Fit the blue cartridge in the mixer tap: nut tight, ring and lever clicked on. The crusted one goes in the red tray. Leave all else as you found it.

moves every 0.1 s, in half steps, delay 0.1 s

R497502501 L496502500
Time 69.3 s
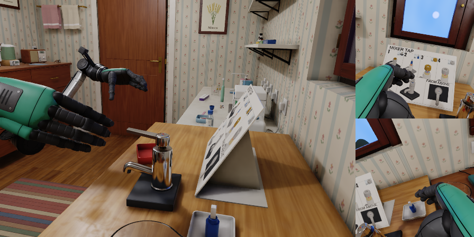C517 R457532356545554571585499447096t515488623i521606624m504606625r487607622l472604602e381578299 L458541471542556429410536475096t515512623i521394624m504394625r487393622l472396602e367584464

hold
L497500501i501500500r500511501l500502501
R497500498 Li502500500m501500500r500542494l502524507
Lm502500500r502564467l506554496
Li502500500r503552448l507562468
R497500501 Ll504538454
Ll502512463
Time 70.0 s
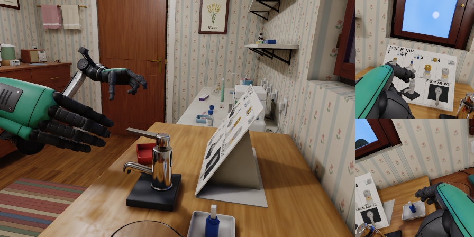C517 R457532355545554571585499447096t515488623i521606624m504606625r487607622l472604602e381578299 L458540471542556429410536475096t515512623i523395624m506394625r490460581l478459587e368584464

Ll500500484
Lr500499495l501500494
hold
Ri501500500r500489501l500498501
Ri502500500m501500500r500458494l502476507
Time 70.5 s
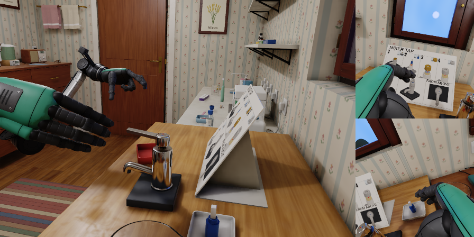C517 R457532356545554571585499447096t515488623i521606624m504606625r487606622l472604602e381578299 L458540471542556429410536475096t515512623i524395624m506394625r490460567l479461560e368584464

Rm502500500r502436467l506446496
Rm502500500r503448447l507438468
Ri501500500r502476456l504462454
Rl502488463
Rl500500484
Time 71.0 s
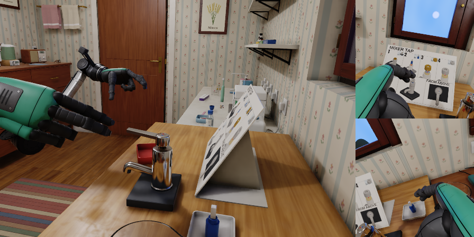C517 R457532356545554571585499447096t515488623i523605624m506606625r490539572l478538570e381578299 L458540471542556429410536475096t515512623i524395624m506394625r490460567l479461559e368584464

Rr500501495l501500494
R496496500r500500498l501500498 L496496500
R496484500r500500498e499490518 L496484500e496478511
R495468501r500500498e493476528 L496468500e487460518
R494454503499500497500r500500498e490462529 L493456500499500497500e486446517
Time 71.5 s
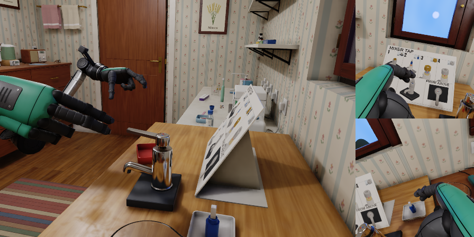C517 R458530355545554571585499447096t515488623i524605624m506606625r490540568l479539560e381576302 L458538471542556429410536475096t515512623i524395624m506394625r490460567l479461559e366580466

R493450500e496458528 L493450500e493444517
R496448500e501454526 L496448500e499442518
R498456499e497456521 L498456499e499446513
R500462500e493458517 L500462500e499448509
R497462501e492458514 L497462501e500448507
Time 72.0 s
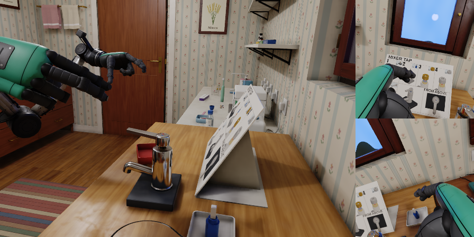C517 R457516355545554571585498447096t515488623i524605624m506606625r490540566l479539560e379565307 L457524471543556429411537475096t515512623i524395624m506394625r490460567l479461559e362567469

R496462500e493456512 L496462500e500448507
R497462501e494458515 L496464500e500450507
R497462501e495458516 L497462501e502448508
R497462501e495456516 L497462501e504448509
R498464499e495456516 L497464501e502448508
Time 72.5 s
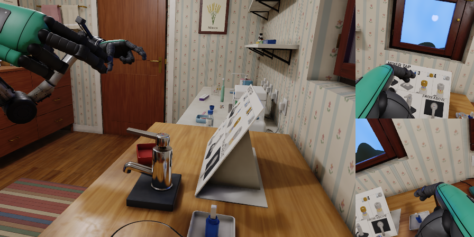C517 R457505356545554571585498447096t515488623i524605624m506606625r490540566l479539560e376554311 L457513471543556429411537475096t515512623i524395624m506394625r490460567l479461559e359554471

R498464499502500501500e496458519 L498464499500500500500e502448508
R498470499e492460521 L498468499e500450507
R497482501e488470521 L497482501e499458506
Re494484518 Le501474505
R497502501499500502500 L496502500499500502500
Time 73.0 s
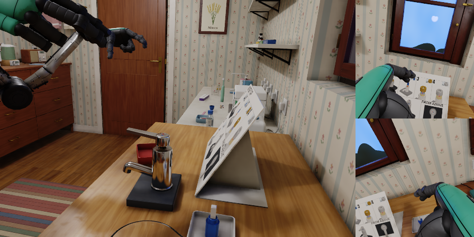C517 R457498356545554572585499447096t515488623i524605624m506606625r490540566l479539560e372547315 L458506471543556429410537475096t515512623i524395624m506394625r490460567l479461559e355544473

hold
hold
hold
L496498500
B504505501
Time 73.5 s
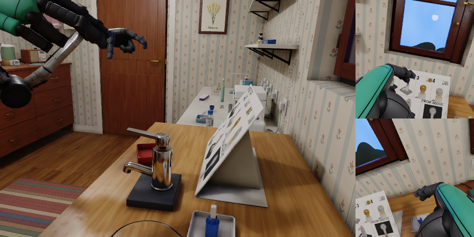C517 R458498356544554571585500447096t515488623i524605624m506606625r490540566l479539560e373547316 L458506471542556429410536475096t515512623i524395624m506394625r490460567l479461559e355545473

B510512503
B517520504
B523527505
B529533507
L501504505500500500500 B533538508
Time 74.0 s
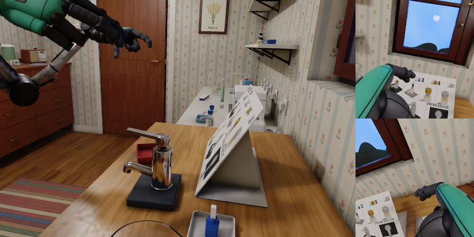C517 R466498366544554572586499449096t515488623i524605624m506606625r490540566l479539560e384547328 L465506482543556430411536474096t515512623i524395624m506394625r490460567l479461559e364545485

B536541509
B537544509
B538544509
B537544509
B535541509
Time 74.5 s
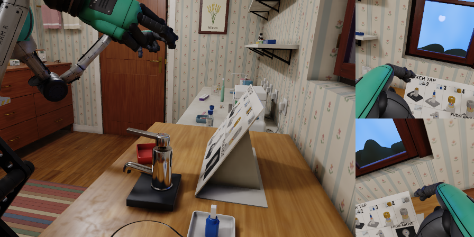C517 R487498394541554573587499451096t515488623i524605624m506606625r490540566l479539560e406547352 L482506509546556431411536471096t515512623i524395624m506394625r490460567l479461559e380544509

B532537508
B528532507
B522526505
L491496495 B515518503
R491498495501500498500 B509510502
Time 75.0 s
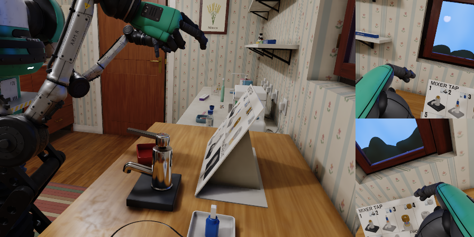C517 R502498415539554574589499454096t515488623i524605624m506606625r490540566l479539560e421547369 L494507530547556432412536469096t515512623i524395624m506394625r490460567l479461559e391544525

hold
hold
hold
hold
hold
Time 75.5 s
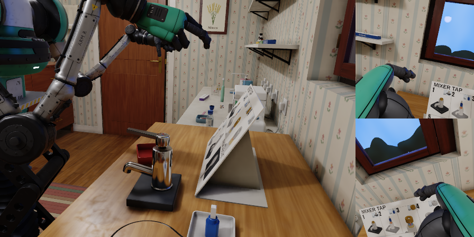C517 R503498416539554575589499454096t515488623i524605624m506606625r490540566l479539560e422547370 L494506531548556432412536469096t515512623i524395624m506394625r490460567l479461559e392544526

hold
hold
hold
hold
hold
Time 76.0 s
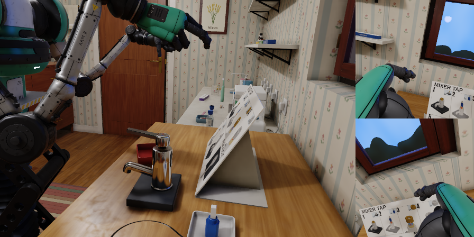C517 R503498417539554575589499454096t515488623i524605624m506606625r490540566l479539560e422547370 L494506531548556432412536469096t515512623i524395624m506394625r490460567l479461559e392544526

R493510489491490495500t500505501i500492501m500495500e499496465 L497508477506508497500t500495501i500508501m500505500
R487522474482480492500t500510501i500486501m500489500e491494428 L497516450516518493500t500490501i500514501m500511500
R483534453471468486500t500511501i500486501m500488500e475496412 L497522417526528487500t500489501i500514501m500512500
R479544440463458481500t500513500i500490500m500488500 L495528396532536484500t500487500i500511500m500512500
R475552430456448480500t500505500i500496500m500495500 L495532384535540483500t500488500i500511500m500512500
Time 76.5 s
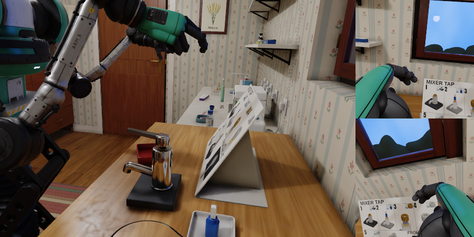C517 R500504410531563571595485472080t515498624i524591626m506595625r490540566l479539560e415547353 L494510519541563434412545488079t515502624i524409626m506405625r490460567l479461559e391546524

R472556428451444477500t500506500i500497500m500495500 L495532384535542483500t500487500i500510500m500512500
R472558428449442476500t500504500i500499500m500498500l500500499 L495532384535542483500t500494500i500504500m500510500
R471560430449442476500t500512500i500496500m500495500r500501498l500501498 L496532382535542483500t500495500i500503500m500505500
R469560429449442476500t500502500i500500499m500499500r500501500l500501500e472474449 L496534382535542483500t500501500i500501500m501500500
R467560428449444476500t500499500i500501500m500499500 L494534381536542481500t500492499i500505499m500503499r500500498l500500499
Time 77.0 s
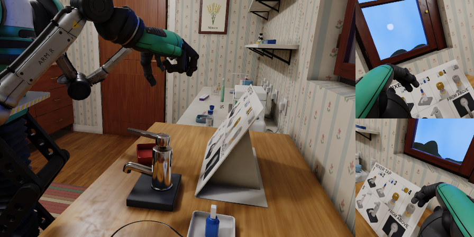C517 R493520390516587547588466533062t515510624i524586626m506588625r490540565l479539559e401541332 L494519488528579445424553538054t515489624i524419626m506419625r490460567l479461559e395546522

R466562430449442476500i500502500r500500501l500500501 L494534381536542481500t500499500i500501500m500501500r500500499l500499500e557490482
R465564432448442477500 L494534381536542481500t500494500i500503500m500504500e565488475
R465562432448442477500 L494534381536542481500t500501500i500499500m500500501r500500501l500500501e571484474
R465560432449444476500t500499500 L494534381535540483500i500499500e574482468
R469556438455450479500 L494534381535540483500m500499500e577478459
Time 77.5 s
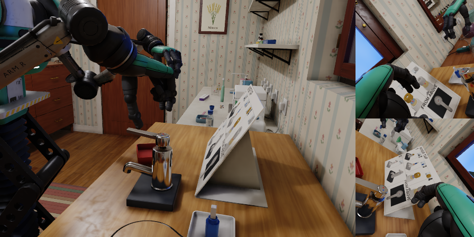C517 R485537370522597512548479585066t515507624i524588625m506588625r490540566l479539560e391534322 L493529456523590464456543579047t515484624i524422625m506422626r490460566l479461560e409543517

R473548447462456483500 L494532381536542481500e578474448
R478536462473468487500 L494532381536542481500e579472439
R483524477482480492500 L492534382536540481500e574468432
R491512488490490497500 L491534387535538483500e570462430
R495502497 L494530395532536484500e570448443
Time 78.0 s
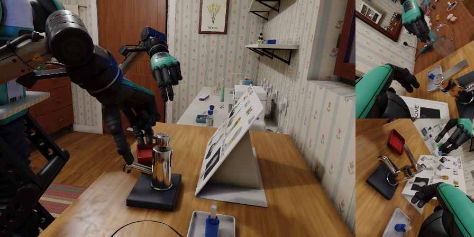C517 R481546359534594494519499598066t515506624i524588625m506588625r490540566l479539560e385531319 L492539425528595485495516599050t515486624i524421625m506421625r490460566l479461560e426536503

L497524422524528486500e559446465
L497516452515518490500e543454481
L497508477506508497500e523472488
hold
hold
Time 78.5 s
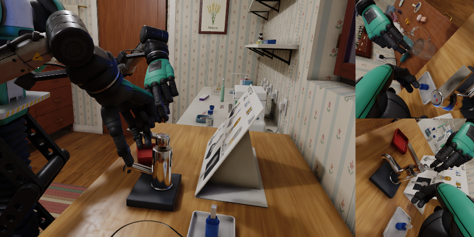C517 R481546359533594494518500598066t515506624i524588625m506588625r490540566l479539560e386531319 L492544410534594495515500599050t515486624i524421625m506421625r490460566l479461560e435528498

hold
hold
hold
L496500502
R493502500 L495500501
hold
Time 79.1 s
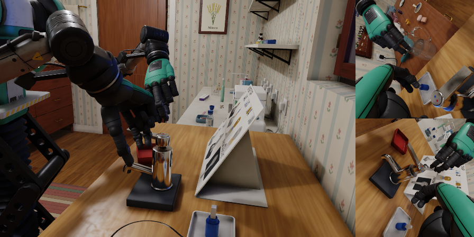C517 R481547359533594494518500598066t515506624i524588625m506588625r490540566l479539560e385531319 L492543410534594495514500599050t515486624i524421625m506421625r490460566l479461560e435528498

hold
hold
L493522496
L491542492
L492560493
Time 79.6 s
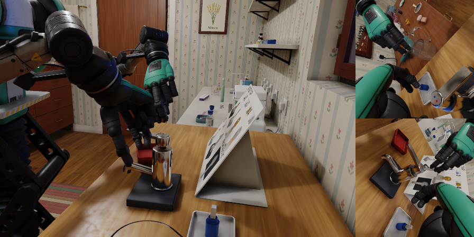C517 R480547359533594494518500598066t515506624i524588625m506588625r490540566l479539560e385531319 L492547409533594495514500599050t515486624i524421625m506421625r490460566l479461560e434530498

L495564497t500497501i500503500m500503500
L496554500t500491501i500509500m500508500
L496534500t500488500i500512500m500512500
L496516500t500488500i500512500m500512500
Lt500498500i500513500m500512500
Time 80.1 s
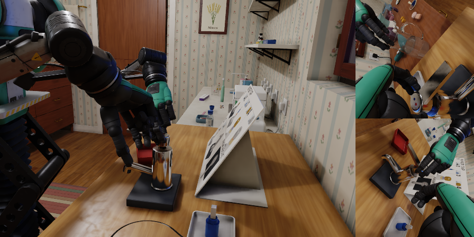C517 R480547359533594494518500598066t515506624i524588625m506588625r490540566l479539560e385531319 L491559409534594495514500599033t515478625i524430626m506430626r490460566l479461560e430534499

Lt501494498i499503499m500503498r500500499
L497504501t502480494i498507497m500507496r500500497l500500498
L498504503t503466488i497511495m499511493l501500497
Lt504464487i498514495m499514494r500500497
L497498501i498516495m500516494r500500497l501499497
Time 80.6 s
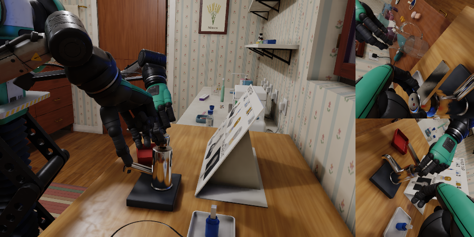C517 R480547359533594494518500598066t515506624i524588625m506588625r490540566l479539560e385531319 L491559409534594495514500599029t515476624i523432625m506431625r490460564l479461558e430534499

L497482498i498517495r500500497
R496500502 L497466498501500498500t503467489r500500497l500500498
R498502520 L496448502m499517493r500500497l500500498
R502504540 L497450510
R509506565 L502456524t503467488r500499497l500499498
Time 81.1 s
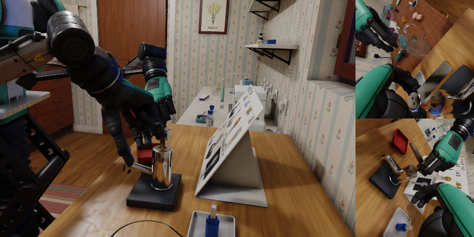C517 R481547362533594494518500598066t515506624i524588625m506588625r490540566l479539560e387532319 L491552409534594495514500599029t515476624i524432625m506431625r491460559l479460554e433531499

R514508584e562512520 L509456544
R519510596e573520530 L515456571
R519508603e577524539 L519452592r499499499l500499498
R517508607e577524551 L520452602
R516508604e574526561 L520450602
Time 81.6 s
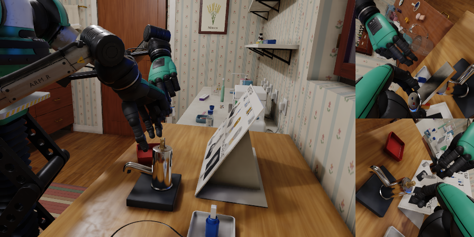C517 R486549386533594493518500598066t515506624i524588625m506588625r490540566l479539560e402536326 L495540426534594495514500599029t515476624i524432625m506431625r490459557l478459552e432526510

R516508597 L520450602r500498499
R514508584 L523452601
R510506563 L523452601
R505504540 L521452600
R501502519 L519454596
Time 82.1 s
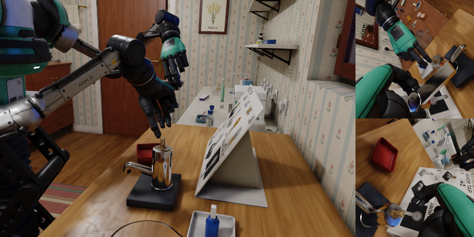C517 R491551407533594493518500598066t515506624i524588625m506588625r490540566l479539560e413540337 L501526453534594495515500599029t515476624i524432625m506431625r490457556l478459551e430519523

R497500505 L517458586
L512470563
L507480541
L501490519
hold
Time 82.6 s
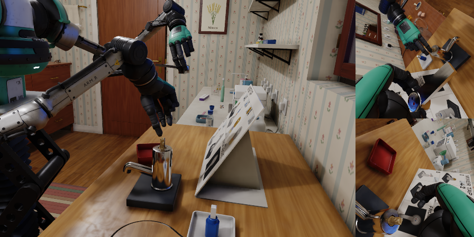C517 R491551409533594494518500598066t515506624i524588625m506588625r490540566l479539560e413540338 L506518471534594495515500599029t515476624i524432625m506431625r490457556l478459551e430515528

hold
hold
hold
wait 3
R497524498 L494500499
R497550498
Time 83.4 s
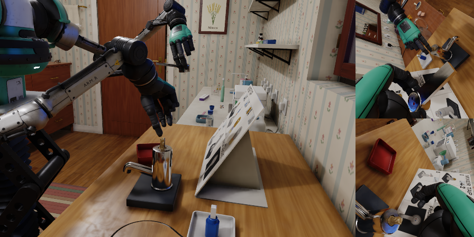C517 R491551409534594494518500598066t515506624i524588625m506588625r490540566l479539560e412540338 L506518471534594495515500599029t515476624i524432625m506431625r490457556l478459551e430514527

R497568498498500499500
R497572498t500503500i500497500m500497500 L497500501
R498560499t500509500i500492500m500492500
R498540499t500512500i500488500m500488500
R496520500t500511500i500488500m500488500
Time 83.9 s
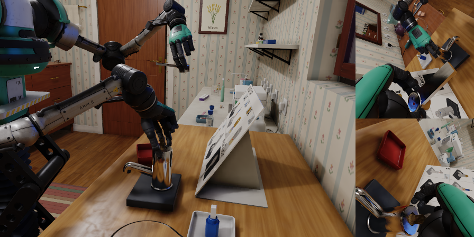C517 R491568408534594493518500598056t515511624i524582625m506583625r490540566l479539560e407543338 L505518471534594495514500599029t515476624i524432625m506431625r490457556l478459551e430515527

Rt500501500i500488500m500488500
Rt501504499i500498499m500498499
Rt502517497i499493498m500494497r500500497l500500498
Rt503531494i499489498m500490496
Rt504533493i499485498m500487496r500500497l501500497
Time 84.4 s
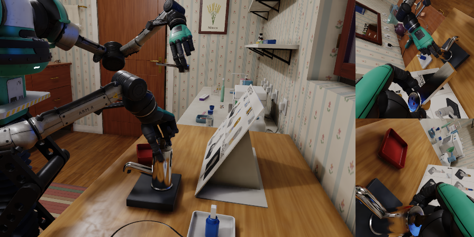C517 R491569409534594493518500598047t514515624i524578625m506576625r490540565l478539559e406543338 L506518471534594495514500599029t515476624i524432625m506431625r490457556l478459551e430515527

R497496498t504532492i498483497m500484496r500500497
R496478500i498482496r500500497l501501498
R496456500m500483495r500500497l501501498
R496436500r500500497l500500498
R496430495i498482497l500500498e537490512
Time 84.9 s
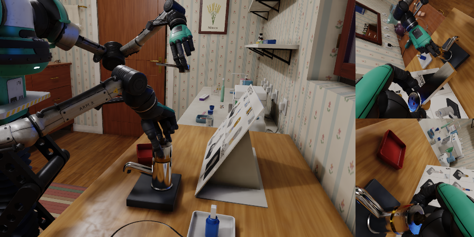C517 R491563408534594493518500598046t515516624i524578625m506576625r490540561l479540555e409542337 L506518471534594495515500599029t515476624i524432625m506431625r490457556l478459551e430515527

R493436475500504500500m500485495r500501497l500500498
R489452455500510500500
R483488426500516500500r500501498l500501498
R478526406500520500500
R477562411500522500500
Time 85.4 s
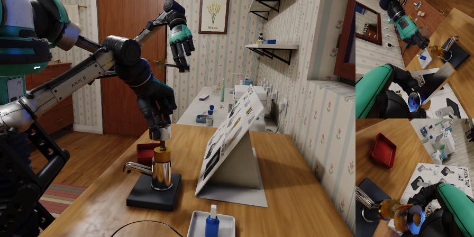C517 R489552396533594491526500596046t515516624i524578625m506576625r490541557l478541552e402538329 L506518471534594495515500599029t515476624i524432625m506431625r490457556l478459551e430515527

R483586426500522500500r500501499l500501499e434508487 Li497518494
R484600435498520499500e442514501
R484602440498520499500
R485600443498520499500
R486598448498518499500
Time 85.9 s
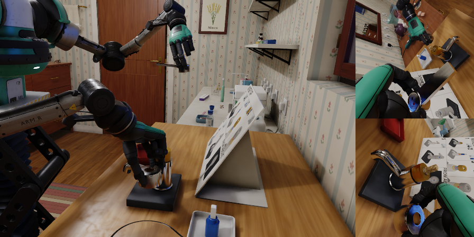C517 R485576377531594485545500589046t515516624i524578625m506576625r490542556l478542551e382539326 L506518471534594495514500599029t515476624i523432625m505431625r490457556l478459551e430515527

R489586466
R492570486500504500500
R495550497
R496532500
R497514501
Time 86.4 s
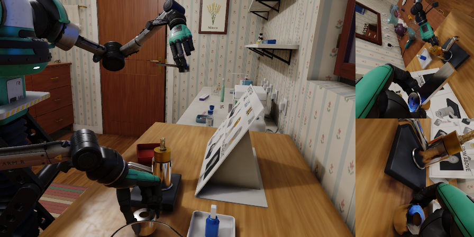C517 R484595371530594482551500586046t515516624i524578625m506576625r490542556l478542551e378541328 L506518471534594495514500599029t515476624i523432625m505431625r490457556l478459551e430515527

Rt502524495i498487498m500488497r499501500
R496504500500496500500t501509499i499496499m500496499r500501500
R497504498500494500500t501500500i500501500m500501500r500499500
Rt500499500i500502500m500501500r500499500
R496504500500498500500t500499500i500502500m500502500
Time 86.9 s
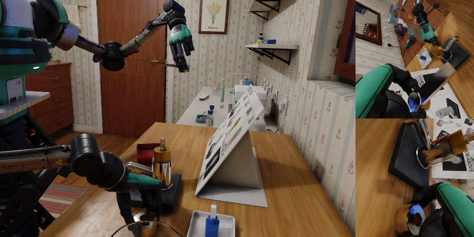C517 R484595371531594483549500587049t515514624i524579625m506577625r490542556l478542551e379540327 L505518471534594495514500599029t515476624i523432625m505431625r490457556l478459551e430515527

R496502500t500498500i500502500m500502500
Rt500494500i500505500m500506500r500500501l500499501
Rt500493500i500506500m500507500r500498503l500500503
Rt500495500i500504500r500499506l500499504
R497496501t500499500i500501500r500499504l501497504
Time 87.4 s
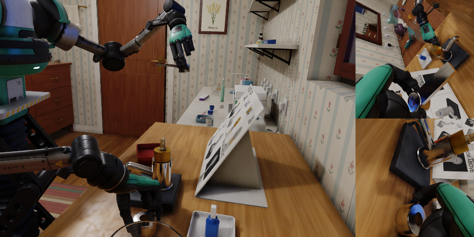C517 R484596371531594483548500588061t515508624i524585625m506584625r490540558l478542553e379540327 L505518471534594495514500599029t515476624i523432625m505431625r490457556l478459551e430515527

R497476501r500500503l501498505
R497450501500502500500t500504500i500497500m500497500r500500505l501499505e520502502
R499428509503516502500t500505500i500498500m500498500l500500503e520510514
R502416524509534505500t501515499i499493500m500493499r500500501l501500500
R508406542511558509500t500503500i500498500m500498500r500500501l501500500
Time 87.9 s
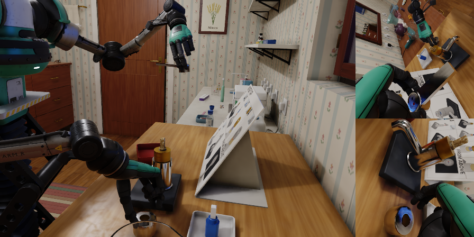C517 R484584373528594482555499584057t515511624i524583625m506583625r490540566l479539559e379541329 L505518471534594495515500599029t515476624i523432625m505431625r490457556l478459551e430514527

R513404554515576511500t500498500
R514400559517584510500l500500501
R513402561517586510500
R516416569518586508500
R515436578519584507500
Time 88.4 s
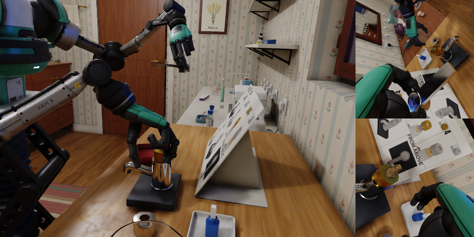C517 R487558387507599486596497527054t515512624i524581625m506581625r490540566l479539560e397553353 L505518471534594495514500599029t515476624i523432625m505431625r490457556l478459551e430514527

R516462585519576504500e596496594
R514484584514566499500e586482559
R510496563510548499500e567478532
R505500540507532500500e549482519
R501500519503516499500e531488511 Lt502468488
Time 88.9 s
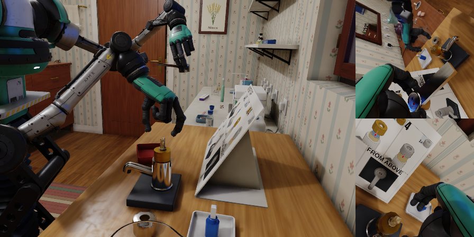C517 R491551407500600499595500468055t515512624i524581625m506581625r490540566l479539560e414551367 L506518471534594495514500599029t515476624i523432625m505431625r490457556l478459551e430514527

R499502506
hold
hold
R497524498503500499500e500498488
R497550498e489502482
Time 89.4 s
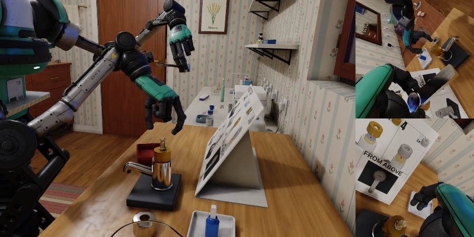C517 R491552409500600500593500464055t515512624i524581625m506581625r490540566l479539560e414551366 L505518471534594495514500599029t513476624i523432625m505431625r490457556l478459551e430515527

R497568498e480506486
R496572500500498500500t500504500i500497500m500497500 Lt505468488
R496558500t500506500i500495500m500495500
R496538500i500495500
R497520501t500505500i500495500m500495500
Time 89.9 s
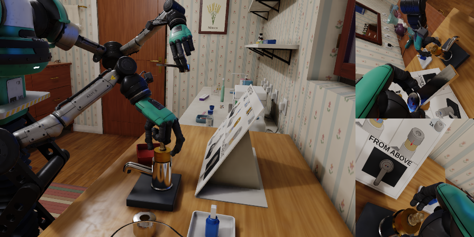C517 R491568408500600500593500464047t515516624i524578625m506578625r490540566l479539560e407553362 L505518471534594495514500599028t513476624i523432625m505431625r490457556l478459551e430515527

Rt500504500i500495500m500495500
Rt500504500i500495500m500495500
Rt500499500i500495500m501500500
Rt501515498i499493499m500493498r500500499l500500499
R496500500t503531491i498486496m500485495r500500497l500500497
Rt503535489i498484496m499483494l501500497
Rt503530491i498486496m500485495r500500497
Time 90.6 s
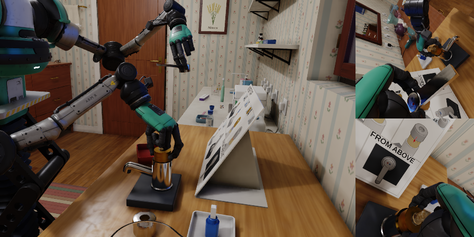C517 R491570409500600500593500464038t515520624i524572625m506574625r490540564l479539558e406553362 L506518471534594495514500599028t513476624i523432625m505431625r490457556l478459551e430515527

Rt503531491i498483496m500483495r500500497l501501497 Lt506468488
hold
Rr500500497
Ri498484496m499483494r500500497l500500498
hold
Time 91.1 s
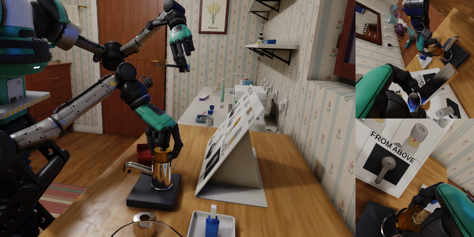C517 R491570409500600500593500464037t515520624i524572625m506573626r490540560l479540554e406553362 L506518471534594495514500599028t515476624i523432625m505432625r490457556l478459551e430515527

Rr500501498l500500498
R496500500500496500500
R498500499500478500500t503532489i497483495r499501498l500501498
R498500499500456500500
R497500498501446498500t503536487i498482495m500482493r499501499
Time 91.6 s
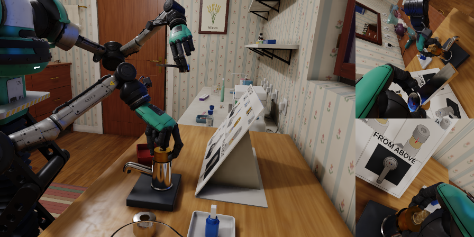C517 R491570409500600500597500475037t516520624i524572625m505573625r490541557l479541552e406552358 L506518471534594495515500599028t515476624i523432625m505432625r490457556l478459551e430515527

R497500498501440498500t503540485i498480495m500480493r500502499l500501500
R497500498500424500500t503543483i498478494m500478492
R498500499502408501500
R498500499502400501500i497478493
R497500498503396499500
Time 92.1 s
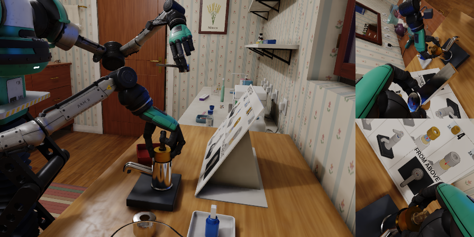C517 R491570409499600500590501543037t516520624i524571625m506573625r490543556l478542551e407545342 L505518471534594495515500599028t515476624i523432625m505432625r490457556l478459551e430515527

R497500498503396499500
R498500499503398499500
R498500499502398501500
R498500499502398501500
R498500499503396499500
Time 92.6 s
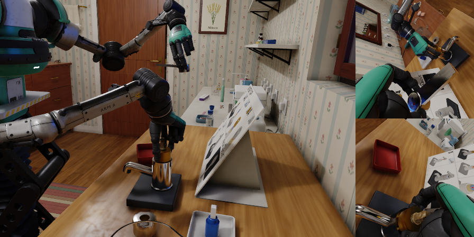C517 R491569409500600500517501598037t516520625i524572625m506572625r490543556l478542551e421535339 L505518471534594495514500599028t515476624i523432625m505432625r490457556l478459551e430515528

R498500499503396499500t502543482
R498500499503396499500 Lt503468488
R497500501502396501500
R497500501502400501500
R497500501503432499500
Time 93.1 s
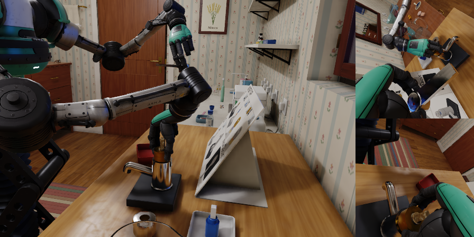C517 R491570408500600501430499571036t517521624i524572625m506573626r490543556l478542551e438527353 L505518471534594495514500599028t514476624i523432625m505432625r490457556l478459551e430514527

R496500500501472498500t500536487i498481495m500481493
R496500500500496500500t499516497i499492499m500492498
R496500500500506500500t500499500i499500500m499500500
Ri500501500m500501500
Rt501499500i500502500m500501500
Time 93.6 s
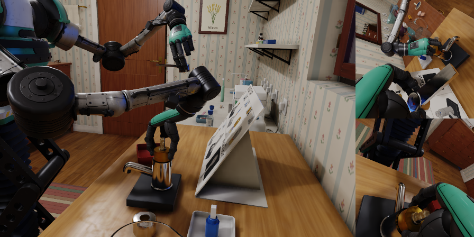C517 R491569408501600502418499557040t516519625i524573626m505574626r490543556l478542551e439526354 L505518471534594495514500599028t514476624i523432625m505432625r490457556l478459551e430515527

Rt501499500i500502500m500502500
Rt500496500i500504500m500504500
Rt499494499i499505499m500505499r500497503l500500503 L496500500
R496500500500504500500t499497500i500503500m501502500r500498506l501498505
R496500500500538500500t499500500i499500500m501500500r500499505l500499503e498494483
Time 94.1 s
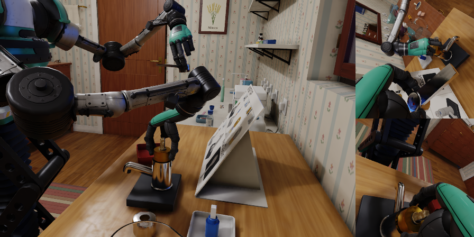C517 R491569409501600502418499558050t516514624i524579625m506579626r490541558l478542553e439526354 L505518471534594495515500599028t514476624i523432625m505432625r490457556l478459551e430515528

R496500500500582500500t499502500i500499500r500500503l501498504
R495500497500606500500r500500502l500499504
R495500497500614500500m500499499r500500502l501499503
R497500498500614500500r500500502l500500502e435532456
R497500498500614500500r500500502
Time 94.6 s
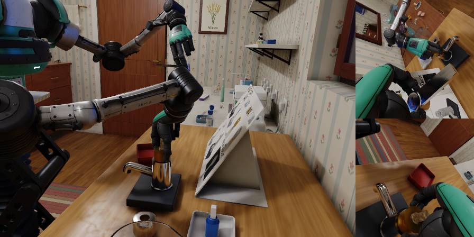C517 R491569408501600500486500599048t515515624i524578625m507578625r490540563l479539558e424532338 L505518471534594495515500599028t514476624i523432625m505432625r490457556l478459551e430515527

R497500501500614500500r500500502l500500501
R497500501500614500500r500500502
R496500500501614498500e465534517
R496500500499614497500
R496498502498614499500
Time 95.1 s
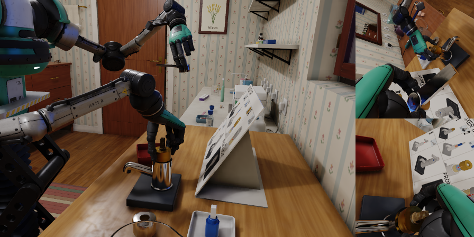C517 R491569408500600500578500562047t515515624i524578625m507578625r490540566l478539560e410540336 L505518471534594495515500599028t514476624i523432625m505432625r490457556l478459551e430515527

R499498502498614499500
R499500502498614499500
R496500502498610499500t500501500i500499500m500499500
R495498501498572499500t500507500i500493500m500493500
Rt500512500i500488500m500489500
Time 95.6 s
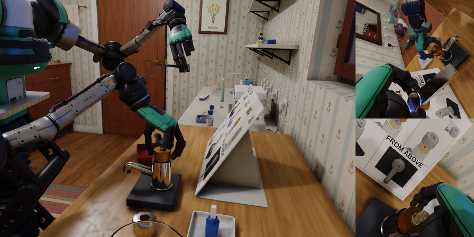C517 R491569409499600502594501467046t515516624i524578625m507577625r490540566l479539560e411550357 L505518471534594495514500599028t514476624i523432625m505432625r490457556l478459551e430515527

R496500500498502499500i500488500m500489500
R496502500498494499500t500505499i499499499m500498499
R496504500498460499500t501515497i499496498m499495497r500500497l500500497
R496504500499418502500t501524494i498492497m499492496l501500497
R497502498502394501500i499490498m500491497r500500497
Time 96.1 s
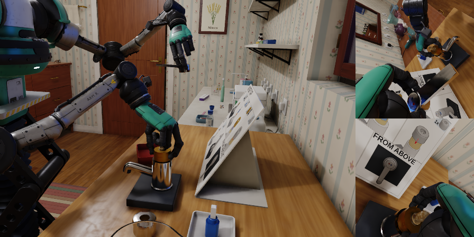C517 R491569409500600500598500482039t516519624i524574625m506574625r490540564l478539558e410548350 L505518471534594495515500599028t514476624i523432625m505432625r490457556l478459551e430515527

R498500499503388499500t501523494i499488498m500489497r500500497l501501498
R498500499503386499500l501500498
R498500499502386501500r500500497l500500498
R498500499502388501500m500489497r500500497l500500498
R498500499504388500500
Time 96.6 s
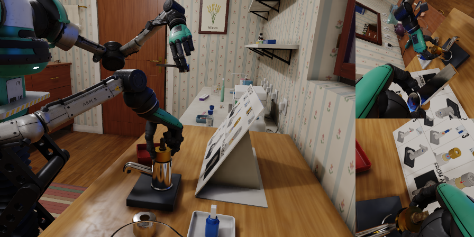C517 R491569408499600499565502576038t516520624i524574625m506573625r490540560l479540555e414536333 L505518471534594495514500599028t514476624i523432625m505432625r490457556l478459551e430515528

R498500499504386500500r500501497l500501498
R498500499503386502500
R498500499502386501500
R497500501502386501500r499501499l500501498
R497500501502386501500
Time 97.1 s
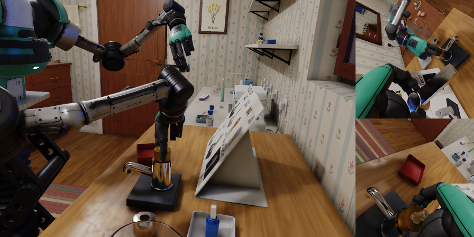C517 R491569408500600500467500595038t516521624i524574625m506573625r490541557l479541552e432529343 L505518471534594495514500599028t514476624i523432625m505432625r490457556l478459551e430515528

R497500501502390501500
R496498500500424500500r500502499
R496498500500468500500t500519496i499489498m500490498r500501499
R496498500500496500500t500508499i500495499m500496499e518484522
R496500500500508500500t500499500i500501500m500500499r500499501e512488511
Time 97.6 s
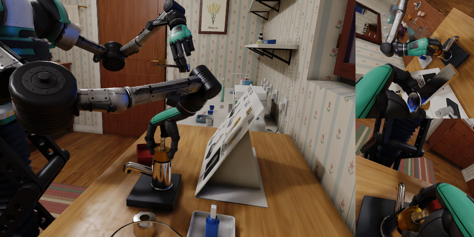C517 R491569408500600501417499556038t516520624i524574625m506573625r490543556l478542551e441523353 L506518471534594495515500599028t514476624i523432625m505432625r490457556l478459551e430515528

R496500500498542499500t500499500m500501500
R496502500498584499500t500499500i500502500m500502500
R497502498500608500500t501499500i500502500m500502500
R495500497500614500500t501498500i500503500m500503500
R495500497500614500500i500501500m500501500
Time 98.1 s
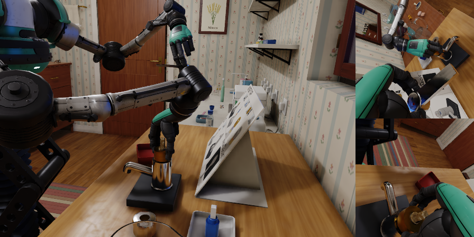C517 R491569408500600499465501594044t516517624i524577625m506576625r490542557l478542551e429529340 L506518471534594495514500599028t514476624i523432625m505432625r490457556l478459551e430515528

R497500498501614498500t500498500m500501500r500499501l500499501
R497500501501614498500t499499500r500499502l500499503
R496500502501612498500r500499506l501498506
R497500501499612497500
R496500500499614497500l500499503
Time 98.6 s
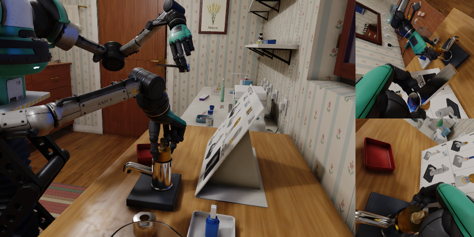C517 R491569408499600500564501577047t516516624i524577625m506577625r490540561l479540555e414534330 L505518471534594495514500599028t514476624i523432625m505432625r490457556l478459551e430515527

R496500502499614497500r500500502l500500502
R496500502498614499500r500500502l500500502
R496500502498614499500r500500502
R497500501497612498500t499502500i500498500m500499500r500500502l501500502
R496500502497574498500t499508500i500493500m500493500
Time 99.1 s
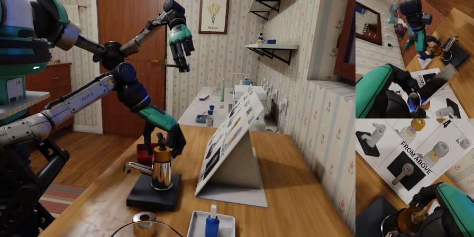C517 R491569408499600502599501483047t516516624i524577625m506578625r490540565l478539558e413546350 L505518471534594495514500599028t514476624i523432625m505432625r490457556l478459551e430515527

R496500502497526501500t500512500i500488500m500488500
R497500498497500501500t500512500i500489500m500488500
R497502498498494499500t501506499i499498499m500498499l500500499
R496504500500462500500t501516496i498496498m500495497r500500497l500500498
R496504500499418502500t502525493i498492497m500492495l500500497
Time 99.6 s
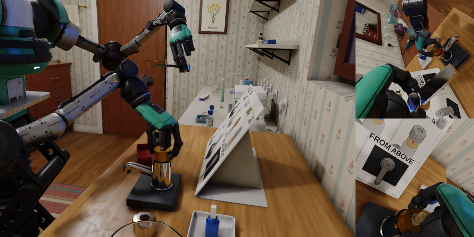C517 R491569409500600500595500467039t515519625i524572626m506574626r490540566l479539559e414546350 L505518471534594495515500599028t514476624i523432625m505432625r490457556l478459551e430515527

R497502498500394500500t501523494r500500497
R498500496503386499500t501524494i499487498m500488497r500500497l501501497
R498500496503386499500r500500497
R499500497503388499500t500523494m500487497l501501498
R499500497502388501500i498488497r500500497l500500498
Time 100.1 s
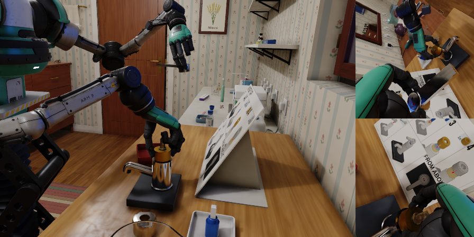C517 R491569409500600499580501560037t516521624i524572626m506574625r490540561l479540555e414534331 L505518471534594495514500599028t514476624i523432625m505432625r490457556l478459551e430515528

R500500496502386501500
R499500497504386500500r500501497l500500498
R501500498504386500500
R501500498502386501500 Lt505468489i498518494
R500500500502386501500r499501499l500501499
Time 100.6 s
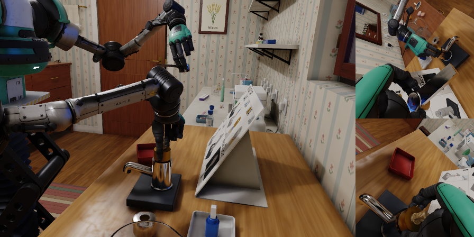C517 R491569408500600500488500599037t517521624i524572625m506574625r490541557l479540552e429528338 L505518471534594495514500599028t514476624i523432625m505432625r490457556l478459551e430515528

R500500500502386501500
R499500502502388501500
R497498501500424500500t498523494r500501499l500501499
R497498501500468500500t498520495i499490498m500490497
R497500501500496500500t499508499i499496500m500496499
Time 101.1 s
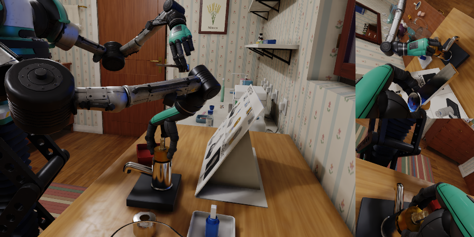C517 R491569408500600500417500556037t516521624i524572625m506574625r490542556l478542551e442522353 L505518471534594495515500599028t515476624i524433625m505432625r490457556l478459551e430515527

R497500501500506500500t501500500i500501500m500501500r500499501l500499501
Rt500499500
Rt501498500i500502500m500501500
Rt500498500i500502500m500502500
Rt500496500i500503500m500503500
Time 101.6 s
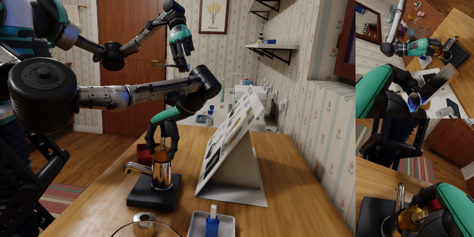C517 R491569408499600500418500558042t517518625i525575626m507576626r490541557l478541552e442522353 L505518471534594495514500599028t515476624i524433625m505432625r490457556l478459551e430515528

Ri500503500
R496498500501504498500m500501500r500500502l501500501
R496500500501538498500t499500500i499501500l501499504
R496502500500582500500r500499505l501499503
R495502497500606500500m500499500l501498503
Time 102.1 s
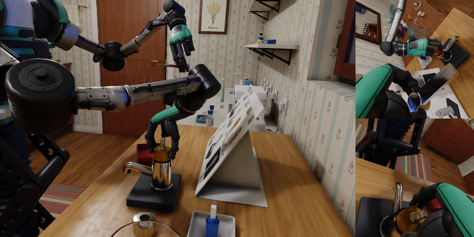C517 R491569409500600500431500572048t516515625i524578626m507579626r490541559l478540554e437525347 L506518471534594495515500599028t515476624i524433625m505432625r490457556l478459551e430515528

R496500495500614500500t499500500l501498503
R495500497501614498500r500500502
R496502500501614498500r500500502l500500502
R496502500501614498500r500500502
R496500500501614498500r500500502
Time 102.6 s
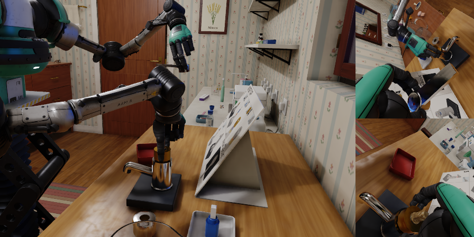C517 R491569408499600500527501596047t515516625i524578626m507578626r490540564l479538558e419530331 L505518471534594495515500599028t515476624i524433625m505432625r490457556l478459551e430515527

R496500500501614498500r500500502l500500501
R497500501501614498500
R496500502499614497500
R496500502498614499500l500501501
R496500502498614499500
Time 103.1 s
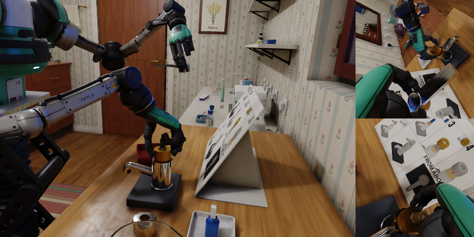C517 R491569408500600501597500525047t515516625i524578626m507578626r490540566l479538559e412541338 L505518471534594495514500599028t515476624i524433625m505432625r490457556l478459551e430515527

R496500502498610499500t500502500i500498500m500497500
R496500502498572499500t500508500i500492500m500492500 Lt503467488m500515494
Rt500512500i500487500m500487500
R497502498497502501500t500508500i500488500m500499500
R497502498497494501500t501508499i499498499m499496498l501500499
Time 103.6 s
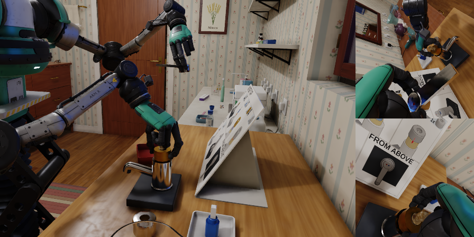C517 R491568409501600501593500463040t515518625i524573626m507573627r490540566l478539560e415547352 L506518471534594495515500599028t514476624i524433625m506432625r490457556l478459551e430515527

R496504500498462499500t502517496i499495498m499492496r500500497l501500497e505484468
R496504500500418500500t502525493i498491496m499488495
R497502498500394500500i499489497m500489496r500500497
R498500496502388501500t501525493i499487497m500487496r500500497l500500498
R498500496502386501500t500524494l501500498
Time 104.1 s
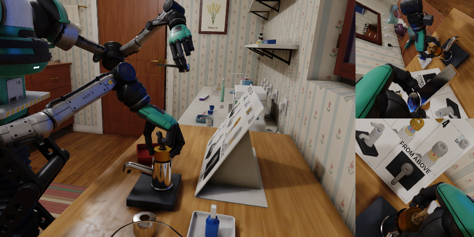C517 R491569409500600499597500522038t516520624i524574625m506573625r490540563l479539557e413538335 L505518471534594495515500599028t514476624i524433625m506432625r490457556l478459551e430515528

R498500499503386499500r500500497l501501498
R498500499503388499500r500500497l500501498
R499500497503388499500
R499500497503386499500r500501497l500500498
R498500499502386501500
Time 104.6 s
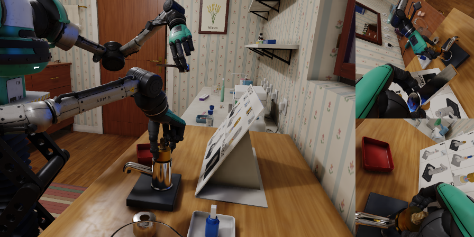C517 R491569408500600499530501596038t517520625i524573625m506573625r490540559l479540554e422528331 L505518471534594495514500599028t514476624i524433625m506432625r490457556l478459551e430515528

R498500499502386501500t499524494l500501498
R500500500502386501500
R498500499502386501500r499501499
R497500501500388500500
R497498501500424500500
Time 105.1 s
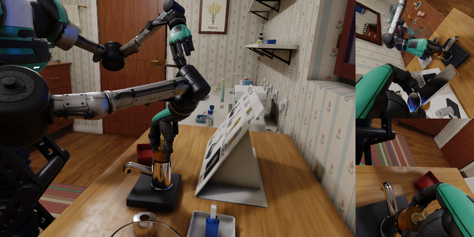C517 R491569408500600501432500573038t516520624i524573625m506573625r490541557l478541552e440522349 L505518471534594495514500599028t514476624i524433625m506432625r490457556l478459551e430515527

R497498501500468500500t499521495i498489498m500489497r500501499
R497500501500496500500t499509498i499495499m500495499r500501500
R497500501500508500500t500499500i500501500m500501500r500499500
R497500501500544500500t500499500r500499500 Lt505468488
R497500501500584500500t500499500i500502500m500501500
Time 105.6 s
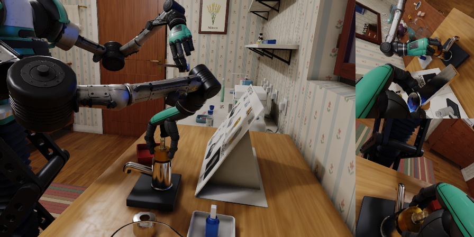C517 R491569408500600501420500560041t516518625i524575625m506574626r490541556l478541552e440523350 L505518471534594495515500599028t514476624i524433625m506432625r490457556l478459551e430515527

R497502498500608500500t500499500i500502500m500502500
R495500497500614500500t500497500i500503500m500503500
R495500497501614498500e442514441
R496500500501612498500i500501500r500500502l500499501
R497500501501612498500r500500504l500499504
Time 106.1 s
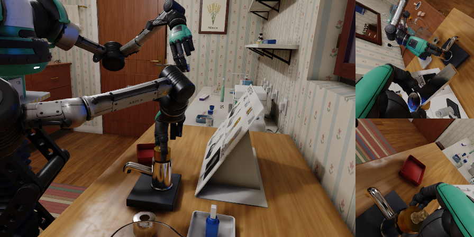C517 R491569408500600499507501600047t516515625i524578625m506578626r490541556l478541551e423528331 L505518471534594495515500599028t515476624i524433625m506432625r490457556l478459551e430515527

R497500501501610498500r500501505l500499503
R496500502501610498500t499500500r500499506l501499506
R496500502501612498500t499501500
R496500502499612497500r500498503
R497500501498614499500r500500502
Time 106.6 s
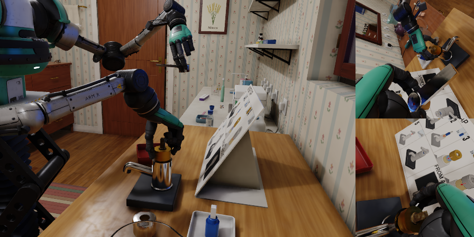C517 R491569408499600501589500546047t515515625i524578625m506578626r490540564l479539558e414535332 L505518471534594495514500599028t515476624i524433625m506432625r490457556l478459551e430515527

R497498501498614499500l500500501
R496498502498612499500t500501500i499499500m500498500r500501502
R496500502498578499500t500507500i499493500m500493500
R496500502497530498500t500512500i500488500m500488500
Rt500512500i500488500m500489500
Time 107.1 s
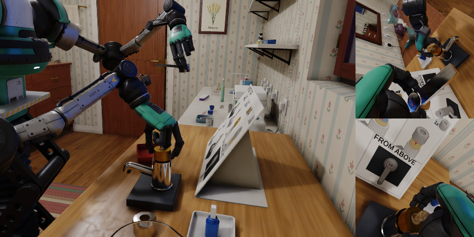C517 R491568409500600502593500463041t515518625i523574625m506575626r490540566l479539559e417545350 L506518471534594495514500599028t515476624i524433625m506432625r490457556l478459551e430515527

R496502500498496499500t501506499i500499499m500497498r500500499
R496502500499466502500t502515496i499497498m500494496r500500497l500500498
R496504500499422502500t502524493i498492497m500490495l501500497
R497502498500394500500r500500497
R498500496503386499500t500523494i499489498m500487496r500500497l501501498
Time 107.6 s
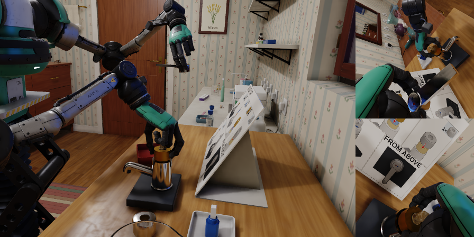C517 R491569409500600500600500500038t516521624i524573625m506574625r490540564l479539557e414540338 L505518471534594495515500599028t515476624i524433625m506432625r490457556l478459551e430515528

R499500497503386499500r500500497l500500498
R499500497503388499500r500500497l500500498
R499500497503390499500
R499500497503392499500r500500497l500501498
R501500498503390499500
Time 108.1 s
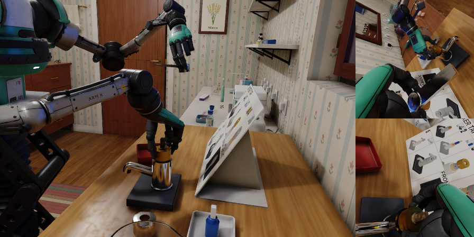C517 R491569409500600499551500586037t516521624i524573625m506574625r490540560l479540554e419527328 L505518471534594495514500599028t515476624i524433625m506432625r490457556l478459551e430515528

R500500500502388501500
R500500500502386501500t499523494r500501498l500501498
R500500500502386501500
R499500502501386498500
R497498501501386498500r499501499
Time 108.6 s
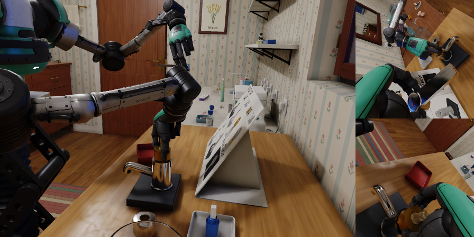C517 R491569408500600500453500588037t517521624i524573625m506574625r490541557l478541552e436524343 L505518471534594495514500599028t515476624i524433625m506432625r490457556l478459551e430515527

R497498501500414500500
R497498501499460502500t498522495m500488497
R497498501500492500500t499510498i499495499m500494499
R497498501500504500500t500499500i499500500m500499500r501500500
R496500502500506500500i500501500m500501500
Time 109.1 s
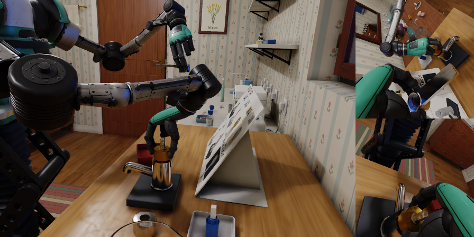C517 R491568408500600501417500556038t516520624i524573625m506574626r490542556l478542551e442521351 L505518471534594495515500599028t515476624i524433625m506432625r490457556l478459551e430515527

Rt500499500i500502500m500501499
R497500501t500499500i500502500m500502500
Rt500498500i500503500m500503500
Rt500497500
R496500500500530500500t500498500m500501500
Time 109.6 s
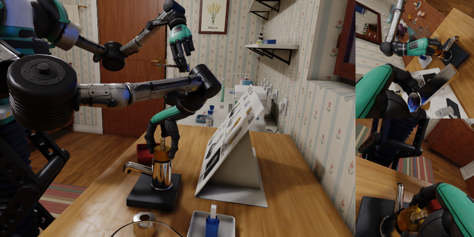C517 R491568409500600501418500558045t517517624i524577625m506577626r491542556l478542551e442521351 L506518471534594495514500599028t515476624i524433625m506432625r490457556l478459551e430515528

R496500500498574499500t499499500r499500503l501498502
R495502497498602499500r499499504l501497503
R496502495501612498500r500499508l500498505e443520435
R497500498501614498500t499500500r500499506
R497498498501614498500i499500500l500500503
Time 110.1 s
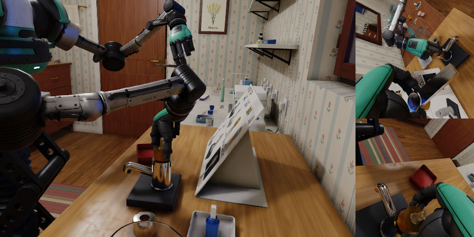C517 R491569408500600499481501598047t516516624i524577625m506578626r490540562l479539555e427526334 L505518471534594495515500599028t515476624i524433625m506432625r490457556l478459551e430515527

R496500500501612498500r500500502
R497500501501610498500l501500502
R496500502501610498500r500500501
R496500502499610497500l500500502
R496500502499612497500
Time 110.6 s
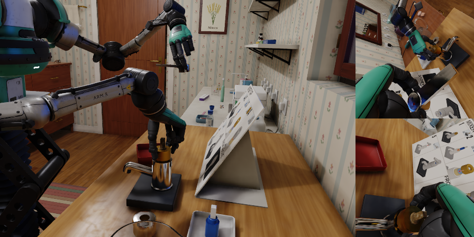C517 R491569408499600499574501567047t515516624i523578625m506578626r490540566l479539558e416530328 L505518471534594495514500599028t515476624i524433625m506432625r490457556l478459551e430515528

R496500502499614497500
R497500501499614497500
R497500501499614497500
R496500502498588499500t500506500i500495500m500494500
Rt500512500i500489500m500488500
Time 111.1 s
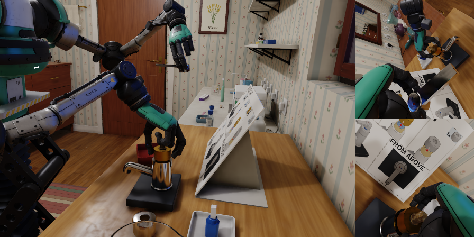C517 R491568408500600502596500471047t515516624i523577625m506578626r490540566l479539560e418543348 L505518471534594495514500599028t515476624i524433625m506432625r490457556l478459551e430515527

R496500500497506501500t500508500i500488500m500488500
Rt501506499i500499500m500498499
R496502500498472499500t502519495i499495498m500494496r500500498l500501498
R496502500498430499500t502531491i498490496m499489494r500500497l501500497
R497502498500398500500t502532490i498487496m499486494l501501497
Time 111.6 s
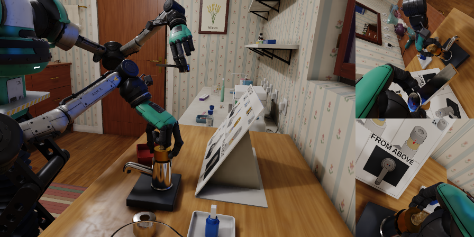C517 R491568409500600500597500477039t516519624i524573625m506573625r490540565l478539558e417541343 L505518471534594495515500599028t515476624i524433625m506432625r490457556l478459551e430515527

R499500497502388501500t502532490i499484496m500484495r500500497l501501497
R499500497502388501500r500500497
R499500497503390499500l500500498
R499500497503392499500t501531490r500500497l500500498
R499500497502394501500
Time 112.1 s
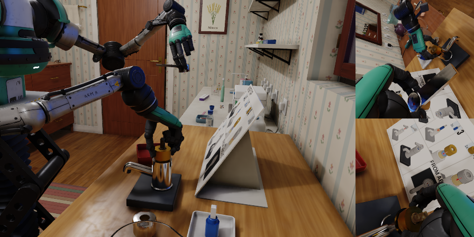C517 R491568408500600499571501571038t516520624i525573625m507573625r490540561l479540555e417528327 L505518471534594495514500599028t515476624i524433625m506432625r490457556l478459551e430515528

R499500497502392501500r500501497l500501498
R498500499502388501500
R500500500502386501500
R500500500502386501500r499501499l500501498
R498500499502386501500
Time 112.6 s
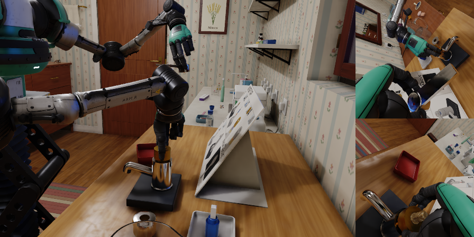C517 R491568408500600499477501597037t516521624i525573625m507573625r490541557l479541552e432524338 L505518471534594495514500599028t515476624i524433625m506432625r490457556l478459551e430515528

R497500501500386500500
R497498501499404502500i497483496r500501499
R497498501499446502500
Rt500519496i498490498m499490497
R496498500500502500500t500503500i500498500m500498500r500500501
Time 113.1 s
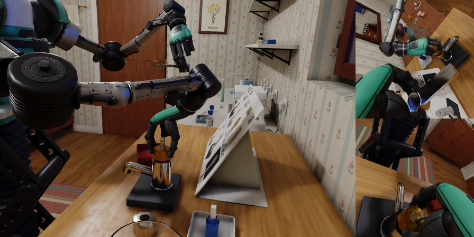C517 R491568408500600500417500555038t516521624i524574625m507573625r490542556l478542551e442520352 L505518471534594495515500599028t515476624i524433625m506432625r490457556l478459551e430515527

R496500500500524500500t500499500i501501500m500501500r500499501
R498500499498564499500t500499500i501501500m501501500
R498502499498598499500t501499500i500502500m500502500
R497502498501612498500t501498500i500502500m500502500e447520432
R495500497501614498500t501497500i500504500m500504500
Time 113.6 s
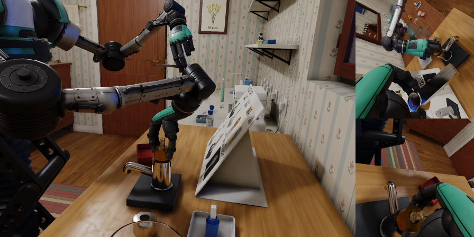C517 R491568409500600499456501590043t516518625i525576625m507576626r490541557l478542551e433524339 L506518471534594495514500599028t515476624i524433625m506432625r490457556l478459551e430515528

R495500497501614498500i500503500m500502500
R496500500501612498500t499498500i499500500r500500502l500500502
R495500501501610498500r500500504l500499503e455518479
R496500502501610498500t499500500r500499503l501498506e461538503
R496500502501610498500r500499506l500499503
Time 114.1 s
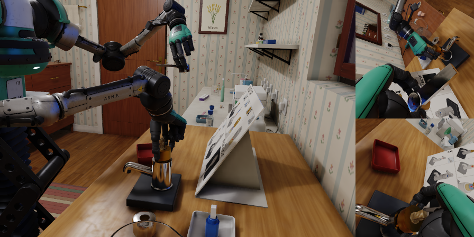C517 R491568408499600499554501584048t516515625i524578625m507578626r490541560l478541553e417528327 L505518471534594495515500599028t515476624i524433625m506432625r490457556l478459551e430515527

R497502501499612497500t499501500l501497504
R497500501499614497500r500500504l501498503
R496500502499614497500r500500502l501499503
R496500502497614498500
R496500502497600498500t500504500i500496500m500495500r500500501l500501501
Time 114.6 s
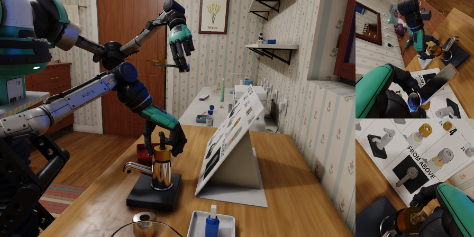C517 R491568408500600501600500496047t515516624i524578625m507578626r490540565l479538559e416542343 L505518471534594495514500599028t515476624i524433625m506432625r490457556l478459551e430515527

R496500502498554499500t500509500i500491500m500490500
R495500501497512501500i500488500m500487500
R497500498t500504499i500499500m499498499
R497502498498484499500t501516496i499496498m499493496r500500498l500500498
R496502500500444500500t502528492i498491497m499489494r500500497
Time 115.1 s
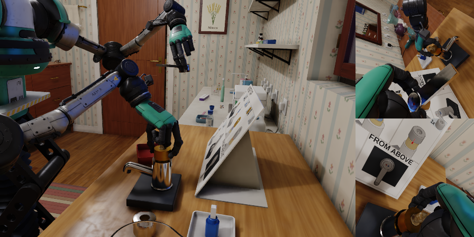C517 R491568409500600500594500465040t515518625i524572626m506573626r490540566l479539559e417544349 L506518471534594495514500599028t515476624i524433625m506432625r490457556l478459551e430515527

R497502498499406502500t502532491i498488497m500487495l501500497
R498500496500390500500t501532491i498485497m500484495r500500497
R498500496502386501500r500500497l501501498
R499500497502386501500l500500498
R500500496503388499500r500500497l500500498
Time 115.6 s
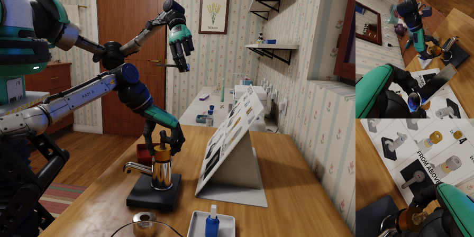C517 R491568409499600499586501551037t516521624i523572625m506573625r490540562l479540555e415532330 L505518471534594495514500599028t515476624i524433625m506432625r490457556l478459551e430515527

R500500496503390499500
R500500496503392499500t500531490r500501497l500501498
R502500497502390501500
R501500498502388501500
R500500500502386501500r499501498l500501498
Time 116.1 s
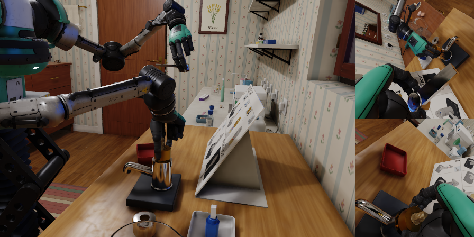C517 R491568408500600499503501600037t517521624i524572625m506573625r490541558l479540553e427526334 L505518471535594495514500599028t515476624i524433625m506432625r490457556l478459551e430515527

R500500500502386501500
R500500500502386501500
R499498502500396500500t499530490r500502499
R499494502500436500500
R499490502
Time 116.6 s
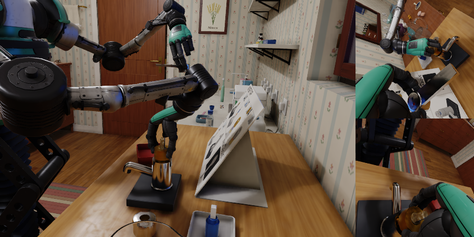C517 R491568408500600500419500558037t516521624i524573625m506574625r490543556l478541551e442520351 L505518471534594495514500599028t515476624i524433625m506432625r490457556l478459551e430515527

hold
R497494501
hold
hold
R498476503
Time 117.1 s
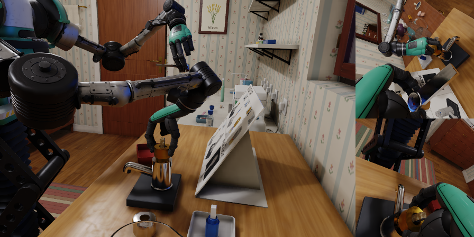C517 R491567408500600500417500555037t515521624i524573626m506574626r490543556l478541551e442520352 L505518471534594495514500599028t515476624i524433625m506432625r490457556l478459551e430515527

R496454502e520468509
R495438501e522456501
R489434498500504500500t500522494i499489497m500486495l500501500e518456492
R461448496500520500500t501524493e494476462
R428472493500538500500t502527492i499487497m500484495e464500433
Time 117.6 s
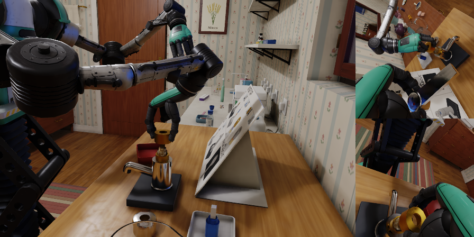C517 R490554409500600500418500558037t513520624i524571625m506574626r490543556l478542551e443512344 L505518471534594495514500599028t515476624i524433625m506432625r490457556l478459551e430515528

R408510491502554501500t503531491i498487497m499484495e436522419
R405544489503564499500t504531491e419534421
R415570491503564499500 Li498519494m500515495
R428586493502562501500m500483494
R434594494500562500500
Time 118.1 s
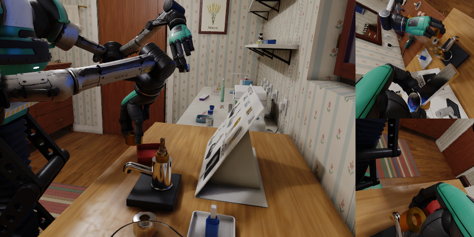C517 R468563406501600500458500591037t513521624i523571625m506574626r490543556l478542551e421518322 L505518471534594495515500599028t515476624i524433625m506432625r490457556l478459551e430515527

R434596494501562498500
R437596494501558498500
R444594493501548498500
R464582495501530498500
R482566499501512498500
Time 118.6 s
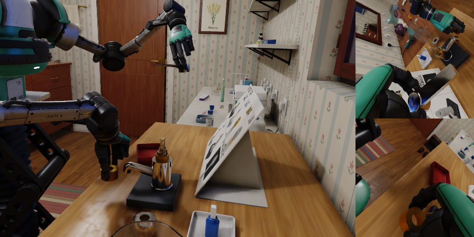C517 R453587405501600500506500600037t513521624i524571625m507574626r490543556l478542551e404518314 L505518471534594495515500599028t515476624i525433625m506432625r490457556l478459551e430515527

R494548499t505531491i498486496
R496530500
R497514501
Rt503524494i499489497m499487496
R497502498500496500500t501508498i500497499m500496499
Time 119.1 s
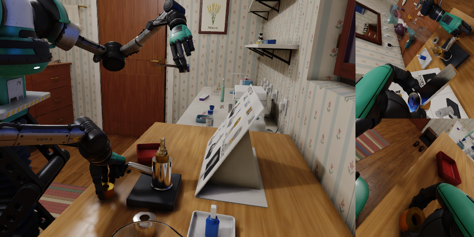C517 R452596405501600501509499600037t514520624i523571625m506573625r490543556l478542551e404521315 L505518471534594495515500599028t515476624i525433625m506432625r490457556l478459551e430515527

R497502498500494500500t499500500i500501500m500501500
R498502499500494500500t499499500i500501500m501501500
R497502501t499498500i500502500m500502500
Rt500498500i500502500m500502500
Rt500495500i500505500m500505500r500499501l500499501
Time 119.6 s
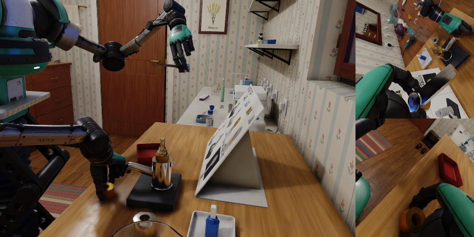C517 R452596405501600501505499600042t513517624i524574625m507576626r490543556l478542551e404521315 L505518471534594495514500599028t515476624i525433625m506432625r490457556l478459551e430515527

Rt501495500i500505500r500500503
Rt501497500r500499504l500499504
Rr500497505l501498506
R498484499t501501500r500498506
R498460499t501503500i500499500m500498499r500498506l501499505
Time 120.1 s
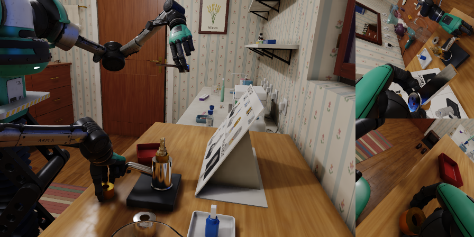C517 R452596405501600501505499600052t514513624i524579625m507580626r490541561l478540556e404521315 L505518471534594495514500599028t515476624i525433625m506432625r490457556l478459551e430515527

R507436500500502500500t501508500i500493500m500492499r500500504
R520422502500504500500t500502500i500499500m500498500
R535412504500506500500t501510499i499495500m500496499r500500499l500500499
R548406505500508500500t500502500i500498500m500498500r500500501l500499500
R555404504499508502500t500503500i500496500m500496500 Lt506467488i496519493m500515494
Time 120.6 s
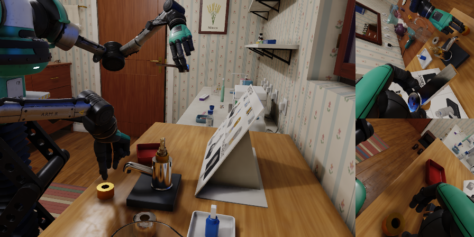C517 R458576405501600501509499600039t516521624i524574625m507575625r490540565l479539559e408515313 L505518471534594495514500599028t515476624i525433625m506432625r490457556l478459551e430515527

R557404505499508502500t499502501i500496501m500497501r500500501l500500501
R566412506500508500500i500497500m500496500
R577424507500508500500t500509498i499496499m500496499r500500499l501501499
R586450508500508500500t500501500i500499500m500499500l501500500e571508550
R586474508500508500500m500499500
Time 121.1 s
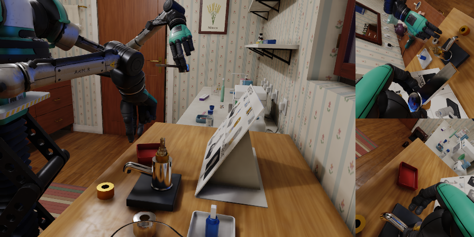C517 R477553407500600501516499599027t515527624i523569625m507569624r490540566l479539559e420515320 L505518471534594495514500599029t516476624i523433625m507432625r490457556l478459551e430515527

R570492506498506499500t500497501m500500501
R546500504
R521502503 Lt503467488
hold
R497500498
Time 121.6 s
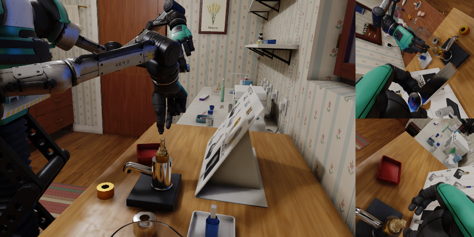C517 R491551409500600500519500598030t515525624i524569626m507569625r490540566l479539559e427516326 L506518471534594495514500599029t516476624i523433625m507432625r490457556l478459551e430515528

R497500498500502500500
hold
hold
R496522500
R494542499
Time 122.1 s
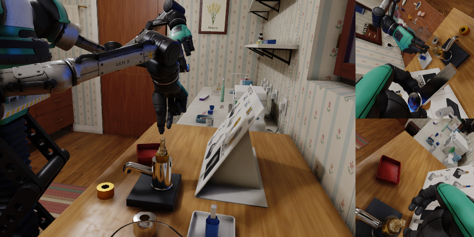C517 R491551408500600500520500598030t515525624i524569626m507569625r490540566l479539559e427516326 L505518471534594495514500599028t516476624i523433625m507432625r490457556l478459551e430515528

R494556499500498500500
R496560500t500503500i500496500m500497500
R496550500t500505500i500494500m500495500
R496532500t500505500i500494500m500495500
R496514500t500505500i500494500m500495500
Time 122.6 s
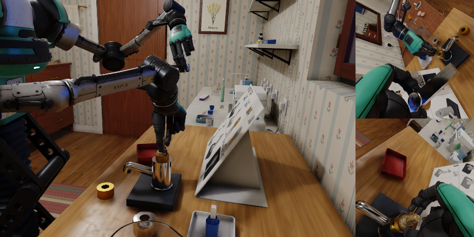C517 R491565408500600500519500598023t515528624i524565626m507566625r490540566l479539559e425520327 L505518471534594495514500599028t516476624i523433625m507432625r490457556l478459551e430515528

R496506500t500504500i500494500m500495500
Rt500500499i500499500m500499500
Rt501507498i499496498m500497498l500500499
Rr500500498l500501498
Rt501508499i499495499m500496499r500500497
R497502498t500508498m499495499l500500498
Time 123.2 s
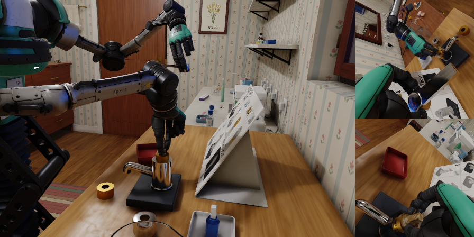C517 R491566409500600500519500598017t515530624i523561625m507563625r490540565l479539558e425520327 L505518471534594495514500599028t516476624i523433625m507432625r490457556l478459551e430515528

Rt500509498i500496499m499494498r500501498l500500498
Rt501511497i500495498m499493497r500501498l500500498
hold
R497500498t501513496i499496499m500492497r500501498l500501498 Lt503467488i498518493m499515494
R497482498t501514496i499495499r500501498
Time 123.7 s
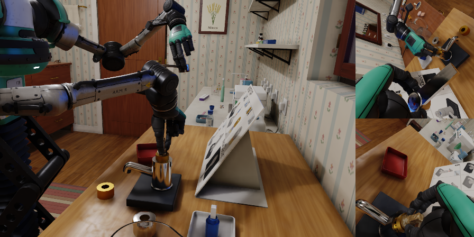C517 R491566409500600500519500598015t515531624i524559625m506563625r490541561l479540555e425520327 L505518471534594495514500599028t516476624i523433625m507432625r490457556l478459551e430515528

R498460499t501515495m500491496r500501498l500501498
R496444502500502500500t501515495i499493498m500490496r500500498
R494444510500504500500t501516495m500489495
R489458542500510500500t502517495i498492497m500488495r499501498l500500499
R484478576500518500500
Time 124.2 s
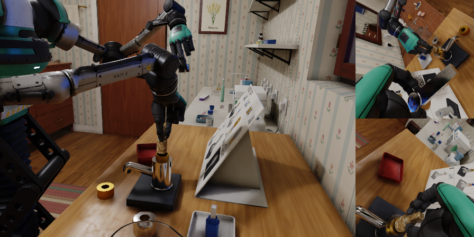C517 R490554410500600500521500598014t514532624i524559625m506563626r490542559l478541553e428518328 L505518471534594495515500599028t515476624i524433625m507432625r490457556l478459551e430515527

R478504603500524500500t503519494i498491497m499487494r500501498l500501499e540518555
R476526613501526498500t503520493l500501499
R475542615501528498500
R474550614501530498500
R473554611499530497500
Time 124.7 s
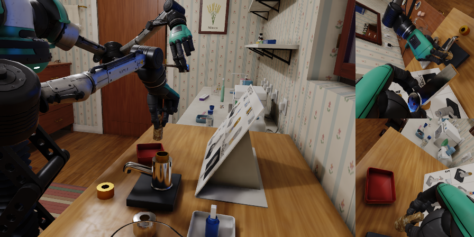C517 R485559438500600500543500590014t514533624i524559625m506563626r490543557l478542552e435525344 L505518471534594495514500599028t515476624i524433625m507432625r490457556l478459551e430515527

R474554610499528497500
R475552608501526498500
R475550599501524498500
R480538574499520497500
R486526548501514498500
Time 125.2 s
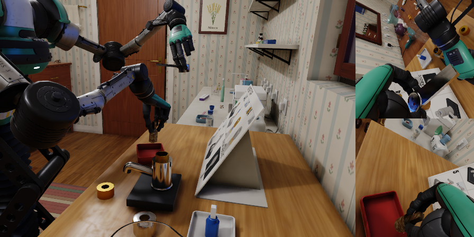C517 R480572466500600500564500577014t515533624i524559625m506563626r490543557l478542552e436535368 L505518471534594495514500599028t515476624i524433625m507432625r490457556l478459551e430515527

R492514523
hold
hold
hold
R491520492500500496500
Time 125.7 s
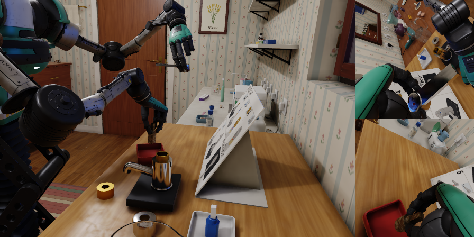C517 R479575471500600501567499574014t514533624i524559625m506563626r490543557l478542552e435536371 L505518471534594495515500599028t515476624i524433625m507432625r490457556l478459551e430515527

R485538487502500492500
R486550488502500492500m499486493r499501499l501500499
R492548493
R496540495501500498500
R497528498
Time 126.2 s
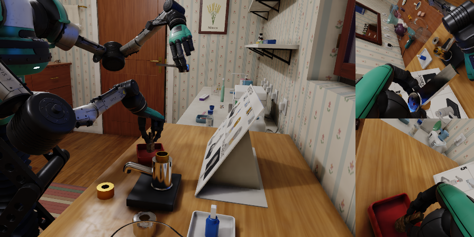C517 R477585469505600502567495574013t515533624i524559625m505563626r490543556l478542551e431540368 L505518471534594495514500599028t515476624i524433625m507432625r490457556l478459551e430515527

hold
R496504500t502515495i499493497m500490495
R496504500500496500500t501505499i500498500m500496499
R496504500500492500500t500499500i500501500m500501500
Ri500502500m500502500
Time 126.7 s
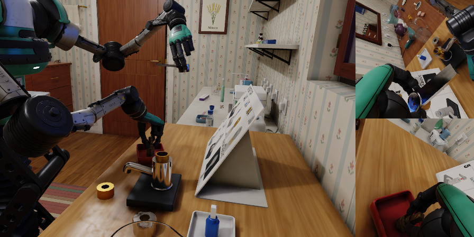C517 R477587469505600503566494575014t515532624i524559625m505563626r489543556l478542551e430540367 L505518471534594495514500599028t515476624i524433625m507432625r490457556l478459551e430515527

Rt500498500i500502500m500503500
Rt500497500i500503500m500503500
Rt500495500i500507500m500504500r500499501l500499501
R498502499t501494500i500508500m501502500r500500503
Rt501495500i500505500r500499505l501498505
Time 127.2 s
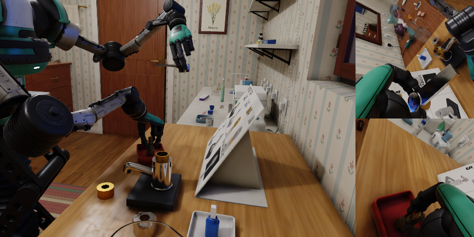C517 R477587469505600503564495576023t514528624i524565625m505567626r490543556l478541551e430540367 L505518471534594495514500599028t515476624i524433625m507432625r490457556l478459551e430515527

R497498501t501499500i500501500r501497505l500499503
R497478501r500498506l501499506e516484505 Lt505467488i497517494
R497456498t500498500i500502500m500503499r500500503
R503436488t500494500i500506500m500506499r500500503l501499504
R509428473499502502500r500500502l500500502
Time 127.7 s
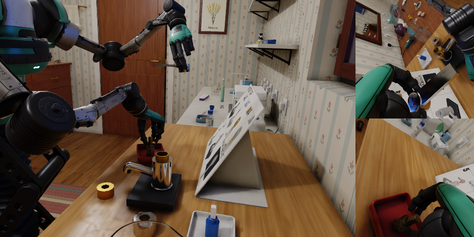C517 R477581468505600503564495576029t515524624i524569625m506569625r490541564l479540558e433537365 L505518471534594495515500599028t516476624i524433625m507432625r490457556l478459551e430514527

R522432446499506502500l500500501
R532442419499510502500
R539448405499512502500
R540450403499512502500
R540450403499510502500
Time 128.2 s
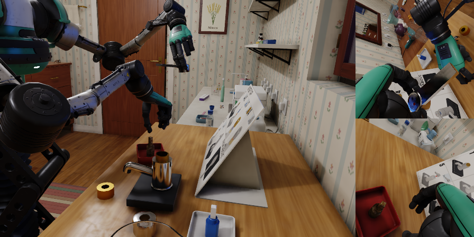C517 R486564450504600502570495571039t515519624i524574625m506574625r490541566l479539559e434531351 L505518471534594495515500599028t516476624i524433625m507432625r490457556l478459551e430515528

R540452403499510502500e502462444
R541458401496512502500e499462446
R543466398496512502500e493466452
R542478395499512502500e487470454
R543490393499512502500
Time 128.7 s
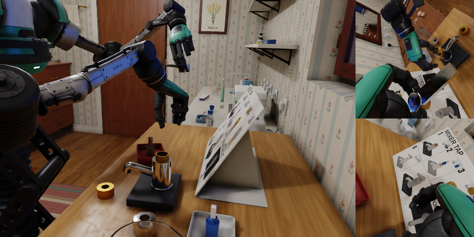C517 R497553423503600501577497564039t515519624i524574625m506574625r490541566l479539559e431521334 L505518471534594495515500599028t516476624i524433625m507432625r490457556l478459551e430515528

R544502391499512502500
R543510393499512502500
R541526397499512502500
R539540400500510500500
R537552404500510500500
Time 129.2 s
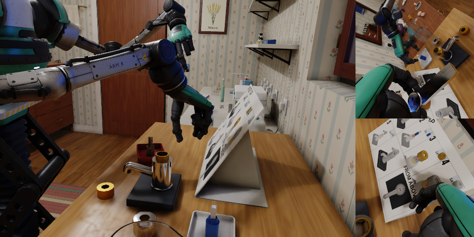C517 R510556395501600500584499555039t515519624i524574625m506574625r490541566l479539559e423517323 L505518471534594495515500599028t516476624i524433625m507432625r490457556l478459551e430515527

R536558405499512502500
R535558412499512502500
R531552421500510500500
R521540440498508499500
R511526460498506499500
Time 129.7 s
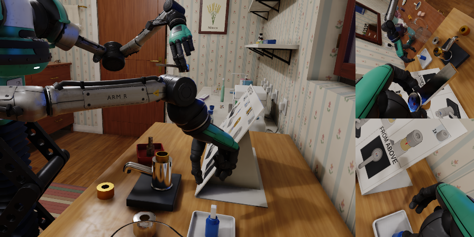C517 R520570372500600500588500547039t515519624i524574625m506574625r490541566l479539559e420518322 L505518471534594495514500599028t516476624i524433625m507432625r490457556l478459551e430515527

R505512480 Lt503467488i498517495
hold
hold
hold
R491524495
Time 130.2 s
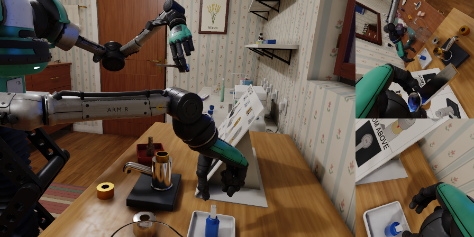C517 R521573368500600499589500545039t515519624i524574625m506574625r490541566l479539559e420518322 L505518471534594495514500599028t515476624i525433625m507432625r490457556l478459551e430515527

R489548491
R490564494502500501500
R492566498t500503500i500497500m500498500
R494556499t500505500i500495500m500496500
R496536500m500496500
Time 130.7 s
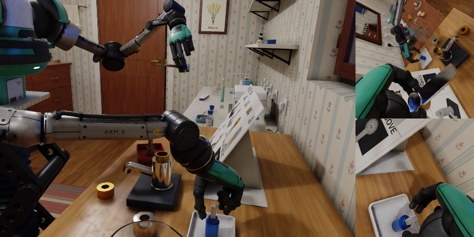C517 R520587367499600500589501545037t515521624i524572625m506573625r490541566l479539559e419523324 L505518471534594495514500599028t515476624i525433625m507432625r490457556l478459551e430515527

R496518500t500504500i500495500m500496500
Rt500503500i500495500m500496500
Rt500503500i500495500m500496500
Rt500503500i500495500m500496500
Rt500499500i499500500m500496500
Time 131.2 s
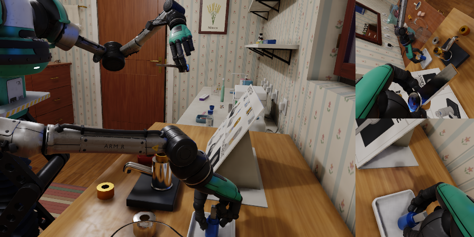C517 R520590367499600500589500545025t515526624i524565626m506566625r490541566l479539559e419524325 L505518471534594495514500599028t515476624i525433625m507432625r490457556l478459551e430515527

Rm500496500
Rt500506499i499496499m500499499
Rt501517496i499491498m500495498r500500498l500500498
R496496500m500496498r500500497l501500497
R496478500t502516496i499491498m500494498e517492507
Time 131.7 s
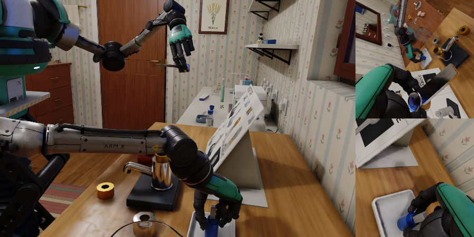C517 R520590367499600500589500545022t515527624i523564626m506564625r490541565l478539558e419524325 L505518471534594495514500599028t515476624i525433625m507432625r490457556l478459551e430515527

R495456501501498498500t502518495i499490497m500492497r500500497l501501497
R489438512501486498500t502520494i499488496m500491496r500500497 Lm499516493
R478430526500470500500t503521494l500500498
R467434546499448502500t503524493i498487496m499489496r500500497l500500498
R456444560499430502500t503527491i497486495m499488495l500500498
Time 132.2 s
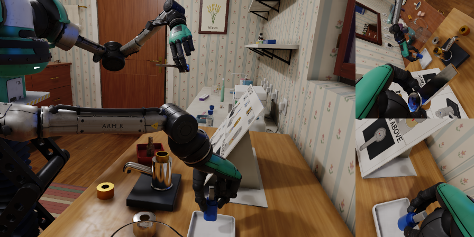C517 R517576370500600500581500559021t515527624i524563625m507564625r490541560l479540555e419518321 L505518471534594495515500599028t515476624i525433625m506432625r490457556l478459551e430515527

R451446569502420501500t504528490i497485495r500501497l500501498
R450446571502418501500m499487495l500501498
R448448570502418501500r500501498
R447454571502418501500
R445464575501418503500
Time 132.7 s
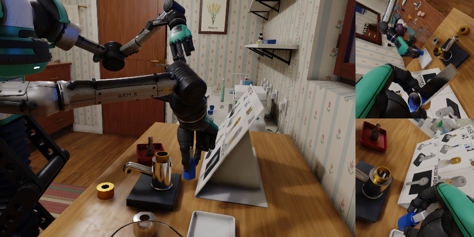C517 R505562388501600499521501598021t515528624i524564626m506564625r490542557l478541552e427517326 L505518471534594495514500599028t515476624i525433625m506432625r490457556l478459551e430515527

R445476575501420503500r499501499l500501499
R450488571501428503500
R455496562502440501500e549498563
R465500545500456500500
R477500528500472500500
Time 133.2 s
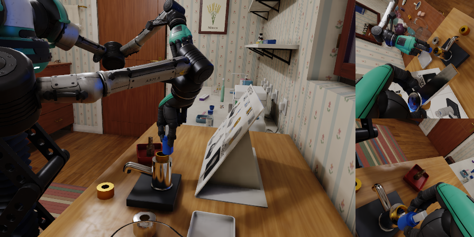C517 R493558406500600500458500591021t515528624i524564626m506564625r489542556l478542551e436517338 L506518471534594495514500599028t515476624i525433625m506432625r490457556l478459551e430514527

R488500514500486500500
R494500503
hold
hold
Ri497483494m500488495r500501500
hold
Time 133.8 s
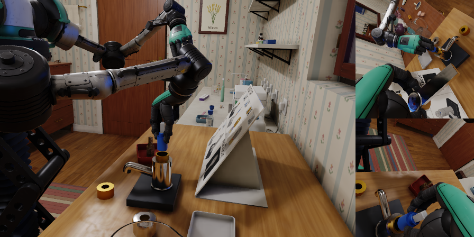C517 R491558408500600499450501586021t515528624i524564626m506564625r489543556l478542551e437517339 L505518471534594495514500599028t515476624i525433625m506432625r490457556l478459551e430514528

R496500500499500502500
R497506501500504504500
R497510501499506506500
R496512500
R496510500
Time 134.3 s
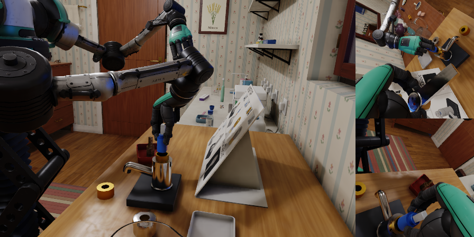C517 R491560409497600499452500588021t515528624i523564626m506564625r490543556l478542551e438518340 L505518471534594495514500599028t515476624i525433625m506432625r490457556l478459551e430514528

R496512500
R496512500
R497512501
R497510501
R496510500
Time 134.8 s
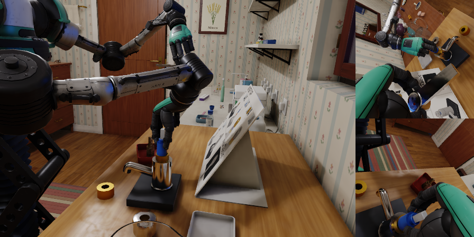C517 R491563409497600499452500588021t515528624i523564626m506564625r490543556l478542551e437519341 L505518471534594495514500599028t515476624i525433625m506432625r490457556l478459551e430514528

R496512500
R497512498
R496510500
R496512500
R496512500
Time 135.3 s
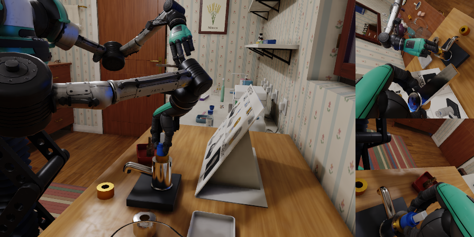C517 R491566409497600499452500588021t515528624i523564626m506564625r490543556l478542551e437520341 L505518471534594495514500599028t515476624i525433625m506432625r490457556l478459551e430514528

R497512498
R497510498
R496506500
hold
hold
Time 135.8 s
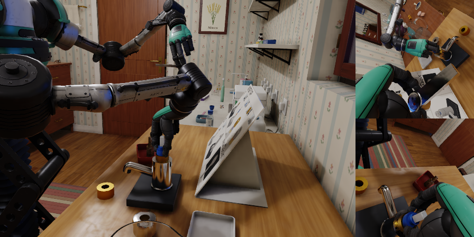C517 R491567409497600499452499588021t515527624i523563626m506563624r490543556l478542551e437521341 L505518471534594495514500599028t515476624i525433625m506432625r490457556l478459551e430514528

R496500500
hold
hold
hold
R496500500
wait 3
Rt503527490i498484494m500490496
R496502500500496500500t501513497i499492498m500495499
R496506500500494500500t500499500i499500500m500499500
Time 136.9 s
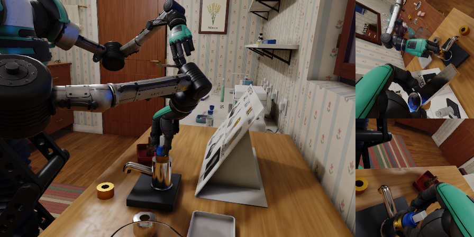C517 R491567409497600499452500588021t515527624i524563626m506563625r490543556l478542551e437520342 L505518471534594495514500599028t515476624i525433625m506432625r490457556l478459551e430514528

Ri500501500m500501500
Rt500499500i500502500m500502500
R497504498t500500499i500503500m500504501
R497500498t500498500i500504500m500505501
R496482500t500493500i500509500m500513502r500500503l500499501
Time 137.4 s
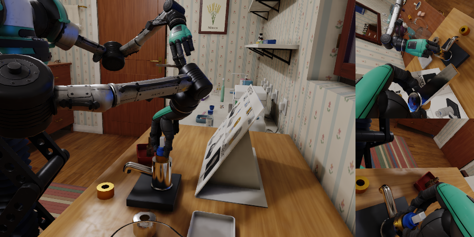C517 R491567409497600499450500586026t515524624i523566626m506564624r490543556l478542551e437520342 L505518471534594495514500599028t515476624i525433625m506432625r490457556l478459551e430514528

R496458500t500488500i500514500m500520501r500497506l501498505
R493436500i500513500m500515500r500499504l500498504
R480432498500504500500m500507500r500498506l501498506
R447452495501518498500r500499505
R414484490501530498500r500498503l501500504
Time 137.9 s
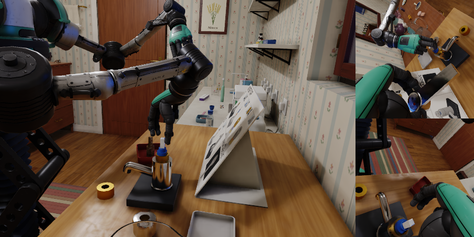C517 R488554409497600499452500588055t515512624i524581626m506583625r490541563l478539556e435518336 L506518471534594495514500599028t515476624i525433625m506432625r490457556l478459551e430514528

R401526487500536500500r500500502l501500502
R405558489500538500500l500500501e428508440
R414578492501538498500
R425584494501536498500
R431584492501534498500
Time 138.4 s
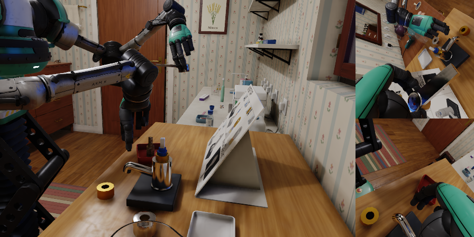C517 R465566406499600499484500599056t515511624i524582626m506582625r490540566l478539559e414518318 L505518471534594495515500599028t515476624i525433625m506432625r490457556l478459551e430514527

R437576494501530498500
R452556495501522498500
R467536497501514498500
R482518499
R494508499500502500500
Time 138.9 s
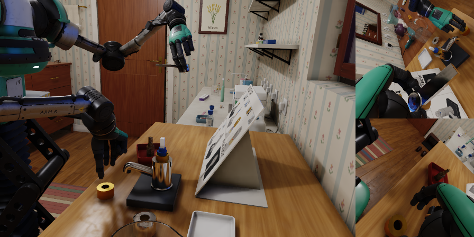C517 R452581405500600500505500600056t515511624i524582626m506582625r490540566l478539559e404517313 L505518471534594495514500599028t515476624i525433625m506432625r490457556l478459551e430514528

hold
hold
R498520499
R499540497498500499500
R499556497
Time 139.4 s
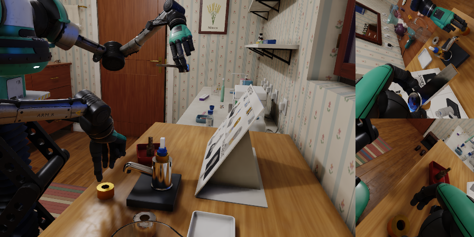C517 R453584405499600500506500600056t515511624i524582626m506582625r490540566l478539559e404519314 L505518471534594495514500599028t515476624i525433625m506432625r490457556l478459551e430514528

R499560497t500503500i500497500m500497500
R498550499t500509500i500492500m500491500
R496532500t500512500i500488500m500488500
R496516500t500511500i500487500m501488500
Rt500503500i500495500m501498500
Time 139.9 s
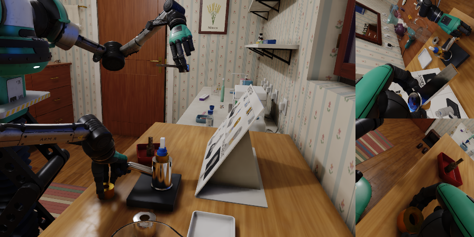C517 R453596405499600500505500600040t515519624i524574626m506574626r490540566l478539559e403523317 L505518471534594495514500599028t515476624i525433625m506432625r490457556l478459551e430514528

Rt500510498i499495498m500495498r500500499l501500499
Rt502523494i498491497m499491496r500500497l501501498
R498502499t503532491i498486496m499486495
Rr500500497l501500497
R498498499t502531491i499483496m500484495r500500497l500500498
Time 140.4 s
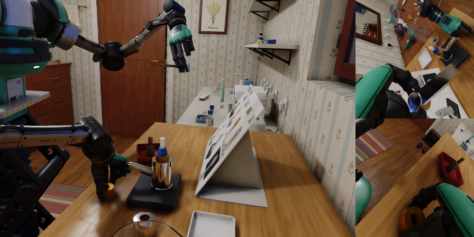C517 R453596405500600500505500600037t516520624i523572625m506573625r490540563l479540557e403523317 L505518471534594495514500599028t515476624i525433625m506432625r490457556l478459551e430514528

R498480499l500500498
R500456500t502531490r500500497l500500498
R511434502501490498500
R521418503500476500500t503532490r500501497l500501498
R536408505500460500500
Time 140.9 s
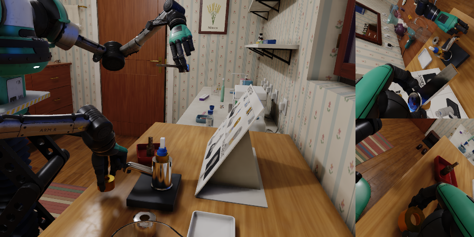C517 R455585405500600500500500600037t515520624i525572625m506573625r490540559l479540554e406520315 L505518471534594495514500599028t515476624i525433625m506432625r490457556l478459551e430514528

R547406506499448502500 Lt505467488
R554402506499442502500i497484496r500501498l500501498
R556402507499440502500
R567412508500436500500
R577428510500436500500r500501499
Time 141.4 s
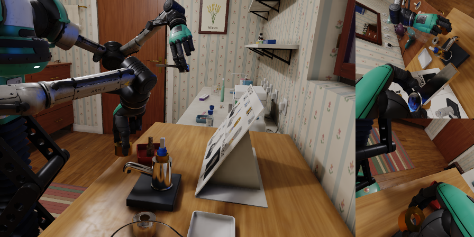C517 R469560406500600499453501588037t515520624i524572625m506573625r490542557l478541551e427519328 L506518471534594495514500599028t516476624i525433625m506433625r490457556l478459551e430514528

R585452509499440502500
R583476508499448502500e591464606
R562492508500460500500e569458584
R539498504498474499500e547460559
R516498500498488499500
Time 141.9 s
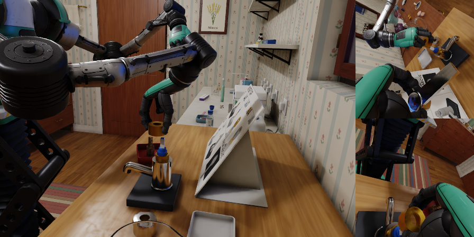C517 R489552408499600500418500558037t515520624i524572625m506573625r490542556l478541551e445511347 L506518471534594495514500599028t516476624i525433625m506433625r490457556l478459551e430515528

hold
hold
Lt503467488m499515494
hold
hold
R495518501499500497500
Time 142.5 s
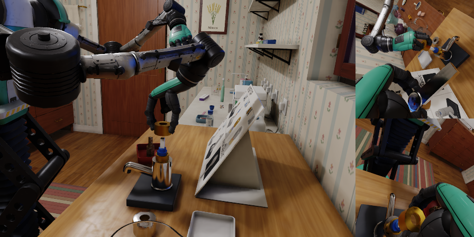C517 R491551408500600499417500555037t515520624i524572625m506573625r490542556l478541551e446510348 L505518471534594495514500599028t516476624i524433625m506433625r490457556l478459551e430515528

R495536501
R495548501499500497500
R497550501
R496542500
R496530500
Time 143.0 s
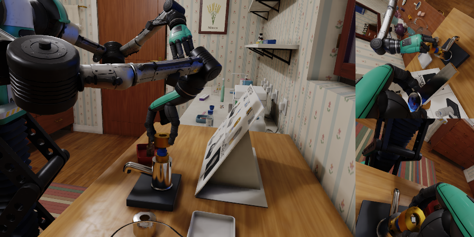C517 R491562408501600498417502555037t515520624i524572625m506573625r490542556l478541551e444514349 L505518471534594495514500599028t516476624i524433625m506433625r490457556l478459551e430515527

R496516500
hold
Lt502467488
hold
R496500500
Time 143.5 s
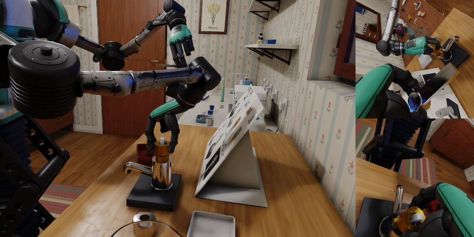C517 R491565408501600499417502555037t515520624i524572625m506573625r490542556l478541551e444515349 L505518471534594495514500599028t515476624i524433625m506432625r490457556l478459551e430515528

R494504499t504531490r499501500
R494508499502500501500
R494510499
R494510499500500500500
R496510500
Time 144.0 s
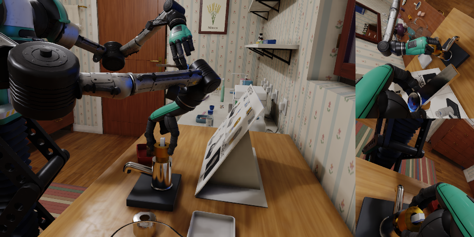C517 R491567408501600499417501555037t517520624i524572626m506573625r489543556l478541551e444516349 L505518471534594495514500599028t515476624i524433625m506432625r490457556l478459551e430515528

R496510500
hold
hold
hold
R494500499500522500500
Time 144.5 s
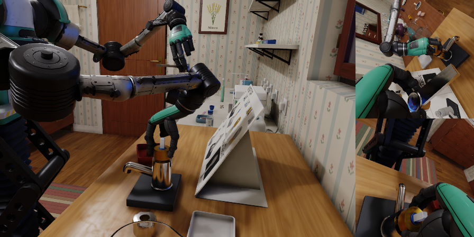C517 R491568408501600499416501555037t517520624i524572625m506573625r489543556l478541551e444516350 L506518471534594495514500599028t515476624i524433625m506432625r490457556l478459551e430515528

R496502500501562498500
R496502500501592498500
R495502497501602498500
R497502498501604498500
R497502498499604497500
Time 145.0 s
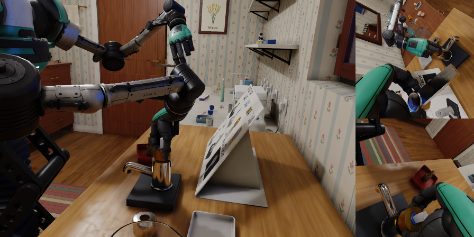C517 R491568409501600499479502598037t516520624i524572625m506573625r489543556l478541551e431521334 L505518471534594495515500599028t515476624i524433625m506432625r490457556l478459551e430515527

R497502498499604497500
R498502496501604498500
R498502496502602497500
R495502497500602496500
R495502497499604497500
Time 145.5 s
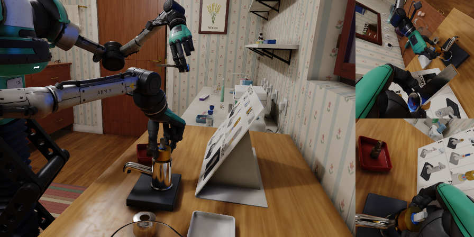C517 R491568409501600499567501574037t516521624i524572626m506573626r489543556l478541551e419521324 L505518471534594495514500599028t515476624i524433625m506432625r490457556l478459551e430515528

R497502498501604498500t502531490
R497500498499604497500
R497500498499604497500
R497500498498604499500
R497500498498594499500
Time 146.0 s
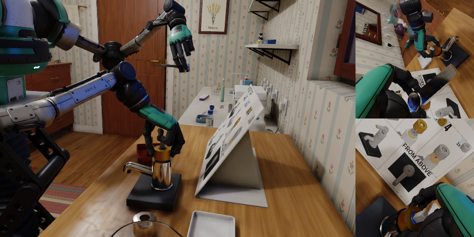C517 R491568409500600500599500488037t517521624i524572626m506573626r489543556l478541551e421535337 L505518471534594495514500599028t515476624i524433625m506432625r490457556l478459551e430515527

R496500500498558499500
Rt500522494i499488497m500488496
R495500497498498499500t500506499i500496499m500496499
R495500497498492499500t500499500i500501500m500501500
Rt500499500i499501500m500501500
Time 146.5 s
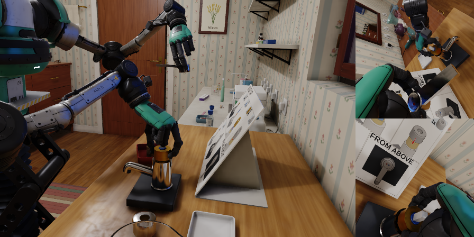C517 R491568408501600499594499466040t517519624i525574626m506574626r489543556l478541551e422538344 L506518471534594495515500599028t515476624i524433625m506432625r490457556l478459551e430515527

Rt499498500i499502500m500502500
Rt499498500i500502500m500502500
Rt499495500i500504500m500505500r500499502l500500501
R498500499500488500500t499497500m500503500r500498503l500499503
R498500499502448501500i500501500m500501500r500499503
R498500499502410501500t499501500r500499506l501498505 Lt505467488
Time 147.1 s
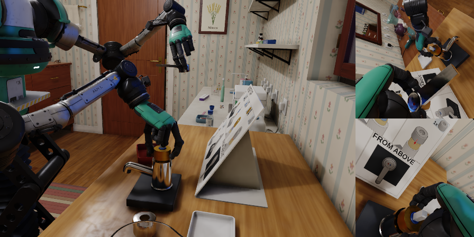C517 R491568409501600499597499475049t516515624i524579626m506579626r490541558l478541553e421536339 L505518471534594495515500599028t515476624i524433625m506432625r490457556l478459551e430515527

R497500498502390501500m500499499l501500503
R495500497502386501500t499501500r500500504l500500503e497438436
R498500496503390499500r500500502l500500502
R499498497504392500500r500500502e528438475
R500498500504396500500e548436493
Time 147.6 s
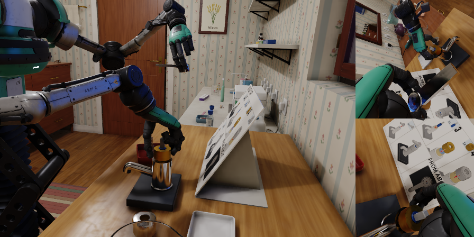C517 R490569408500600499574501567047t515516624i524578626m506578625r490541564l478540558e420520323 L505518471534594495514500599028t516476624i524433625m506433625r490457556l478459551e430514528

R504496498504400500500l501500501
R502498497502398501500r500499501
R497498501503392502500l501500501
R496498502503388502500e575504582
R496498502502386501500
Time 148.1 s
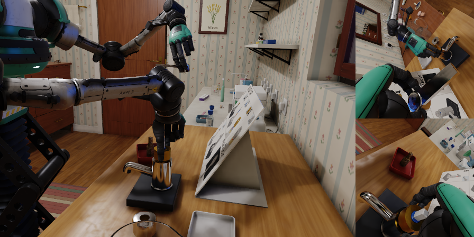C517 R491569408500600500486500599047t515516624i524578626m506578625r490540566l479539559e433516332 L505518471534594495514500599028t516476624i524433625m506433625r490457556l478459551e430515528

R496498502500386500500e581486609
R495498504500386500500t500501500i499498499m500499500
R496496502500422500500t500507500i499492499m500494500e553476588
Rt500512500i500488500m500488500 Lt503467487
R495498497499498502500t500511500i500492500m500488500
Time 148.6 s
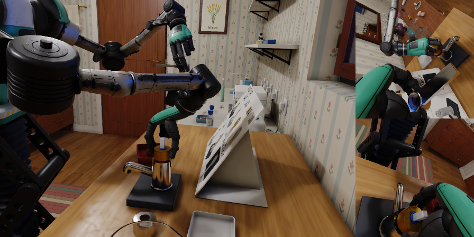C517 R491568409500600501416500554041t515519624i524575625m506575625r490540566l479539559e445512349 L506518471534594495514500599028t516476624i524433625m506433625r490457556l478459551e430514528

R495500497499504502500t500504499i500498499m500500499
R498502496498534499500t501514497i499495498m500498498r500500497l500500498
R498502496498578499500t503523494i499491498m499493497
R495502497500606500500i498489498m499491497l501500497
R495502497500614500500t504523494i498486497m499488497r500500497e448508426
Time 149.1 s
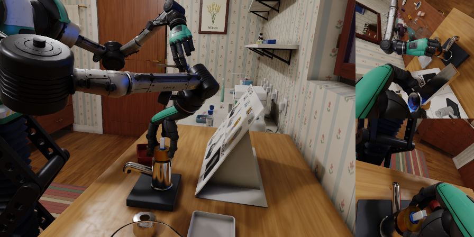C517 R491568409500600500441500581038t514521624i524574625m506573625r490540564l479540557e438514338 L506518471534594495515500599028t515476624i524433625m506432625r490457556l478459551e430514528

R495500497500612500500m500489497l501501498
R494500499500610500500t505523494r500500497l500500498
R494500499498606499500r500500497l500500498
R493502500501602498500e465514477
R492502502501600498500r500501497l500501498e464550502
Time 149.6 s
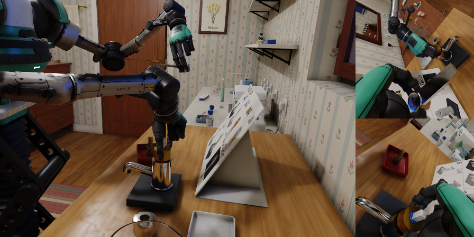C517 R491568408499600499537501593037t514521624i524574625m506573625r490540560l479540554e424513322 L506518471534594495514500599028t515476624i524433625m506432625r490457556l478459551e430515528

R492502502500604500500e471574527
R495502501498608499500
R494502503498612499500r500501498l500501498
R495500504498614499500
R495500504498614499500
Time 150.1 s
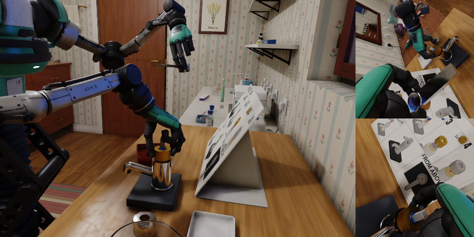C517 R491568408499600501598501521037t514521624i524574625m506572625r490541557l478541552e420530331 L505518471534594495515500599028t515476624i524433625m506432625r490457556l478459551e430514527

R495500504498602499500t505524494r500502499
R495500504498560499500
Rt503516497i499491499m500493499r500501500
R496500502497498501500t501504500i500498500m500498500r500499500
R496500502500480500500t500499500i500501500m500501500
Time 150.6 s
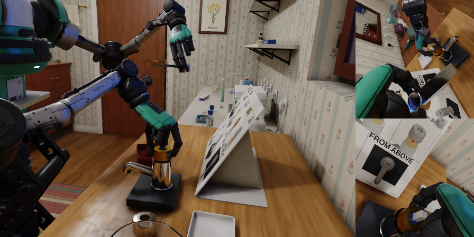C517 R491568408500600501593500464038t514520624i524574625m506573625r490543556l478542551e423536343 L505518471534594495515500599028t515476624i524433625m506432625r490457556l478459551e430514527

R499502502500440500500t500499500i500501500r500499500
R497502501500404500500t500498500i500502500m500502500
R497500498502388501500t500498500i500502500m500502500
R497498498502388501500t500497500m500503500
R498500496503390499500m500502499e512444463 Lt503467488i497518494m500515494
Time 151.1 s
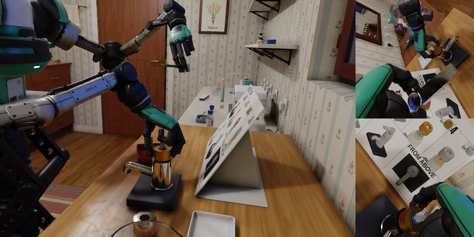C517 R490569409499600499594501535044t514517625i524577625m506577626r490541556l478542551e419526327 L505518471534594495514500599028t515476624i524433625m506432625r490457556l478459551e430514528

R498500499504392500500e534436478
R501496498504398500500r500499502l500499501e548444497
R502496497504402500500m500499500
R501498498503396499500r500499504l501498505
R499498502503390499500l500499504
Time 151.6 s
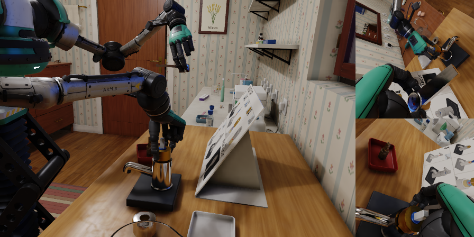C517 R491569408499600499525501597047t514515625i524578625m506578625r490541558l478541552e427515326 L505518471534594495514500599028t515476624i524433625m506432625r490457556l478459551e430515528

R496498502502388501500r499501505l501499503
R496498502501386503500t501501500r500500504l500500502
R496498502501386503500r500500504e578486609
R495498501501390503500t500502500i500498500m501499500r500500504l501500504
R495498501500428500500t500508500i500492500m501493501
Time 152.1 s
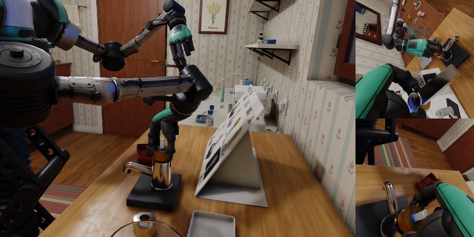C517 R491569408500600501429499571047t515516625i524578625m506577625r490540564l478539557e443514346 L506518471534594495514500599028t515476624i524433625m506432625r490457556l478459551e430515528

Rt500512500i500488500m500489501
R495500497497498501500t500509500i500494500m500492500l500500501
R495500497497506501500t500508498i499497499m500499498r500500499l500500499
R498502496498538499500t502517496i498494498m500495497r500500497l500500497
R498502496498582499500t503525493i498490497m500491496
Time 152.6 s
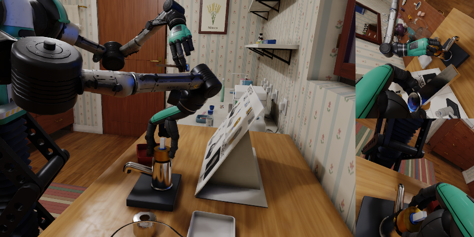C517 R491568409500600500418500558040t514519625i524573626m506574626r490541566l479539559e443514347 L505518471534594495514500599028t515476624i524433625m506432625r490457556l478459551e430515527

R495500497500606500500t503523494r500500497l501500497e454512432
R495500497500612500500t503524494i498486497m500487496r500500497l501501498
R497500498501612498500l501501498
R497500498501610498500r500500497l500500498
R496500500501606498500
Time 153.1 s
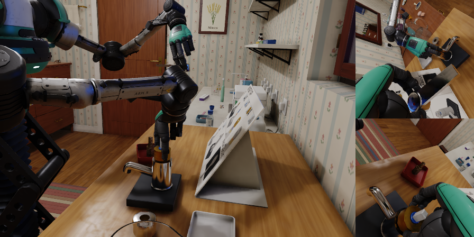C517 R491569408499600500501500600038t514521624i524574625m507574625r490541561l479540555e428515327 L505518471534594495514500599028t515476624i524433625m506432625r490457556l478459551e430514528

R496500500500602500500t504524494r500500497l500500498e467516481
R495500501500600500500e466552506
R495500501498604499500e473566526
R495500501498610499500r500501498l500501498
R495500501498612499500
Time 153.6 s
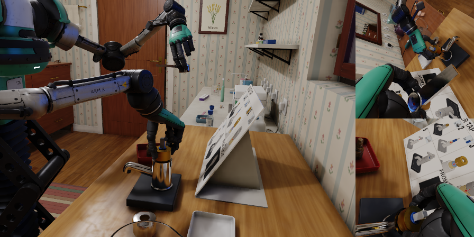C517 R491569408499600500582501557038t514520624i524573625m507574625r490540558l479540553e418525326 L506518471534594495514500599028t515476624i524433625m506432625r490457556l478459551e430514528

R496500502498614499500
R496500502498614499500r499501499l500501499 Lt505467488
R496500502497598498500e541536588
R496498502496554500500
Rt502515497i499492499m499493498
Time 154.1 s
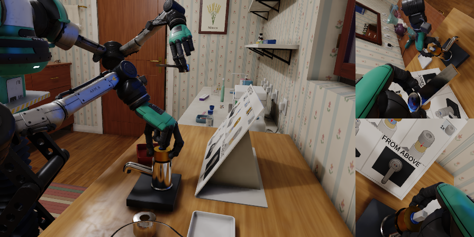C517 R491569408500600501594500467038t514520625i524573625m507574625r490542556l478542551e423536342 L505518471534594495514500599028t515476624i524433625m506432625r490457556l478459551e430514527

R497498501500498500500t501503500i500499500m500499500
R496498500500494500500t500499500i500501500m500501500
Rt500499500i500501500m501501500
R497500501t500498500i500502500m500502500
Rt500498500i500502500m500502500
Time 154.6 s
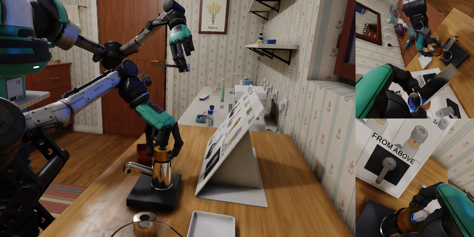C517 R491568408499600500594501467042t514518625i524575626m507576626r490542556l478542551e423536342 L505518471534594495514500599028t515476624i524433625m506433625r490457556l478459551e430514528

Rt500497500i500503500m500503500
Rt500497500i500501500m500502500r500500502l501498502
R498502499500478500500t500498500m500500499r501497503l500499502
R498502499500434500500t501500500m500499500r500499506l501498506
R497500498500400500500r500499504l500499504
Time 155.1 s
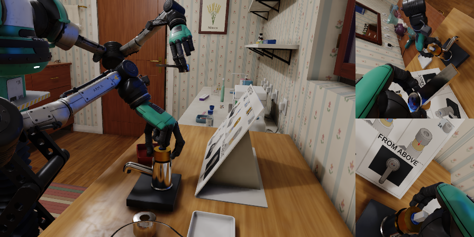C517 R491569409499600500599501488048t514515625i524577626m506578625r490540560l478540553e422533337 L505518471534594495514500599028t515476624i524433625m506433625r490457556l478459551e430514528

R495500497500388500500r500500503
R497500498503388499500i499500500r500500502l500500502
R498500499504390500500r500500502e515444465
R500498500503394499500r500500502e536436481
R501496498503400499500r500500502l500500502e548440500
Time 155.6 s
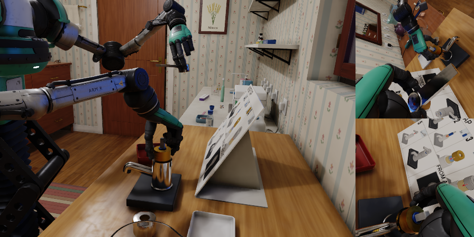C517 R490569409499600498562502578047t515515625i523578626m507578626r490540564l478539557e422518323 L505518471534594495514500599028t515476624i524433625m506433625r490457556l478459551e430515528

R501496498504404500500r500500502
R499500497503400502500
R497500501502392501500l501500501
R496498502502386501500
R496500502502386501500e578496598
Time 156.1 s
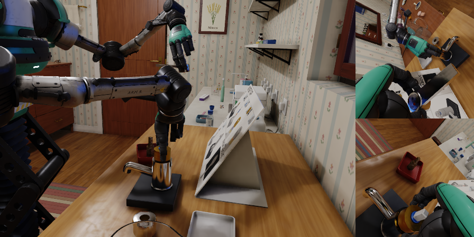C517 R491569408501600499471501596047t515515625i523578626m507578626r490540566l479539559e434515333 L505518471534594495514500599028t515476624i524433625m506433625r490457556l478459551e430514528

R496500502501386503500
R495498501499392502500t500503500i500497500m500497500e571476610
R495496501499432502500t500509500i500492500m500492500
Rt500513500i500488500m500487500
R495500497498500499500t500504499i500498499m500498499
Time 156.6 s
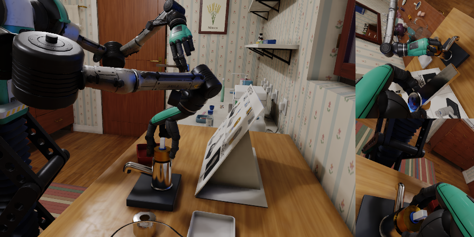C517 R491569409500600500415500553039t515519625i524574626m507572626r490540566l479539559e446511349 L505518471534594495514500599028t515476624i524433625m506433625r490457556l478459551e430514528

R495500497498508499500t500511497i500495498m500497497r500500498l500500499
R496502495498544499500t501520494i499491497m499494496r500500497l500500497
R497502498500586500500t503524494i499489498m499490497
R495500497500608500500t504522495r500500497l501500497e455510430
R495500497501614498500t504523495i498487498m500489498r500500497l501501498
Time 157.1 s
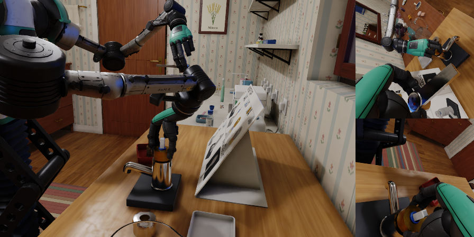C517 R491569409500600499454501589037t514521624i524574625m506572625r490540563l479539556e438513337 L506518471534594495515500599028t515476624i524433625m506433625r490457556l478459551e430514528

R495500497501612498500m500490497l501501498
R494500499501610498500t505523494r500500497l500500498
R494502499500606500500
R493502500501602498500r500501497l500500498e466528487
R492502502501600498500e462566510
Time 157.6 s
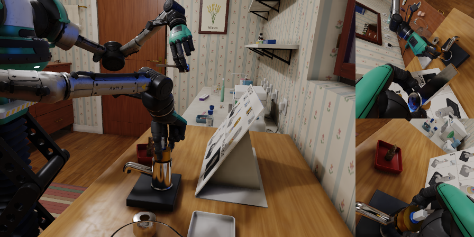C517 R491569408500600499549501587037t514521624i524574626m506572625r490540559l479540553e424514322 L506518471534594495514500599028t515476624i524433625m506433625r490457556l478459551e430514528

R492502502501604498500e470580531
R494502503500610500500r500501498l500501498
R495500504500614500500
R495500504498614499500
R495500504498614499500r499502499l500501500e535556596
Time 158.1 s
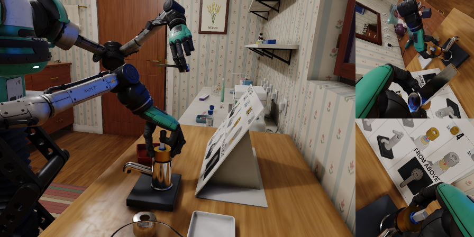C517 R491569408499600500600501506037t514521624i524574626m506572625r490541556l478541551e420531332 L505518471534594495515500599028t515476624i524433625m506433625r490457556l478459551e430514527

R495500504498594499500
R497500505498550499500e529516554
R497500505498514499500t503513498i499493499m500495499
R498500503498496499500t501501500i500499500m500499500r500499500
R498500503500472500500t501499500i500501500m500501500
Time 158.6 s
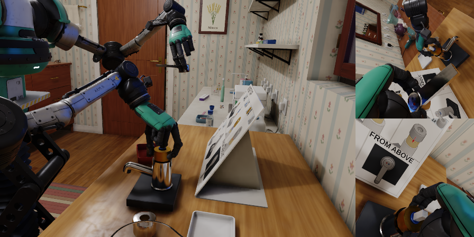C517 R491569408500600500594500466038t514520624i524574626m505573625r490543556l478542551e424536342 L505518471534594495515500599028t515476624i524433625m506433625r490457556l478459551e430515527

R498500503500430500500t501499500i500502500m500501500
R497500501500400500500t500499500i500502500m500502500
R497500498502390501500t500498500i500503500m500501500
R498500496502388501500t499497500m500503500e500440447
R497500498503388499500m500503499e518436464
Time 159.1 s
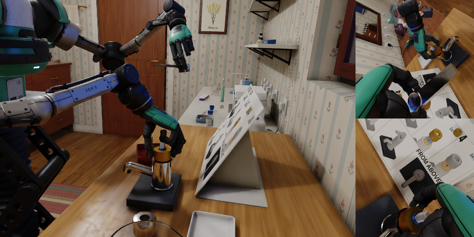C517 R490569409499600498588502548045t514517625i524578626m505576625r490542556l478542551e420524326 L505518471534594495514500599028t515476624i524433625m506433625r490457556l478459551e430514528

R498498499504394500500t500498500e535436483
R501496498504402500500m501500500r500500503l500499501e544454504
R502496497503406499500t501500500r500499504l501497503
R500498500502398501500r500498508l501498506
R497498501502390501500t501501500r500499506
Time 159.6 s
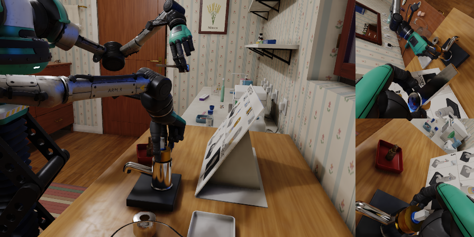C517 R491569408501600499512501599048t515515625i524578626m506578625r490541560l479539554e428514326 L505518471534594495514500599028t515476624i524433625m506433625r490457556l478459551e430515528

R496498502502388501500l500500503
R496500502501388503500r500500502l500500502
R496500502501386503500r500500502l500500502
R495498501499392502500t500502500i500497500m500498500e570478612
R495498501497432501500t500508500i500491500m500492500
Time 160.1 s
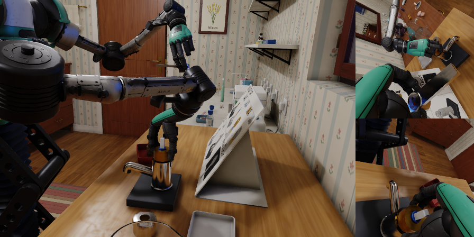C517 R491569409500600501421500562046t515516625i524578626m506577625r490540566l478540559e444514347 L506518471534594495514500599028t515476624i524433625m506433625r490457556l478459551e430514527

R496498500497478501500t500512500i500487500m500488500
R493500496t500511499i500499499m500492500 Lt503467487m500514494
R495500497498508499500t500508498i499496498m500498498r500500499
R498502496498544499500t502517496i499493498m500495497r500500497l501500498
R495502497500586500500t503524494i498488498m500490496
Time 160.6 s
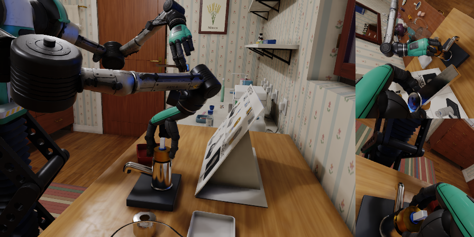C517 R491569409500600500424500564040t514519624i524574625m506574625r490540565l479540559e443513346 L506518471534594495514500599028t514476624i524433625m507432625r490457556l478459551e430514528

R495502497500608500500r500500497l501500497
R495502497500612500500t503524494i498486497m500488496r500500497e451506433
R495500497501612498500t504524494l500500498
R497500498501610498500r500500497l500500498
R496502500500606500500
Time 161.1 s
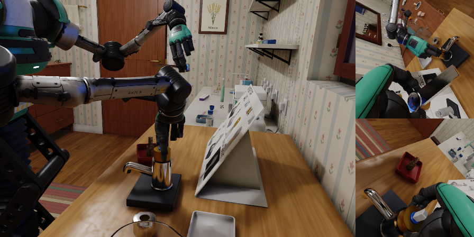C517 R491569408500600499513501599038t514520624i524573625m506573625r490540561l479540555e428514326 L505518471534594495514500599028t514476624i524433625m507432625r490457556l478459551e430514528

R493502500501602498500t505524494m499489497r500501497l500501498e465522485 Lt505467488
R492502502501600498500e464558510
R493502500500604500500r500501498l500501498e475570527
R495502501498610499500
R495502504498612499500r500501498l500501498
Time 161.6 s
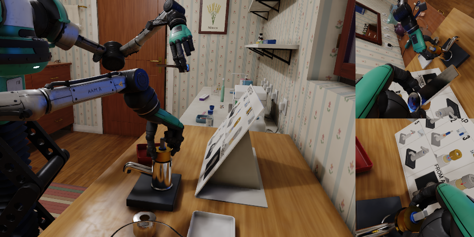C517 R491569408499600500589501546038t514520624i524573625m505573625r490541558l478541552e419525326 L505518471534594495514500599028t515476624i524433625m507432625r490457556l478459551e430515527

R495500504499614497500
R495500504499614497500e535554596
R495500504498594499500t505524494r499501499e538534586
R497500505498550499500
R498500503498514499500t503514498i499493499m501494499r500501500
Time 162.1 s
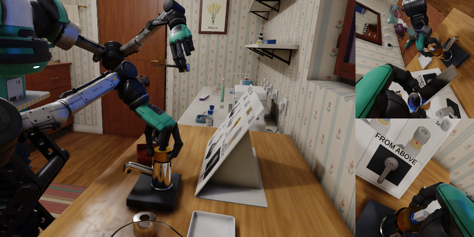C517 R491569408500600500594500465038t514520624i524573625m505573625r490542556l478542551e423536342 L506518471534594495515500599028t515476624i524433625m507432625r490457556l478459551e430514527

R496500502500496500500t501501500i500499500m500499500r501500500
R498500503500494500500t501499500i500501500m500501500 Lt506467488m499515494
R498500503t500499500i500501500m500501500r500499500
Rt500498500i500502500m500502500
Rt500498500i500503500m500502500
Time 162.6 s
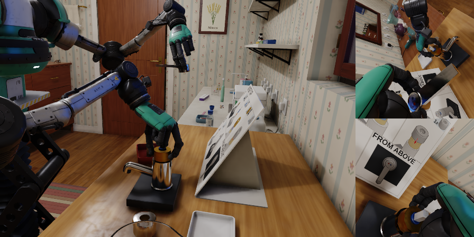C517 R491569409500600500594500467043t514518625i524575625m505575626r490542556l478542551e423535342 L505518471534594495514500599028t516476624i524433625m507432625r490457556l478459551e430514528

Rt500497500m500503499
R497500498500478500500
R497502498500434500500m500501500r500499502l500499501
R497502498500400500500t501500500m501500500r500499503l501497503
R498500496502390501500r500499507l501498505e492442431
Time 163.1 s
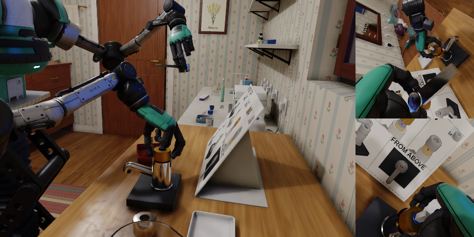C517 R491570409500600499600501509048t514515625i524578625m505578625r490541558l478540552e420530332 L505518471534594495514500599028t516476624i524433625m507432625r490457556l478459551e430514528

R498498496502388501500m501500500
R498498499502390501500l500500502e517440466
R500498500504394500500r500500502l500500502e534438485
R502496497504400500500r500500502e544452504
R502496497503404499500r500500502l500500502
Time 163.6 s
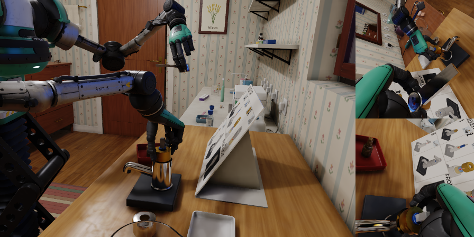C517 R491569408499600498547502588048t515515625i524578625m506578625r490540564l479539557e424514323 L505518471534594495514500599028t516476624i524433625m507432625r490457556l478459551e430514528

R499498502502400501500r500500502l500500502
R497498501503392502500
R496498502503388502500
R496498502502386501500l501500501
R494500503499386502500
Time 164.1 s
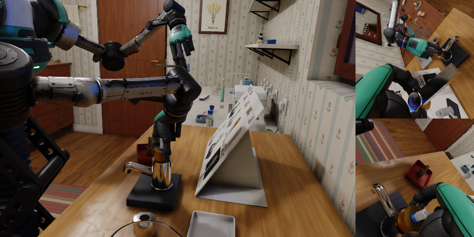C517 R491569408501600500452500588048t515515625i524578625m506578625r490540566l479539559e437515338 L505518471534594495514500599028t516476624i524433625m507432625r490457556l478459551e430514527

R494498503499392502500t500503500i500497500m500498500e570478612
R495496501499432502500t500508500i500492500m500493500
R496496500499478502500t500512500i500488500m500488500
R493502496497500501500t500512500i500495500m500489500
R495502497498508499500t502514497i499493498m500497498r500500499l500500499
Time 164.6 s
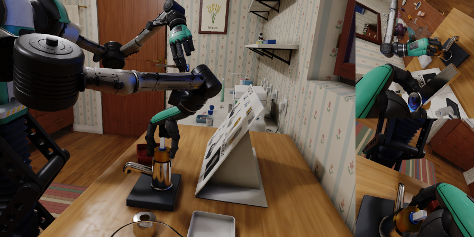C517 R491569409500600500416500554038t514519625i525573626m506571626r490540566l479539559e445512349 L505518471534594495514500599028t516476624i524433625m507432625r490457556l478459551e430514528

R498504496498542499500t504531490i498486496m499491495r500500497l500500497
R498504496500584500500t506544481i497479493m499483491
R495502497500608500500t506542483m499483493r500500497
R495502497500614500500t507543482i496475493m500480493r500500497l501500498e447506428
R494500499501612498500l501501498
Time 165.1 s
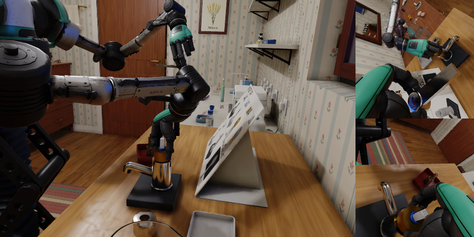C517 R491569408500600499473501596036t513522624i524573625m506572624r491540562l479539556e434515333 L506518471534594495515500599028t516476624i524433625m507432625r490457556l478459551e430514528

R494500499499610497500i497475493r500500497l501501498
R493502500501606498500r500500497l500500498
R492502502501602498500e465524485
R492502502500600500500t509543482r499501497l500500498e466560511
R492502502500604500500e475570527
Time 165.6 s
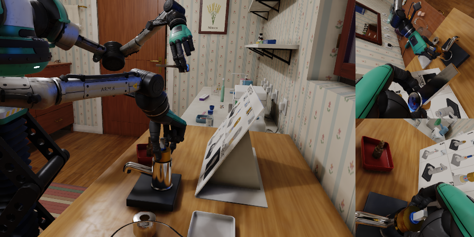C517 R491569408499600499564501577036t512521624i525573625m507572625r491540558l479540553e421518323 L506518471534594495515500599028t516476624i524433625m507432625r490457556l478459551e430514527

R494502503498610499500
R494502506498612499500r500501499l500501499
R494502506499614497500
R494502506498614499500t510544481r500501499e535554596
R496500507498594499500e540534587
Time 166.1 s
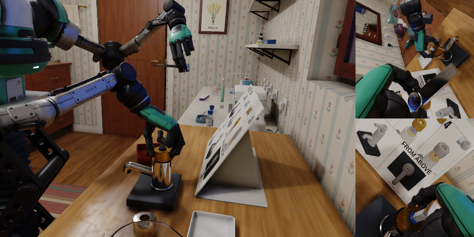C517 R491569408500600501599501485036t512521624i525573625m507572625r490541557l478541551e422533337 L505518471534594495515500599028t516476624i524433625m507432625r490457556l478459551e430514527

R496500507498550499500
R497500505498512499500t506526493i497486497m499488497r500501500
R497500505500496500500t501502500i500499500m500499500r500500501
R497500505500472500500t500499500i500501500m500501500r500499500
R498502503499430502500t500499500i501501500r500499500
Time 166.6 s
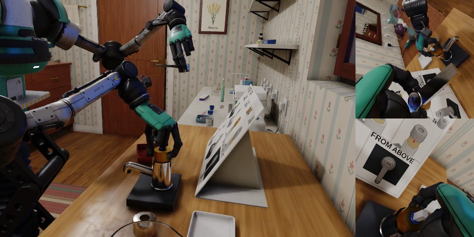C517 R491569408500600500596500472039t512520625i525574626m506574625r490542557l478541551e423534340 L505518471534594495515500599028t516476624i524433625m507432625r490457556l478459551e430514527

R498502503499400502500t501499500i500501500m501501500
R497500501502388501500t500498500i500502500m501501500e490442430
R497500498503388499500t501493499i499506499m500506499r500499502l500499502
R498498496504390500500t502495499i499503499m500507499r500499506l500498505e514440464
R499498497503394502500t502498500i499501500e535436483
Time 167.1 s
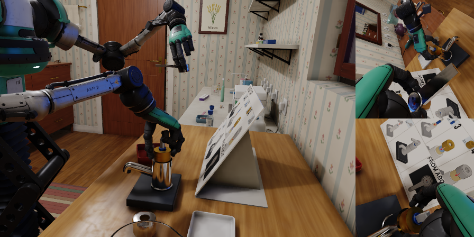C517 R490570409499600498576502565051t513514624i524579625m506580625r490540559l478540553e421520324 L505518471534594495514500599028t516476624i524433625m507432625r490457556l478459551e430514528

R502496497503400499500t501502500m500500501
R502496497503404499500m500496500r500500502l501500502
R499498502503398502500m500496500r500500502
R499498502503392502500r500500502l500500502e566506570
R496498502503388502500r500500502l500500502
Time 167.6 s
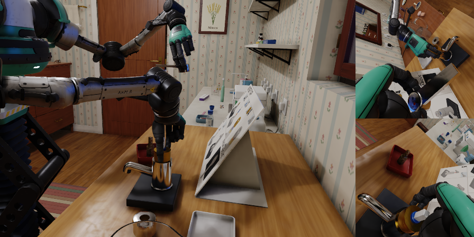C517 R491569408500600499492501600048t515515624i524578626m507578625r490540564l479539558e431515329 L505518471534594495514500599028t516476624i524433625m507432625r490457556l478459551e430514527

R496498502502386501500r500500502
R496498502499386502500
R495498501499392502500t500502500i500497500m500498500
R495496501499430502500t500505500i500494500m500495500
R495496501499478502500
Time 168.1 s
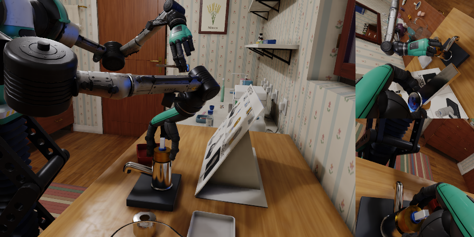C517 R491569409500600500416500555044t515517624i524576626m507576625r490540566l479539559e445513349 L506518471534594495514500599028t516476624i524433625m507432625r490457556l478459551e430514528

Rt500504500i500499499m500496500
R495500497t500499500m500496500
Rt501505499i499495499m500498499
Rt503522495i498487498m499490497r500501498l500500498
R496500500500504500500t504537488i498479496m499483494r500500497l501500497
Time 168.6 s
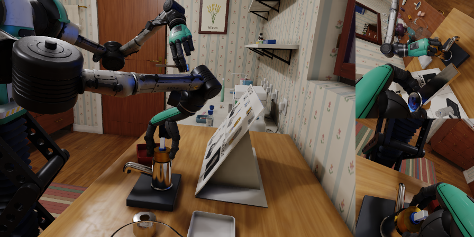C517 R491569409500600500416500554039t515519624i524574625m506573625r490540565l479539559e445513350 L505518471534594495514500599028t516476624i524433625m507432625r490457556l478459551e430514528

R497500498500542500500t505542484i498477494m499480493e493500484 Lt503467488
R497500498499586497500t505542484i498477494r500500497l501501497
R495502497499608497500i497477493m500481493r500500497
R495502497501612498500t506542483l500500498
R497502498501612498500r500500497l500500498e449498436
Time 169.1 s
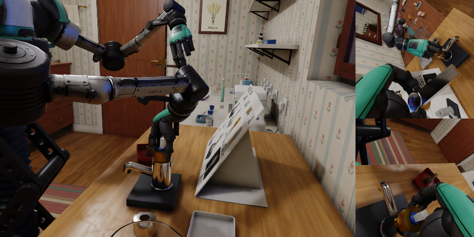C517 R491569409500600499473501596036t512520624i526572625m506571625r491540561l479540555e434515333 L505518471534594495515500599028t515476624i524433625m507432625r490457556l478459551e430514528

R497502498501608498500
R496500500501592498500
R496500500501572498500t508542483i495477493r499501498l500501498
R496502500498560499500
R495502501498556499500
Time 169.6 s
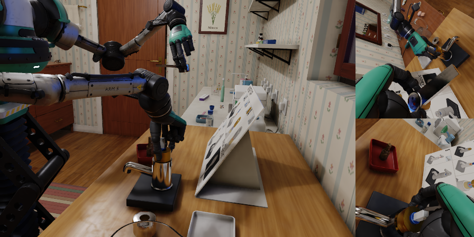C517 R491569408500600500549500587036t513521624i524572625m506571625r490541558l479541552e424513322 L505518471534594495514500599028t515476624i524433625m507432625r490457556l478459551e430514528

R495502501500556500500t508542483r500501499l500501499
R495502501500556500500
R495502501498556499500
R495502501498556499500t509542483r500501499
R495500501498556499500
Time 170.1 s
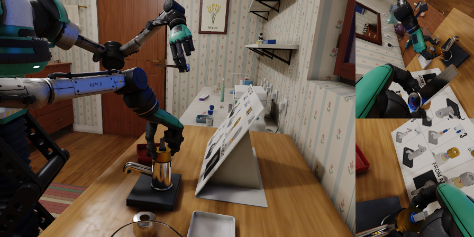C517 R491569408500600500586500551036t513520624i524573625m506571625r490542557l478542551e422516323 L505518471534594495515500599028t515476624i524433625m507432625r490457556l478459551e430514527

R494500503498556499500e520526533
R495500504500556500500 Lt505467488
R495500504500558500500
R495500504498558499500
R495502504497556501500
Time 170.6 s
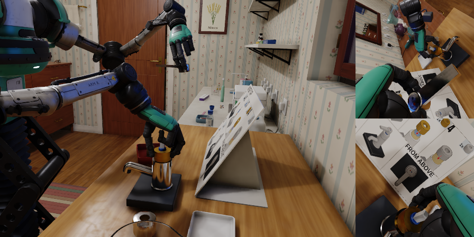C517 R491569409500600501600500501036t510521624i524572625m507572625r490542556l478542551e425523330 L505518471534594495514500599028t515476624i524433625m507432625r490457556l478459551e430514528

R496502502497556501500t513542483m499479492r500501500
R495500501497558501500
R495500501499560502500t518542483e529522563
R495500504500558500500
R494500503497546501500t521542483m498479491
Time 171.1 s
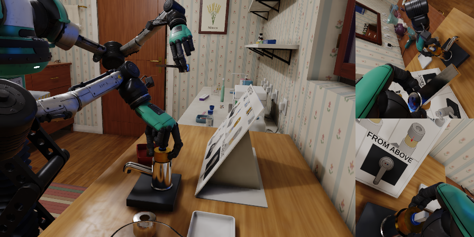C517 R491569408501600501588500452035t504522623i525571625m507572625r490543556l478542551e430530342 L506518471534594495514500599028t515476624i524433625m507432625r490457556l478459551e430514528

R494500503499532502500
R494500503499524502500t524542482m498478490
R495500504499522502500t525542482i495477493m500480492
R496500507499522502500
R498500508500522500500
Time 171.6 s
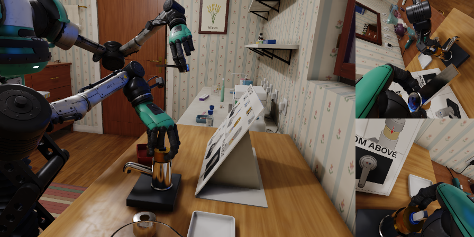C517 R490569407500600499575500434032t506524623i523572625m506569624r490543556l478542551e431533348 L505517470534594495515500599028t515476624i524433625m507432625r490457556l478459551e430514527

R500500512500520500500
R502500513500518500500
R503500515500516500500i497475492m498483493e519496527
R503498518503514499500t512538485i498477493m499484494e533476519
R504498516503514499500e542456511
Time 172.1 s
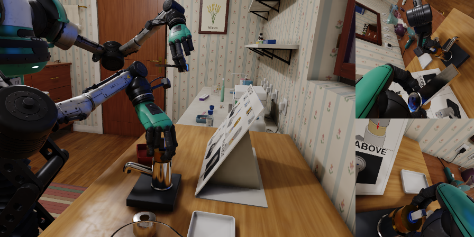C517 R490570407500600499565499424029t505526622i523573626m505568624r490543556l478542551e433532351 L505517470535594495515499599028t515476624i524433625m507432625r490457556l478459551e430515527

R505498512502516501500e545450510
R505498512502514501500e539458513
R505498512502514501500e531466518
R503498511502512501500e524474518
hold
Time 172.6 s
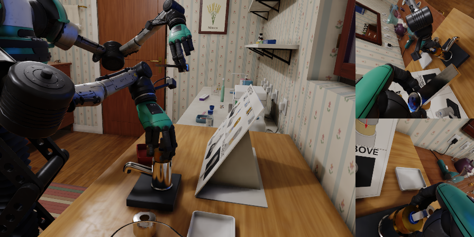C517 R490570407500600499555499416027t500528621i525572625m505568624r490543556l478542551e440522351 L505517471535594495514500599028t515476624i524433625m507432625r490457556l478459551e430514528

hold
hold
R499500502500500500500
Rt520534487m500483493
hold
R500500504
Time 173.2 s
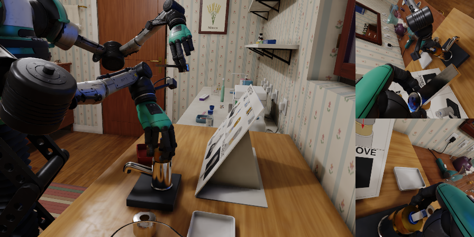C517 R490570407501600499554499416026t500528621i525571625m506567624r490543556l478542551e441522350 L505518471534594495514500599028t515476624i524433625m507432625r490457556l478459551e430514528

R498500499500500500500
Rt521534486m500485493
hold
Rm500491496
hold
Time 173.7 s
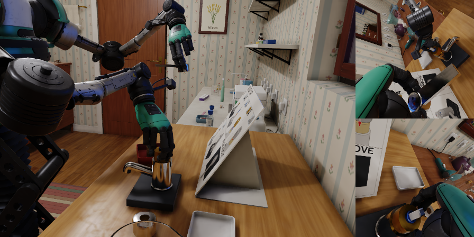C517 R489570406501600499554498416021t503530621i524570625m506562622r490543556l478542551e440522349 L505517471535594495515500599028t515476624i524433625m507432625r490457556l478459551e430514527

hold
R508498514502496501500t511520494i498487497m500495498
R511496518502492501500t502503500i500498500m500499500
R511496518t500499500i500501500m500501500
R509498517503496499500t501499500
Rt503499500i500501499m500500499 Lt506467488i497517494m498515494
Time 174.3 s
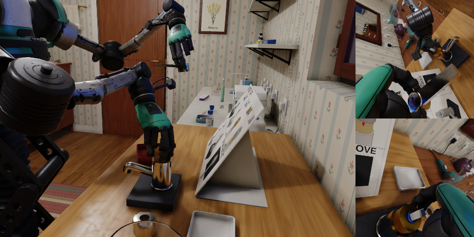C517 R490570407500600499556499417027t500528621i524573626m505566623r490543556l478542551e441522350 L505517470535594495515499599028t515476624i524433625m507432625r490457556l478459551e430514527

R503498511t504499500i500501500m501499499
Rt509491502i500505500m501505500r500499502l500499501
Rt513488503i500508500m502509501r500497504l500499503
Rt515489503m502509501r500497505l501497504
R500500504499494502500t510495502i500502500m501507501r500499506l501499505 Lt502467488m500513495
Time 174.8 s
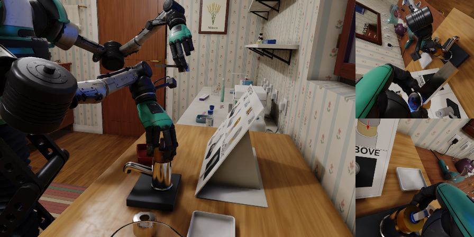C517 R491569409501600500557500418046t509517623i524580625m506577624r490541559l478540553e441522351 L505518471534594495514500599028t518476624i524433625m505433625r490457556l478459551e430514528

R498500499500460500500t504500501i500498500m500502501r500500504
R497500498502418501500t500502500i500496500m499498500r500501503l500500503
R495500497502398501500r500500502e478458418
R495500497500394500500i500498500m500498500r500500502l500500502
R497500498500392500500l500500502 Lt501467488
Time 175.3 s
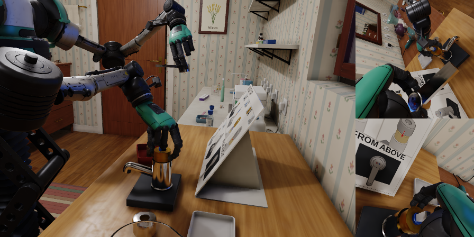C517 R491569409500600500593500463048t515515624i524579625m506578625r490541565l479539558e436514334 L505518471534594495515500599028t517476624i524433625m505433625r490457556l478459551e430514528

R498500499502392501500
R498500499502394501500e470456448
R497500498503396499500
R498498499504406500500e499454481
R499500497504416500500
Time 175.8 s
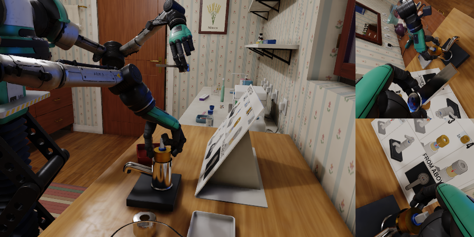C517 R490570409499600499583501556047t515516624i524578625m507578625r490541566l478539560e428502321 L505518471534594495514500599028t516476624i524433625m505433625r490457556l478459551e430514528

R501498498503422499500
R500498500503424499500
R499498502502424501500
R499498502502420501500
R496500502502410501500
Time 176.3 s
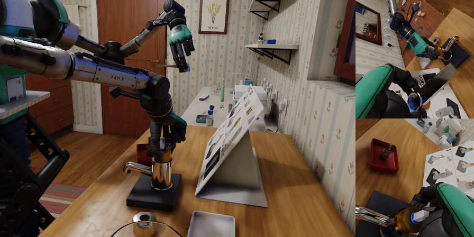C517 R491569409499600499525501597047t515516624i524578625m507578625r490541566l478539560e432501324 L505518471534594495514500599028t516476624i524433625m505433625r490457556l478459551e430514528

R496500502502398501500
R496500502502394501500
R496500502502394501500e566510605 Lt501467488
R496500502500392500500
R496498502500406500500t500504500i500496500m500496500
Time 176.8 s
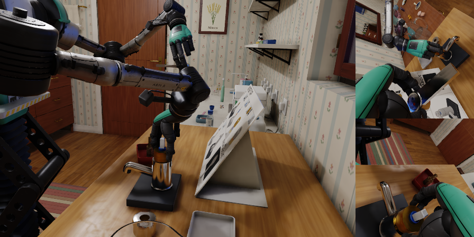C517 R492569409500600501436499577047t515516624i524578625m507578625r490541566l478539560e445504343 L506518471534594495514500599028t515476624i524433625m505433625r490457556l478459551e430514528

R495500501497450501500t500505500i500495500m500495500
R495500497497488501500i500495500m500495500 Li498517495m501515494
Rt500499500i500499500m500495500
R495500497498502499500m500495500
Rm500498500
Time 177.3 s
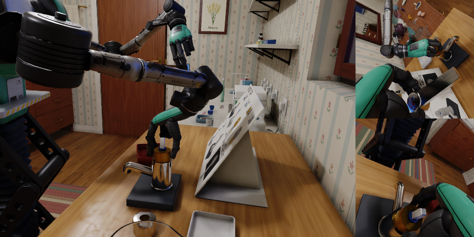C517 R492569410499600501416499554041t514518624i524576626m506572625r490541566l478539560e448504349 L505518471534594495514500599028t512476624i525434625m507432625r490457556l478459551e430514528

R497500498t501513498i499493499m500495498l500500499 Lt506468489
R497500498500506500500t503530493i498485497m499488495r500500497l501500497
R497500498500526500500t504542484i498478494m499481492
R497500498500544500500t505541484i498477494m499481492e492502482 Lt507467488
R495500497498550499500t506542483i497476493m499479492r500500497l501500498
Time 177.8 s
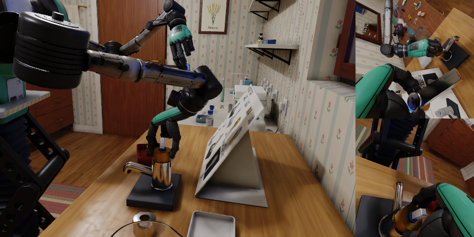C517 R492569409499600500423499564035t512521624i525574625m506570624r490540563l479539557e446504345 L506518471534594495515500599028t513476624i525434625m507432625r490457556l478459551e430514528

R496500500498552499500t509541484l501500498
R497500501501552498500t513541483r500500497l500500498
R497500498501548498500t515541483m501481492r500500497l500500498
R493500496500536500500t516540483i496477493m501484493l500500498
R489500496500524500500t516539484i497477493r499501497l500501498
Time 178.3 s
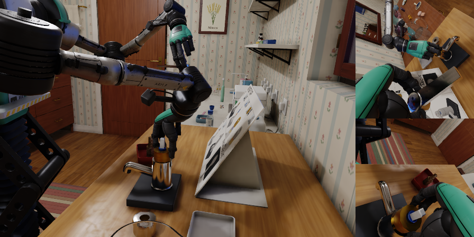C517 R493569410500600500459500591029t507525623i524572625m505565624r491540559l479539554e440505335 L506518471534594495514500599028t514476624i525433625m507432625r490457556l478459551e430514528

R486500496500518500500
R486498496500516500500t518538484l500501499e502496501
R486498496499516502500
R486500496497522501500t520538484i497476493m500488495r500501499l500501499 L491498499500500500500
R484500495498534499500 L491498499
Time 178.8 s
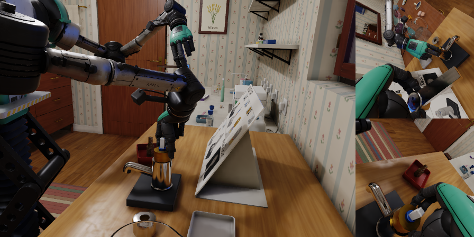C517 R493569410499600501475499597024t507527623i524572625m505562623r490541557l479540552e438503331 L506518471534594495514500599028t514476624i525433625m507432625r490457556l478459551e430514528

R479500497499540502500t511535485i498479494m500490495r500501499l500501499 Lt507467488m498516494
R476500498499534502500
R477500500499522502500
R478502501499516502500t514534484i496473492m500488496r500501499
R481502501499516502500 Lt503466488i497517494m500513495
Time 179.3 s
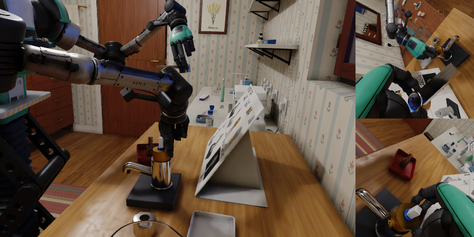C517 R494569409500600501504499600014t504535620i525571625m505557621r490542556l478542551e434502326 L506518471534594495515500599028t517477624i524433625m505433625r490457556l478459551e430514527

R478502501497516501500t516533485i496473492m500487495
R479502497497520501500t514522489i496474491m501489495
R478502494497532501500t514521490i495475491m501487494e499490495
R481504493497544501500i494475491m500486493
R478506494497548501500t514521490i494475491m497484492 L490496497
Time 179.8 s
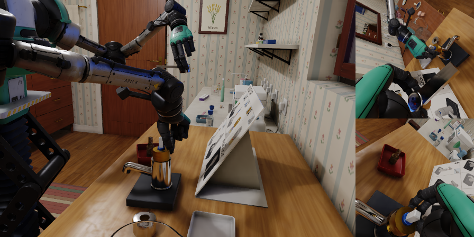C517 R494569410500600501528499596000t506552616i523562625m509556623r490543556l478542551e432499323 L506518471534594495515500599028t517476624i524433625m505433625r490457556l478459551e430514528

R476506493496550502500i498477491m495481491 Lt502467488
R475506491496550502500t513517491m495479490
R475508491497552501500i497479491m497477489
R475512491497552501500t512518490i489481492m497475487
R476512493497550501500
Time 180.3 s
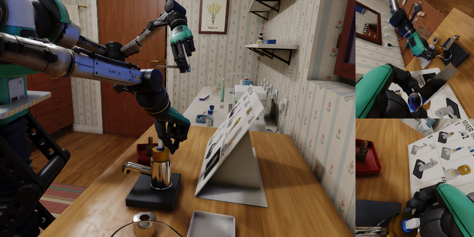C517 R494568410500600501569499572000t507557615i530556625m507560627r490543556l478542551e430499321 L506518471534594495515500599028t517476624i524433625m505433625r490457556l478459551e430514527

R478512494497552501500 Lt501467488
R479512497496548500500t512517490i489481491m497473485
R481512501496536500500
R480512502496524500500i490480491e517510519
R478512506494518499500i494478490
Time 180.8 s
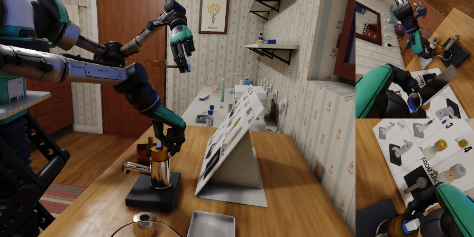C517 R494568408499600503592500540000t507558615i524556625m507560628r490543556l478542551e430503322 L506518471534594495515500599028t514476624i524433625m505432625r490457556l478459551e430514527

R477512508494516499500i495478490m497473484
R477512508496516500500
Rt512518489
Rm497472484
R494498503500500500500
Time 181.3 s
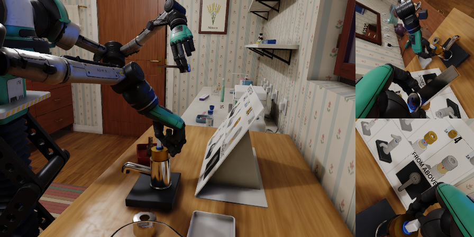C517 R494568408500600503596499529000t507558615i525555625m507560628r490543556l478542551e430503323 L506518471534594495515500599028t514476624i524433625m505432625r490457556l478459551e430514527

hold
Lt504467488m500515494
Rt511517488m497472484 L490498501
hold
Rt510514490i496484492m497474486r500501499l500501499
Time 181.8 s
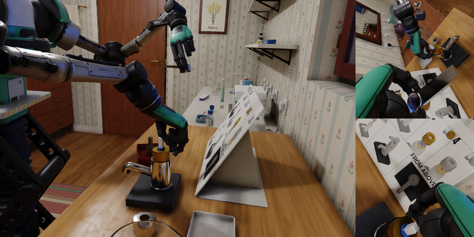C517 R496567408500600504596499529000t509559615i523551624m507560628r490543556l478542551e431503323 L506518471534594495515500599028t514476624i524433625m506432625r490457556l478459551e430514528

R485494503t509507495i497488494m497477488r500501498l500501498
R491482504498498499500t508502499i498490496m497480491
R492466502497490498500t507492502i500498498m497489494r500499501l501499501
R494452499494480499500t504472507i501519503m499508498r500498506l501498505
R496450500494460499500t504459507i502534504m503523499r500497511l501497509
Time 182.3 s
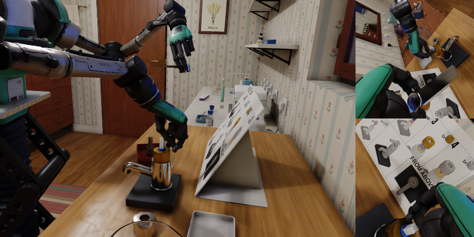C517 R495562409500600502594499533000t510554616i522546622m504557628r490543555l478542550e431500322 L505518471534594495515500599028t514476624i524433625m506432625r490457556l478459551e430514528

R496458500494438499500t502460506i503530503m501522501
R491478499496424500500t502470502i500519500m501517500
R489492498497418501500t502487500r500500502l500500502
R487500499499414502500t501497501
R487500499502414501500m500501499r500500501l500500501
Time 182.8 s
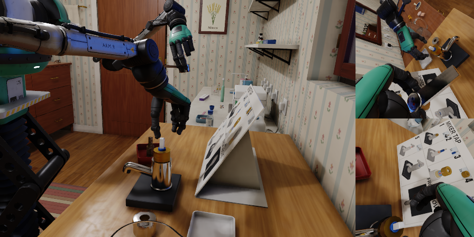C517 R493554409500600498557502582057t515509623i524582625m507582627r490540565l479539559e430495320 L505518471534594495515500599028t514476624i524433625m506432625r490457556l478459551e430514527

R488502500502414501500t500502501
R488502500501414503500e543514546
R486502501501414503500m500500499e548514553
R486500501501414503500e552514562
R486502501499414502500
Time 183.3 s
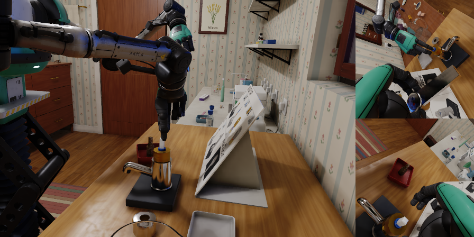C517 R491554409501600499481501598056t515511624i524582625m506582625r490540566l478539559e437498328 L505518471534594495515500599028t514476624i524433625m506432625r490457556l478459551e430515528

R486500501499416502500
R487502499499422502500
R488502500497432501500
R489500498497450501500
R492500498497468501500e526496547
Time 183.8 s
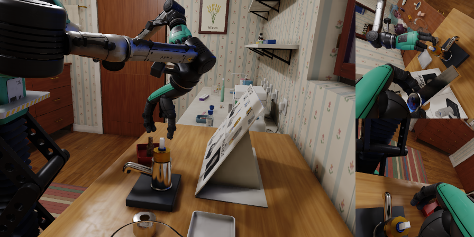C517 R489554409501600500422501563056t515511624i524582625m506582625r490540566l478539559e446499341 L505518471534594495515500599028t514476624i524433625m506432625r490457556l478459551e430514528

R494502499497484501500e516492532
hold
hold
R497500498500500500500
hold
R499508497t500501500
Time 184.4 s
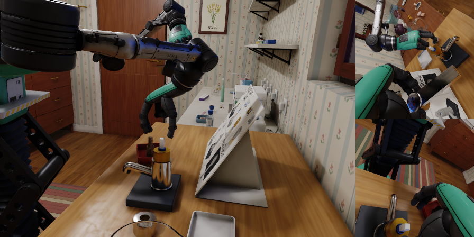C517 R488554409500600499416501554056t515511624i524582625m506582625r490540566l478539559e447498343 L505518471534594495515500599028t514476624i524433625m506432625r490457556l478459551e430514527

R507526495502500501500t500508500i500496500m500497500r500500499
R509544496t500502500i500498500m500499500r499500500
R505558496t500505500i500497500m500497500r499500500
R499558497t501513498i499493499m500493499r500500498l501500498
R496546500t500504500i500496500m500496500r501500500l501500500
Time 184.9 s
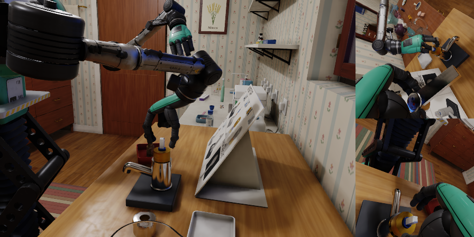C517 R491565408499600500416500554048t515516624i524579625m506580625r489540566l478539559e447503346 L505518471534594495515500599028t514476624i524433625m506432625r490457556l478459551e430514528

R494526499t500498500i500495500m500496500 Lt505467488
R494512499t500505500i500498500r500500501l500500501
Rt501520496i499492499m500492498r500500498l500500498
Rt502532491i499486497m499487496r500500497
Rt503532490i499485497m499485496l501500497
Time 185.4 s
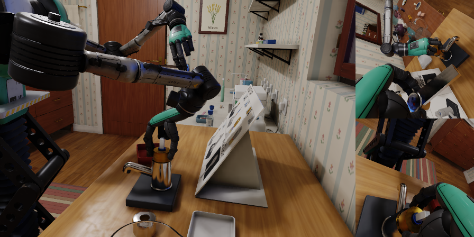C517 R490569408500600500416500554039t515521624i523574625m507575625r490540564l479539558e447505347 L505518471534594495515500599028t515476624i524433625m506433625r490457556l478459551e430514527

Rt503532489i498483496m499483495r500500497l501501498
Ri498483496r500500497l501501498
Rt503532489m500483495l500500498
Rr500500497l500500498
hold
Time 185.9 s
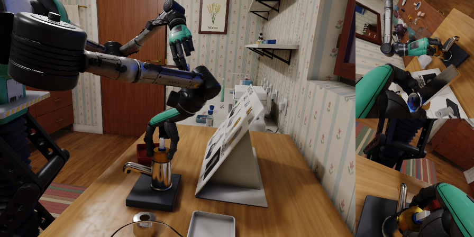C517 R491569408500600500416500554037t515522624i524573625m506575625r491540559l479540554e447505347 L505518471534594495515500599028t515476624i524433625m506433625r490457556l478459551e430514527

Rr499501497l500500498
R496500500500510500500
R495500501500530500500
R495500501501546498500r500501499l500501499
R496500502501552498500e486504476
R496500502500548500500t509533489i497485496r500501499l500501499
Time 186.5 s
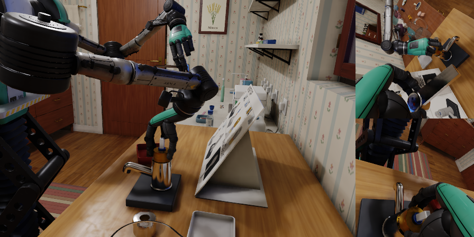C517 R490569407500600500431500572036t509522624i525571625m507575625r490541557l478541552e443505340 L505518471534594495515500599028t515476624i524433625m506433625r490457556l478459551e430514527

R498500503500534500500t513533489r500501499l500501499
R500500504501524498500t517533489m499482494
R496500502500498500500t520533489r500501499 L496502502
hold
Rt519534489i496484496
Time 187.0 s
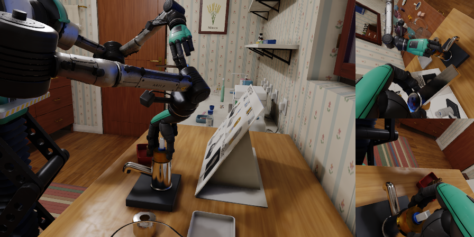C517 R490569408499600500443500582036t508522623i526572625m507574625r490542556l478542551e442505338 L505518471534594495515500599028t515476624i524433625m506433625r490457556l478459551e429515528

hold
Rt518535488m498484495
R494498499500500500500
Rt520535488i496483496
hold
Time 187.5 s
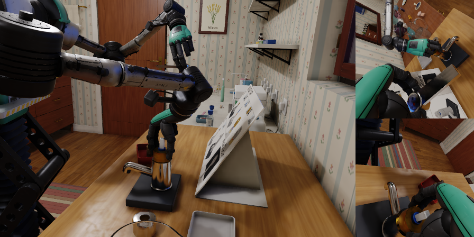C517 R490569408499600500441500581036t509521624i525572625m506574625r490543556l478542551e442505338 L505518471534594495515500599028t515476624i524433625m506433625r490457556l478459551e430515528

R492500498
Rt515532490i497484496m500486496 Lt503467489
R490500497500502500500t509515497i498493498m500494498
R490502494500498500500t499500500i501500500m500501500
Rt500499500i500501500
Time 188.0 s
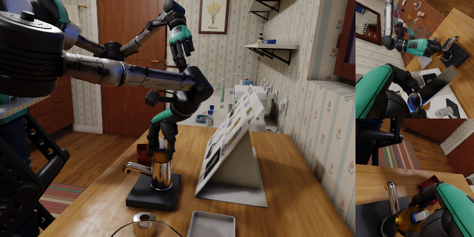C517 R490569408499600500440500580038t509520624i525573625m506574625r490543556l478542551e442505338 L505518471534594495515500599028t515476624i524433625m506433625r490457556l478459551e430514528

Rt501499500i500502500m500502500
Rt502499500i500502500m500502500
Rt502497500i500504500m500503500
R496484500t503490500i500509500m500510500r500500503l500498504
R497458501t504487500i499513500m500514500r500499503l500499503
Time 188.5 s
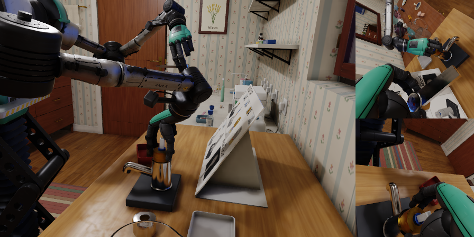C517 R490568407499600500440500580049t511515624i525578625m506580625r490543556l478541551e442505337 L505518471534594495515500599028t515476625i524433625m506433625r490457556l478459551e430515528

R497434498t504490500i499509500m501510500r500498507l501498506
R496422495498504499500t502496500m501503500r500499504l501500503
R489436466501522494500t501499500m501498500r500499503l500500503
R482462432505546487500m500498500r500500502l500500502e440478419
R475504407507566481500e406482400
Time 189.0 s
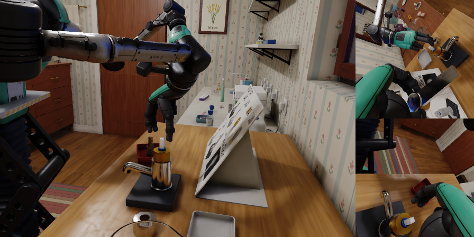C517 R488553400504600501455502589067t514506624i524587625m507588625r490541563l478540557e434498325 L505518471534594495515500599028t515476625i524433625m506433625r490457556l478459551e430515528

R474540404504576477500r500500502
R475570412501580475500r500500502l501500501
R478588423498580476500
R480586438497570477500r500500502
R482574451498560480500l500499501
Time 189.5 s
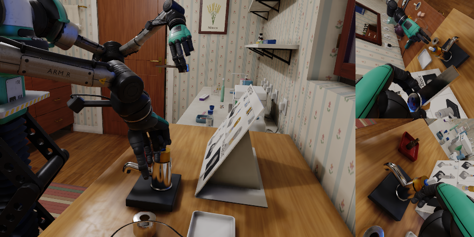C517 R484570378523597491525503597067t515506624i524587625m506588625r490541565l479540559e406495307 L505518471534594495515500599028t515476625i524433625m506433625r490457556l478459551e430515528

R486560460498548483500
R487546470499534486500
R490530481499522490500
hold
R497506501498504499500
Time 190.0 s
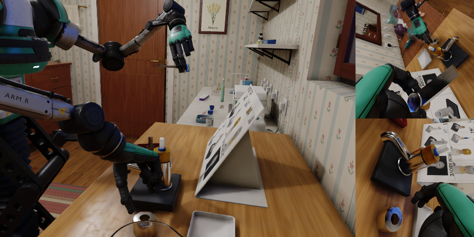C517 R482580371529594483551500586067t515506624i524587625m506588625r490541566l479539560e400495305 L505518471534594495515500599028t515476625i524433625m506433625r490457556l478459551e430514528

hold
R497502501
hold
R496502500
R497518501
R498538503501498498500
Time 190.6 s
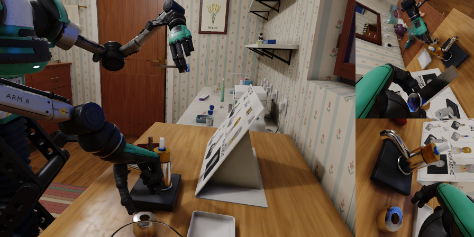C517 R482580371529594482552500586067t515506624i524587625m506588625r490541566l479539560e401496305 L505518471534594495515500599028t515476625i524433625m506433625r490457556l478459551e430514528

R497556505
R496564502t500503500i500498500m500498500
R496556502t500509500i500493500m500493500
R495540501t500513500i500488500m500488500
R495520501500500500500t500512500i500488500m500488500
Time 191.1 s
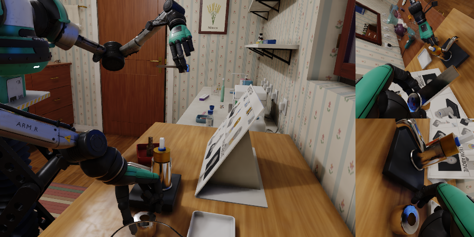C517 R483594371530594483551500586057t515511624i524583625m506583625r490541566l479539560e404503308 L505518471534594495515500599028t515476625i524433625m506433625r490457556l478459551e430514528

R495508501t500511500i500488500m500488500
Rt501503500i500499500m500499500
R494504499t502516498i499494499m500495498r500500498l500501498
Rt503529494i498489498m500490496r500500497l501500497
Rt504533492i498485497m499487496l501500497
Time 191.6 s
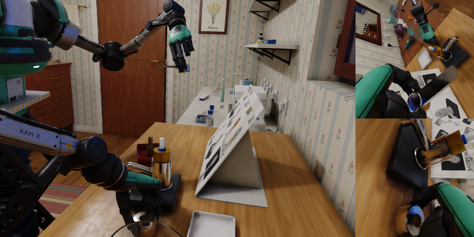C517 R483595371530594483551500586048t514515624i524578626m506577625r490541565l479539559e405503308 L505518471534594495515500599028t515476625i524433625m506433625r490457556l478459551e430514528

R495502501t504533491i498482496m499484495r500500497l501501497
R495486501r500500497l501500497
R496464502l500500498
R499438509500496500500r500500497l500500498
R501422519500494500500
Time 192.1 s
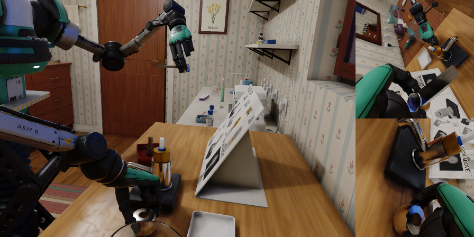C517 R483590372529594483551500586046t515516624i524578626m506577625r491540561l479539555e403499307 L505518471534594495515500599028t515476625i524433625m506433625r490457556l478459551e430514528

R503410534500488500500r499500497l500501498
R505406547500484500500
R507404552500480500500
R508404555500480500500r500501498l500501499e540490511
R510412563500480500500
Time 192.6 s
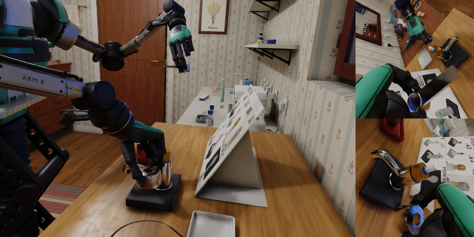C517 R485565382532594487538500592046t515516624i523578626m506577625r490540558l479540552e405493306 L505518471534594495515500599028t515476625i524433625m506433625r490457556l478459551e430515528

R513424574500480500500
R514450584502480501500
R516476585502482501500t502532491r500502499l500501499
R513492570500488500500
R507498548501492498500
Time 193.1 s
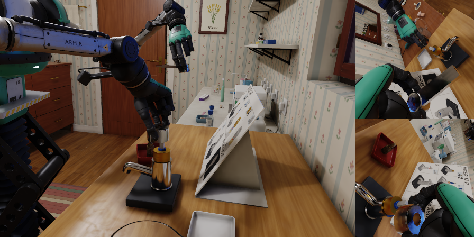C517 R489551403533594493521500598046t515516624i523578626m506577625r490542556l478542551e421496314 L505518471534594495515500599028t515476625i524433625m506433625r490457556l478459551e430515528

R501500526
R498502508501498498500
hold
hold
R496500500
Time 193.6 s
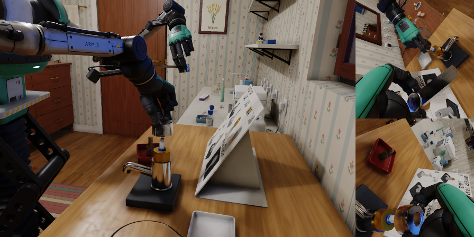C517 R490551408534594494518499598046t514516624i523578626m506577625r490543556l478542551e423497316 L505518471534594495515500599028t515476625i524433625m506433625r490457556l478459551e430515528

hold
R496502500
R497516501499504506500
R498534503497508512500
R500546504498514508500
R499550502499520502500
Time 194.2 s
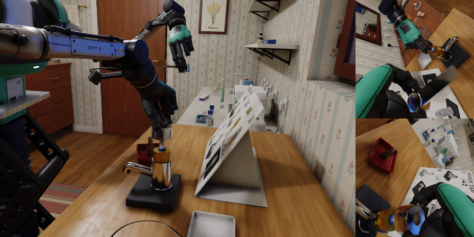C517 R490555408529595492522502597046t514516624i523578626m506577625r490543556l478542551e425499318 L505518471534594495515500599028t515476625i524433625m506433625r490457556l478459551e430515528

R495540501500510500500e514512515
R494526499500494500500
R497514498500484500500
R496512500500482500500
R497506501
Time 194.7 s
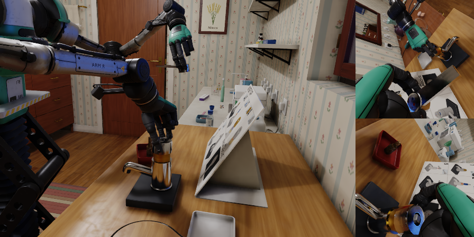C517 R490563408528596492522502598046t514516624i523578625m506577625r490543556l478542551e426500318 L505518471534594495515500599028t515476625i524433625m506433625r490457556l478459551e429514528

R497504501500496500500
hold
hold
R496512500
R496524500
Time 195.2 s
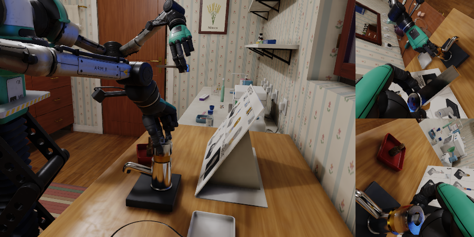C517 R491564408528596493518502598046t514516624i523577625m506577625r490543556l478542551e426501319 L505518471534594495515500599028t515476625i524433625m506433625r490457556l478459551e429514528

R496528500
R496524500
R496520500t501532491m501485496
R494518499
R495524497
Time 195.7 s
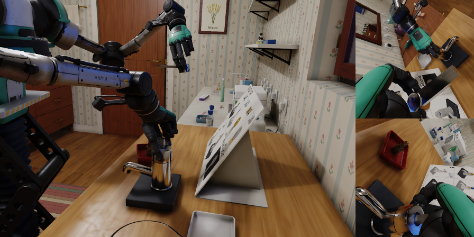C517 R491569409529596493518501598046t513515624i523577625m506576625r490543556l478542551e426503319 L505518471534594495515500599028t515476625i524433625m506433625r490457556l478459551e429514528

R495528497
Rt506533492m499485496
hold
R498516496
R498508496
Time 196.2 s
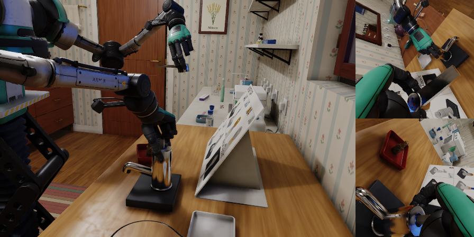C517 R490570409530595494518501598046t511515624i523576625m505575624r490543556l478542551e426503319 L505518471534594495515500599028t515476625i524433625m506433625r490457556l478459551e429514528

R498500496 L500500500
R497494498
R497494498
hold
hold
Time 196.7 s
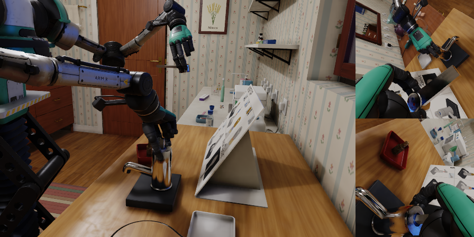C517 R490569408528596493518502598046t513515624i524577625m506576625r490543556l478542551e426503319 L505518471534594495515500599028t515476625i524433625m506433625r490457556l478459551e430514528

R495500501500500500500
hold
hold
Rt503533492m500484496
R496500500500500500500
hold
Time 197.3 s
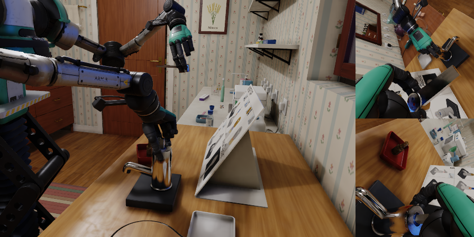C517 R490569408528596494518501598046t513515624i524577625m506576625r490543556l478542551e426503319 L505518471534594495515500599028t515476625i524433625m506433625r490457556l478459551e430514528

hold
hold
R496498500498498499500t501524495i499488498m500489497
R496496500497494498500t500507499i500496499m500497499
Rt500499500i500501500m500501500
Rt499499500i500501500m500501500 L495500497
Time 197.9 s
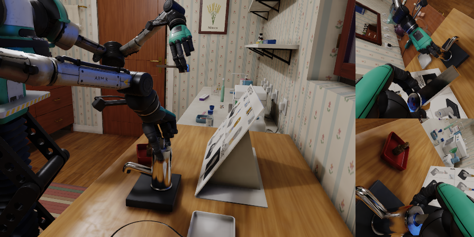C517 R491569408529596494515502599048t514514624i524578625m506577625r490543556l478542551e426502319 L505518471534594495515500599028t515476625i524433625m506433625r490457556l478459551e430514528

Rt499498500i500501500m500502500 L490510478
R496496500t499498500i500502500m500502500 L484522456501498503500
R496478500t500494500i500506500m500506500r500499502l500499501 L480538431501498505500
R497454498t501492500i500509500m500509500r500498504l500498504 L477548411500498507500
R498434496t502494500i500506500m500507500r500499503l501497504 L474552400500496507500
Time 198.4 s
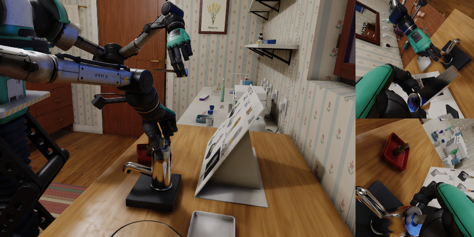C517 R490565408529596494515502599058t513509624i524582625m506582625r490542557l478542551e426501318 L503524460531595496514500599028t515476625i524433625m506433625r490457556l478459551e431519522

R495426493t502498500r500499506l501498505 L471552398503496506500
R490438462r500499505l501500503 L471554398503496506500
R480458426r500500504l500500503 L472554396500496507500
R477476399500502500500r500500502l500500503 L472554396500498507500
R474488388r500500502l500500502 L471552398500498507500
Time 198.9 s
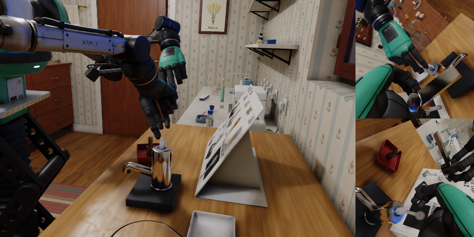C517 R488549398529595493515502599066t515506624i524587625m506587625r490541564l478539557e414493310 L496539432524597499510499599028t514476625i524433625m506433625r490457556l478459551e434525508

R475492384499504502500 L472550403501496505500
R474492386l501500501 L476546413501496505500t504466488
R475494391r500500501 L482536434500498504500
R478494402500502500500 L487524458
R483496426 L492510482
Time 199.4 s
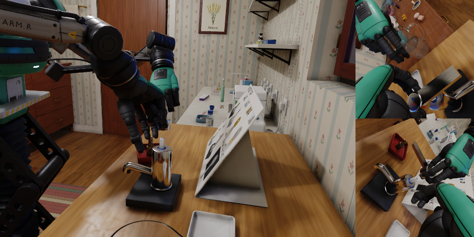C517 R482547368529595493517502598066t515506624i524587625m506587625r490540566l479539560e392485303 L491551410518598501508498600028t514476625i524433625m506433625r490457556l478459551e436528495

R487498451
R493500475499502502500
hold
L497500501
hold
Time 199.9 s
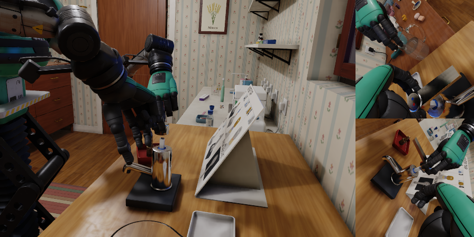C517 R481546359529596493519502598066t515506624i524587625m506587625r490540566l479539560e388483302 L490552409519598500508498600028t514476625i524433625m506433625r490457556l478459551e435528495

L497502501
L497512501502498501500
L498520499
L498522499503500499500
L497518501
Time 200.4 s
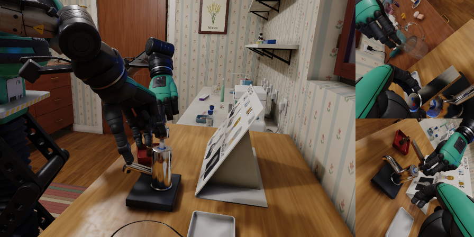C517 R481546359528596492519502598066t515506624i524587625m506587625r490540566l479539560e388483302 L491555408518598502507497600028t514476625i524433625m506433625r490457556l478459551e435529494

L496510500
hold
hold
L497510501
L497520501
L496522500
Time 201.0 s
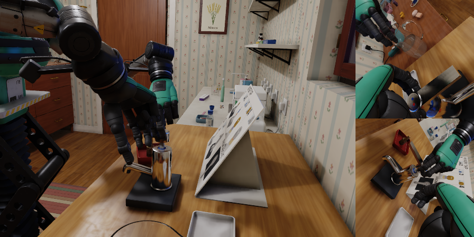C517 R481546359528596492519502598066t515506624i524587625m506587625r490540566l479539560e388483302 L491558408518598502507496600028t514476625i524433625m506433625r490457556l478459551e434530494

L496516500
L497516501
L497522501
L497526501
L497530501501500503500
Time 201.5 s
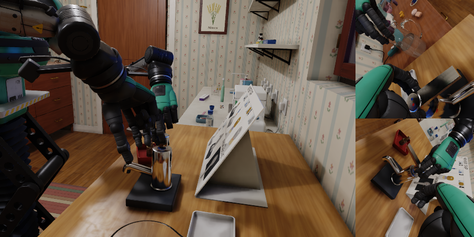C517 R480546359529596492519502598066t515506624i524587625m506587625r490540566l479539560e388483302 L491560408519598502507497600028t514477624i524434625m506433624r490457556l478459551e434530494

Lt505466487i498515495
hold
L499516502
L499508502
L499500502
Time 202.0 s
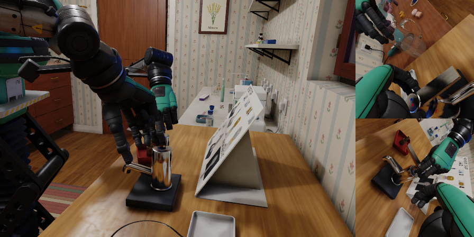C517 R480546359529596492519502598066t515506624i524587625m506587625r490540566l479539560e388483302 L491560408519598501507497600027t514477624i524435624m506434624r490457556l478459551e434531494

L497492501
L497492501
R496500500
hold
hold
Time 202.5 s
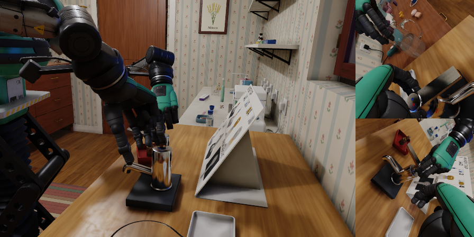C517 R481546359528596492519502598066t515506624i524587625m506587625r490540566l479539560e388483302 L491560408518598502507497600028t515477624i524434625m506433625r490457556l478459551e434530494

L495500501
hold
Lt503467488m500515494
hold
L495500501500500500500
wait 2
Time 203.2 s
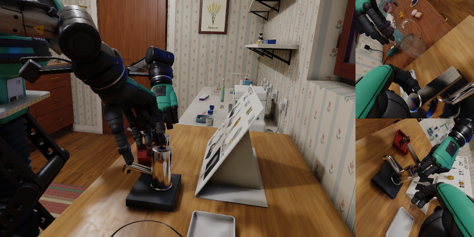C517 R481546359528596492519502598066t515506624i524587625m506587625r490540566l479539560e388483302 L491560408518598501507498600028t515476624i524434625m506433625r490457556l478459551e433531495

hold
Lt502468489i498514496
L497496501503496499500t501484496i499507498m500507497
L497494501503492499500t501500500i500499500m500501500
L497494501t500501500m500499500
Lt500501500i500499500m500499500
Lt500502500i500498500m500498500
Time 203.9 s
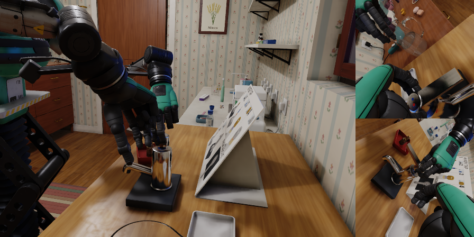C517 R481546359528596493519502598066t515506624i524587625m506587625r490540566l479539560e388483302 L491559408518598503504496600032t515479624i524432625m506431625r490457556l478459551e434530494

Lt500503500i500497500m500498500
Lt500508500i499490500m500491500r500500503l501502502
L496498500t500511500i499485501m500486500r500501504l500502505
L496480500t500511500i500486500m500486500r500504505l500501504
L496460502r500502505l500499504
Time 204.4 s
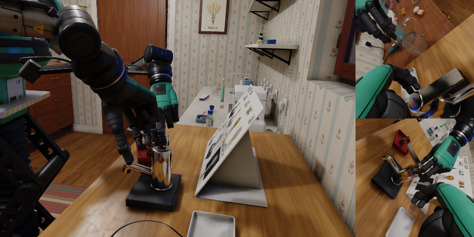C517 R481546359528596492519502598066t515506624i524587625m506587625r490540566l479539560e388483302 L491558408518598503504496600053t515488624i524419626m506419625r490458559l478461554e434530494

L499442513r500500504l501500504
L504436530i500499500r500499503l501501504
L512446560500502500500r500500502
L519462587r500500502
L523470601500502500500r500501501
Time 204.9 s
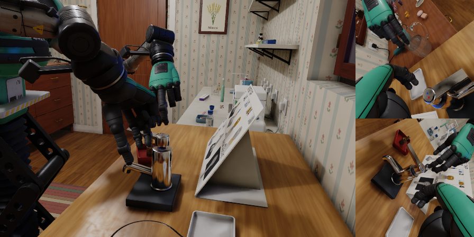C517 R481546359528596493519502598066t515506624i524587625m506587625r490540566l479539560e388483302 L493544417519598502505497600064t515493624i524414625m506414625r490459565l479461559e436525501

L522472603502502501500r500501501
L520474597501504503500
L518476584
L513484561
L508490539
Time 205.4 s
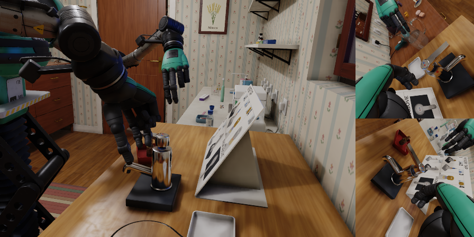C517 R481546359528596493519502598066t515506624i524587625m506587625r490540566l479539560e388483302 L499536442518598501507497600064t515493624i524414625m506414625r490460566l479461559e434522513

L502496520
hold
hold
hold
L496500500
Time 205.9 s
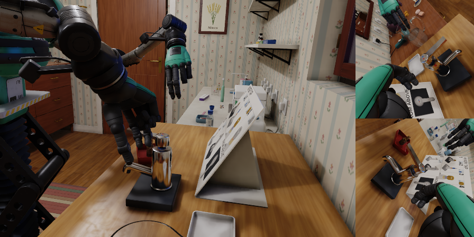C517 R481546359528596492519502598066t515506624i524587625m506587625r490540566l479539560e388483302 L500535446518598502507497600064t515493624i524414625m506414625r490460566l479461559e434521514

hold
hold
hold
hold
hold
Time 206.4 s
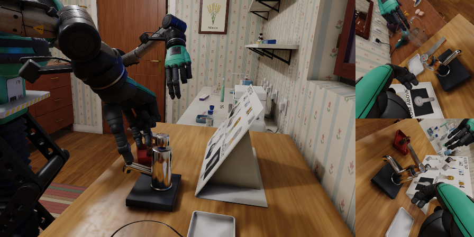C517 R481546359528596492519502598066t515506624i524587625m506587625r490540566l479539560e388483302 L500535446518598502507497600064t515493624i524414625m506414625r490460566l479461559e434521514

done
